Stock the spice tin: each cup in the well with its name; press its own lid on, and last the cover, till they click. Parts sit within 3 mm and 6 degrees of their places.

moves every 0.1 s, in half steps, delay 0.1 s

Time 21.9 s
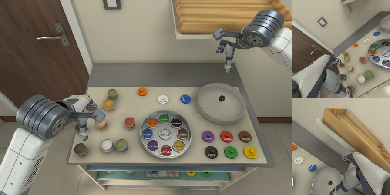C553 R569616383500600500501500600096t515488623i521606624m504606625r487607622l472604602e635606324 L450626325500600500499500400096t515512623i521394624m504394625r487393622l472396602e411629249

hold
R500496500 L500496500
R500486500e500486500 L500486500e500486500
R500472500e500470500 L500472500e500472500
R500458500e500458500 L500458500e500458500
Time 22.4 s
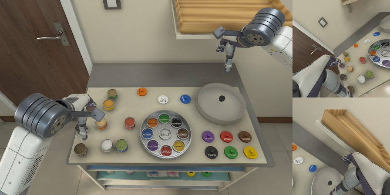C553 R569613384500600500501500600096t515488623i521606624m504606625r487607622l472604602e635603324 L450622325500600500499500400096t515512623i521394624m504394625r487393622l472396602e411626249

R501448498e498452499 L501448498e499450502
R500448500e496452499 L500448500e499450502
R500458500e498460499 L500460500e500460500
R500464500e500464500 L500464500e500464500
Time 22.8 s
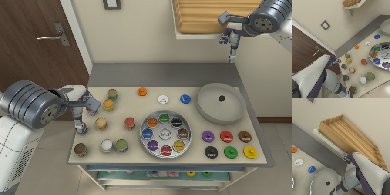C553 R569602383500600500501500600096t515488623i521606624m504606625r487607622l472604602e634593324 L450612325500600500499500400096t515512623i521394624m504394625r487393622l472396602e411617249

R500464500e500464500 L500464500e500464500
R500466500e500466500 L500466500e500466500
R500468500e500468500 L500468500e500468500
R500468500e500468500 L500468500e500468500
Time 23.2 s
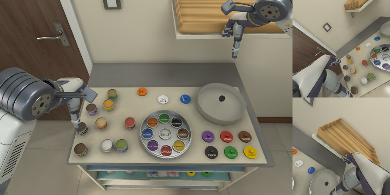C553 R569596383500600500501500600096t515488623i521606624m504606625r487607622l472604602e634586324 L450605325500600500499500400096t515512623i521394624m504394625r487393622l472396602e411609249

R500470500e500468500 L500470500e502470499
R500468500e500468500 L500468500e500468500
R500468500e500468500 L500468500e500468500
R500468500e500468500 L500468500e500468500
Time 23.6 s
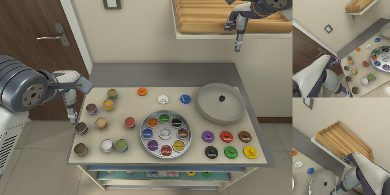C553 R569589383500600500501500600096t515488623i521606624m504606625r487607622l472604602e634580324 L450599325500600500499500400096t515512623i521394624m504394625r487393622l472396602e411603249

R500470500e500468500 L500470500e500470500
R500468500e500468500 L500468500e500468500
R500472500e502470501 L500472500e501472498
R500484500e504478501 L500484500e501480496
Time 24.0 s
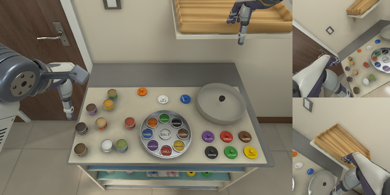C553 R569583383500600500501500600096t515488623i521606624m504606625r487607622l472604602e634573324 L450592325500600500499500400096t515512623i521394624m504394625r487393622l472396602e411596249

hold
hold
R499500502
hold
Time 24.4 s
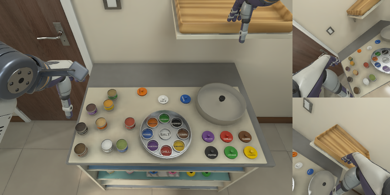C553 R569583384500600500501500600096t515488623i521606624m504606625r487607622l472604602e635572324 L450592325500600500499500400096t515512623i521394624m504394625r487393622l472396602e411596249

hold
hold
Ri499500500m500491500r500498500
Ri497500500m500470494r500475500l501490505
Ri495500500m501447474r501445484l504460505
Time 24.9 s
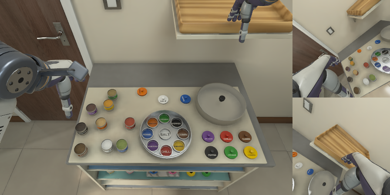C553 R569582384500600500501500600096t515488623i520606624m504595625r487600622l472603603e635572324 L450592325500600500499500400096t515512623i521394624m504394625r487393622l472396602e411595249

Ri495500500m502448453r502440459l507438484
Rm502469456r503460446l506447457
Rm501490474r502486461l503475454
Rl500497473
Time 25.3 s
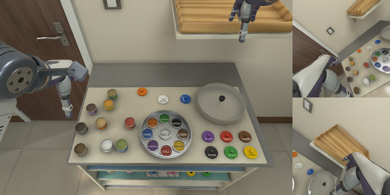C553 R569582384500600500501500600072t515488623i515605624m506544576r490540571l479538570e635572324 L450592325500600500499500400096t515512623i521394624m504394625r487393622l472396602e411595249

Rm500499498r500500495l500501491
Rm500500499l501500497
hold
Li498500500m500512501r500507501l500501500
Rl500500499 Li496500500m500543488r500533498l502518507
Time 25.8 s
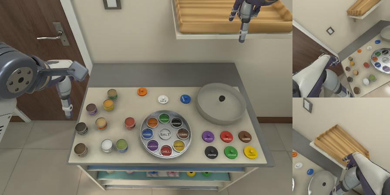C553 R569582384500600500501500600072t515488623i515605624m506544574r490540566l479539560e635572324 L450592325500600500499500400096t515512623i521394624m504396626r487394622l472396602e411595249

Li495500500m501559464r502562474l505549500
Lm502545454r502556453l507563475
Li498500500m502521464r503532451l505545455
Lm501505484l503517458
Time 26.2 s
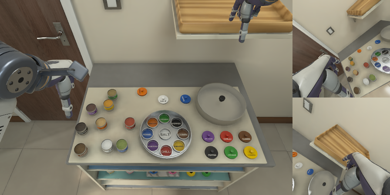C553 R569582384500600500501500600072t515488623i515605624m506544574r490540566l479539560e635572324 L450592325500600500499500400072t515512623i516396624m506455582r490459580l478461582e411595249

Lm501502493r500501490l500501479
Lm500500496l501500496
Lm500500497r500500498l501500498
hold
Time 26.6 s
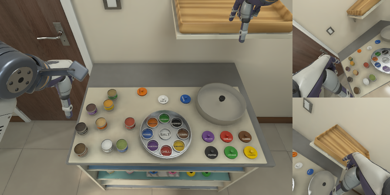C553 R569582384500600500501500600072t515488623i515605624m506544574r490540566l479539560e635572324 L450592325500600500499500400072t515512623i516395624m506456575r490460569l479461562e411595249

Lr500500498
Lr500500498l500500499
Rt500501501i500498501 Lt500499500i500501500l500500499
R504512493t500512502i500483502 L504512501t500488501i499511501
R509530484t500512501 L512534503500502500500
R516554473500496500500t500514501i500487500 L521562506500510500500t500485501i500515501
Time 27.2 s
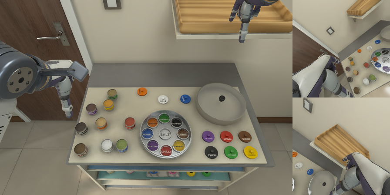C553 R569584383500600500501500600062t515492624i515595626m506544574r490540566l479539560e637574324 L451594325500600500499500400062t515506624i515401625m506456575r490460567l479461560e412597248

R521574463500492500500t500508500i500491499 L528586510500522500500t500497501i500503501
R528590454500486500500i500489500 L534602512500530500500t500482501i501519501m500500498r500499498l500500499
R529594450500480500500t500502498i500487500 L536608511500536500500t500495500i500504500m500500499r500499499l501500500
R529596450498474499500t500508499i500488500 L537608509500538500500t500499499i500501499l501500500
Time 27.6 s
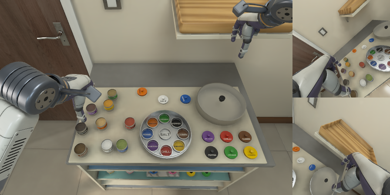C553 R575602373500600501492499600042t515504625i515579626m506544574r490540566l479539560e649585320 L458615327500600500479500402036t515489625i515419626m506456573r490460566l479461559e413608244

R527594450498474499500t500511500i500489500 L536606511500538500500t500501499i500500499m500500501
R527596450498474499500t500511500i500495500 L534608512500538500500t500501500i500499500
R527594452499474502500t500511500i500496500 L533608510501538498500e507516483
R529596452499472502500t500510500e558558444 L529610508501538498500
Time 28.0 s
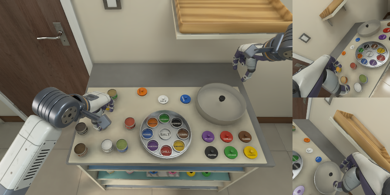C553 R580622363500600500473500596025t515516624i515570626m506544574r490540566l479539560e662596311 L465637329500600499453499412041t515492625i515415626m506456574r490460566l479461559e415614241

R529594450500472500500t500503500 L521612506502538501500i500499500
R529594450500474500500t501513498i502484496m500500499r500501499l500500499 L513614504502538501500
R527596450500474500500t500504500i500499500m501500500r500501500l501500500 L506614502500538500500
R527594452500476500500t501518496i502484495m500500499r500500499l500500499 L500612500500534500500
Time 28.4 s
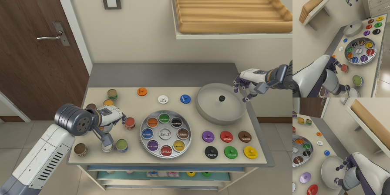C553 R586642353500600501455500589010t516527624i517560624m506544574r490540565l479539559e673606298 L468660330500600499431499428042t515492625i515414626m506456574r490460566l479461559e415614241

R526592453498478499500t499498501i498508502m500500501r500500501l500500501 L499608502501530498500
R524580459498484499500 L500592500501522498500
R518562468500490500500 L500568500502512501500
R510538480 L500542500
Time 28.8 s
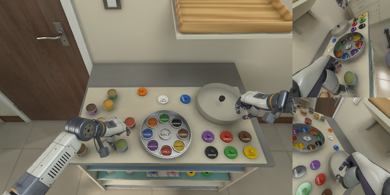C553 R591657345501600500445500584012t515527624i515566625m506544575r490540566l479539560e680610288 L468678330500600499420500439042t515492625i515414626m506456574r490460566l479461559e417619244

R505516491t500499500i500501500
L500502500500500500500
hold
hold
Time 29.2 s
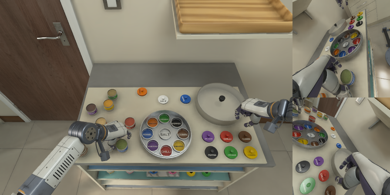C553 R592660343500600500444500583015t515526624i515567626m506544575r490540566l479539560e680611286 L468682330500600500420500440042t515492625i515414626m506456574r490460566l479461559e417621244

L501512498t500497500i500504500
L501524498
L501526498i500504500
L500522500t500498500i500504500
Lt500498500i500504500
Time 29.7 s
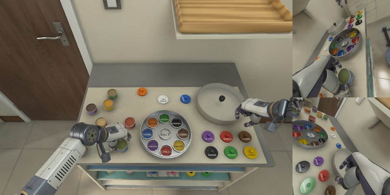C553 R592660343500600500444500583015t515526624i515567626m506544575r490540566l479539560e680611286 L468686330500600500420500440036t515489625i515419626m506456574r490460566l479461559e418624243

L500504500t500498500i500505500
Lt500497500i500505500
Lt500497500i500506500
Lt500497500i500506500
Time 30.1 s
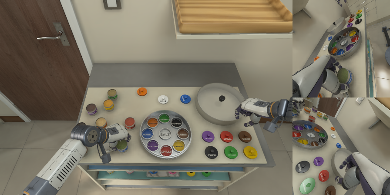C553 R592660343500600500444500583015t515526624i515567626m506544575r490540566l479539560e680611286 L468687330500600500420500440032t515487625i515424626m506456574r490460566l479461559e419624243

Lt500497499i500504499
Lt501489499i501511498m500500498r500500498l500500499
L502490501t501481497i502517496m500500497r500500497l500500497
L507472504t501479496i502519495m500500497
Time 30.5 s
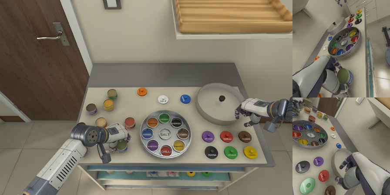C553 R592660343500600500444500583015t515526624i515567626m506544575r490540566l479539560e680611286 L468686330500600500420500440030t515486625i515426625m506456573r490460564l479461558e418624243

L523450515501494498500t501478496i502521495m500500497r500500497l501500497
L546432528503484497500m500500497r500500497l501499498
L566420538505476497500m500500497l501499498
L576418541506468495500m500500497r500500497l500500498
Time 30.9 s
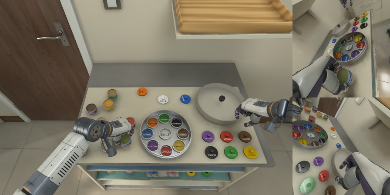C553 R592660343500600500444500583015t515526624i515567626m506544575r490540566l479539560e680611286 L477674335501600502426502433029t515485624i515427625m506456569r490460561l479460555e418623248

L579434544506466493500
L583460545508464494500m500500497r500499497l500500498
L570504539508466494500
L548558527508468494500m500500497r500499498l500499498
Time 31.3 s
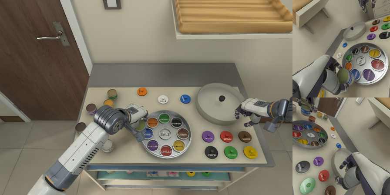C553 R592660343500600500445500583015t515526624i515567626m506544575r490540566l479539560e680611286 L493665344504600508445509417029t515485624i515427625m506456566r490459558l479460553e426636258

L524586511506476495500e550570473
L508578500503488497500m500499498r500499498l500499499
L501550498
L498522499
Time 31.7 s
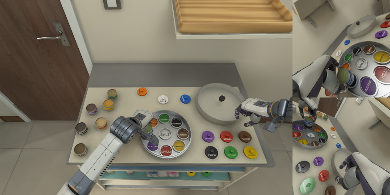C553 R592660343500600500444500583015t515526624i515567626m506544575r490540566l479539560e680611286 L496680346506599511455512412029t515485624i515427625m506455563r490458556l478459551e434646254

Lr499498499l500499499
hold
hold
L500502500
L502506501500498500500
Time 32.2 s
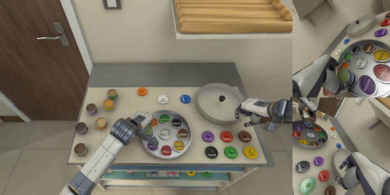C553 R592660343500600500444500583015t515526624i515567626m506544575r490540566l479539560e680611286 L496681346506599511454512412029t515485624i515427625m506455563r490457555l478458550e434647253

L500508500
L497506495
L496504493498500501500
L501506498493500504500
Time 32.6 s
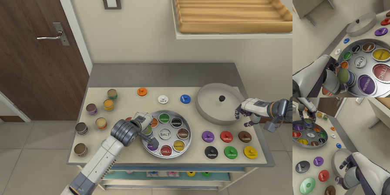C553 R592660343500600500444500583015t515526624i515567626m506544575r490540566l479539560e680611286 L496682345505599510455512411029t515485624i515426625m506455563r490457555l478458550e434647252

L503510505490500505500
L502512507488500507500
L503514505490500505500
L503512505493500504500
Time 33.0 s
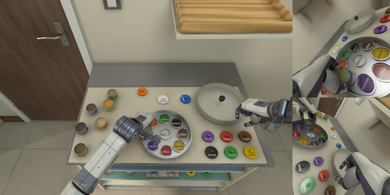C553 R592660343500600500445500583015t515526624i515567626m506544575r490540566l479539560e680611286 L496685346501600502455503411029t515485624i515426625m506455563r490457555l478458550e436648257

L501510504495500503500
L501506502495500503500
L502502501498500501500
hold
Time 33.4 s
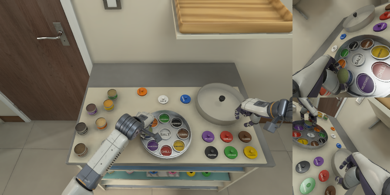C553 R592660343500600500444500583015t515526624i515567626m506544575r490540566l479539560e680611286 L496686346500600500455499411029t515485624i515426625m506455563r490457555l478458550e437649259

hold
Lt502481497i503519496
Lt500491499i501509499
Lt500501500i500499500
Lt500503500i499498500
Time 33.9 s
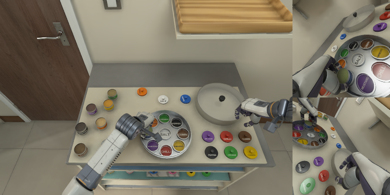C553 R592660343500600500444500583015t515526624i515567626m506544575r490540566l479539560e680611286 L496686346500600500455500411030t515485624i515425626m506455563r490457555l478458550e437649259

Lt500504500i500496500
Lt500509500i500489500m500501504r500501502l500501501
Lt500507500m500500506r500502506l501502505
Lt500503500i500493500m500500506r500502504l501502504
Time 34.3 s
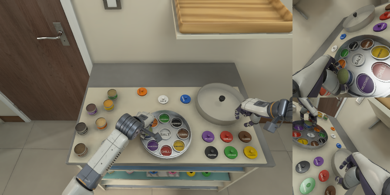C553 R592660343500600500444500583015t515526624i515567626m506544575r490540566l479539560e680611286 L496686346500600500455500411040t514492624i515418626m506456565r490457556l478459551e437649259

Lm500500506r501503504l501501506
L500492500t500498500m500501505r500501505
L498484499m500501504l500501504
L478478504500502500500l500500502
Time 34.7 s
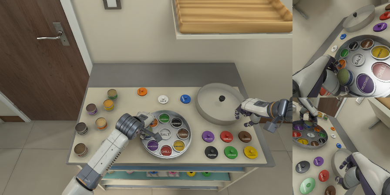C553 R592660343500600500444500583015t515526624i515567626m506544575r490540566l479539560e680611286 L496684346500600500455500411042t514492624i515414626m506457573r490460564l478461558e436648260

L451476511500504500500m500500501r500500502
L420480516500508500500l501500501
L400486521500512500500
L391492522500516500500
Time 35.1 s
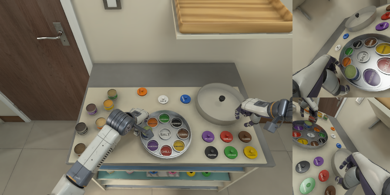C553 R592660343500600500444500583015t515526624i515567626m506544575r490540566l479539560e680611286 L482680349499600500450500413042t514492624i515414626m506457574r490460566l479461559e428639258

L389492524500518500500
L389492524500518500500
L388490526500518500500
L391496524500518500500
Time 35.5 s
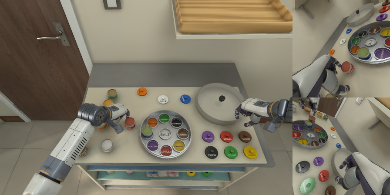C553 R592660343500600500444500583015t515526624i515567626m506544575r490540566l479539560e680611286 L462679354499600500441500419042t514492624i515414626m506457574r490460566l479461560e422629258

L396502522500516500500
L418512516500510500500
L449522510
L478520504500502500500
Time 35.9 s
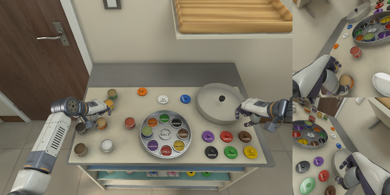C553 R592660343500600500445500583015t515526624i515567626m506544575r490540566l479539560e680611286 L442680358500600500434500425042t514492624i515414626m506457574r490460566l479461560e422628261

L493508502
hold
hold
L502512501t500498500i500501500
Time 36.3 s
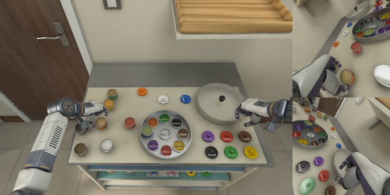C553 R592660343500600500444500583015t515526624i515567626m506544575r490540566l479539560e680611286 L441682358500600500433500426042t514492624i515414626m506457574r490460566l479461560e422629261

L502524501t500496500i500503500
L502528501
L500522500t500496500i500503500
Lt500497500i500504500
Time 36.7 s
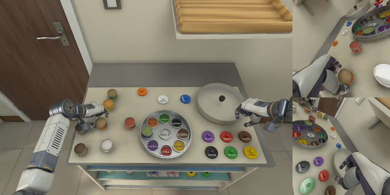C553 R592660343500600500444500583015t515526624i515567626m506544575r490540566l479539560e680611286 L441686358500600500433500426037t515489624i515416626m506457574r490460566l479461560e424631261

Lt500497500
L500500500t500497500i500504500
Lt500497500i500505500
Lt500496500i500506500
Li500506500
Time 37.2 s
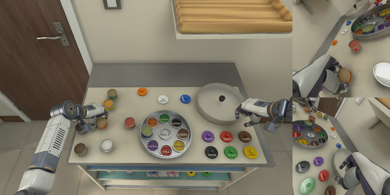C553 R592660343500600500444500583015t515526624i515567626m506544575r490540566l479539560e680611286 L441687358500600500433500426030t514485624i515423626m506457574r490460566l479461560e424631261

Li501504499
L502490499t501489499i501511498m500500498r500500498l500500498
L506472500t502481497i502518496m500500497r500500497
L529452502500502500500t502479496i502519496m500500497l501500497
L562442503502504499500t502478496i503521496m500500497r500500497
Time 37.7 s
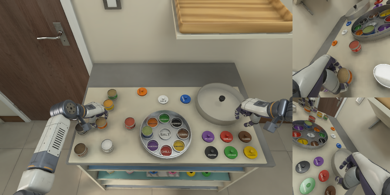C553 R592660343500600500444500583015t515526624i515567626m506544575r490540566l479539560e680611286 L443682358500600500433500426028t515483624i515424625m506457571r490460563l479461557e423630261

L591444504503506497500m500500497r500500497l501499497
L605450504503508497500m500500497
L610456503504510495500i502521495m500500497r500500497l500500498
L610458503504510495500m500500497r500499497l500500498
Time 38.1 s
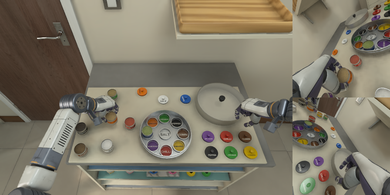C553 R592660343500600500445500583015t515526624i515567626m506544575r490540566l479539560e680611286 L461672359502600502430503429028t514483625i516425626m506456568r490460561l479460555e424630264

L609460505504510495500
L611460505504510495500m500500497r500499498l500499498
L612472504504512495500
L612492504506512493500
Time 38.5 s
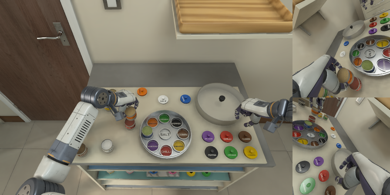C553 R592660343500600500444500583015t515526624i515567626m506544575r490540566l479539560e680611286 L484664360505600504425507434028t514483625i516425625m506456565r490459558l479460553e429635273

L595530503504510493500m500499498r500499499l500499499
L568568503504508495500
L537586501
L515574500502502499500t503478495m500499500r499499499
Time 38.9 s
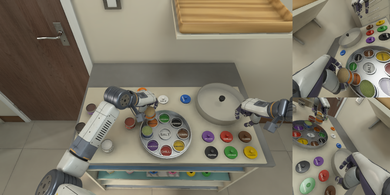C553 R592660343500600500444500583015t515526624i515567626m506544575r490540566l479539560e680611286 L501673361509599506421511440028t514483625i516425625m506455563r490458557l478459551e437643275

L502548499
L498520499
hold
hold
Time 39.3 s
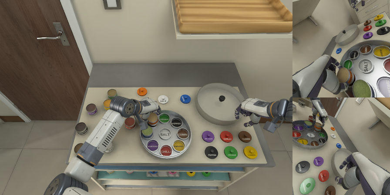C553 R592660343500600500444500583015t515526624i515567626m506544575r490540566l479539560e680611286 L502681361509599507421512440028t516483624i515425625m506455563r490458556l478458551e438645274

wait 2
L500502500
L500506500
L497508497
L493506496
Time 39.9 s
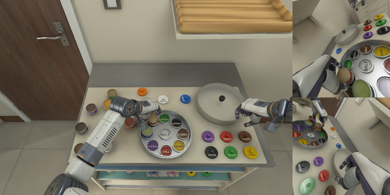C553 R592660343500600500444500583015t515526624i515567626m506544575r490540566l479539560e680611286 L502682361509599507421512440028t516483624i515425625m506455563r490458556l478458551e438645273

L493504496498500501500
L500506500494500507500
L505508504493500510500
L507510504493500510500
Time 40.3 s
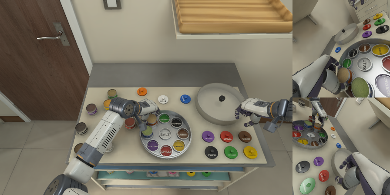C553 R592660343500600500445500583015t515526624i515567626m506544575r490540566l479539560e680611286 L501683360507600505420508440028t516483624i515424625m506455563r490458556l478458551e439645275

L505510504493500508500t501479496r500499500
L503510503496500507500
L503510503496500505500
L503506503497500503500
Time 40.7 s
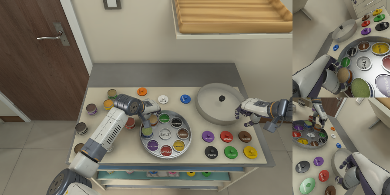C553 R592660343500600500444500583015t515526624i515567626m506544575r490540566l479539560e680611286 L502685361501600501420501440028t515483624i515425625m506455563r490457556l478458551e441646278

hold
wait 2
Lt501488498i501512498
Lt500499500i500501500
Lt500502500i500498500
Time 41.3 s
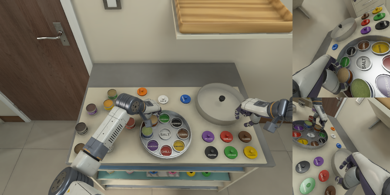C553 R592660343500600500444500583015t515526624i515567626m506544575r490540566l479539560e680611286 L502686361500600500420500440031t515485624i515423626m506455563r490457556l478458551e441646278

Lt500504500i500496500
Lt500508500i500491500m500501502r500501502l500501501
Lt500509500i500491500m500502506r500502503
Lt500505500i500494500m500502507r500501503l501502505
Lm500501507r500501506l500500504
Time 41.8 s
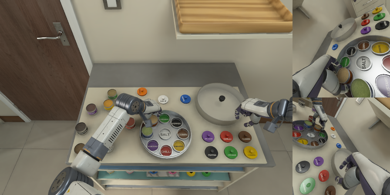C553 R592660343500600500444500583015t515526624i515567626m506544575r490540566l479539560e680611286 L502686361500600500420500440042t515492624i515414626m506456566r490459558l478459552e441646278

L500496500m500500506r500501505l501501503
L500486500r500500504l500500502
L489478509r500500502
L467476526r500500502l500500502
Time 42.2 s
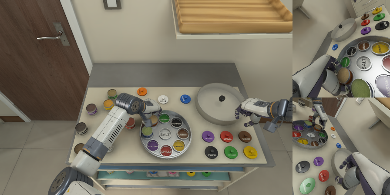C553 R592660343500600500444500583015t515526624i515567626m506544575r490540566l479539560e680611286 L502684361500600500420500440042t515493624i515414626m506457573r490459564l478460557e440645279

L443480544500498500500
L426486560500494500500l501500502
L416492567500490500500r500500501
L411492570500488500500
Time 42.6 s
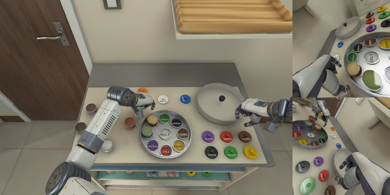C553 R592660343500600500445500583015t515526624i515567626m506544575r490540566l479539560e680611286 L490680371500600499422500438042t515493624i515414626m506457574r490459565l478461559e440641284

L411492570502488501500
L411494568502488501500
L414494566500488500500
L411494570499488502500
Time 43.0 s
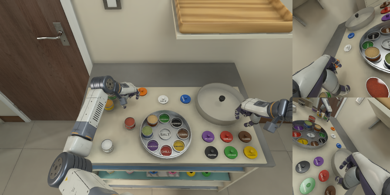C553 R592660343500600500445500583015t515526624i515567626m506544575r490540566l479539560e680611286 L471679385500600500427500431042t515493624i515414626m506457574r490459566l479460559e442636292

L413496568499490502500
L416500567501490502500
L427508556
L451520538
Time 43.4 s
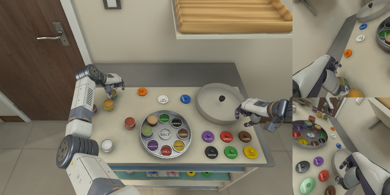C553 R592660343500600500445500583015t515526624i515567626m506544575r490540566l479539560e680611286 L454679399500600500433500426042t515493624i515414626m506457574r490459566l479460559e448628305

L475522520
L491514508
hold
L500500500500498500500
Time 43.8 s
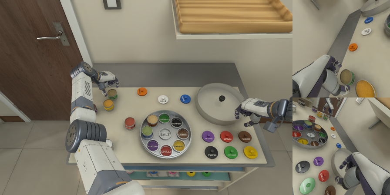C553 R592660343500600500444500583015t515526624i515567626m506544575r490540566l479539560e680611286 L449682403500600500433500426042t515493624i515414626m506457574r490459566l479460559e452625310

hold
hold
L500512500t500496500i500504500
L501524498
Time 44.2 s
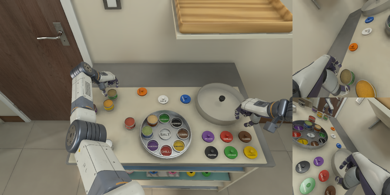C553 R592660343500600500444500583015t515526624i515567626m506544575r490540566l479539560e680611286 L449682403500600500433500425042t515493624i515414626m506457574r490459566l479460559e452625310

L502526499t500496500i500504500
L500522500t500496500i500505500
hold
Lt500497500i500505500
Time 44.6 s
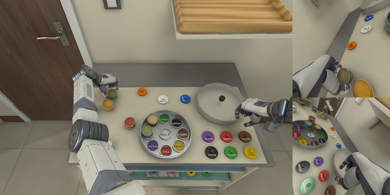C553 R592660343500600500445500583015t515526624i515567626m506544575r490540566l479539560e680611286 L449687403500600500433500425034t515488624i515420626m506457574r490459566l479460559e453626310

Lt500497500i500505500
L500500500t500496500i500505500
Lt500501500i500502500
Lt500493499i500507499r500500499
Lt501485498i501514497m500500497r500500497l500500498
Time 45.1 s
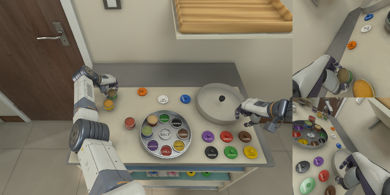C553 R592660343500600500444500583015t515526624i515567626m506544575r490540566l479539560e680611286 L449687403500600500433500425030t515486624i515424626m506457574r490459566l479460559e453626311

L505492497t501479496i502520495
L512476493m500500497r500500497l501500497
L532464482500506500500t501478496i502520495m500500497r500500497
L562460466501514498500m500500497l501499498
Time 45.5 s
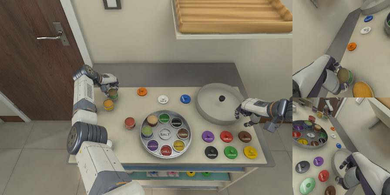C553 R592660343500600500444500583015t515526624i515567626m506544575r490540566l479539560e680611286 L452683401500600500432500426028t515484624i515426625m506457570r490459562l479460556e450628307

L589466453501526496500m500500497r500500497l500500498
L594470448502534494500m500500497l500500498
L596472449502540494500
L592474450502540494500m500500497r500499497l500499498
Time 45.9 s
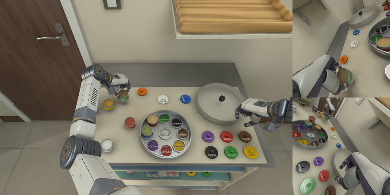C553 R592660343500600500444500583015t515526624i515567626m506544575r490540566l479539560e680611286 L471676391502600501418502443028t515484624i514426625m506457566r490460560l479460554e447634299

L594474450502542494500
L594472450500542492500
L596474451500542492500m500499498r500499498l500499498e510506503
L596474451502542494500
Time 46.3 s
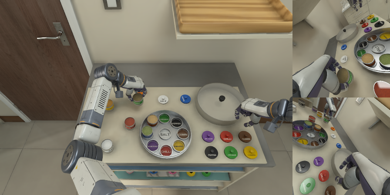C553 R592660343500600500444500583015t515526624i515567626m506544575r490540566l479539560e680611286 L490671381507600501405507469028t515484624i514426625m506456564r490459557l478459552e448637298

L594476450502540494500
L596484449502540494500m500499499r499499499
L589510453502538494500
L576544462500532494500
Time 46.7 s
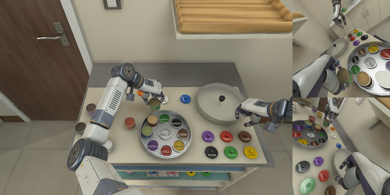C553 R592660343500600500444500583015t515526624i515567626m506544575r490540566l479539560e680611286 L510668370510599501401510497029t515484624i514426625m506455562r490458556l478458551e453640299

L552564473499524496500
L525562486
L507544496
L501522498
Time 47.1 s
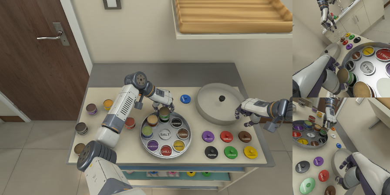C553 R592660343500600500444500583015t515526624i515567626m506544575r490540566l479539560e680611286 L517680367512599499401512508029t515484624i514426625m506455562r490457556l478458551e457644298

hold
hold
L499498502
Lt500479496
L500504500
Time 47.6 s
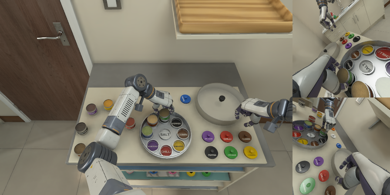C553 R592660343500600500444500583015t515526624i515567626m506544575r490540566l479539560e680611286 L517681367512599499401512508029t515484624i514426625m506455562r490457556l478458551e457645298

L501508498
L496508499
L492504500
L494504500501500504500
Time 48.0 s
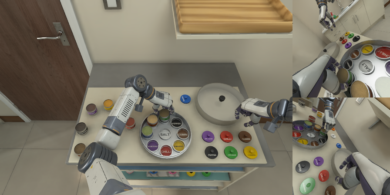C553 R592660343500600500444500583015t515526624i515567626m506544575r490540566l479539560e680611286 L516682367512599499401512508029t514484624i514426625m506455562r490457556l478458551e457645298

L502506499501500511500
L506508500502500513500
L506510500500500513500
L506512500500500508500
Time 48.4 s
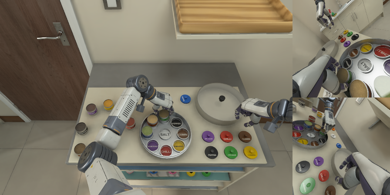C553 R592660343500600500445500583015t515526624i515567626m506544575r490540566l479539560e680611286 L516684366505600500400505508029t514484624i514426625m506455562r490457556l478458551e458644299

L504512499500500506500
L504510499502500507500
hold
hold
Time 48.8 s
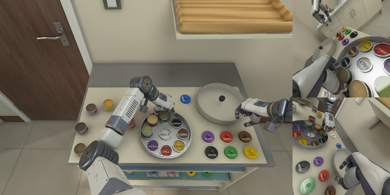C553 R592660343500600500444500583015t515526624i515567626m506544575r490540566l479539560e680611286 L517686366500600500400500508029t514484624i514426625m506455562r490457556l478458551e459645299

hold
Lt501486498i502513498
L500498500t500497500i500503500
L500490500t500502500i500498500
L496480499t500504500i500497500
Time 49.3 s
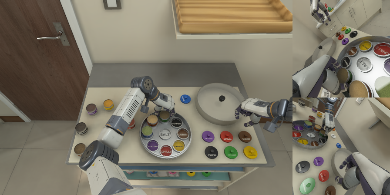C553 R592660343500600500444500583015t515526624i515567626m506544575r490540566l479539560e680611286 L517685366500600500400500508031t514485624i514424625m506455562r490457556l478458551e459644299

L479470487t500506500i500493500m500500501r500500501l500500501
L455466474498496499500t501508500i501490500m500501505r500500503l500502504
L430476461498490499500t501505500i501492500m500502507r501503505l500501503
L414486452500484500500t501502500i501496500m500502507r500502506l501502505
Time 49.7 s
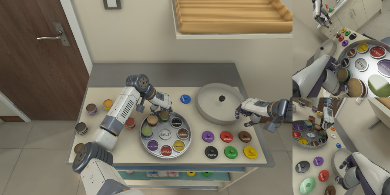C553 R592660343500600500444500583015t515526624i515567626m506544575r490540566l479539560e680611286 L509679362500600500400500504042t514493624i515415625m506456567r490458559l478460554e451643294

L407494448500480500500m500500506r500501503l501500503
L405496447500478500500m500500505r500500502l500500503
L407498448498478499500r500500502l500500502
L406498450498478499500
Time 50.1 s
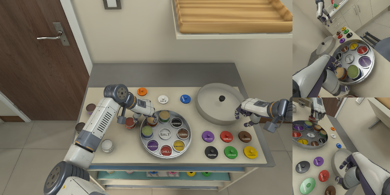C553 R592660343500600500444500583015t515526624i515567626m506544575r490540566l479539560e680611286 L490678351500600500401500489042t515493624i515414625m506457573r490460563l478460557e435640277

L406498450500478500500r500500502
L405498447500476500500r500500502l501500501
L407498448500476500500r500500502
L407500448498478501500
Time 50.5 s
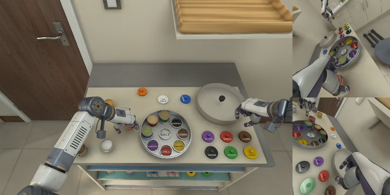C553 R592660343500600500444500583015t515526624i515567626m506544575r490540566l479539560e680611286 L468678339500600501404500471042t515493624i515414625m506457574r490460565l479460559e423630259

L409504448499482502500l500501501
L417508455500486500500
L439518466e482458461
L466526480
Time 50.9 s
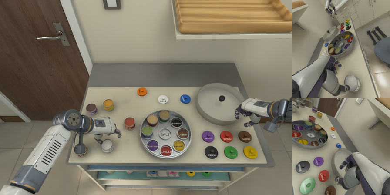C553 R592660343500600500444500583015t515526624i515567626m506544575r490540566l479539560e680611286 L454679331500600501407500463042t515493624i515414625m506457574r490460566l478461560e416618247

L486520492
hold
hold
hold
L501512498t500495500i500505500
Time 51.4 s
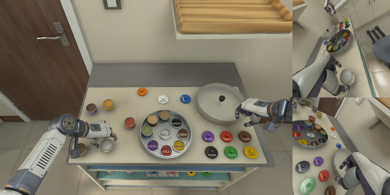C553 R592660343500600500445500583015t515526624i515567626m506544575r490540566l479539560e680611286 L452682330500600500407500463042t515493624i515414625m506457574r490460566l478461560e416618246

L500524500
L500528500i500505500
L498520499t500496500i500505500
L501512498i500505500
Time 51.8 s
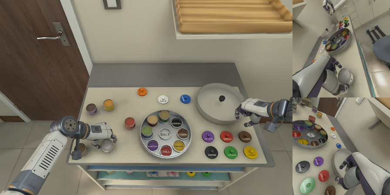C553 R592660343500600500444500583015t515526624i515567626m506544575r490540566l479539560e680611286 L452686330500600500407500463035t515488624i515419625m506457574r490460566l478461560e417621246

L500504500t500497500i500505500
Lt500496500i500505500
Li500501500
Lt501494499i501506499
Lt501486498i501514497m500500497r500500497l501500498
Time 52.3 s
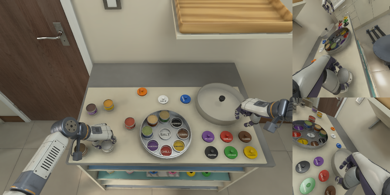C553 R592660343500600500444500583015t515526624i515567626m506544575r490540566l479539560e680611286 L452687330500600500407500463030t515485624i515423626m506457574r490460566l478461560e417621246

Lt502480497i502521496
L500488500m500500497r500500497l501499497
L502468501t501479496i502520496m500500497r500500497l501500497
L520448504500496500500m500500497r500500497l501500497
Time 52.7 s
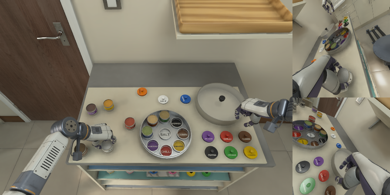C553 R592660343500600500444500583015t515526624i515567626m506544575r490540566l479539560e680611286 L452685330500600500407500463028t515484624i515425625m506457571r490460563l479461557e417620246

L547432512501494498500m500500497r500500497l500500498
L576434518501490496500m500500497r500500497l500500498
L597452524504486495500
L609472526504484495500m500500497r500499497l500499498
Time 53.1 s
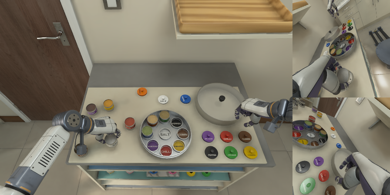C553 R592660343500600500445500583015t515526624i515567626m506544575r490540566l479539560e680611286 L463673333501600501409502458028t515484624i515425625m506457567r490460559l479461554e416617249

L613484527504482495500
L612488529504482493500
L614490529504482493500m500499498r500499499l500499499
L615490527504482495500
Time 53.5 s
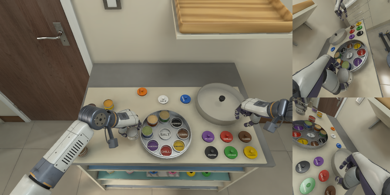C553 R592660343500600500444500583015t515526624i515567626m506544575r490540566l479539560e680611286 L486670339505600504415506447028t515484624i515425625m506457564r490459557l479460552e422629258

L615494527504482495500
L609512526504484495500m500499499r499499499l500499499
L598540522504486495500
L568558516501490496500
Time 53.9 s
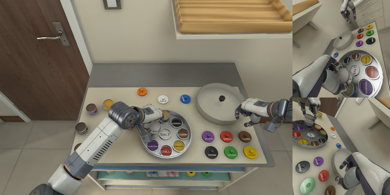C553 R592660343500600500445500583015t515526624i515567626m506544575r490540566l479539560e680611286 L510671344508599507422510438029t515484624i515425625m506455563r490458556l478459551e435644268

L535558508
L510542503
L500520500
hold
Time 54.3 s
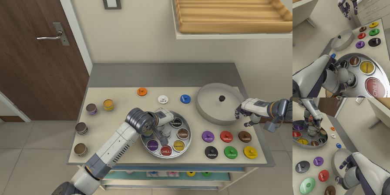C553 R592660343500600500444500583015t515526624i515567626m506544575r490540566l479539560e680611286 L516681346509599507424511435029t515484624i515425625m506455562r490458556l478458551e440649268

hold
hold
L501502498
L501506498502500499500
L499508496
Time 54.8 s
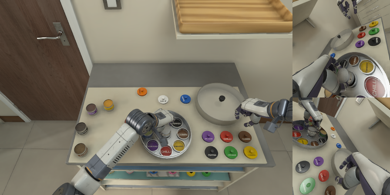C553 R592660343500600500444500583015t515526624i515567626m506544575r490540566l479539560e680611286 L517682346509599508424512436029t515484624i515425625m506455562r490458556l478458551e440650267

L495506494
L493504494499500502500
L498506499494500505500
L503508503491500510500
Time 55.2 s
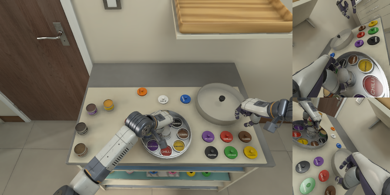C553 R592660343500600500445500583015t515526624i515567626m506544575r490540566l479539560e680611286 L516683345508599507424511436029t515484624i515425625m506455562r490458556l478458551e439649267

L505510506491500510500
L505510504493500508500
L503512503494500507500
L503510503496500507500
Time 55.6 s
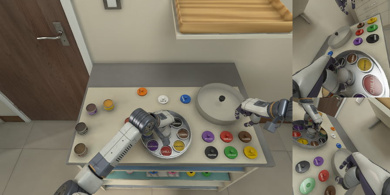C553 R592660343500600500445500583015t515526624i515567626m506544575r490540566l479539560e680611286 L517685346502600502424503435029t515484624i515425625m506455562r490458556l478458551e442650271

L503506503
hold
hold
Lt501481497r500499500
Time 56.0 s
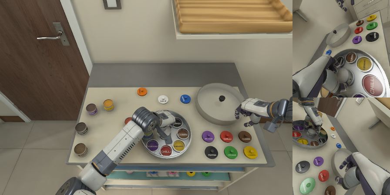C553 R592660343500600500444500583015t515526624i515567626m506544575r490540566l479539560e680611286 L517686346500600501424500435029t515484624i515425625m506455562r490458556l478458551e443651272

Lt500491499i501510499
L500498500498500499500t500501500i500499500r500501500
L500488500t500502500i500497500r500501500
L493476502t500504500i500496500
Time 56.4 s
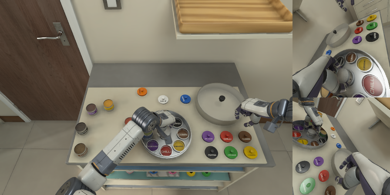C553 R592660343500600500444500583015t515526624i515567626m506544575r490540566l479539560e680611286 L517685346500600500424500435032t514486624i514423625m506455562r490458556l478458551e443651272

L464468502500498500500t500509500i500490500m500501503r500501502l500501502
L430468504500496500500t500507500i500492500m500502507r500501504l500501503
L400478506500492500500t501504500m500502508r500501507l501502506e446458463
L386490506500488500500m500501507l501501504
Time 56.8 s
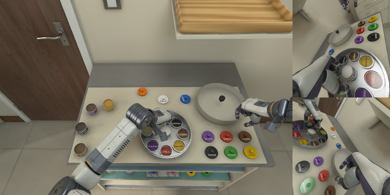C553 R592660343500600500444500583015t515526624i515567626m506544575r490540566l479539560e680611286 L508679347500600500425500434042t514493624i514415626m506457567r490459559l478459553e435644269

L382496505500486500500m500500505r500501504l500500503
L379496506500484500500r500500502l500500502
L381498507500484500500m500499502r500500502
L379500506500482500500r500500502
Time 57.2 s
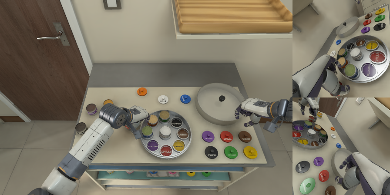C553 R592660343500600500444500583015t515526624i515567626m506544575r490540566l479539560e680611286 L483678348500600500433500426042t515493624i514414625m506457573r490460564l478460557e424633259

L381500507500484500500r500500502l501500501
L381498507499484502500
L379498508499484502500
L383498507500484500500l500501501
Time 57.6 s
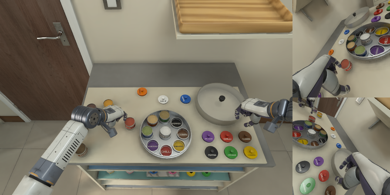C553 R592660343500600500444500583015t515526624i515567626m506544575r490540566l479539560e680611286 L455678349500600500443500418042t515493624i514414625m506456574r490460566l479460559e418622253

L381498507500482500500e489476482
L384500505500484500500
L382502505499486502500
L388506507499490502500
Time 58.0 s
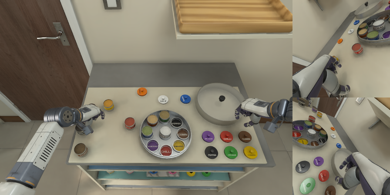C553 R592660343500600500444500583015t515526624i515567626m506544575r490540566l479539560e680611286 L434678351501600500451500413042t515493624i514414625m506456574r490460566l479461559e417619250

L417518505
L449526504
L479522500
hold
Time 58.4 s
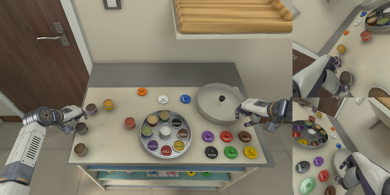C553 R592660343500600500445500583015t515526624i515567626m506544575r490540566l479539560e680611286 L418681352500600500454500411042t515493624i514414625m506456574r490460566l479461559e418622252

L500500500
hold
hold
hold
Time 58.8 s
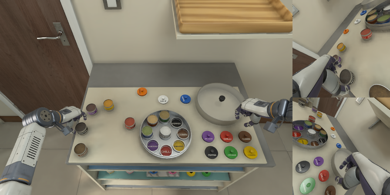C553 R592660343500600500444500583015t515526624i515567626m506544575r490540566l479539560e680611286 L418682351500600500454500411042t515493624i514414625m506456574r490460566l479461559e418622252

L500512500t500496500i501504500
L499522502
L499526502t500496500i501505500
L499520502t500496500i500505500
L500512500i500505500
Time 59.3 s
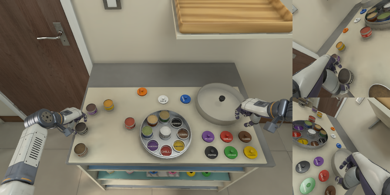C553 R592660343500600500444500583015t515526624i515567626m506544575r490540566l479539560e680611286 L418686352500600500454500411036t515489624i515419625m506456574r490460566l479461559e419625253

Lt500497500i500505500
Lt500497500i500505500
Lt500496500i500505500
Lt500499500i500501500
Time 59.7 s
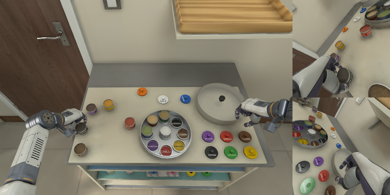C553 R592660343500600500444500583015t515526624i515567626m506544575r490540566l479539560e680611286 L418687352500600500454500411031t515486625i515424626m506456574r490460566l479461559e419625253

Lt500492499i500508499m500500499r500500499l500500499
Lt501484498i501515497m500500497r500500497l501500497
L504492499t501479496i502520495
L513478500m500500497r500500497l501499497
L535466502500498500500t501478496i503521495m500500497r500500497l501499497
L565462505502496501500m500500497
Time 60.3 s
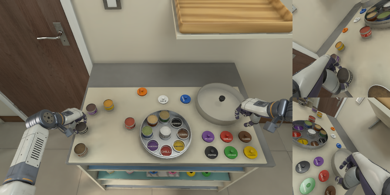C553 R592660343500600500444500583015t515526624i515567626m506544575r490540566l479539560e680611286 L420684352500600500454500411028t515484624i515426625m506456570r490460563l479461556e418623252

L591464508502490501500m500500497r500500497l500500498
L604468508502486499500m500500497r500500497l500500498
L610472509502482499500
L610474507502480499500m500500497r500499498l500499498
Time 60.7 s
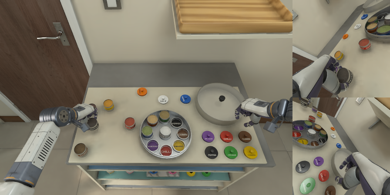C553 R592660343500600500444500583015t515526624i515567626m506544575r490540566l479539560e680611286 L442677353500600501463501407028t515484624i516426625m506456566r490460559l479460553e417620251

L608472509505480497500
L610472507505478497500
L608472509504478499500m500499498r500499499l500499499
L608472509502478499500
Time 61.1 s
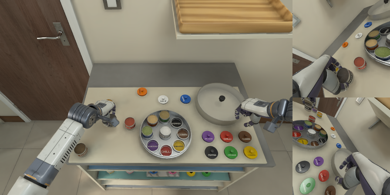C553 R592660343500600500444500583015t515526624i515567626m506544575r490540566l479539560e680611286 L461672355500600504475504403028t515484624i516426625m506456564r490459558l479459552e421629256

L610472509502478499500
L608474509504478499500t502478496r499499499
L608474509504480499500
L610472509504480499500
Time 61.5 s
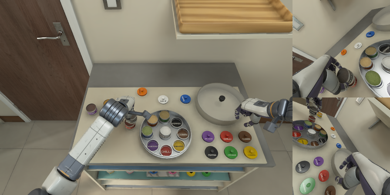C553 R592660343500600500444500583015t515526624i515567626m506544575r490540566l479539560e680611286 L484666357500600507491507401029t515484624i516426625m506455563r490458557l478458551e434643268

L608472509502480501500r500499499
L608472507502478501500
L610474507504478499500
L612480508504480499500
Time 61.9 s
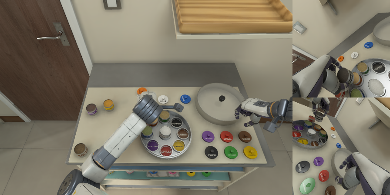C553 R592660343500600500444500583015t515526624i515567626m506544575r490540566l479539560e680611286 L506660359499600509506509401029t515484624i516426625m506455563r490458556l478458551e454653284

L602502507502480501500
L596534507502480501500
L574566505502484501500
L547590503502488501500
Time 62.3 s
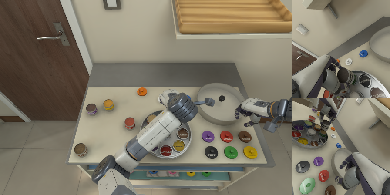C553 R592660343500600500445500583015t515526624i515567626m506544575r490540566l479539560e680611286 L527663360497599511520511403029t515484624i516426625m506455563r490457556l478458551e472658291

L523590500502492499500e511520470
L509572498
L500546500
L500520500
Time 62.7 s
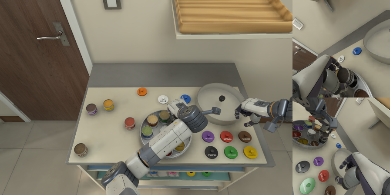C553 R592660343500600500444500583015t515526624i515567626m506544575r490540566l479539560e680611286 L532680360497599512525512404029t515484624i516426625m506455563r490457556l478458551e474661285

hold
hold
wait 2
L498502499
L498506499
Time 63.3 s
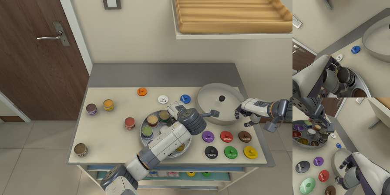C553 R592660343500600500444500583015t515526624i515567626m506544575r490540566l479539560e680611286 L532681360497599512525512404029t515484624i516426625m506455563r490457556l478458551e474662285

L501506496
L502504492t503478496
L501506496494500500500
L499508502488500499500
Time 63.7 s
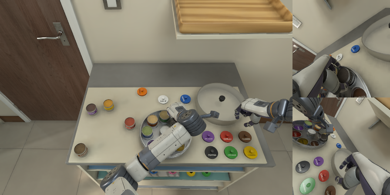C553 R592660343500600500444500583015t515526624i515567626m506544575r490540566l479539560e680611286 L532682359497599511525512404029t515484624i516426625m506455563r490457556l478458551e474662284

L498508508488500497500
L498510508490500497500
L498510506492500498500
L499510504492500498500
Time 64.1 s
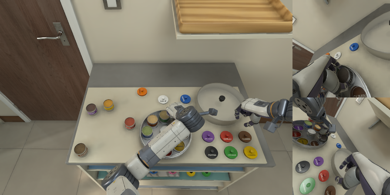C553 R592660343500600500445500583015t515526624i515567626m506544575r490540566l479539560e680611286 L531684360499600504525504403029t516484624i516426625m506455563r490457556l478458551e475662286

L499508504494500498500
hold
hold
L500500500
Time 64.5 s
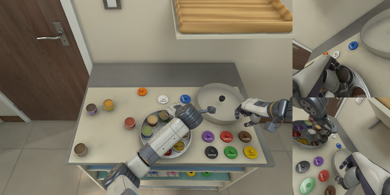C553 R592660343500600500444500583015t515526624i515567626m506544575r490540566l479539560e680611286 L531686361500600500525500403029t516484624i516426625m506455563r490457556l478458551e475662286

hold
Lt501483497i501516497
Lt500493499i500506499
L499498502t500501500i500499500
L499490502t500503500i501497500
L496480499t500505500i501495500
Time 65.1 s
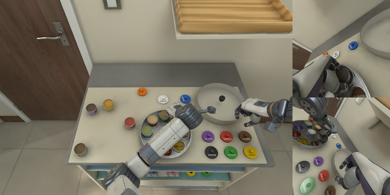C553 R592660343500600500444500583015t515526624i515567626m506544575r490540566l479539560e680611286 L531686361500600500525500403031t516486624i515424625m506455563r490457556l478458551e475661286

L479470492t500509500i500490500m500501505r500502503l500501501
L453464484t500506500m500502507r500502506l500502505
L424472476500504500500t499503500i499495500m500502508r500502506l500501504
L403484469498508499500m500500506r500500503l500501503e408482458
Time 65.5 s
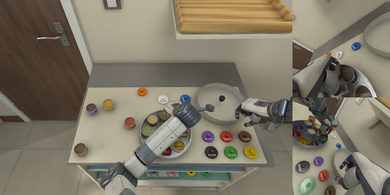C553 R592660343500600500444500583015t515526624i515567626m506544575r490540566l479539560e680611286 L523679358500600501524501403042t516493624i515414625m506457569r490460561l478460555e468660284

L392494464498510499500m500499505r500500502l501502503e395474444
L392496464500510500500t500499500r500500502l501501503e396468436
L392498464500510500500l501501503e398460428
L394500465500510500500r500500502e401448427
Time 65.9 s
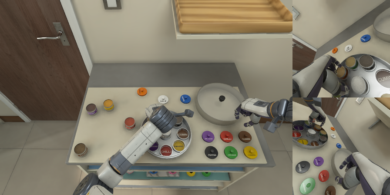C553 R592660343500600500444500583015t515526624i515567626m506544575r490540566l479539560e680611286 L503678352500600500518500402042t515493624i515414625m506456574r490460563l479461557e446654271

L396500465500510500500r500500502
L392500464500512500500r500500502l500499501
L394500465500512500500
L394500465500510500500
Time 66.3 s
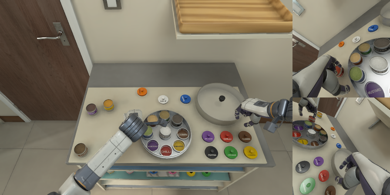C553 R592660343500600500444500583015t515526624i515567626m506544575r490540566l479539560e680611286 L478678344500600500509500400042t515492624i515414625m506456574r490460566l479461559e427638255

L399500466500510500500
L403498469500510500500
L418498474500508500500e454364472
L433500478498506499500e476412474
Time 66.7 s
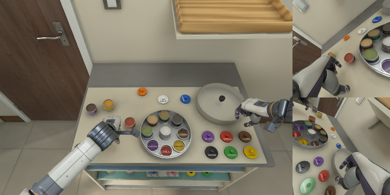C553 R592660343500600500444500583015t515526624i515567626m506544575r490540566l479539560e680611286 L460677338500600501502501400042t515492624i515414625m506456574r490460566l479461559e414611244

L443502481498506499500e495472459
L439502480499506502500e506510443
L424500474499508502500e513518435
L405500468500508500500e522532425
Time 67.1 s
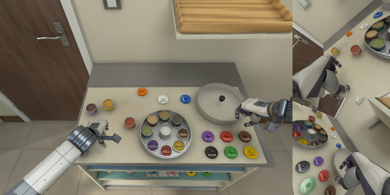C553 R592660343500600500445500583015t515526624i515567626m506544575r490540566l479539560e680611286 L448678334500600500498500400042t515492624i515414625m506456574r490460566l479461559e415609234

L396502465500508500500e531548424
L399508466e533552439
L424516476499504502500e526544460
L454526486e517532484
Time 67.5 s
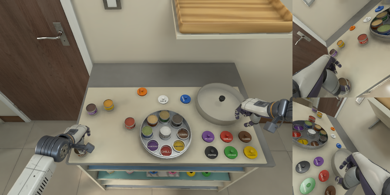C553 R592660343500600500444500583015t515526624i515567626m506544575r490540566l479539560e680611286 L427679327500600500493500400042t515492624i515414625m506456574r490460566l479461559e420618221

L479522494e508516494
Le501502498
hold
hold
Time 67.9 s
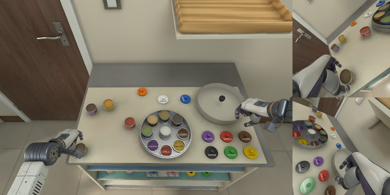C553 R592660343500600500445500583015t515526624i515567626m506544575r490540566l479539560e680611286 L423682326500600500492500400042t515492624i515414625m506456574r490460566l479461559e421620221

hold
L500512500t500496500i500505500
L500522500
L499526502t500496500i500505500
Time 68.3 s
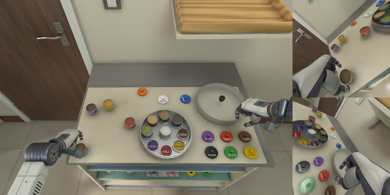C553 R592660343500600500444500583015t515526624i515567626m506544575r490540566l479539560e680611286 L423683325500600500492499400039t515491624i515417625m506456574r490460566l479461559e421621221

L499520502t500496500i500505500
L500512500i500505500
Lt500497500i500505500
Lt500496500i500505500
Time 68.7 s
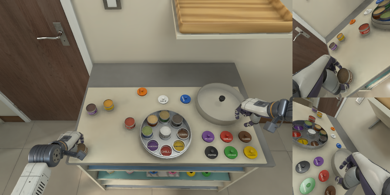C553 R592660343500600500444500583015t515526624i515567626m506544575r490540566l479539560e680611286 L423687326500600500492500400032t515487624i515423625m506456574r490460566l479461559e421621222

Lt500496500i500501500
Li501505500
Lt501488499i502512498m500500497r500500498l500500498
Lt501481497i502520496r500500497l501500497
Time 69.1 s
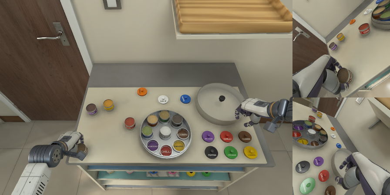C553 R592660343500600500444500583015t515526624i515567626m506544575r490540566l479539560e680611286 L423687326500600500492500400030t515485625i515425626m506456574r490460566l479461559e421621222

L502490501t501480496i502520495m500500497
L504472501t502478496i502521495m500500497r500500497l501499497
L520454504m500500497r500500497
L548444508502502499500m500500497l500500498
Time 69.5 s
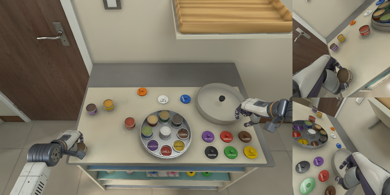C553 R592660343500600500444500583015t515526624i515567626m506544575r490540566l479539560e680611286 L425682326500600500492500400028t515484624i515426625m506456569r490460562l479460555e421621221

L577446514502506499500m500500497r500500497l500500498
L595460517502510499500e489490522
L605474518502512499500m500500497r500499497l500499498
L607482519502512499500
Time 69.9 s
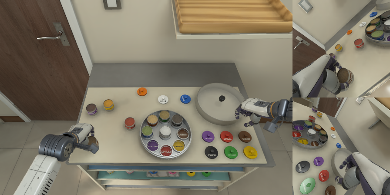C553 R592660343500600500445500583015t515526624i515567626m506544575r490540566l479539560e680611286 L446673329500600502486502401028t515484624i515426625m506456566r490459558l479460553e420619225

L609484519502514499500m500500497r500499498l500499498
L611484520504514499500
L607484519504514499500
L607484519503512497500m500499499r499499499l500499499
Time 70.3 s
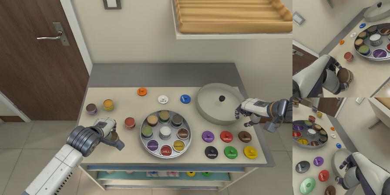C553 R592660343500600500445500583015t515526624i515567626m506544575r490540566l479539560e680611286 L466670333501600504477504403028t515484624i515426625m507456563r490459557l478459551e417618237

L603486518503512497500e509536567
L605486518503514497500e530572563
L611486518503514497500r500498499
L613484521504514499500
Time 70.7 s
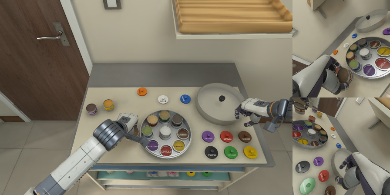C553 R592660343501600500444500583015t515526624i515567626m506544575r490540566l479539560e680611286 L487667337503600506469506405029t515484624i515426625m506455563r490458556l478458551e422630251

L611484520504514499500
L611482520504514499500
L609484518503514497500
L609484518503514497500
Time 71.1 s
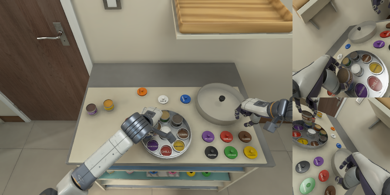C553 R592660343500600500445500583015t515526624i515567626m506544575r490540566l479539560e680611286 L510664341504600508459509409029t515484624i515426625m506455563r490457556l478458551e436646267

L609494519504514499500
L605510518504514499500
L592538514502512499500
L568566511502508499500
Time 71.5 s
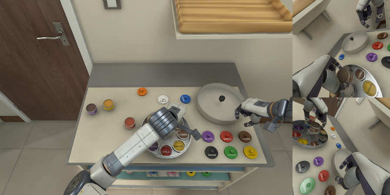C553 R592660343500600500445500583015t515526624i515567626m506544575r490540566l479539560e680611286 L532666345505599510451511414029t515484624i515426625m506455563r490457556l478458551e452655279

L542580506
L518570501
L504548499
L500522500
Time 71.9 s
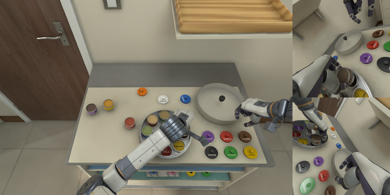C553 R592660343500600500444500583015t515526624i515567626m506544575r490540566l479539560e680611286 L538680346506599510449512415029t515484625i515426625m506455563r490457556l478458551e457659275

hold
hold
hold
L498502499
L498506499
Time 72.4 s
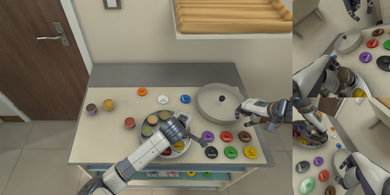C553 R592660343500600500444500583015t515526624i515567626m506544575r490540566l479539560e680611286 L537681346506599511450512414029t515484624i515426625m506455563r490457556l478458551e457659274

L498508499
L497506495
L496504493498502499500
L499506498493502502500
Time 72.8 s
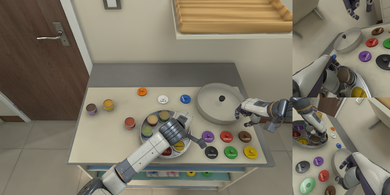C553 R592660343500600500444500583015t515526624i515567626m506544575r490540566l479539560e680611286 L537682345506599510449511415029t515484624i515426625m506455563r490457556l478458551e456659273

L503508505490500505500
L504510507490500507500
L505510506492500506500
L503510505493500504500
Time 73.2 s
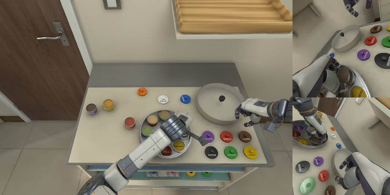C553 R592660343500600500445500583015t515526624i515567626m506544575r490540566l479539560e680611286 L537684346502600504449504414029t515484625i515426625m506455563r490457556l478458551e458659277

L503510505493500504500
L501506504
L501502502
hold
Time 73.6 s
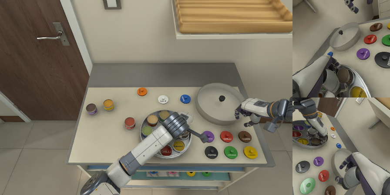C553 R592660343500600500444500583015t515526624i515567626m506544575r490540566l479539560e680611286 L538686346500600500449500414029t515484625i515426625m506455563r490457556l478458551e460659279

hold
Lt501480496
Lt500490499i501510499
L500498500t500501500i500499500
L500488500t500502500i500498500
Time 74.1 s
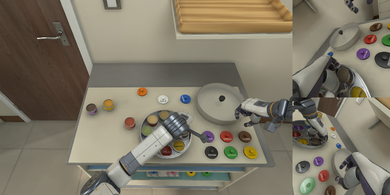C553 R592660343500600500444500583015t515526624i515567626m506544575r490540566l479539560e680611286 L538686346500600500449500414030t515485625i515425626m506455563r490457556l478458551e460659279

L495478503t500504500i500496500
L476468512t500509500i500490500m500501503r500502502l500501502
L452464521t500507500m500501506r500501504l500501503
L426472532500504500500t500504500r500502507l501502506
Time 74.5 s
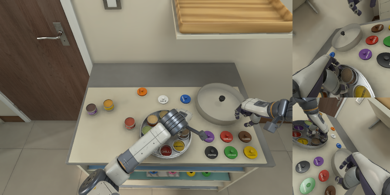C553 R592660343500600500444500583015t515526624i515567626m506544575r490540566l479539560e680611286 L533680349500600501449501414041t515492625i515416626m506456565r490458557l478459552e456656280

L408486538500508500500m500500506l501501503
L398494543500512500500t500499500m500500506r500500504l501503504
L398498543500512500500r500500502l501502503
L400500544500512500500m500500503r500500502
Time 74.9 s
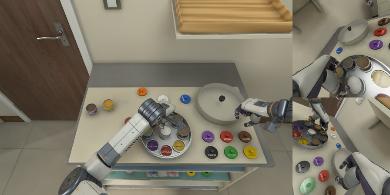C553 R592660343500600500444500583015t515526624i515567626m506544575r490540566l479539560e680611286 L513678357500600500443500418042t515493625i515414626m506456573r490459563l479462557e443647279

L400500544500512500500
L397498545500512500500r500500502l500499501
L398500543500512500500r500501501
L398500543500512500500r500501501l500499501
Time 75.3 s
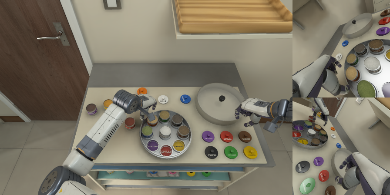C553 R592660343500600500445500583015t515526624i515567626m506544575r490540566l479539560e680611286 L492678366500600500436500423042t515492625i515414626m506456574r490459565l479461559e435639278

L400500544500512500500
L400498544500512500500
L400500542499514502500
L400500544499514502500
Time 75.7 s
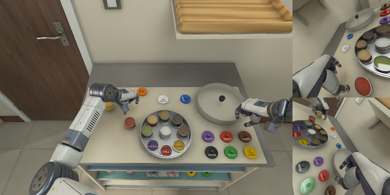C553 R592660343500600500445500583015t515526624i515567626m506544575r490540566l479539560e680611286 L471678375500600500429500430042t515492625i515414626m506456574r490460566l479461559e433634281

L402500542500512500500
L402504542502508501500
L410510538501506502500
L435520529
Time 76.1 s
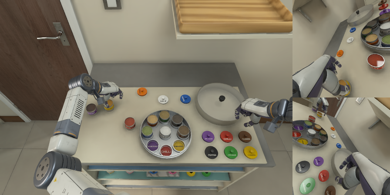C553 R592660343500600500445500583015t515526624i515567626m506544575r490540566l479539560e680611286 L449679384500600500424500435042t515492625i515414626m506456574r490460566l479461559e435631289

L462526516
L484520506
L493506502500500500500
hold
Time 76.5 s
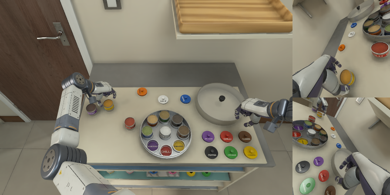C553 R592660343500600500444500583015t515526624i515567626m506544575r490540566l479539560e680611286 L446682385500600500424500435042t515492625i515414626m506456574r490460566l479461559e438630292

hold
hold
L500512500t500496500i500504500
L501522498
L501526498i500504500
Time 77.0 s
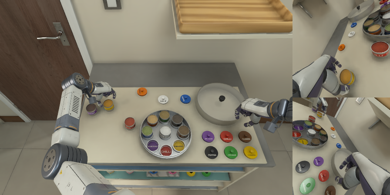C553 R592660343500600500444500583015t515526624i515567626m506544575r490540566l479539560e680611286 L446684385500600500424500435038t515490625i515417626m506456574r490460566l479461559e438631293

L500522500t500497500i500505500
Lt500497500i500505500
Lt500497500i500505500
Lt500497500i500505500
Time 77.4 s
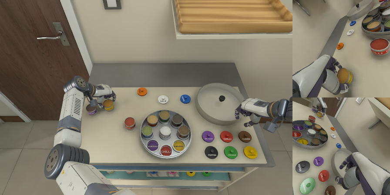C553 R592660343500600500444500583015t515526624i515567626m506544575r490540566l479539560e680611286 L446687385500600500424500435032t515486625i515423626m506456574r490460566l479461559e439632293

Lt500496500i500506500
Lt500501500i500501500
Lt501493499i501508499m500500499r500500499l500500499
Lt501485498i502515497m500500497r500500497l500500497
L500490500t501478496i502520495l501500497
L502468499m500500497r500500497
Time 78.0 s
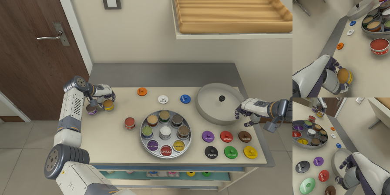C553 R592660343500600500444500583015t515526624i515567626m506544575r490540566l479539560e680611286 L446687385500600500424500435029t515485624i515426625m507456572r490460564l479461558e439632293

L515446490t501478496i502521495m500500497r500500497l501499498
L541430474500504500500m500500497l500500498
L567436457501506498500m500500497r500500497l500500498
L585454446501508496500m500500497r500500497l500500498
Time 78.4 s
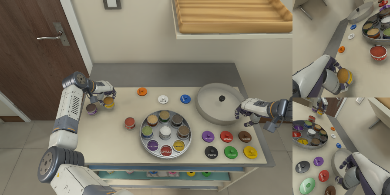C553 R592660343500600500444500583015t515526624i515567626m506544575r490540566l479539560e680611286 L452675382500600500423500436028t515485624i514426625m507456568r490460561l479460555e434630287

L595474438501510496500
L600484436501512496500m500500497r500499497l500499498
L598488437502512494500e483504464
L598490437502512494500
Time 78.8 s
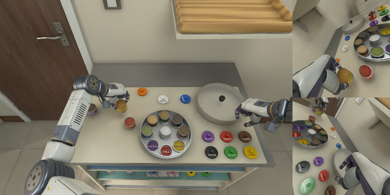C553 R592660343500600500444500583015t515526624i515567626m506544575r490540566l479539560e680611286 L471670369502600502419503442028t515485624i514426625m507456565r490459558l479460553e430632278

L598490435502512494500m500499498r499499499l500499499
L600490436502512494500
L600490436501512496500
L602490436501512496500r500498499l500499499
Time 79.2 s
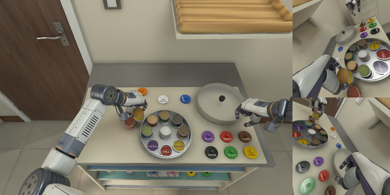C553 R592660343500600500444500583015t515526624i515567626m506544575r490540566l479539560e680611286 L492668356505600503414506449029t515485624i514426625m507455563r490458557l478459552e429634274

L600488438504512495500
L598488437502512494500
L598494437501512496500
L598504437501512496500
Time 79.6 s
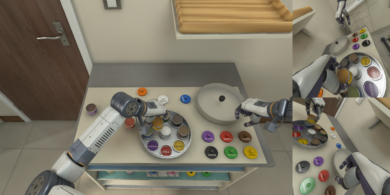C553 R592660343500600500444500583015t515526624i515567626m506544575r490540566l479539560e680611286 L513666343508600504410509457029t515485624i514426625m507455563r490457556l478458551e433639275

L587526444501510496500
L572556454501508496500
L549572468
L523566484
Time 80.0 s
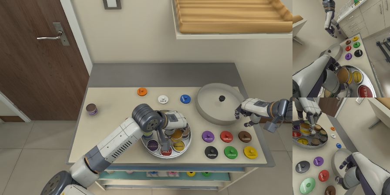C553 R592660343500600500444500583015t515526624i515567626m506544575r490540566l479539560e680611286 L530675332511599504408512463029t515485624i514426625m507455563r490457556l478458551e439647273

L506544495
hold
hold
L500500500
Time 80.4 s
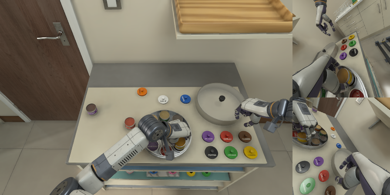C553 R592660343500600500444500583015t515526624i515567626m506544575r490540566l479539560e680611286 L531681331511599504408512463029t515485624i514426625m507455563r490457556l478458551e440649271

hold
hold
L500504500
L502508501500502500500
L498508499
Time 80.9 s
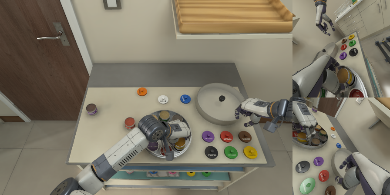C553 R592660343500600500444500583015t515526624i515567626m506544575r490540566l479539560e680611286 L531682331511599504408512463029t515485624i514426625m507455563r490457556l478458551e440649271

L492504498
L495504496499500504500
L502506499497500510500
L508510502496500513500
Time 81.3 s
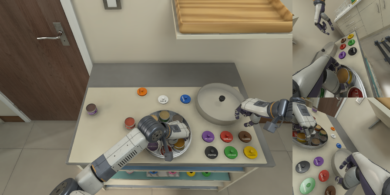C553 R592660343500600500445500583015t515526624i515567626m506544575r490540566l479539560e680611286 L531683331508600504407509464029t515484624i514426625m507455563r490457556l478458551e441649272

L507512504495500511500
L505510504497500510500
L504510501498500508500
L504508501498500506500
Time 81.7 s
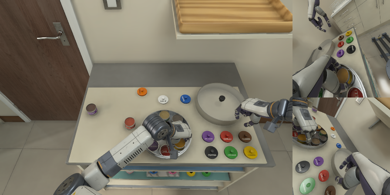C553 R592660343500600500444500583015t515526624i515567626m506544575r490540566l479539560e680611286 L532686331501600501407501463029t515485624i514426625m507455563r490457556l478458551e444650275

hold
Lt500478496
hold
hold
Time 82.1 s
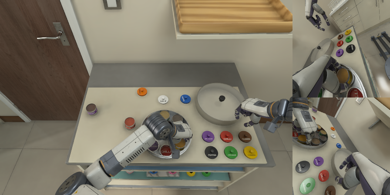C553 R592660343500600500444500583015t515526624i515567626m506544575r490540566l479539560e680611286 L532686331500600500407500463029t514485624i514426625m507455563r490457556l478458551e445650276

hold
hold
L500502500
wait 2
Lt501486498i502514498
Lt500497500i500503500
Lt500502500i500499500
Lt500504500i500497500
Lt500506500i500493500m500500501r500501501l500500501
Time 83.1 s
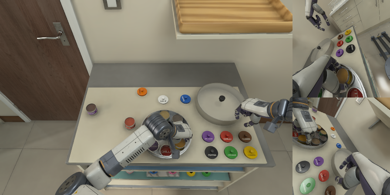C553 R592660343500600500444500583015t515526624i515567626m506544575r490540566l479539560e680611286 L532686331500600500407500463032t513486624i514424625m507455563r490457556l478458551e445650275

Lt501509500i501488500m500501505r500502504l500502503
Lt502505500i501491500m500501506l501502505
Lt502501500i501496500m500500506r500502506l501502506
L500496500m500500506r500500504
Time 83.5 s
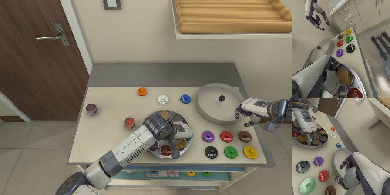C553 R592660343500600500444500583015t515526624i515567626m506544575r490540566l479539560e680611286 L532686331500600500407500463044t514494624i515413625m507456568r490459559l478460554e445650275

L500488500m500500505r500500504l500500503
L493478504m500501504r500500502
L469470514r500501503l500500501
L442468527500498500500r500500502
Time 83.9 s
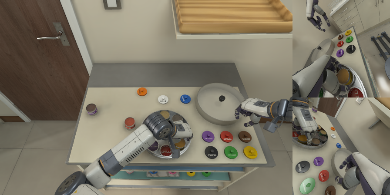C553 R592660343500600500444500583015t515526624i515567626m506544575r490540566l479539560e680611286 L531683332500600500407500463042t515492624i515414625m507457574r490459564l478460558e443648276

L416476538500496500500r500500502
L402488544500496500500l501500501
L394496548500494500500
L394498548500494500500l501501501
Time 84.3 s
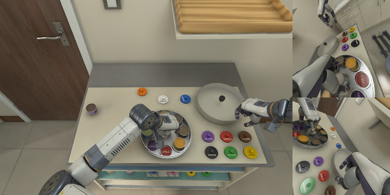C553 R592660343500600500444500583015t515526624i515567626m506544575r490540566l479539560e680611286 L510679341500600501408500460042t515492624i515414625m507457574r490460566l479460559e433639273

L395498546500494500500
L395498546500494500500
L394500548500492500500
L394498548500492500500
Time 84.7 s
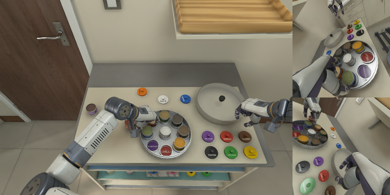C553 R592660343500600500444500583015t515526624i515567626m506544575r490540566l479539560e680611286 L492679349500600500410500457042t515492624i515414625m507457574r490460566l479461560e427633271

L395498546499492502500
L395498546499494502500
L397500547500494500500
L396498549500494500500
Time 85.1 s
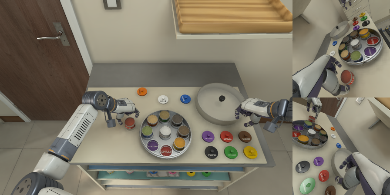C553 R592660343500600500445500583015t515526624i515567626m506544575r490540566l479539560e680611286 L467678360500600500412500452042t515492624i515414625m507457574r490460566l479461560e426630272

L394498548499494502500
L397498547499494502500
L397500547499492502500
L395500546502492501500
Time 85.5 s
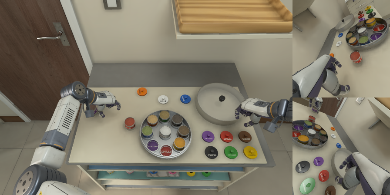C553 R592660343500600500445500583015t515526624i515567626m506544575r490540566l479539560e680611286 L448678369500600500414500449042t515492624i515414625m507457574r490460566l479461560e428628280

L397504545
L407510541499498502500
L437522529
L466526517
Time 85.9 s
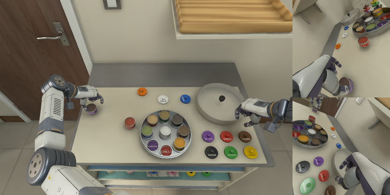C553 R592660343500600500445500583015t515526624i515567626m506544575r490540566l479539560e680611286 L428679378501600500416501446042t515492624i515414625m507457574r490460566l479461560e435624294

hold
L496504501
hold
hold
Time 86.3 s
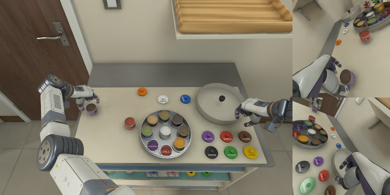C553 R592660343500600500444500583015t515526624i515567626m506544575r490540566l479539560e680611286 L425682379500600500416500446042t515492624i515414625m507457574r490460566l479461560e436623296

L500512500t500498500i500502500
L500524500t500496500i500504500
L500526500i500504500
L500520500t500496500i500505500
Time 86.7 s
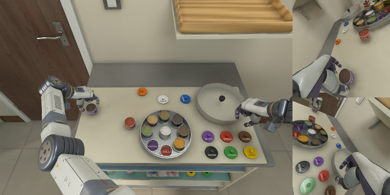C553 R592660343500600500444500583015t515526624i515567626m506544575r490540566l479539560e680611286 L425685379500600500416500446038t515490624i515416625m507457574r490460566l479461560e438624298

L500512500t499496500i500505500
Lt500497500i500505500
Lt500497500i500505500
Lt500496500i500505500
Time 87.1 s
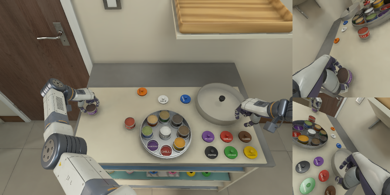C553 R592660343500600500444500583015t515526624i515567626m506544575r490540566l479539560e680611286 L425687379500600500416500446030t515486625i515424626m507457574r490460566l479461560e438624298

Li500502500
Lt501494499i501507499r500500499l500500499
Lt501486498i502514497m500500497r500500497l500500498
Lt501480496i502521495l501500497
Lm500500497r500500497
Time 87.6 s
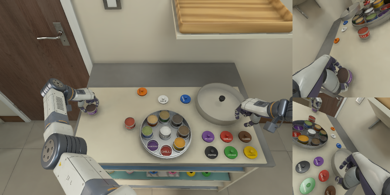C553 R592660343500600500444500583015t515526624i515567626m506544575r490540566l479539560e680611286 L425687379500600500416500446028t515484624i515425625m507457572r490460564l479461558e438624298

L499498502t501479496i502520496m500500497r500500497l501499497
L499496502m500500497r500500497
Lm500500497r500500497l500500498
Lm500500497r500500497l500500498
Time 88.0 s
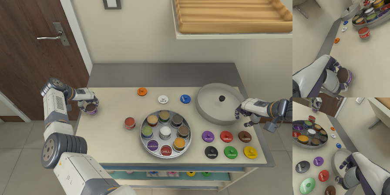C553 R592660343500600500444500583015t515526624i515567626m506544575r490540566l479539560e680611286 L425687379500600500416500446028t515484624i515425625m507457568r490460561l479460555e438624298

hold
Lm500500497r500499497l500499498
L505492497
L513476491
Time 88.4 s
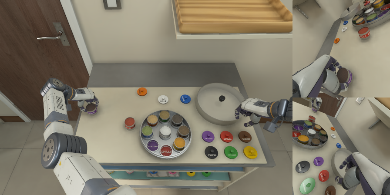C553 R592660343500600500444500583015t515526624i515567626m506544575r490540566l479539560e680611286 L426686379500600500416500446028t515484624i515425625m507457565r490459558l479460552e438624298

L533464479501502498500t502479496m500499498r499499499l500499499
L561460462501510498500
L585464446501520498500
L595468440501528496500m500499499r500499499l500499499e468506439
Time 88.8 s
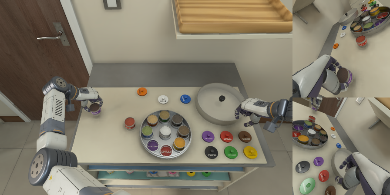C553 R592660343500600500444500583015t515526624i515567626m506544575r490540566l479539560e680611286 L439678370500600500411500454028t515484624i515425625m507456563r490458557l478459552e431628285

L599472439500534494500e476500453
L599472439500538494500
L598472441500538494500
L597472441500536494500
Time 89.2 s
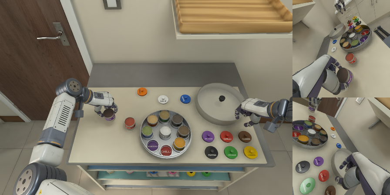C553 R592660343500600500445500583015t515526624i515567626m506544575r490540566l479539560e680611286 L457673359503600500403503475029t515484624i515425625m507455563r490458556l478458551e427628276

L597472441500536494500
L597472441500538494500
L597472441500538494500
L596472443500536494500
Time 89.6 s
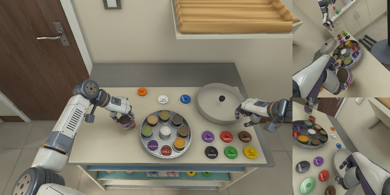C553 R592660343500600500444500583015t515526624i515567626m506544575r490540566l479539560e680611286 L477668347507600499400507501029t515484624i515425625m507455563r490458556l478458551e427629275

L596480443500536494500
L598494441498536493500
L586524448500532494500
L566560461499526496500
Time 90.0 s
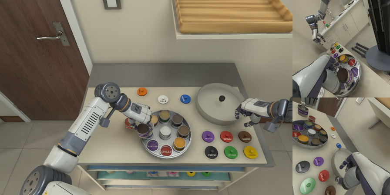C553 R592660343500600500444500583015t515526624i515567626m506544575r490540566l479539560e680611286 L498668334510599497404511528029t515484624i515425625m507455563r490458556l478458551e431634277

L538578476499518498500
L518570489
L505548497
hold
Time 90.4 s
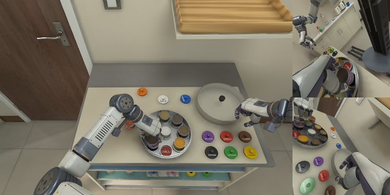C553 R592660343500600500444500583015t515526624i515567626m506544575r490540566l479539560e680611286 L502681332511599496406512533029t515484624i515425625m507455563r490458556l478458551e435640276

hold
hold
hold
L498500499
L498504499
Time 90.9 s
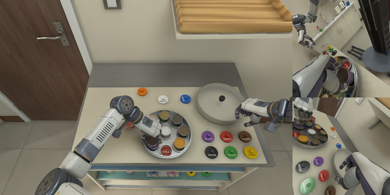C553 R592660343500600500444500583015t515526624i515567626m506544575r490540566l479539560e680611286 L502681332511599496406511533029t515484624i515425625m507455563r490458556l478458551e435640276

L499508498501500498500
L496508499
L491504502
L495504503503500505500
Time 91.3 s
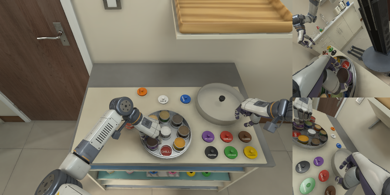C553 R592660343500600500444500583015t515526624i515567626m506544575r490540566l479539560e680611286 L501682332512599496406512533029t515484624i515425625m507455563r490458556l478458551e435640275

L502508501504500509500
L507510498504500514500
L505512497503500511500
L504514499504500509500
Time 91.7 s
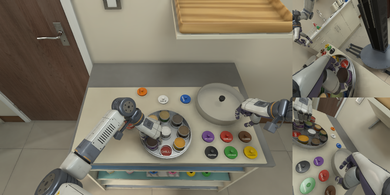C553 R592660343500600500445500583015t515526624i515567626m506544575r490540566l479539560e680611286 L502684332504600499406504533028t515483624i515425625m507455563r490458556l478458551e435640276

L504512499502500507500
L504510499503500505500
L502504499
hold
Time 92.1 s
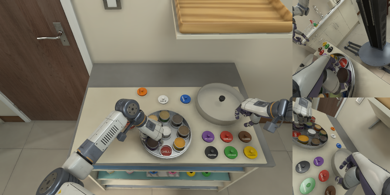C553 R592660343500600500444500583015t515526624i515567626m506544575r490540566l479539560e680611286 L502686332500600500406500533028t515483624i515425625m507455563r490458556l478458551e436641276

hold
L500500500t502482497i502519496r500499500
Lt501492499i501509499
Lt500501500i500499500r500501500
Lt500502500i500497500r500501500
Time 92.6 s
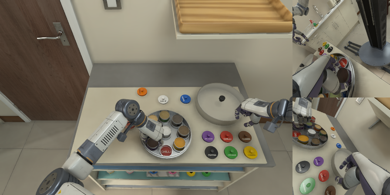C553 R592660343500600500444500583015t515526624i515567626m506544575r490540566l479539560e680611286 L502686331500600500406500533030t515485624i515424626m507455563r490457556l478458551e436641276

Lt500504500i500495500
Lt500509500i500490500m500501504r500501502l500501501
Lt500508500i500492500m500501506r500501506l501502505
L499500502t500504500r500501506l500502504
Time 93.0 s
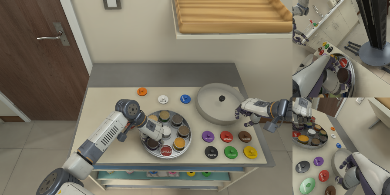C553 R592660343500600500444500583015t515526624i515567626m506544575r490540566l479539560e680611286 L502686331501600500406500533042t515492624i515415626m507456566r490459558l478459552e436641276

Li500499500m500500506l501502504
L500494500m500500506r500500502l500501504
L500486500r500500502l501501504
L491474510499498502500r500500502l500500503
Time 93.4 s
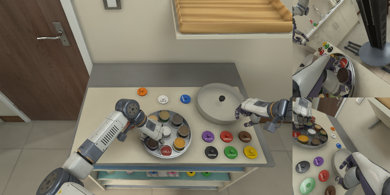C553 R592660343500600500444500583015t515526624i515567626m506544575r490540566l479539560e680611286 L502685332501600500406500533042t515493624i515414626m507456572r490459563l479461557e435641276

L477464522499494502500r500500502
L464466537500484500500r500500502
L454480545500474500500
L448490549500466500500
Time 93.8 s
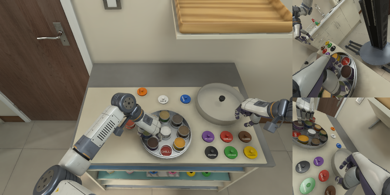C553 R592660343500600500444500583015t515526624i515567626m506544575r490540566l479539560e680611286 L497679337500600500403500526042t515492624i515414626m507456574r490459565l478461559e433637278

L447494551500464500500
L449498552500464500500
L447500553500464500500
L447502553502466501500
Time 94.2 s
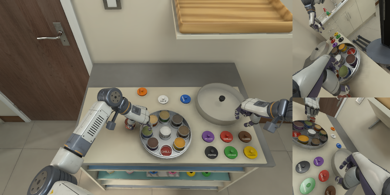C553 R592660343500600500444500583015t515526624i515567626m506544575r490540566l479539560e680611286 L486678348500600500400500501042t515492624i515414626m507456574r490459566l478461559e432635277

L447506553502468501500e494490505
L457514541502478501500
L471524527
L488520513
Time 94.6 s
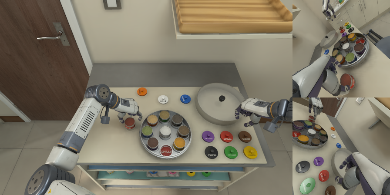C553 R592660343500600500444500583015t515526624i515567626m506544575r490540566l479539560e680611286 L476680357500600500402500482042t515492624i515414626m507456574r490459566l478461559e432635278

L496510505
hold
hold
L501510498t500498500i500501500
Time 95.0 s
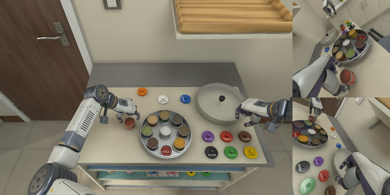C553 R592660343500600500444500583015t515526624i515567626m506544575r490540566l479539560e680611286 L476682358500600501402500482042t515492624i515414626m507456574r490459566l478461559e432635279

L501522498t500495500i500504500
L501526498
L500520500t500495500i500504500
L500512500i500504500
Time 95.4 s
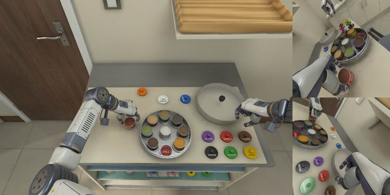C553 R592660343500600500444500583015t515526624i515567626m506544575r490540566l479539560e680611286 L475686358500600501402500482037t515488624i515417626m507456574r490459566l478461559e433636278

Lt499497500i500504500
Lt500497500i500505500
Lt500496500i500505500
Lt500496500i500506500
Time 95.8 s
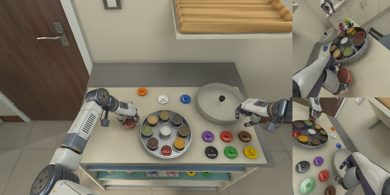C553 R592660343500600500444500583015t515526624i515567626m506544575r490540566l479539560e680611286 L475687358500600501402500482031t515485624i515422626m507456574r490459566l478461559e433637278

hold
Lt501489499i502512498m500500498r500500498l501500498
L500490500t501481497i502519496m500500497r500500497
L500472500t501479496i502520495m500500497l501499497
L508446494t502477495i502520495m500500497r500500497
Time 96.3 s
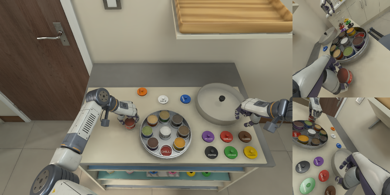C553 R592660343500600500444500583015t515526624i515567626m506544575r490540566l479539560e680611286 L475685358500600501402500482029t515484624i515425625m507456571r490459563l479461557e432636278

L522424483499502498500m500500497r500500497l501500498
L541420466499504496500m500500497l500500498
L560432451500506494500t501479496i503521495m500500497r500500497l500500498
L574450438500506494500
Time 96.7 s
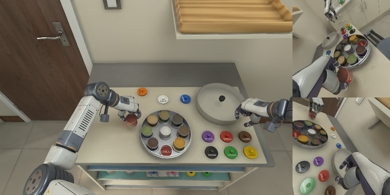C553 R592660343500600500444500583015t515526624i515567626m506544575r490540566l479539560e680611286 L482671353502600501401502484028t515483624i515424625m507456568r490460561l479460555e429632276

L582468434500506494500m500500497r500499497l500499498
L584478435500508494500
L585482431500508492500
L582492432500508492500m500499498r499499498l500499498
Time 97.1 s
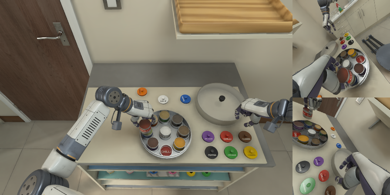C553 R592660343500600500444500583015t515526624i515567626m506544575r490540566l479539560e680611286 L498664340506600501401506489028t515483624i515424625m507456565r490459558l479459553e428633273

L582512432500506494500
L568540445500506494500
L549570460500506494500
L528580477
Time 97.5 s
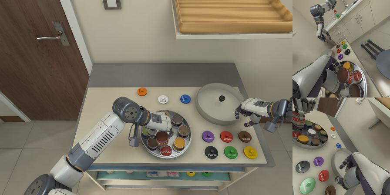C553 R592660343500600500444500583015t515526624i515567626m506544575r490540566l479539560e680611286 L515671327511599501401511494029t515483624i515424625m507455563r490458556l478458551e431639269

L511566491
L502540499
hold
hold
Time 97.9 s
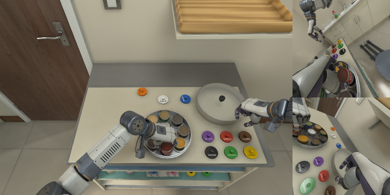C553 R592660343500600500444500583015t515526624i515567626m506544575r490540566l479539560e680611286 L517681325512599500401512494029t515483624i515424625m507455563r490458556l478458551e433643267

hold
L500500500
hold
L500504500
L498508501
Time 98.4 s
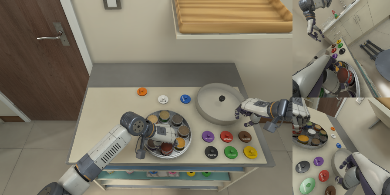C553 R592660343500600500444500583015t515526624i515567626m506544575r490540566l479539560e680611286 L517681325512599501401512494029t515483624i515424625m507455563r490458556l478458551e433643267

L494508500
L492504500
L494504498501500504500
L502508501499502510500
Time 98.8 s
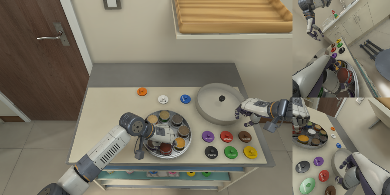C553 R592660343500600500444500583015t515526624i515567626m506544575r490540566l479539560e680611286 L515683325511599501401511494028t515483624i515424625m507455563r490458556l478458551e433642266

L508510500499502512500
L508512502499500512500
L506510500500498508500
L504510499500500508500
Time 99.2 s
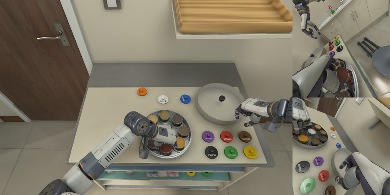C553 R592660343500600500445500583015t515526624i515567626m506544575r490540566l479539560e680611286 L516685325503600500400503495029t515483624i515424625m507455563r490458556l478458551e435644269

L504508499500500506500
hold
hold
hold
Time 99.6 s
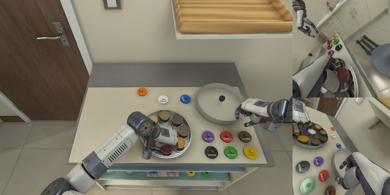C553 R592660343500600500444500583015t515526624i515567626m506544575r490540566l479539560e680611286 L517686325500600500400500495029t515484624i515424625m507455563r490458556l478458551e436644270

Lt501487498i501513498r500499500
L500500500t500498500i500502500r500499500
Lt500502500i500498500r500501500
Lt500504500i500496500r500501500
Lt500507500i500493500m500501502r500501501l500501501
Lt500507500i500492500m500501505r500502503l501502503
Lt500504500i500495500m500502507r500501506l500502505
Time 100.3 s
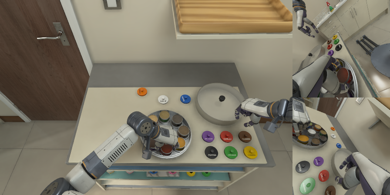C553 R592660343500600500444500583015t515526624i515567626m506544575r490540566l479539560e680611286 L517686325500600500400500495038t515490624i515418626m507456565r490459557l478460552e436644270

Li500496500m500501507l500501503
L501500502m500500506r500500503l500500502
Li499497500r500500502l501500502
L502496501i499496500r500500502
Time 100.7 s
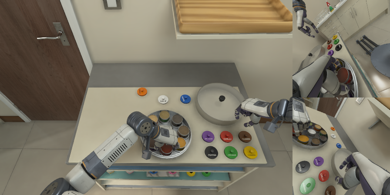C553 R592660343500600500444500583015t515526624i515567626m506544575r490540566l479539560e680611286 L517686325500600500400500495040t515492624i516417626m507457573r490460562l478461556e436644270

L502488501i499496499r500500502
L499474502i499496499m500500501r500500502l500500502
L499460502r500500502
L500460500r500500502l500500502
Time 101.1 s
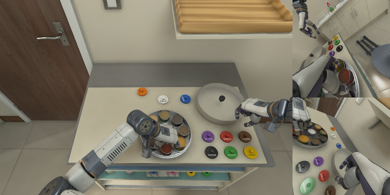C553 R592660343500600500445500583015t515526624i515567626m506544575r490540566l479539560e680611286 L517680326500600500400500495042t515492624i515413625m507456574r490460565l478461559e435643271

L500476500i500501500
L500492500i500502501
hold
hold
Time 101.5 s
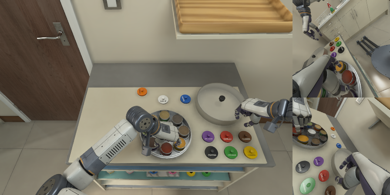C553 R592660343500600500444500583015t515526624i515567626m506544575r490540566l479539560e680611286 L517678326500600500400500495041t515492624i515414626m507456574r490460566l478461559e435642272

L495488515t500497500i501503500
L489478536500498500500t500489500i500510500
L478484569500490500500t500489500i500510500
L470496593500484500500t500490500i500511500
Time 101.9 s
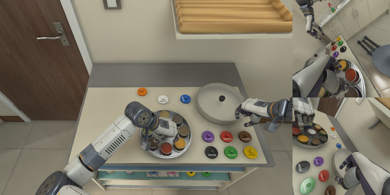C553 R592660343500600500445500583015t515526624i515567626m506544575r490540566l479539560e680611286 L515675333500600500400500492029t515484624i515422626m507456574r490460566l478461559e436641276

L464506608500476500500t500491500
L464510610500470500500t500493500i500507500
L464512610502468501500t500498500
L464512610502468501500
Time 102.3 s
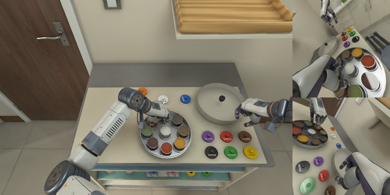C553 R592660343500600500445500583015t515526624i515567626m506544575r490540566l479539560e680611286 L507677355500600500404500473017t515475624i515430626m507456574r490460566l478461559e440642284

L465512611502468501500t500494499i501508498m500500499r500500499l501500499
L464512610501466502500t500498500i500501500m499500500r500499500l501500500
L463512612502466501500r500499500
L463512612502468501500r500500501l500500501
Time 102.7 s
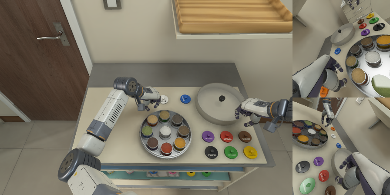C553 R592660343500600500445500583015t515526624i515567626m506544575r490540566l479539560e680611286 L500679378500600500413500451013t515473624i515433625m506456574r490459566l479461559e448641294

L465512613502468501500
L465512611501468502500
L466516609501474502500
L466522601502480501500
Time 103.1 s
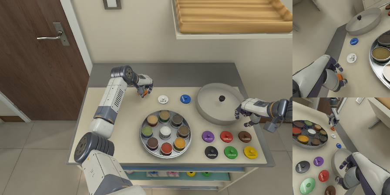C553 R592660343500600500445500583015t515526624i515567626m506544575r490540566l479539560e680611286 L492682401500600499425500434014t515474624i515432626m506456574r490460567l479461560e459636307

L476528574502488501500
L485530544
L494522519
hold
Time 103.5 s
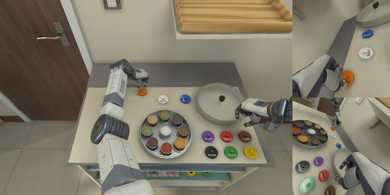C553 R592660343500600500444500583015t515526624i515567626m506544575r490540566l479539560e680611286 L489687411501600499428500430014t515474624i515432626m506456574r490460567l479461560e469629317

hold
hold
hold
L500512500t500494500i500506500
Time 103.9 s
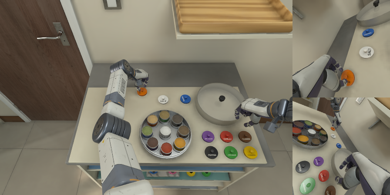C553 R592660343500600500444500583015t515526624i515567626m506544575r490540566l479539560e680611286 L489687412500600500428500430014t515474624i515432626m506456574r490460567l479461560e469629317

L498524499
L500528500i500507500
L500520500t500495500i501507500
L500512500t500496500i501507500
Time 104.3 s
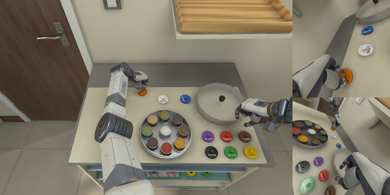C553 R592660343500600500444500583015t515526624i515567626m506544575r490540566l479539560e680611286 L489692412500600500428500430004t515468625i516440626m506456574r490460567l479461560e471630317

L500504500t500495500i501507500
Lt501494498i501507497r500500499l500500499
Lt501488495i502513494m501500497r500500497l500500497
Lt502482493i503518492l501500497
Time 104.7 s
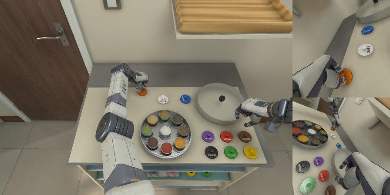C553 R592660343500600500444500583015t515526624i515567626m506544575r490540566l479539560e680611286 L489692412500600500428500430003t515467625i516443626m506456574r490460566l479461559e471630317

Li503516493m500500497r500500497
Lt502482494i503516494m500500497r500500497l501499497
L501492498m500500497r500500497
L501478496m500500497r500500497
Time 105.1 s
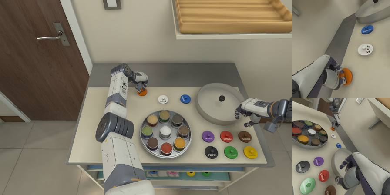C553 R592660343500600500444500583015t515526624i515567626m506544575r490540566l479539560e680611286 L489692411500600500428500430002t515466624i517443626m506456570r490460562l479460555e471630317

L503464482m500500497r500500497l500500498
L509458457502500499500
L513460435503500497500m500500497r500499497l500500498
L518466418504500495500e424538424
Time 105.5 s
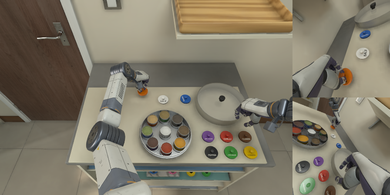C553 R592660343500600500444500583015t515526624i515567626m506544575r490540566l479539560e680611286 L491683402501600502428502430002t515466624i517443626m506456566r490459558l479460553e460636308

L523470407506500493500t503483494m500500497l500499498e425532415
L525474399507500492500r499499498
L525476399505500491500
L524478399505500491500i502517493m500499499r499499499l500499499
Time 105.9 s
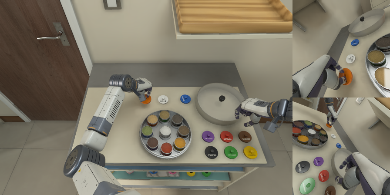C553 R592660343500600500444500583015t515526624i515567626m506544575r490540566l479539560e680611286 L496678381506600506429509430002t515466624i517443626m506456564r490458556l478459551e446642290

L523480400507500492500
L522484404506500493500
L522492413504500495500
L516508438
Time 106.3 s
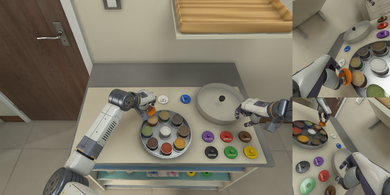C553 R592660343500600500444500583015t515526624i515567626m506544575r490540566l479539560e680611286 L500675364509599511429514431002t515466624i516443625m506455563r490458556l478458551e437643274

L508520465
L503518488
L501506498
hold
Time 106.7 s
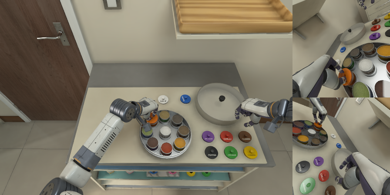C553 R592660343500600500445500583015t515526624i515567626m506544575r490540566l479539560e680611286 L501678360510599510429514431002t515466624i516443625m506455563r490458556l478458551e436644271

hold
L500502500
L499508502
L501514502
L505512506500502500500
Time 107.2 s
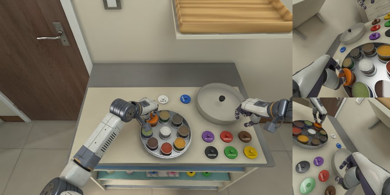C553 R592660343500600500444500583015t515526624i515567626m506544575r490540566l479539560e680611286 L501679360510599510429514431002t515466624i516443625m506455563r490458556l478458551e436644271

L508506507498502499500
L510504509494500507500
L507510506488500513500
L505516506485500514500
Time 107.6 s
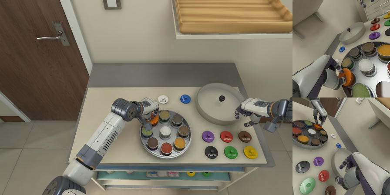C553 R592660343500600500444500583015t515526624i515567626m506544575r490540566l479539560e680611286 L503681361507599507429510431002t515466624i516443625m506455563r490458556l478458551e438645274

L501518502488500511500
L500522500494500507500
L497530497497500503500
hold
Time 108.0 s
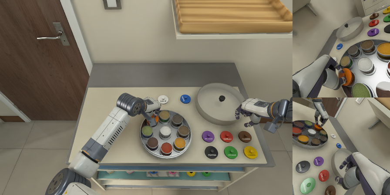C553 R592660343500600500444500583015t515526624i515567626m506544575r490540566l479539560e680611286 L503682361501600501428501430002t515467624i516443625m506455563r490458556l478458551e440645278

hold
hold
L498514499t501491498i502509497
L500502500t500499500i500499500
L502492501t500502500i500498500
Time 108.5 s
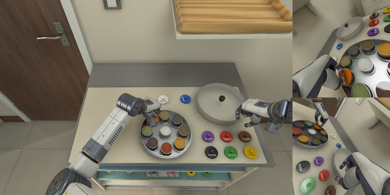C553 R592660343500600500445500583015t515526624i515567626m506544575r490540566l479539560e680611286 L503682361500600500428501430003t515467624i516443625m506455563r490458556l478458551e440644278

L502480501t500504500i499496500
L510460509t500508500i499491500m500500502r500501502l500501501
L525450520t500508500i499490500m500499504r501503503l501503503
L551464540t500503500i499493500m500501504r500501506l500501504
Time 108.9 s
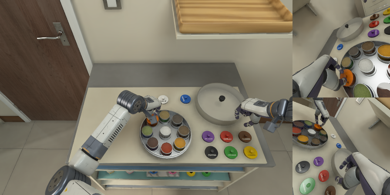C553 R592660343500600500444500583015t515526624i515567626m506544575r490540566l479539560e680611286 L504676363500600500428500430012t515473624i515436625m507455564r490459557l478459551e441643282

L569488556i500498500m500501507l500501503
L579506565r500500504l500501506
L582516568m500499504r500500502
L581522565m500500502r500500502
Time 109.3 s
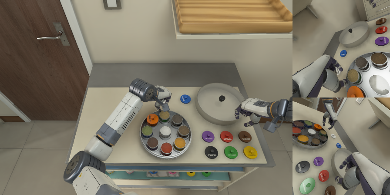C553 R592660343500600500445500583015t515526624i515567626m506544575r490540566l479539560e680611286 L518674374500600500428500430015t515474624i515432625m507456571r490460563l478461557e455645296

L579522565m500500502r500500502
L581524565r500500502
L579524565m500500502r500500502
L576528562
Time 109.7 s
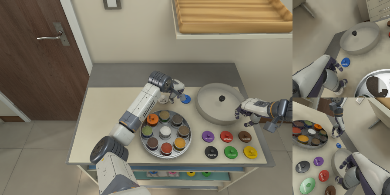C553 R592660343500600500444500583015t515526624i515567626m506544575r490540566l479539560e680611286 L535679387500600499428500431015t515474624i515432625m507456573r490460565l478461559e473644307

L569532556
L549534539
L527534522
L507522510
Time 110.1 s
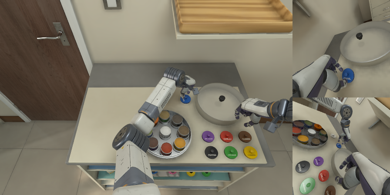C553 R592660343500600500445500583015t515526624i515567626m506544575r490540566l479539560e680611286 L547685397500600500428500431015t515474624i515432625m507456574r490460566l478461559e486641313

hold
hold
hold
hold
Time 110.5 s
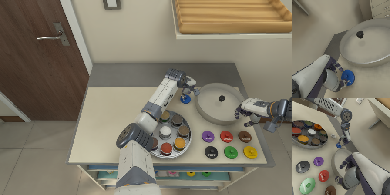C553 R592660343500600500444500583015t515526624i515567626m506544575r490540566l479539560e680611286 L548687398500600500428500430015t515474624i515432625m507456574r490460566l478461559e487641313

L500514500t500495500i500505500
L500526500
L501528498i500505500
L500520500t500496500i501506500
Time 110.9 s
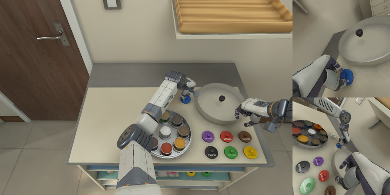C553 R592660343500600500445500583015t515526624i515567626m506544575r490540566l479539560e680611286 L548691398500600500428500430008t515470624i515437626m507456574r490460566l478461559e488642312

L500512500t500496500
Li501506500
Lt500501500i500506500
Li500506500
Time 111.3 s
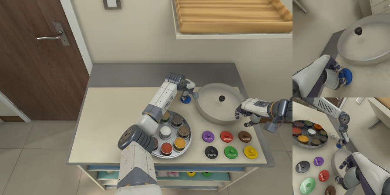C553 R592660343500600500444500583015t515526624i515567626m506544575r490540566l479539560e680611286 L548692398500600500428501430004t515468625i516442626m507456574r490460566l478461559e488643312

Lt500495499i500505498
Lt501487497i502509496m500501498r500500498l501499498
Lt502479494i503514494m500500497r500500497l501499497
L498492499t502480493i503515493
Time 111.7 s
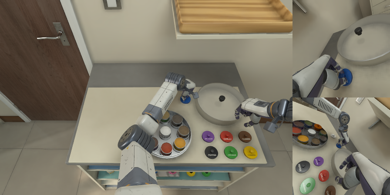C553 R592660343500600500444500583015t515526624i515567626m506544575r490540566l479539560e680611286 L548692398500600500428500430002t515467624i517443626m507456572r490460564l479460557e488643312

L498474499i503517493m500500497r500500497l501499498
L492448491t502482494m500500497r500500497l501499498
L480426477t502483494i502518493m500500497l500500498
L458426458503500497500m500500497r500500497l500500498
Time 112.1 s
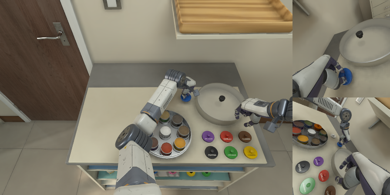C553 R592660343500600500444500583015t515526624i515567626m506544575r490540566l479539560e680611286 L546683396500600500428500430001t515466624i518443626m507456569r490460561l479460555e483642312

L438442440504500495500
L426466426504500495500m500500497r500499497l500499498
L423480421504500495500
L422490419504500495500t503483495m500500497r500499498l500499498
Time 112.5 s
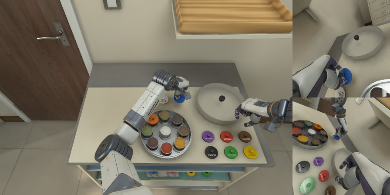C553 R592660343500600500444500583015t515526624i515567626m506544575r490540566l479539560e680611286 L532674382504600504429506430001t514466624i517443626m507456566r490459558l478459553e465647301

L422492419
L418492418503500497500
L419492420504500495500t504483494m500499498r500499499
L419492420504500495500
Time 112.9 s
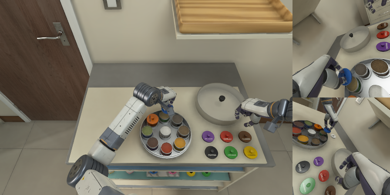C553 R592660343500600500444500583015t515526624i515567626m506544575r490540566l479539560e680611286 L516672366506600508429510430001t514466624i517443626m507456564r490459557l478459551e446647284

L421492421504500495500
L421500421502500494500r499499499
L424514424501502496500
L441526439501502498500
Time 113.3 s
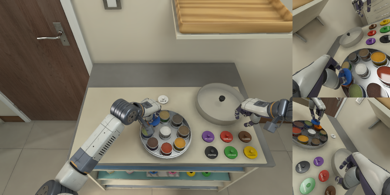C553 R592660343500600500444500583015t515526624i515567626m506544575r490540566l479539560e680611286 L498673348510599510429514431002t515466624i517443626m507455562r490458556l478459551e429639263

L466536465t503488496i501513495
L485534487t503492498i500508497r500499500
hold
L498506499m500500501
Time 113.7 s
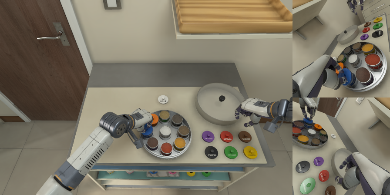C553 R592660343500600500445500583015t515526624i515567626m506544575r490540566l479539560e680611286 L495678345510599510429514431003t516467625i516442626m507455562r490457556l478459551e426636257

hold
L501500498
L502500501t500490497i501510497
L501508502
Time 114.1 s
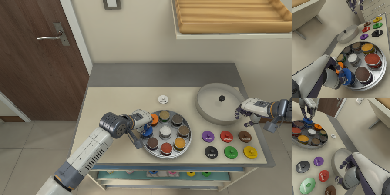C553 R592660343500600500444500583015t515526624i515567626m506544575r490540566l479539560e680611286 L495678345510599510429514431003t516467625i516442626m507455563r490457556l478459551e426636257

L499514504i502511497m500500499
L503512505
L508506509t501489497i502511496
L508506509494498507500i502512496
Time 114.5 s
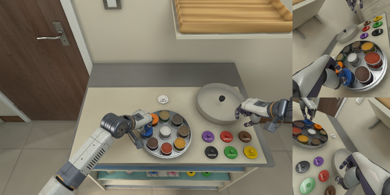C553 R592660343500600500444500583015t515526624i515567626m506544575r490540566l479539560e680611286 L496680346510599510429514431003t516467624i516442626m507455562r490457556l478459551e427638258

L507508506488498513500
L503514503487500515500t501488496
L502518501488500513500
L499524498t501487496i502514495
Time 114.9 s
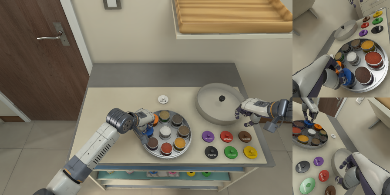C553 R592660343500600500444500583015t515526624i515567626m506544575r490540566l479539560e680611286 L496682346501600502429502430002t516466624i516442626m507455562r490457556l478459551e430640263

L497530497t500485495i502515494
Lt501483494i503517493
Lt501482494i503518493
hold
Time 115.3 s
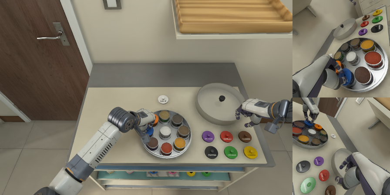C553 R592660343500600501444500583015t515526624i515567626m506544575r490540566l479539560e680611286 L497682346501600502429502430003t516467624i516443626m507455562r490457556l478459551e430640264

hold
L495528496
L497522497t501491498i502509497
L500508500t500501500i500501500
L502496501t500502500i500498500
L502486501t500504500i499496500
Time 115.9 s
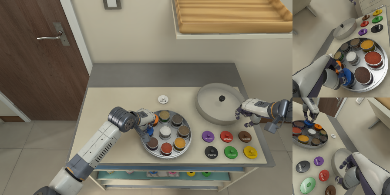C553 R592660343500600500445500583015t515526624i515567626m506544575r490540566l479539560e680611286 L497682346500600501429501430004t516468625i516443626m507455562r490457556l478459551e430640264

L505468510t500508499i499489499m500500502r500501502l500501502
L511450528t500509499i499490499m500503504r500500504l500501504
L524456555t499504500i499493500m500500506r500501504l500501503
L535482585t499500500i500498500m500502506l501501505
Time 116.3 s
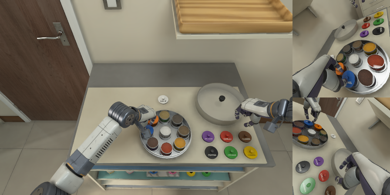C553 R592660343500600500444500583015t515526624i515567626m506544575r490540566l479539560e680611286 L498674350500600501429501430016t516476624i515433625m507457565r490458559l478460554e433640272

L542508604m499500506r500503504l501501504
L545520609t500498500m499500505r500502504l501501504
L544524607r500501504
L542528604m500500502r500500502
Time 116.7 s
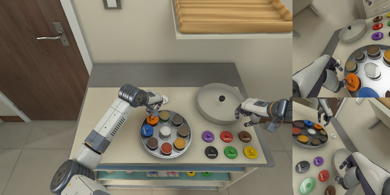C553 R592660343500600500445500583015t515526624i515567626m506544575r490540566l479539560e680611286 L508677374500600500429500430015t515474624i515431625m506457572r490460564l479461559e448644290

L542530604m500500502r500500502
L541534602
L533538585502500501500
L520540554
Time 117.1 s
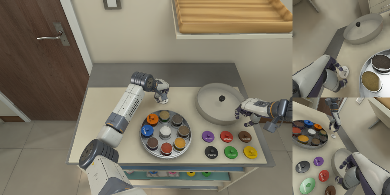C553 R592660343500600500445500583015t515526624i515567626m506544575r490540566l479539560e680611286 L516682392500600499428500430015t515474624i515431625m506457574r490460566l479461559e464642305

L509532526
L502516509
hold
hold
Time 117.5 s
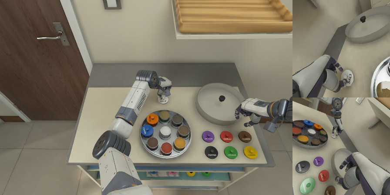C553 R592660343500600500444500583015t515526624i515567626m506544575r490540566l479539560e680611286 L518687397500600500428500430015t515474624i515431625m506457574r490460566l479461559e468642307

hold
L498514499t500496500i500504500
L498526499
L500528500i500504500
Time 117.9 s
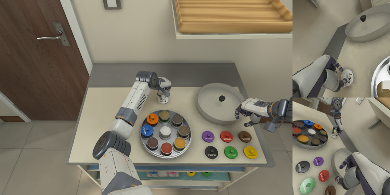C553 R592660343500600500444500583015t515526624i515567626m506544575r490540566l479539560e680611286 L517690397500600500429500430011t515472624i515434625m506457574r490460566l479461559e468643306

L500520500t500497500i500504500
L500512500t500497500i500504500
Lt500497500i500504500
Lt500497500i500504500
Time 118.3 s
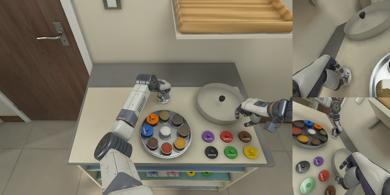C553 R592660343500600500445500583015t515526624i515567626m506544575r490540566l479539560e680611286 L517692397500600500429501430006t515469624i515438625m506457574r490460566l479461559e469644306

Lt500501500i501505500
Lt500502500i501506500
Li501506500
Li500506500
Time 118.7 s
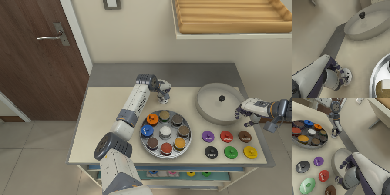C553 R592660343500600500444500583015t515526624i515567626m506544575r490540566l479539560e680611286 L518692397500600500429501430005t515470624i516443626m506457574r490460566l479461559e469644306

Lt500496499i500503499
Lt501488497i501509496m500500498r500499498l500500499
Lt502482495i503514494m500500497r500500497l501500497
Lt502481494i503515493m500500497
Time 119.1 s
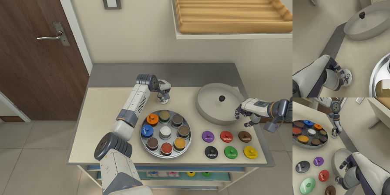C553 R592660343500600500444500583015t515526624i515567626m506544575r490540566l479539560e680611286 L517692397500600500429500430003t515469624i517445625m506457572r490460564l479461558e469644306

Li503515494m500500497r500500497
Li502516493m500500497r500500497l501500498
Lt501483495m500500497l500500498
L500498500m500500497r500500497l500500498
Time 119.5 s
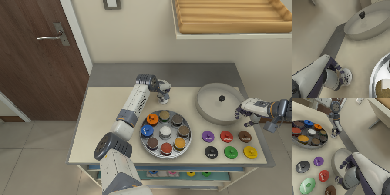C553 R592660343500600500444500583015t515526624i515567626m506544575r490540566l479539560e680611286 L517692397500600500429500430002t515468624i516445625m506457569r490460561l479461555e469644306

L500482500t502483495m500500497l500500498
L501462496
L500436479502500499500m500500497r500499498l500499498
L498424456503502497500
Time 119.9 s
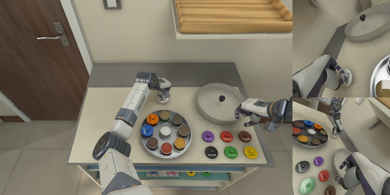C553 R592660343500600500444500583015t515526624i515567626m506544575r490540566l479539560e680611286 L518685396500600501428501430002t515468624i516445625m506456566r490460559l479461553e466643305

L496436428504504495500
L496458407504504493500m500499498r500499498l500499499
L494478392504504493500
L495490390504506493500
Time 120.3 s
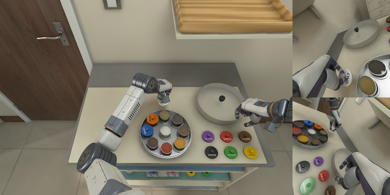C553 R592660343500600500444500583015t515526624i515567626m506544575r490540566l479539560e680611286 L517675378504600505427506432003t515468624i516445625m506455564r490459557l478459552e454646293

L495496388504506493500r499498499l500499499
L497498389505504491500
L497502391504504493500
L496508399504504495500
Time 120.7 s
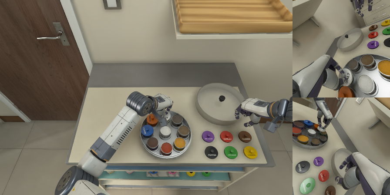C553 R592660343500600500444500583015t515526624i515567626m506544575r490540566l479539560e680611286 L516674356510599509425513435003t515468624i516445625m506455563r490457556l478458551e442648275

L497516426
L500524458
L500518485
hold
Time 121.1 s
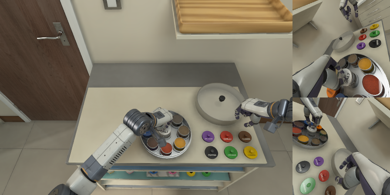C553 R592660343500600500445500583015t515526624i515567626m506544575r490540566l479539560e680611286 L516678345511599509425514436003t515468624i516445625m506455563r490457556l478458551e437647266

hold
hold
hold
L502508501
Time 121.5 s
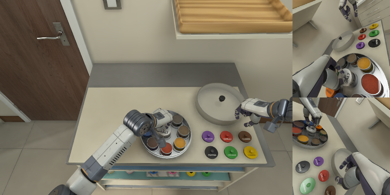C553 R592660343500600500444500583015t515526624i515567626m506544575r490540566l479539560e680611286 L516678345511599509425514436003t515468624i516445625m506455563r490457556l478458551e437647266

L505514504
L508512507
L510506509
L508506509494500507500
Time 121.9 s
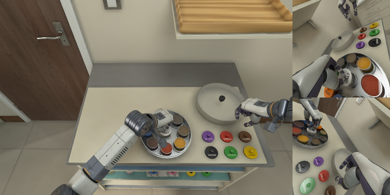C553 R592660343500600500444500583015t515526624i515567626m506544575r490540566l479539560e680611286 L517680346511599509425514436003t515468624i516445625m506455563r490457556l478458551e439649267

L505510506488500513500
L505514504487500515500
L502520501490500514500
L499524498493500508500
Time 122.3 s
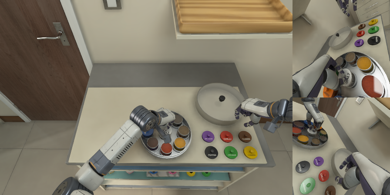C553 R592660343500600500444500583015t515526624i515567626m506544575r490540566l479539560e680611286 L518682347502600502424502435003t515468624i516445625m506455563r490457556l478458551e442649273

L497530497
hold
L497530497
hold
hold
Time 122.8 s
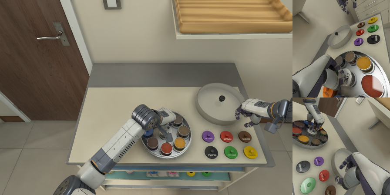C553 R592660343500600501444500583015t515526624i515567626m506544575r490540566l479539560e680611286 L518682347500600501424501435003t515468624i516445625m506455563r490457556l478458551e443649274

L498514499t501491498i501508497
L500500500t500499500i500500501
L500490500t500503500i500498500
L498478499t500504500i499496500
L492452500t500507500i499491499m500500502r500501502l500501501
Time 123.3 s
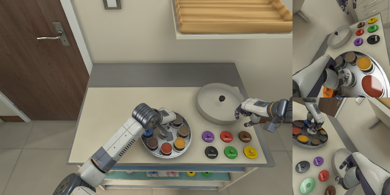C553 R592660343500600500444500583015t515526624i515567626m506544575r490540566l479539560e680611286 L518681347500600500424500435006t514470624i516443626m506455563r490457556l478458551e442649275

R499498498 L479432500500498500500t501507500i499490500m500502504r501503503l501503503
R487498500 L448432501500494500500t500501500m500501507r500501505l500501504
R472502502500498500500 L416448501500492500500i500497500m500500504r500501504l501501503
R452526500500490500500 L396466501500490500500t500497500m500500502r500499505l501500506
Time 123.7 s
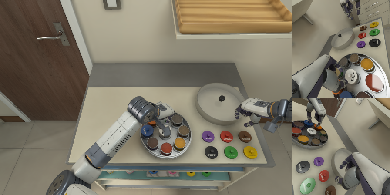C553 R590660343500600500444500583015t515526624i515567626m506544575r490540566l479539560e679612288 L510668347500600500426500433016t515475624i515433625m506457568r490459560l478460554e435641274

R438554498500482500500 L390480499500488500500m500500502r500501505
R431574501500478500500 L387488500498488499500r500501504
R430578503500476500500 L387492500498488499500m500500502
R435578500500476500500 L389492503500488500500m500500502r500500501e458442446
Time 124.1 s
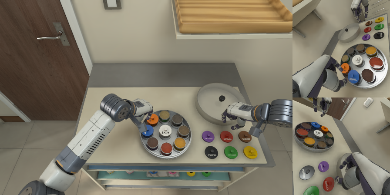C553 R577671343500600500434500575015t515526624i515567626m506544575r490540566l479539560e670620296 L488664347500600500431500427013t515473624i515433625m506457571r490460565l479461559e423629263

R442574500500480500500 L387492500500488500500m500500502e463442449
R461562499500488500500 L387492500500488500500m500500502
R480546498 L389492501500488500500m500500502
R494524500 L389490501500490500500m500499502
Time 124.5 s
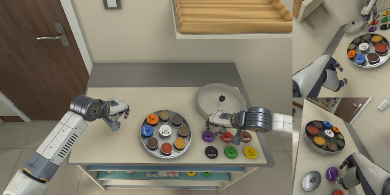C553 R567685343501600499426501567015t515526624i515567626m506544575r490540566l479539560e662628299 L464662347501600500438500422013t515473624i515433625m507457573r490460566l479460559e416617253

R500510500 L394490500499492502500
L415494500499494502500
L438496498
L467498499
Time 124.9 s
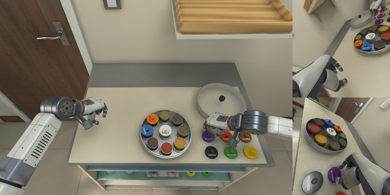C553 R567687343500600500426501567015t515526624i515567626m506544575r490540566l479539560e662628299 L445661347500600500442500418014t515473624i515433625m507456574r490460566l479460559e414611248

hold
hold
L500500500
hold
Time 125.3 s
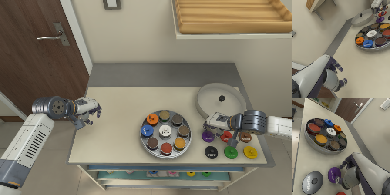C553 R567687343500600500426500567015t515526624i515567626m506544575r490540566l479539560e662628299 L442660347500600500442500418014t515473624i515433625m507456574r490460566l479460559e414611248

R500506500t500505500i500495500
R500520500
R500528500t500505500i500494500
R499526502t500505500i500494500
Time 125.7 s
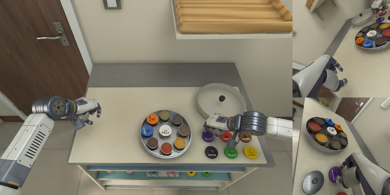C553 R567690343500600500426501567008t515530624i515563626m506544575r490540566l479539560e662630298 L442660347500600500442500418014t515473624i515433625m507456574r490460566l479460559e414611248

R499516502t500504500i501494500
Rt500504500i501494500
Rt500502499i500496499
Rt501509497i501491497m500500498r500500498l500500498
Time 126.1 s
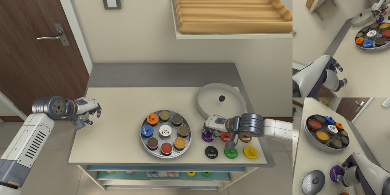C553 R567692343500600500426500567004t515532625i516558626m506544575r490540566l479539560e661630298 L442660347500600500442500418014t515473624i515433625m507456574r490460566l479460559e414611248

Rt502516495i503485494m500500497r500500497l501500497
Rt502518494i503484493
Rt502519494i503484494m500500497r500500497l501501497
R501498498m500500497r500500497
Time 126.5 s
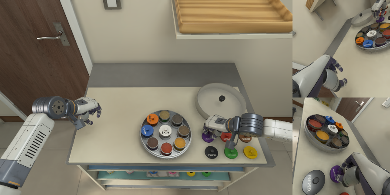C553 R567692343500600500426500567002t515533624i516557625m506544572r490540563l479539557e661630298 L442660347500600500442500418014t515473624i515433625m507456574r490460566l479460559e414611248

R498482499m500500497l500500498
R494462498t502517494i502483493m500500497r500500497l500500498
R478438496501496502500
R457424491503490505500m500500497r500500497l500501498
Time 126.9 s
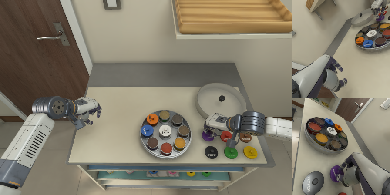C553 R565685343500600500425500567002t515534624i516558626m506544568r490540560l479540554e662628300 L442660347500600500442500418014t515473624i515433625m507456574r490460566l479460559e414611248

R429434485503486505500
R408454481505484506500m500500497r500501498l500501498
R394478479505482506500
R394490479504482507500m500500497r499501498l500501498
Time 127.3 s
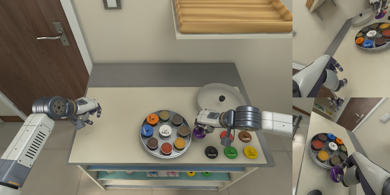C553 R548675340496600503419495558002t515534624i516557626m506544565r491541558l478541552e651628308 L442660347500600500442500418014t515473624i515433625m507456574r490460566l479460559e414611248

R392494479504482507500
R392496477504484507500
R392496477504484507500m500501499r500502499
R394498477504484507500
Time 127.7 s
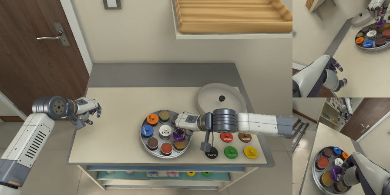C553 R525674335490599504413489547002t515534624i516558626m506544563r490542556l478542551e634632314 L442660347500600500442500418014t515473624i515433625m507456574r490460566l479460559e414611248

R395500480505484506500
R404506480503488505500
R429514485
R459524492501498502500
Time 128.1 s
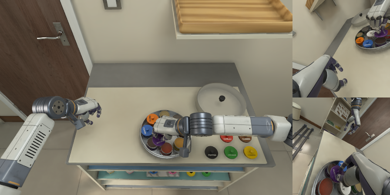C553 R506675331487599505409486539002t515534624i516558626m507545562r490543556l478542551e617634317 L442660347500600500442500418014t515473624i515433625m507456574r490460566l479460559e414611248

R484518497
L502500501
hold
hold
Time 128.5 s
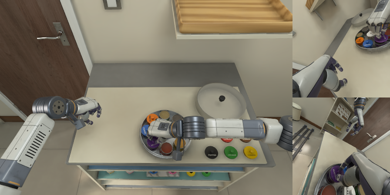C553 R503678331486599506409485539002t515534624i516558626m507545562r490543556l478542551e615635317 L442660347500600500442500418014t515473624i515433625m507456574r490460566l479460559e414611248

hold
R499506502
R499514502
R495514503
R490506505499500498500
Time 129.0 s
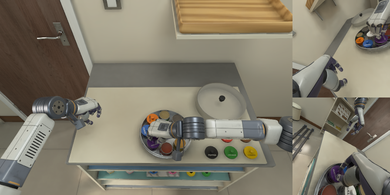C553 R503680331486599506409485539002t515534624i516558626m507545562r490543556l478542551e615636316 L442660347500600500442500418014t515473624i515433625m507456574r490460566l479460559e414611248

R488506505496500491500e475480514
R491510504494500484500e468462524
R495514503493500481500
R499518502492500483500
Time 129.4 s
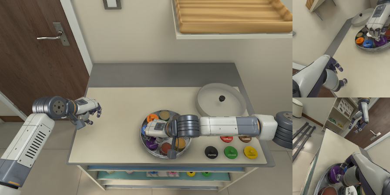C553 R502682332496600502408495539002t515534624i516557625m507545562r490543556l478542551e609630320 L442660347500600500442500418014t515473624i515433625m507456574r490460566l479460559e414611248

R502522501
R504526499
R504528499499500498500
R504526499
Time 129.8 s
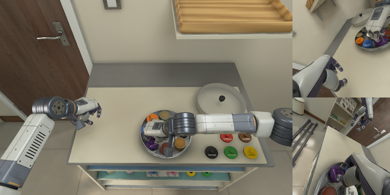C553 R502682332499600501408498539002t515534624i516557625m507545562r490543556l478542551e607629320 L442660346500600500442500418014t515473624i515433625m507456574r490460566l479460559e414611248

hold
hold
hold
R502512501t501509497i502491497
R500498500t500499500i500499500
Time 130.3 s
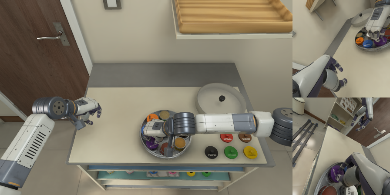C553 R502682332499600500408499539003t515534624i516557625m507545562r490543556l478542551e607629320 L442660346500600500442500418014t515473624i515433625m507456574r490460566l479460559e414611248

R498488499t500498500i500502500
R502478499t500496500i499504500
R524466497t500493500i499510500m500500502r500499502l500499501
R550462494t500493500i499510500m500497504r500497503l501497503
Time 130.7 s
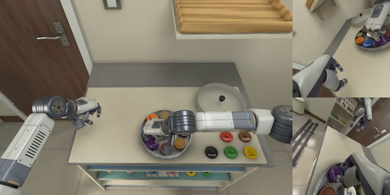C553 R503678331500600500408500539009t515529624i515562626m507545563r490543556l478542551e609627322 L442660347500600500442500418014t515473624i515433625m507456574r490460566l479460559e414611248

R579476492500502500500t500496500i499506500m500499505r500498506l501498505
R601496490500504500500m500499508r500499504
R612512487r500500503l500500502
R610516486498504499500i500499500r500500502l500500502e608506467
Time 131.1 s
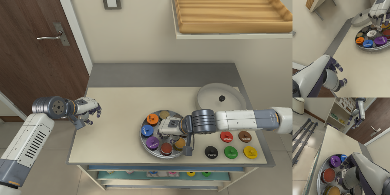C553 R522676330500600501409499541016t514525624i515568626m507543571r490541561l479539556e628625320 L442660347500600500442500418014t515473624i515433625m507456574r490460566l479460559e414611248

R610518486498504499500m500500502r500500502
R610518488500504500500m500500502r500500502
R610518488r500500502l500500502
R610518488500504500500r500500502
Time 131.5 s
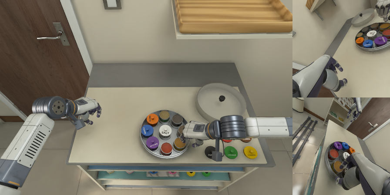C553 R545679327499600501410499544015t514525624i515568626m507543573r490540564l478539557e650625310 L442660347500600500442500418014t515473624i515433625m507456574r490460566l479460559e414611248

R606522487r500500502
R597528489499502498500r500500502l501500501
R569532491
R538530497
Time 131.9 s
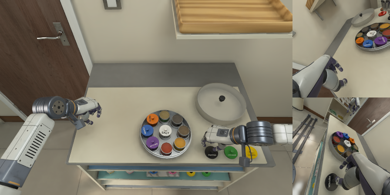C553 R565685324500600500411500545015t514525624i515568626m507543573r490540566l479539559e666621299 L442660347500600500442500418014t515473624i515433625m507456574r490460566l479460559e414611248

R517522499
hold
hold
hold
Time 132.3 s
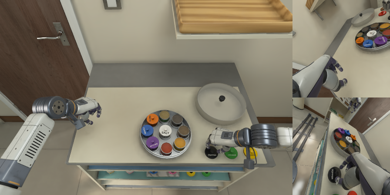C553 R567687324500600500411500545015t514525624i515568626m507543573r490540566l479539559e668621297 L442660347500600500442500418014t515473624i515433625m507456574r490460566l479460559e414611248

R498512501t501504500i501494500
R498524501
R500528500t500504500i500494500
R500520500t500504500i500494500
R500512500i501494500
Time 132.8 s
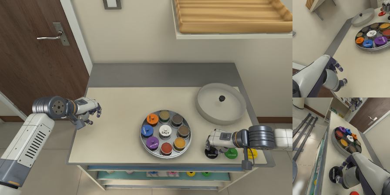C553 R566692324500600500411500545007t515530624i515561626m507543574r490540566l479539559e667624297 L442660347500600500442500418014t515473624i515433625m507456574r490460566l479460559e414611248

Rt500503500i501494500
Rt500501500i501493499
Rt500502500i500496499
Rt501509497i501491496m500500499r500500498l500500499
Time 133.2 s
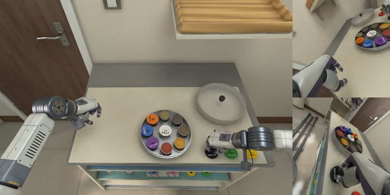C553 R566692325500600500411500545005t515530625i516556626m507543574r490540566l479539559e667624297 L442660347500600500442500418014t515473624i515433625m507456574r490460566l479460559e414611248

Rt502517495i503486494m500500497r500500497l500500497
Rt502519494i503484493
R500492500m500500497r500500497
R500476500m500500497r500500497l501501498
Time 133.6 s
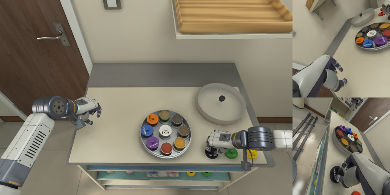C553 R567692325500600500411500545002t515532624i517556625m507543571r490540563l479539557e667624297 L442660347500600500442500418014t515473624i515433625m507456574r490460566l479460559e414611248

R491454510501502502500m500500497l501501498
R476438524501506504500m500500497r500500497l501501498
R458438542503508505500m500500497l500500498
R444450556505510506500m500500497r500500497l500500498
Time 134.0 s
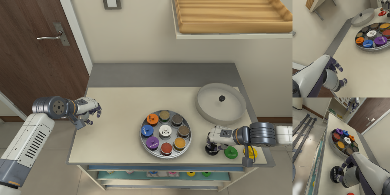C553 R563682328498600501412498547002t515532624i516556625m507543567r490540560l479540554e665621301 L442660347500600500442500418014t515473624i515433625m507456574r490460566l479460559e414611248

R437468567504512507500
R431478571504514507500m500500497r500501498l500501498
R431486573506514508500
R429486573506512508500
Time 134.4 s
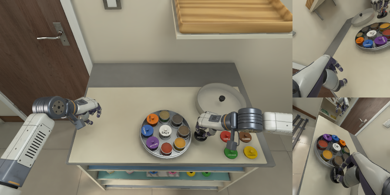C553 R548676344493600505417492556003t515532624i516556625m507544564r491541557l479541552e652623310 L442660347500600500442500418014t515473624i515433625m507456574r490460566l479460559e414611248

R433492572506512508500m500501499r499501499l500501499
R434498570506510508500
R446510555505508506500
R467520534r500501499
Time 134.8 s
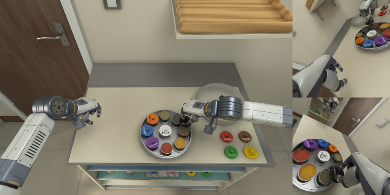C553 R536675356489599508422486561003t515532624i516556625m507544563r490542557l478542551e639625316 L442660347500600500442500418014t515473624i515433625m507456574r490460566l479460559e414611248

R485522516
hold
hold
hold
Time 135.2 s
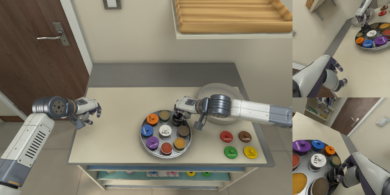C553 R533678360489599509422485561003t515532624i516556625m507545563r490542556l478542551e636627316 L442660347500600500442500418014t515473624i515433625m507456574r490460566l479460559e414611248

hold
R499508502
R497514503
R492512506
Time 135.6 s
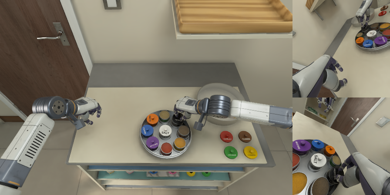C553 R532679360488599509422485561003t515532624i516556625m507545563r490542556l478542551e636627316 L442660347500600500442500418014t515473624i515433625m507456574r490460566l479460559e414611248

R490506507499500498500
R492506506494500492500
R494510507489500486500
R494516505488500484500
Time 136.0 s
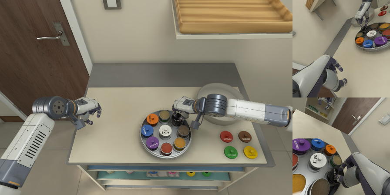C553 R531681361494600505422492562003t515532624i516556625m507545563r490542556l478542551e632626318 L442660347500600500442500418014t515473624i515433625m507456574r490460566l479460559e414611248

R498520501489500486500
R502522501494500492500
R502528499
R504528499
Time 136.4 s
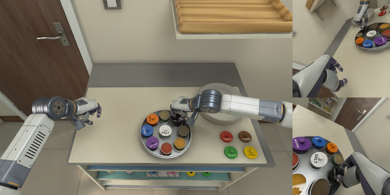C553 R531682361499600501421499562003t515532624i516555625m507545563r490542556l478542551e628624320 L442660346500600500442500418014t515473624i515433625m507456574r490460566l479460559e414611248

hold
R502528499
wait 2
R502514501t501508498i501491497
R500500500t501500500i500499500
R499490502t500498500i500502500
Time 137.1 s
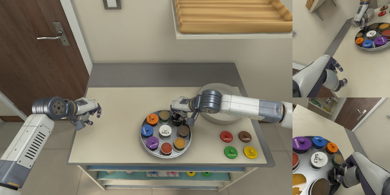C553 R531682361500600500421500562003t515532624i516556625m507545563r490542556l478542551e628623321 L442660346500600500442500418014t515473624i515433625m507456574r490460566l479460559e414611248

R502480499t500496500i500504500
R522470490t500493500i499511500m500500502r500499502l500499501
R544466478t500493500i499512500m500497504r500497503l501497503
R572480467500504500500t500498500i499508500m500499507r500498506l500499504
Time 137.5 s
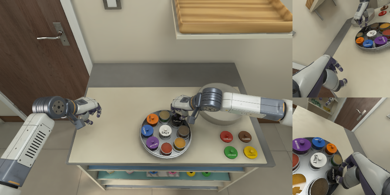C553 R533678360500600500422500562013t515526624i516563625m507544564r490542557l478541551e633621320 L442660347500600500442500418014t515473624i515433625m507456574r490460566l479460559e414611248

R590494458500506500500m500500504r500499504l500499503
R599506454498508499500m499500506r500500503l500501504
R599510454498508499500m499500505r500500502l501499505
R599512454498508499500r500500502
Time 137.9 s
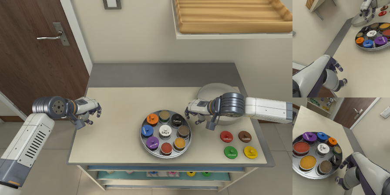C553 R552676351500600500424500566015t515525624i515568625m506543571r490540562l478540556e652620311 L442660347500600500442500418014t515473624i515433625m507456574r490460566l479460559e414611248

R598512452500508500500r500500502
R597512453500508500500m500501501r500500502
R597512453498508499500r500500502
R597512453498508499500
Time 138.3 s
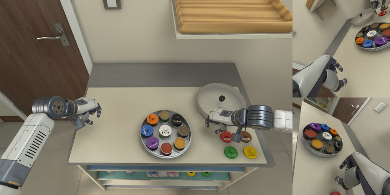C553 R575679340500600500429500571016t515525624i515569625m506543574r490540565l479539559e670618297 L442660347500600500442500418014t515473624i515433625m507456574r490460566l479460559e414611248

R597512453500508500500
R599512454500508500500
R597512453498508499500r500500501
R596516455498506499500
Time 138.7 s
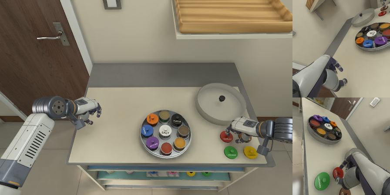C553 R593681332500600500433499574016t515525624i515569625m506543574r490540565l479539559e684611278 L442660347500600500442500418014t515473624i515433625m507456574r490460566l479460559e414611248

R587520461500504500500
R563526471
R534528483
R514522494
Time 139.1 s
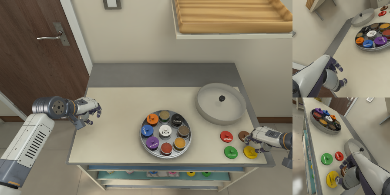C553 R609686324500600500435499576016t515525624i515569625m506543574r490540566l479539559e690606266 L442660347500600500442500418014t515473624i515433625m507456574r490460566l479460559e414611248

hold
hold
hold
R499512502t500505500i500495500
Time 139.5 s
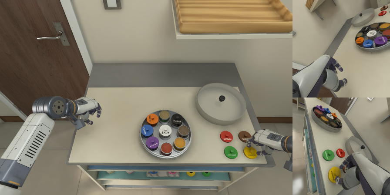C553 R609687324500600500435500576016t515525624i515569625m506543574r490540566l479539559e690606266 L442660347500600500442500418014t515473624i515433625m507456574r490460566l479460559e414611248

R499524502
R499528502i500495500
R498520501t500504500i500495500
R498512499t500504500i500495500
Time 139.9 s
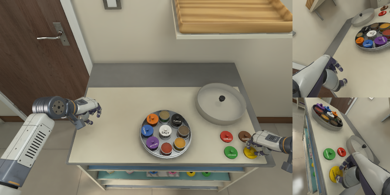C553 R609692324500600500435500576009t515530624i515564626m506543574r490540566l479539559e689608267 L442660347500600500442500418014t515473624i515433625m507456574r490460566l479460559e414611248

Ri500495500
Rt500499500i501494500
Ri501493500
Ri501493500
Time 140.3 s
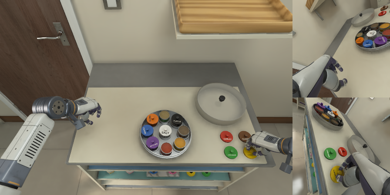C553 R609692324500600500435499576005t515530625i516558626m506544574r490540566l479539559e689609267 L442660347500600500442500418014t515473624i515433625m507456574r490460566l479460559e414611248

Rt501504499i501496499
Rt501512497i501492496m500500499r500501498l500500499
R502492501t502519494i503486493m500500497r500500497l500500497
R500476500t502521493i503484492l501500497
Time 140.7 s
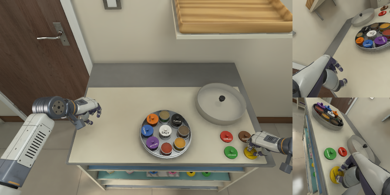C553 R609692324500600500435500576004t515531624i516555626m506544573r490540565l479539559e689608267 L442660347500600500442500418014t515473624i515433625m507456574r490460566l479460559e414611248

R485454502t502519494i503482493m500500497r500500497
R460436503502496501500i502482493m500500497r500500497l501501497
R432438505501488502500m500500497
R410456507503482505500m500500497r500500497
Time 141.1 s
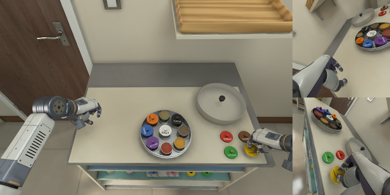C553 R604682325499600501433499575002t514533624i516556626m506544569r490540562l479540555e688607270 L442660347500600500442500418014t515473624i515433625m507456574r490460566l479460559e414611248

R399476510503480505500m500500497r500500497l500500498
R393486508505480506500e454538580
R391488510505478506500t503518495m500500497r500501497l500500498
R391492508505478506500
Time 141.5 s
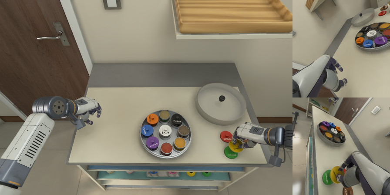C553 R583677326496600503424495564002t514533624i516556626m506544566r491540559l479540553e679615285 L442660347500600500442500418014t515473624i515433625m507456574r490460566l479460559e414611248

R391492508505478506500
R393492508504480507500m500501498r499501499l500501499
R391492510504480507500
R393492508505480506500
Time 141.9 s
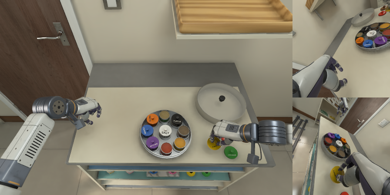C553 R557675329490599505414489550003t514533625i516556626m506545563r490541557l479541551e665622300 L442660347500600500442500418014t515473624i515433625m507456574r490460566l479460559e414611248

R396494507503482505500r500502499l500501499
R398500508503484505500
R415508506503490503500
R443518504
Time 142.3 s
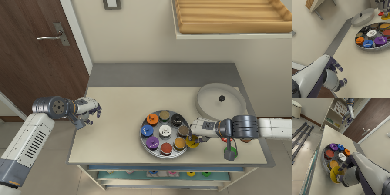C553 R538675330487599505409486540003t514533625i516556626m506545563r490543556l478542551e648626311 L442660347500600500442500418014t515473624i515433625m507456574r490460566l479460559e414611248

R472520502
R491512502
hold
hold
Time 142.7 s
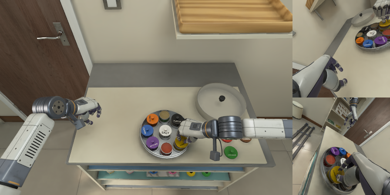C553 R533678331487599506409486539003t514533625i516556626m506545563r490543556l478542550e644628312 L442660347500600500442500418014t515473624i515433625m507456574r490460566l479460559e414611248

hold
R498506499
R496514499
R492512500t504518494
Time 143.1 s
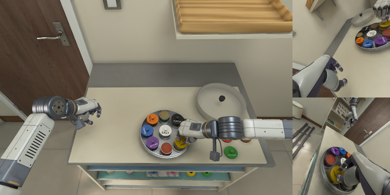C553 R533679331487599506409486540003t514533625i516556626m506545563r490543556l478542550e644629312 L442660347500600500442500418014t515473624i515433625m507456574r490460566l479460559e414611248

R489506503498498499500
R490506505496498493500
R492510506494500484500
R495514503493500481500
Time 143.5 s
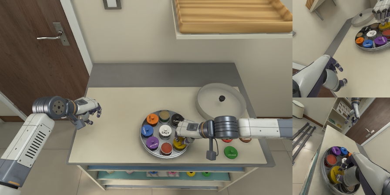C553 R531681331492600503408491539003t515533625i516556626m506545563r490543556l478542550e639628314 L442660347500600500442500418014t515473624i515433625m507456574r490460566l479460559e414611248

R499518502492500483500
R502522499
R505528497
R505528497499500498500
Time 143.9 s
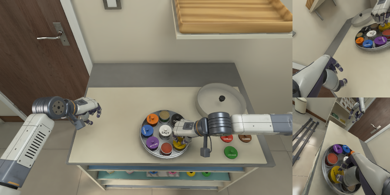C553 R531682331498600500408498539003t515533625i516556626m506545563r490543556l478542550e636626316 L442660346500600500442500418014t515473624i515433625m507456574r490460566l479460559e414611248

Rt501518494
hold
hold
hold
R502514499t501509498i502491497
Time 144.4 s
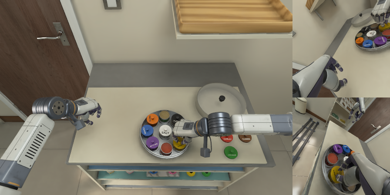C553 R531682331499600500408499539003t515533624i516556626m506545563r490543556l478542550e636626317 L442660346500600500442500418014t515473624i515433625m507456574r490460566l479460559e414611248

R500500500t500499500i500499500
R498490501t501498500i500502500
R504480499t500496500i499504500
R528470496500502500500t500491499i499512499m500500502r500499502l500499501
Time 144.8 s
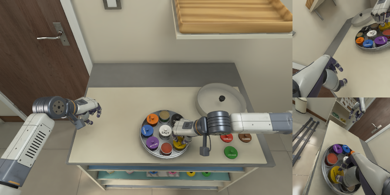C553 R531679331500600500408500539008t515529625i516559626m506545563r490543556l478542550e636625317 L442661347500600500442500418014t515473624i515433625m507456574r490460566l479460559e414611248

R559470492500504500500i499512499m500501504r500497503l501498505
R589484489500508500500t500497500i499508500m500500505r500498506l500499504
R610502487500510500500t500501500i500502500m500499508r500499504l501498504
R617514486500512500500t500503500m500497505l500499504
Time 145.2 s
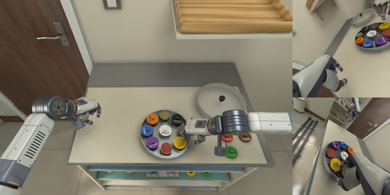C553 R550677329500600500411500545017t515524624i515569626m506544570r490541561l478539555e652621311 L442660347500600500442500418014t515473624i515433625m507456574r490460566l479460559e414611248

R615518486500514500500m500499504r500500502l501499504
R613518485500514500500m500500502r500500502
R615520486498514499500m500500502r500500502
R612522487499512498500m500500502r500500502l500500501
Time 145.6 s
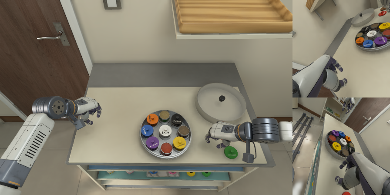C553 R571680326499600500415500553015t515526624i515569625m506543573r490541563l479539559e672617295 L442660347500600500442500418014t515473624i515433625m507456574r490460566l479460559e414611248

R604526487501510498500r500500502
R574530490500506500500r500500502
R543532496
R517522499
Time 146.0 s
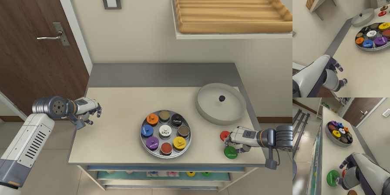C553 R588687324500600500418500557015t515526624i515569625m506543574r490541565l479539559e681614283 L442660347500600500442500418014t515473624i515433625m507456574r490460566l479460559e414611248

hold
R500502500
R500500500
hold
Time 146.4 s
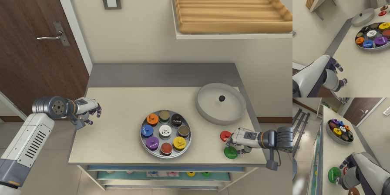C553 R588687324500600500418500557015t515526624i515569625m506543574r490541565l479539559e681614282 L442660347500600500442500418014t515473624i515433625m507456574r490460566l479460559e414611248

R499506502t500504500i500495500
R499518502
R500526500t500504500i500495500
R500526500t500504500i500495500
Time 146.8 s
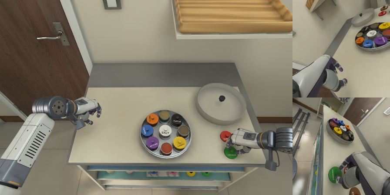C553 R588691324500600500418500557009t515530624i515564626m506543574r490541565l479539559e681615282 L442660347500600500442500418014t515473624i515433625m507456574r490460566l479460559e414611248

R500518500i500495500
Rt500503500i501494500
Rt500504500i501494500
Rt500499500i501494500
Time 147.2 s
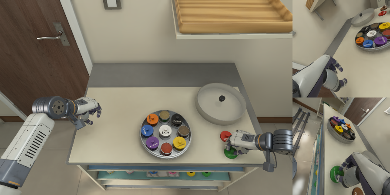C553 R588692324500600500418500557004t515532625i516559626m506543574r490541565l479539559e680616282 L442660347500600500442500418014t515473624i515433625m507456574r490460566l479460559e414611248

Ri501493500
Rt500505499i501494498
Rt501513497i502489496m500500498r500500498l500500499
R502500501t501520494i502485493m500500497r500500497l501500497
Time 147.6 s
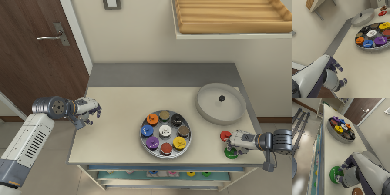C553 R588692324500600500418500557004t515531625i516556626m506543574r490541565l479539559e680616282 L442660347500600500442500418014t515473624i515433625m507456574r490460566l479460559e414611248

R497484503t502520493i503484493m500500497
R487466509t502520494i503482493m500500497r500500497
R460454524502502501500m500500497r500500497l501501497
R432452539t502518494m500500497
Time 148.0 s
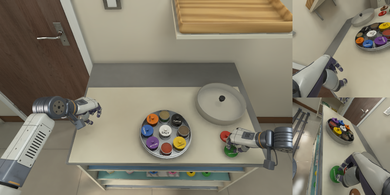C553 R585687327500600500418500557002t515534624i517557626m506543570r490541561l479539556e679615285 L442660347500600500442500418014t515473624i515433625m507456574r490460566l479460559e414611248

R412458551503504503500i503481492m500500497r500500497
R405466555503506505500m500500497l500500498
R404472557505506506500t503517494m500500497r500501497l500500498
R405474555505506506500e423516569
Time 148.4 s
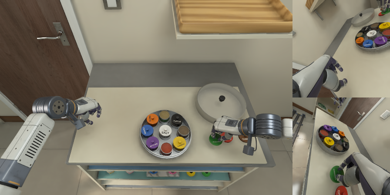C553 R566679338497600502420496560002t514533624i519556626m507543566r491541558l479540553e666620300 L442661347500600500442500418014t515473624i515433625m507456574r490460566l479460559e414611248

R402474557505506506500m500500497l500501499
R402474557505506506500t504518494m500501498r499501499l500501499
R402474557505506506500
R405474555507506506500
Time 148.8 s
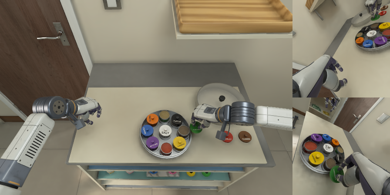C553 R545674349494600505423492563002t515533624i519556626m507544563r490542557l479541552e648622313 L442660347500600500442500418014t515473624i515433625m507456574r490460566l479460559e414611248

R402476557507506506500t504518494m500501499r500501499l500501499
R404480557505506506500
R407500554505506506500
R417520549
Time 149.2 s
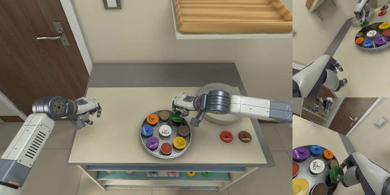C553 R525670361490599508426487566003t515533624i519556626m507545563r490543556l478542551e629623321 L442660347500600500442500418014t515473624i515433625m507456574r490460566l479460559e414611248

R445538532
R475542515
R497532503t505518494
hold
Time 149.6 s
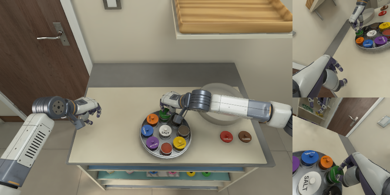C553 R518678366490599509426486566003t516533624i519556626m507545562r490543556l478542551e620626321 L442660347500600500442500418014t515473624i515433625m507456574r490460566l479460559e414611248

R502502499502502501500
hold
hold
hold
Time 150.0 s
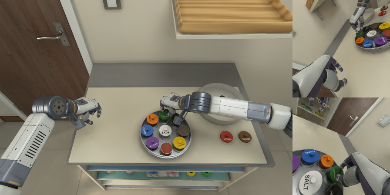C553 R518678366490599510427486566003t517533625i519556626m507545562r490543556l478542551e620627321 L442660347500600500442500418014t515473624i515433625m507456574r490460566l479460559e414611248

R501500502
R503500505
R502506507
R501512504
R494512505
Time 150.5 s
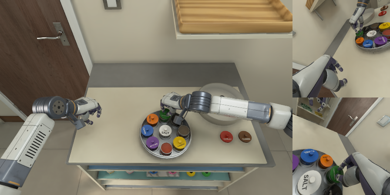C553 R518679367490599510427486566003t517533625i519556626m507545562r490543556l478542551e620627321 L442660347500600500442500418014t515473624i515433625m507456574r490460566l479460559e414611248

R490506505498498499500
R491506508493500494500t505519494
R494510507489500488500
R494514505487500486500
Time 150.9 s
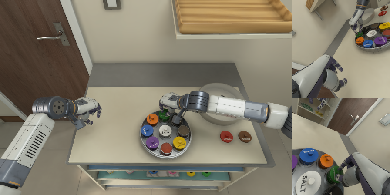C553 R517681367494600506426492567003t518533625i519556626m507545562r490543556l478542551e616625322 L442660347500600500442500418014t515473624i515433625m507456574r490460566l479460559e414611248

R498518501487500486500
R501522498
R503528497
R503528497
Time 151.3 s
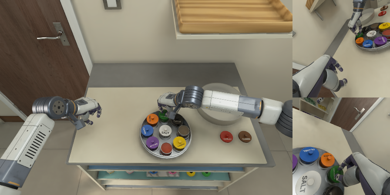C553 R517682368499600501426499567003t518533625i519556626m507545562r490543556l478542551e613623323 L442660346500600500442500418014t515473624i515433625m507456574r490460566l479460559e414611248

Rt499518493
hold
hold
R502514499t500510498i500491497
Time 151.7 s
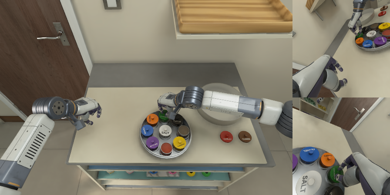C553 R517682368499600501426499567003t518532624i519555626m507545562r490543556l478542551e613623323 L442660346500600500442500418014t515473624i515433625m507456574r490460566l479460559e414611248

R500500500t500501500i500501500
R500488500t501498500i500503500
R504476499t501496500i500504500
R531462493t500491500i499511500m500499503r500499502l500499501e535490502
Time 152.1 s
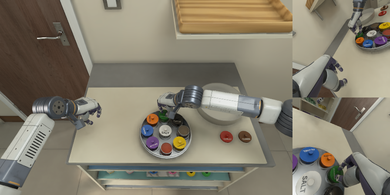C553 R517681368500600500426500567006t517531625i519558626m507545562r490543556l478542551e613622324 L442661347500600500442500418014t515473624i515433625m507456574r490460566l479460559e414611248

R561460483500502500500t499492500i498511500m500499506r500497503l501497503
R592476477500504500500t498497500i497507500r500498506l501498505
R606496473500506500500t498501500m500500506r500499504
R613510471498506499500m500500506r500500503l500500502
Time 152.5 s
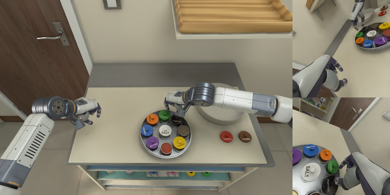C553 R531674364500600501427499568018t516524625i516568626m507544568r490540560l479539555e631621321 L442660347500600500442500418014t515473624i515433625m507456574r490460566l479460559e414611248

R613512471498508499500m500500502r500500502l500500503
R615514469498508499500m500500502r500500502
R613514469498508499500m500500502r500500502l500500503
R613512471500508500500r500500502
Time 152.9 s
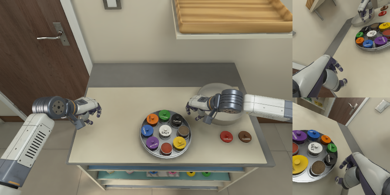C553 R554677358500600500431500572016t515525625i516568626m507544572r490540563l479539558e652620312 L442660347500600500442500418014t515473624i515433625m507456574r490460566l479460559e414611248

R615512471500508500500r500500502
R611512470498508499500r500500502
R613514471498508499500
R613514471500508500500
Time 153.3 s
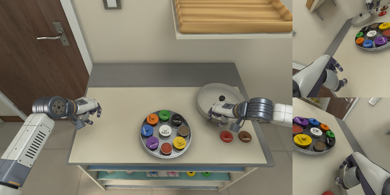C553 R577679352500600500435500576016t515525625i516568626m507544574r490540566l478539559e670617297 L442660347500600500442500418014t515473624i515433625m507456574r490460566l479460559e414611248

R613514471500508500500
R611516470498506499500
R604522472498506499500
R575528480
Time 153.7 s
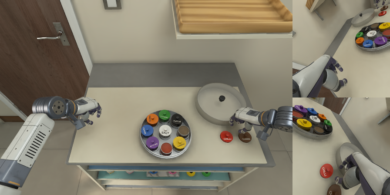C553 R601682345500600500439500580016t515525625i516568626m507544574r490540566l478539559e683610280 L442660347500600500442500418014t515473624i515433625m507456574r490460566l479460559e414611248

R545532488
R520522495
hold
hold
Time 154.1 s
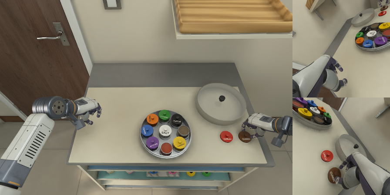C553 R609687343499600500440500580016t515525625i516568626m507544574r490540566l478539559e685610276 L442660347500600500442500418014t515473624i515433625m507456574r490460566l479460559e414611248

hold
R499512502t500506500i500493500
R499524502
R500528500t500506500i500493500
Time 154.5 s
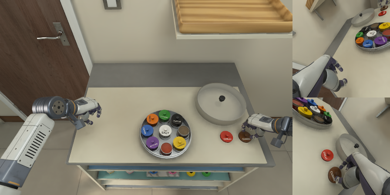C553 R609690343500600500440500580010t515529625i516563626m507544574r490540566l478539559e685611277 L442660347500600500442500418014t515473624i515433625m507456574r490460566l479460559e414611248

R500520500t500506499i501492499
R500512500t500505500i501493500
R500504500t500505500i501493500
Rt500506498i501494498
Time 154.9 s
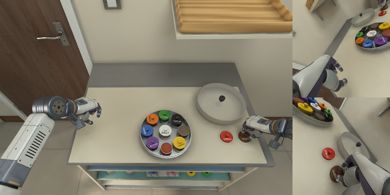C553 R609692343500600500440500580004t515532625i516558627m507544574r490540566l478539559e684612277 L442660347500600500442500418014t515473624i515433625m507456574r490460566l479460559e414611248

Rt501512495i502488494m500500497r500500497l501500498
Rt502518493i503483492
Rm500500497r500500497l501501497
Rm500500497r500500497
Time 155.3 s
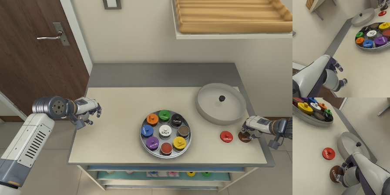C553 R609692343500600500440500580002t515533624i517557625m507544571r490540563l479540556e684612277 L442660347500600500442500418014t515473624i515433625m507456574r490460566l479460559e414611248

R498492499m500500497r500500497l500500498
R494474500m500500497r500500497l500500498
R470458502502496501500
R437452502502492501500m500500497r500500497l500501498
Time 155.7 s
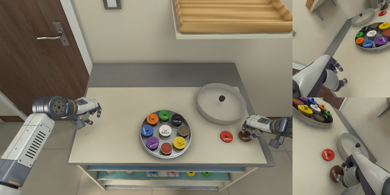C553 R607688343499600500439500580002t515533624i517557625m507544568r490540560l479540554e684611278 L442660347500600500442500418014t515473624i515433625m507456574r490460566l479460559e414611248

R408456502503488503500
R393464504505482506500
R391472503505480506500m500500497r500501498l500501498
R389474503505480506500
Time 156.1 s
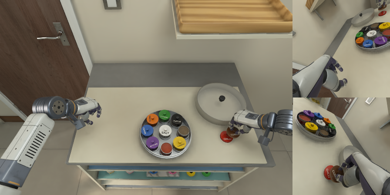C553 R587680344497600503431496572002t515533624i517557625m507544565r490540558l478541553e677615288 L442660347500600500442500418014t515473624i515433625m507456574r490460566l479460559e414611248

R389474501505480506500
R389476501507478506500m500501499r499502499e439514566
R389476503507478506500e433514564
R389478503507480506500e428516560
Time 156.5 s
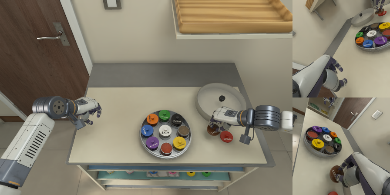C553 R563675344492600506421490561003t515533624i517557625m507545563r490542556l478542551e665619302 L442660347500600500442500418014t515473624i515433625m507456574r490460566l479460559e414611248

R389484503505482506500
R393496502505484506500
R412512501503488505500
R446530501
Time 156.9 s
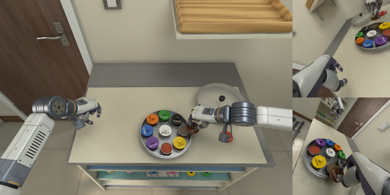C553 R542674345488599507415486551003t515533624i517557625m507545563r490542556l478542551e649623312 L442660347500600500442500418014t515473624i515433625m507456574r490460566l479460559e414611248

R477532501
hold
Rt503518494
hold
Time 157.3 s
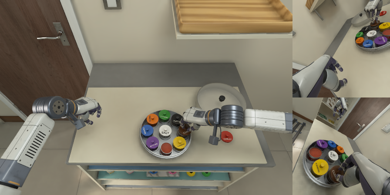C553 R539678345488599507415485551003t516533624i517557625m507545563r490542556l478542551e646626312 L442660347500600500442500418014t515473624i515433625m507456574r490460566l479460559e414611248

hold
R499508502
R499514504
R496512505
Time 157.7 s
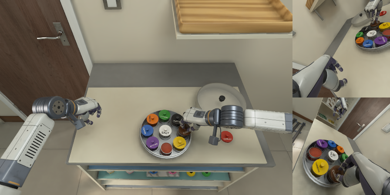C553 R539680346487599507415485551003t516534624i517557625m507545563r490542556l478542551e646627312 L442660347500600500442500418014t515473624i515433625m507456574r490460566l479460559e414611248

R492506506499500498500
R490506505496500491500
R492508506492500485500
R494514505491500483500
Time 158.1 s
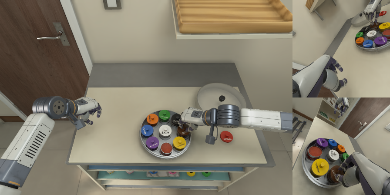C553 R537681346495600503414494551003t516533624i517557625m507545563r490542556l478542551e642625315 L442660347500600500442500418014t515473624i515433625m507456574r490460566l479460559e414611248

R498518501492500485500
R500524500495500490500
R504530499
Rt500517494i502483493
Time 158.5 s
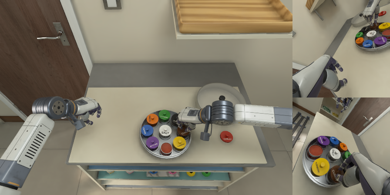C553 R537682346500600501414499551003t516533624i517557625m507545563r490542556l478542551e639624317 L442660346500600500442500418014t515473624i515433625m507456574r490460566l479460559e414611248

hold
R504528499
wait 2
R502514501t501509498i502491497
R500502500t500499500i500499500
R500492500t500498500i500502500
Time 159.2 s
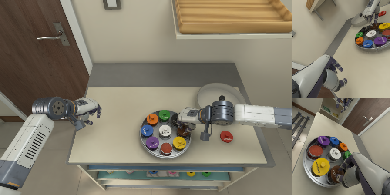C553 R537682346500600501414500551003t515533624i516557625m507545563r490542556l478542551e639623317 L442660346500600500442500418014t515473624i515433625m507456574r490460566l479460559e414611248

R502482499t500496500i499504500
R523472499t500493500i499510500m500500502r500499502l500499501
R549470496500502500500t500493500i499510500m500498506r500497503l500498504
R578484496500508500500t500497500i500507500m500499504r500498506l500499503
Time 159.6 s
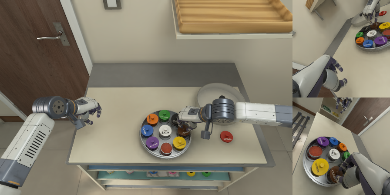C553 R540678346500600500414500551012t515527624i515564625m507545564r490542557l478541552e643620316 L442660347500600500442500418014t515473624i515433625m507456574r490460566l479460559e414611248

R595500495500512500500i500502500m499499507r500499504l501499505
R606512494500512500500r500500503l501499504
R606516494500514500500m500500505r500500502l501499504
R606518494498514499500r500500502
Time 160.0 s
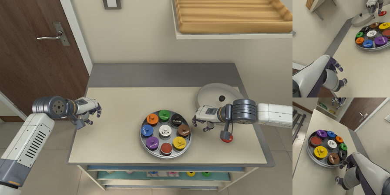C553 R560678345500600501418500558016t515525624i515568625m506543571r490540562l478539557e660618306 L442660347500600500442500418014t515473624i515433625m507456574r490460566l479460559e414611248

R604520493498514499500m500500502r500500502
R600524494500512500500m500500502r500500502l500500501
R593528494500510500500r500500502
R568530495
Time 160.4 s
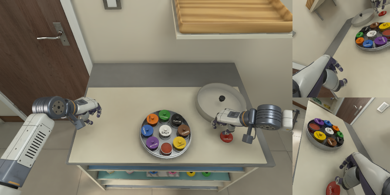C553 R581682344500600500424500565015t515525624i515568625m506543574r490540565l478539559e674615293 L442660347500600500442500418014t515473624i515433625m507456574r490460566l479460559e414611248

R538530499
R513522500
hold
hold
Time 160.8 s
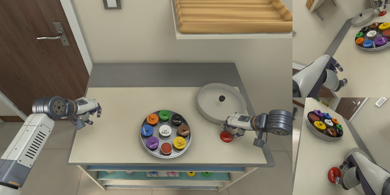C553 R588687343500600500425500566015t515525624i515568625m507543574r490540566l478539559e676615290 L442660347500600500442500418014t515473624i515433625m507456574r490460566l479460559e414611248

hold
R502512501t500505500i500495500
R501524502
R499526502i500495500
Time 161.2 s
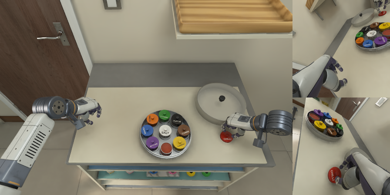C553 R588689343500600500425500566012t515528624i515566626m507543574r490540566l478539559e676616290 L442660347500600500442500418014t515473624i515433625m507456574r490460566l479460559e414611248

R500520500t500504500i500494500
R500512500t500503500
Rt500503500i501494500
Rt500499500i501494500
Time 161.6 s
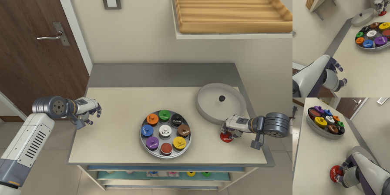C553 R588692343500600500425500566005t515532624i516560626m507543574r490540566l478539559e675618290 L442660347500600500442500418014t515473624i515433625m507456574r490460566l479460559e414611248

Ri501494500
Rt500504499i501495498
Rt501512497i502491496m500500498r500501499l501500498
R501502498t501519494i502486494m500500497r500500497
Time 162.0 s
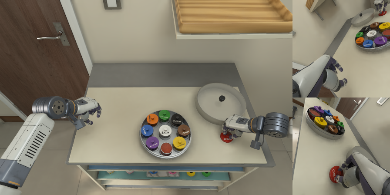C553 R588692343500600500425500566005t515530625i516556626m507543574r490540566l478539559e675618290 L442660347500600500442500418014t515473624i515433625m507456574r490460566l479460559e414611248

R496494499t502520494i503484494l501501497
R490478497t502518494m500500497r500500497
R471464493i503483493m500500497r500500497l501500497
R442458485501496502500t502516495m500500497r500500497l500500498
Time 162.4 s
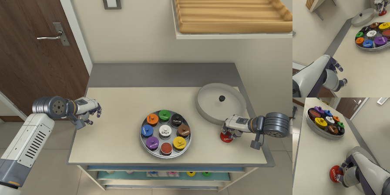C553 R587690343500600500425500567002t515534624i519557626m507544571r490540562l479540556e675617291 L442660347500600500442500418014t515473624i515433625m507456574r490460566l479460559e414611248

R415460477501488502500t503516495m500500497r500500497l500500498
R405464476503482505500m500500497r500501497l500500498
R403464476503480505500
R403464476502480507500m500500497r500501498l500501498
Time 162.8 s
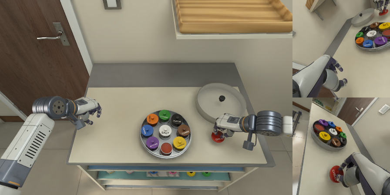C553 R570682339498600501420497559002t515533624i517556626m507544567r490540559l479540554e667620299 L442660347500600500442500418014t515473624i515433625m507456574r490460566l479460559e414611248

R402464473502478507500
R402466473504478507500
R403466474505480506500t504517494m500501498r500501499l500501499
R403464474504480507500
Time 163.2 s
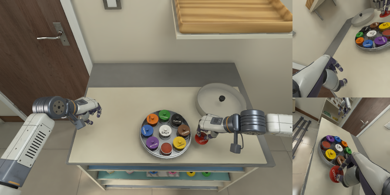C553 R549674333493600503412492547002t515533624i517556626m507544565r490541557l478541552e654622309 L442660347500600500442500418014t515473624i515433625m507456574r490460566l479460559e414611248

R402468473502478507500
R402474473502478507500r499501499
R407494477503482505500
R416524480503486505500
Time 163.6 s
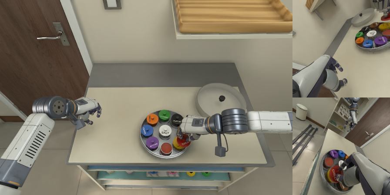C553 R529668328488599503406488533002t516533624i517557626m507545563r490542556l478542551e638623317 L442660347500600500442500418014t515473624i515433625m507456574r490460566l479460559e414611248

R441546483501490504500
R471550492501496502500
R494536498
R500516500
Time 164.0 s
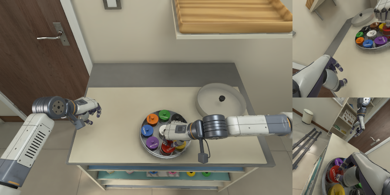C553 R518677325486599504405486527002t516533624i517557626m507545563r490542556l478542551e631629317 L442660347500600500442500418014t515473624i515433625m507456574r490460566l479460559e414611248

hold
R500500500
hold
R500502500
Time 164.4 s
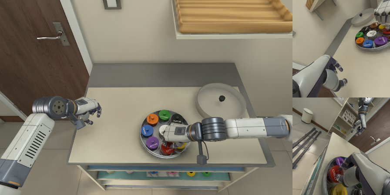C553 R518678325486599504405486527002t516533624i517557626m507545563r490542556l478542551e631629317 L442660347500600500442500418014t515473624i515433625m507456574r490460566l479460559e414611248

R499508502
R499512504
R493510504
R489506503499498498500
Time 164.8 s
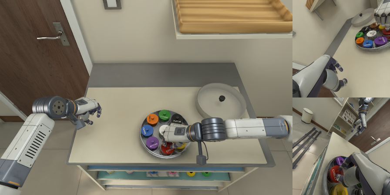C553 R518680326486599504405485527002t516533624i517557626m507545563r490542556l478542551e630630317 L442660347500600500442500418014t515473624i515433625m507456574r490460566l479460559e414611248

R489508503496500491500
R493510504496500484500t504517494
R496514501495500482500
R498516501497500482500
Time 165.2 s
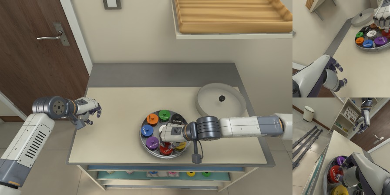C553 R516682326495600501404495527002t516533624i517557626m507545563r490542556l478542551e625628319 L442660347500600500442500418014t515473624i515433625m507456574r490460566l479460559e414611248

R502522501497500489500
R504528499
R506528500t501517494
R506528500
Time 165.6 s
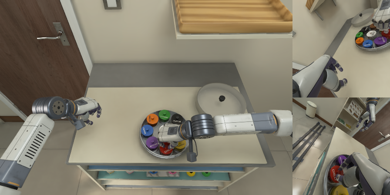C553 R516682326499600500404499527003t516533624i517556625m507545563r490542556l478542551e622626320 L442660346500600500442500418014t515473624i515433625m507456574r490460566l479460559e414611248

hold
hold
R504514501t500509498i501492497
R500500500t500501500i500501500
R500488500t500498500i500502500
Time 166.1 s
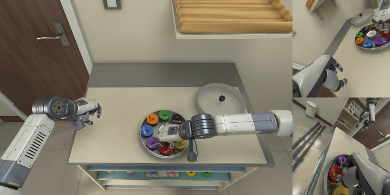C553 R516682326500600500404500527004t516532624i517557625m507545563r490542556l478542551e622626321 L442661347500600500442500418014t515473624i515433625m507456574r490460566l479460559e414611248

R503476503t501496500i500504500
R525464522500504500500t500490500i499512500m500500502r500499502l500499501
R548462541500508500500t500485500i499517500m500499505r501497503l500499504
R572472561500516500500t499491500i498513500m500500506r500498506l500499503
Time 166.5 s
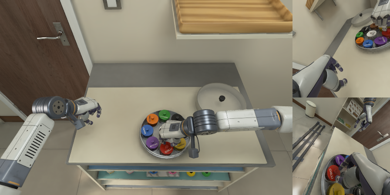C553 R521676330500600500404500530018t516523624i516568626m507544565r490541558l478541553e627622322 L442660347500600500442500418014t515473624i515433625m507456574r490460566l479460559e414611248

R584484570500524500500m500500506r500499504l501499505
R590492576500532500500m500500506r500500503l501499504
R590496576500536500500r500500502l501499504
R589498574500536500500m500499503r500500502
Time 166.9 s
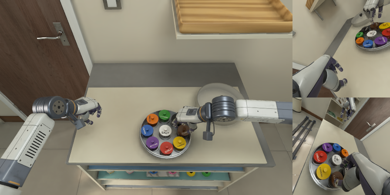C553 R539673345500600500413500549025t515519624i515574625m507544573r490540562l479539558e641618318 L442660347500600500442500418014t515473624i515433625m507456574r490460566l479460559e414611248

R589498574500536500500r500500502
R588496576501536498500r500500502l500500501
R590496576501536498500r500500502
R590496576500536500500
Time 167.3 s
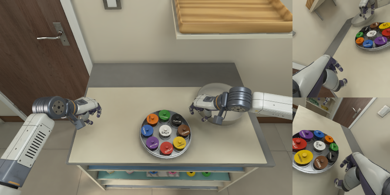C553 R557673361500600500428500570025t515519624i515574625m507543574r490540565l478539559e652616314 L442660347500600500442500418014t515473624i515433625m507456574r490460566l479460559e414611248

R589496574500534500500
R589498574500534500500
R588498576501534498500
R586502575501530498500
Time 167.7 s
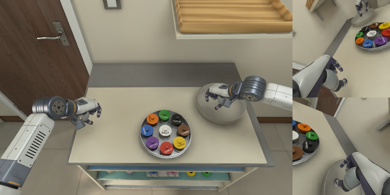C553 R576672377500600499448500585025t515519624i515574625m507543574r490540566l478539560e658614310 L442660347500600500442500418014t515473624i515433625m507456574r490460566l479460559e414611248

R580504569500522500500
R562516552502512501500
R539524532
R517520513
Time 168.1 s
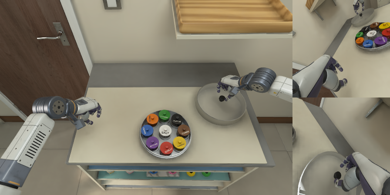C553 R589675388500600500457500590025t515519624i515574625m507543574r490540566l478539560e659614309 L442660347500600500442500418014t515473624i515433625m507456574r490460566l479460559e414611248

hold
hold
hold
hold
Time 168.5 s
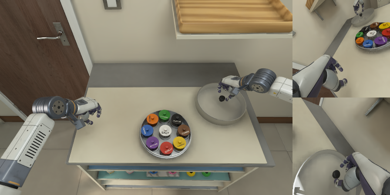C553 R589676388500600500457500590025t515519624i515574625m507543574r490540566l478539560e659614309 L442660347500600500442500418014t515473624i515433625m507456574r490460566l479460559e414611248

R502514501t500505500i500495500
R502528499
R501530498i500495500
R500522500t500504500i500495500
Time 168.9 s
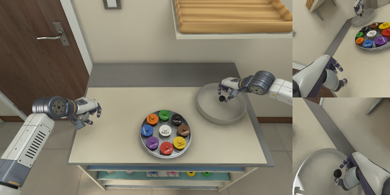C553 R590680388500600500456500590018t515523624i515570626m507543574r490540566l478539560e659616309 L442660347500600500442500418014t515473624i515433625m507456574r490460566l479460559e414611248

Ri500495500
R500504500t500504500i500494500
R500500500t499504500i500494500
Rt500501500i500499500
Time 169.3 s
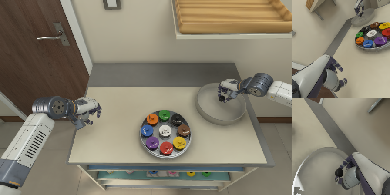C553 R590681388500600500457500590013t515526625i515565626m507543574r490540566l478539560e658616309 L442660347500600500442500418014t515473624i515433625m507456574r490460566l479460559e414611248

Rt501511497i502488496m500500499r500500499l500500499
Rt502524492i504476490m500500497r500500497l501500497
Rt503533487i506468485
R500490500m500500497r500500497
R498470499i506469486m500500497r500500497l501500498
R490442497500500500500t504532487m500500497l501500498
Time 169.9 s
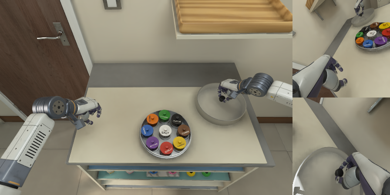C553 R590681388500600500457500590010t515528624i515563625m507543571r490540562l479539557e659616309 L442660347500600500442500418014t515473624i515433625m507456574r490460566l479460559e414611248

R480416490m500500497r500500497l500500498
R459408477500496500500m500500497r500500497l500500498
R436424462500494500500
R417452451500492500500i506468485m500500497r500501498l500501498
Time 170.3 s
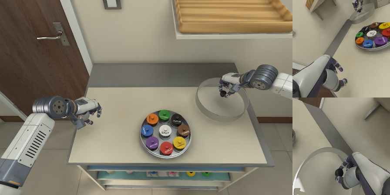C553 R584665385500600500455500589010t515528624i515563625m507543567r490540559l479539554e659610311 L442660347500600500442500418014t515473624i515433625m507456574r490460566l479460559e414611248

R409480448500492500500
R403494447500492500500
R404502445498492499500m500501498r500501499l500501499
R402502442498492499500
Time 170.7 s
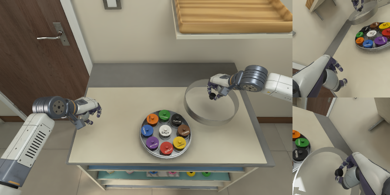C553 R565661374500600500450500587010t516528624i516563625m507544564r490540558l479540552e650611316 L442660347500600500442500418014t515473624i515433625m507456574r490460566l479460559e414611248

R404502445500492500500
R404502445500492500500r499501499l500501499
R406502445500492500500
R404502443500492500500
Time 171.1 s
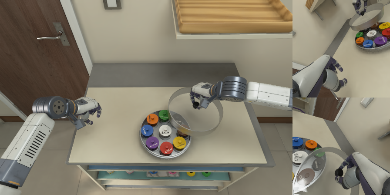C553 R545662363501600500446501584011t516528624i516563625m507544563r490541556l478542551e638614321 L442660347500600500442500418014t515473624i515433625m507456574r490460566l479460559e414611248

R404502443499492502500r500502499
R404506445499492502500e421522512
R409514448500494500500
R427522458
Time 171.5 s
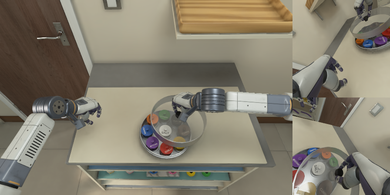C553 R525664351500600500441500581011t516528624i516563625m507544563r490543556l478542551e621618324 L442660347500600500442500418014t515473624i515433625m507456574r490460566l479460559e414611248

R454530472
R479526487
R495514496
hold
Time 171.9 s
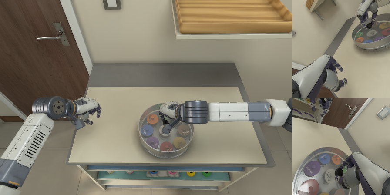C553 R516670346500600500441500580011t516528624i516563625m507544563r490543555l478542551e615621324 L442661347500600500442500418014t515473624i515433625m507456574r490460566l479460559e414611248

hold
hold
R502496501
R504496501499498502500
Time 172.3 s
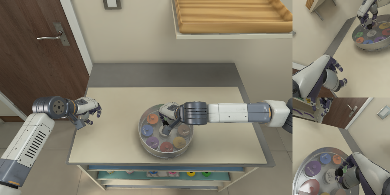C553 R516670346500600500440500580011t516528624i516563625m507544563r490543555l478542551e615621324 L442660347500600500442500418014t515473624i515433625m507456574r490460566l479460559e414611248

R502498501
R500504500499500502500
R500508500
R500510500
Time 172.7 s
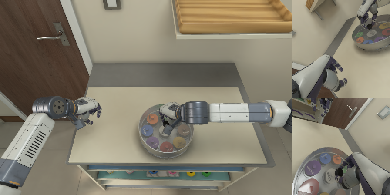C553 R517671346499600499440500580011t516528624i516563625m507544563r490543555l478542551e616621324 L442660347500600500442500418014t515473624i515433625m507456574r490460566l479460559e414611248

R500508500
R501508498
R501510498
R501514498
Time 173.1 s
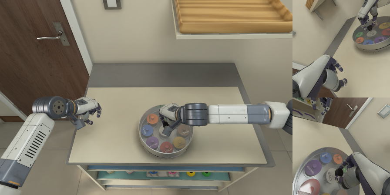C553 R517673346499600499440500580011t516528624i516563625m507544563r490543555l478542551e616623323 L442661347500600500442500418014t515473624i515433625m507456574r490460566l479460559e414611248

R502514499
R503518497
R503524497
R503530497
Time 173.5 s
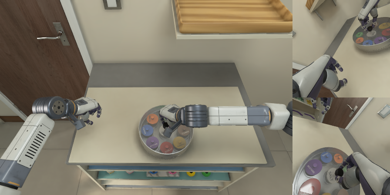C553 R517674346498600500440499580010t515529624i516563625m507544563r490543555l478542551e616623323 L442660346500600500442500418014t515473624i515433625m507456574r490460566l479460559e414611248

hold
hold
hold
R502514499t502524491i504475490
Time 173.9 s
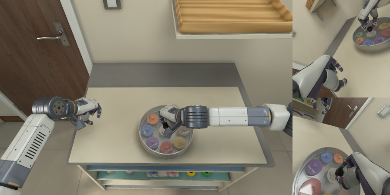C553 R517674346498600500440498580011t515528624i516563625m507544563r490543555l478542551e616623323 L442660346500600500442500418014t515473624i515433625m507456574r490460566l479460559e414611248

R500500500t501509498i501491498
R500490500t500499500i500501500
R502478501t500497500i500503500
R509452498t500496500i500505500e508482507
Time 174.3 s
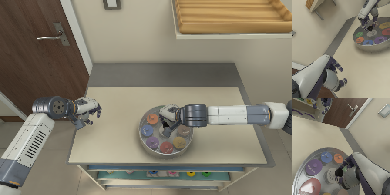C553 R517672346499600499440500580014t515526624i516565626m507544563r490543555l478542551e616622323 L442661347500600500442500418014t515473624i515433625m507456574r490460566l479460559e414611248

R520432495t500484500i500517500m500499505r500498504l501498502
R549430489t500478500i500523500m500499506l500499503
R580440484t500482500i500519500m499500506r500498507l501498506
R601460482m499500506r500500504l500499504
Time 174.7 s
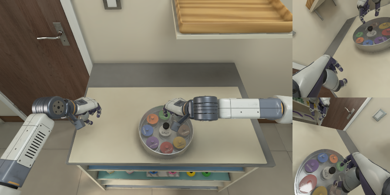C553 R526659344499600500440499580043t515507624i516587626m507544568r490541560l478540554e626615324 L442661347500600500442500418014t515473624i515433625m507456574r490460566l479460559e414611248

R609474478m499500505r500500503
R611482478m500500504r500500502l500500502
R602484478r500500502e600490456
R584488483r500500502
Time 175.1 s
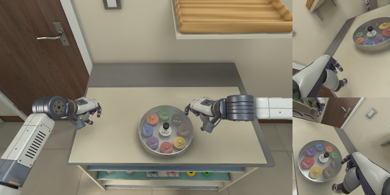C553 R551653339498600500440499580048t515504624i516589626m506544574r490541564l478540558e647612318 L442660347500600500442500418014t515473624i515433625m507456574r490460566l479460559e414611248

R562492487r500500502l501500501
R533496493l501500501
Rr500499501
Rr500499501l500500501
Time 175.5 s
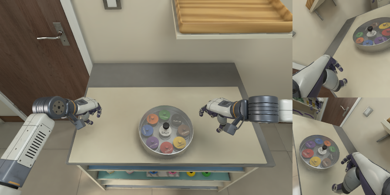C553 R557653338499600500440499580048t515504624i516589626m506544574r490541566l479539559e656611313 L442660347500600500442500418014t515473624i515433625m507456574r490460566l479460559e414611248

hold
hold
hold
hold
hold
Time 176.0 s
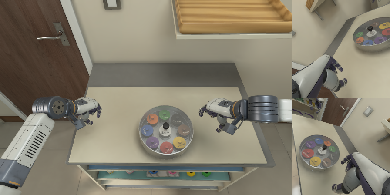C553 R557653338499600499440500580048t515504624i516589626m506544574r490540566l479539560e655611313 L442660347500600500442500418014t515473624i515433625m507456574r490460566l479460559e414611248

hold
hold
hold
hold
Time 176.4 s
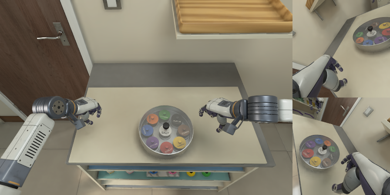C553 R557653338499600499440500580048t515504624i516589626m506544574r490540566l479539560e655611313 L442660347500600500442500418014t515473624i515433625m507456574r490460566l479460559e414611248

hold
hold
hold
hold
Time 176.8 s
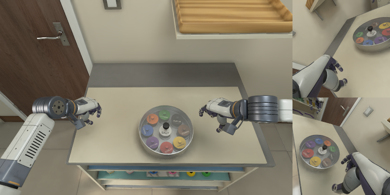C553 R557653338499600499440500580048t515504624i516589626m506544574r490540566l479539560e655611313 L442660347500600500442500418014t515473624i515433625m507456574r490460566l479460559e414611248

done
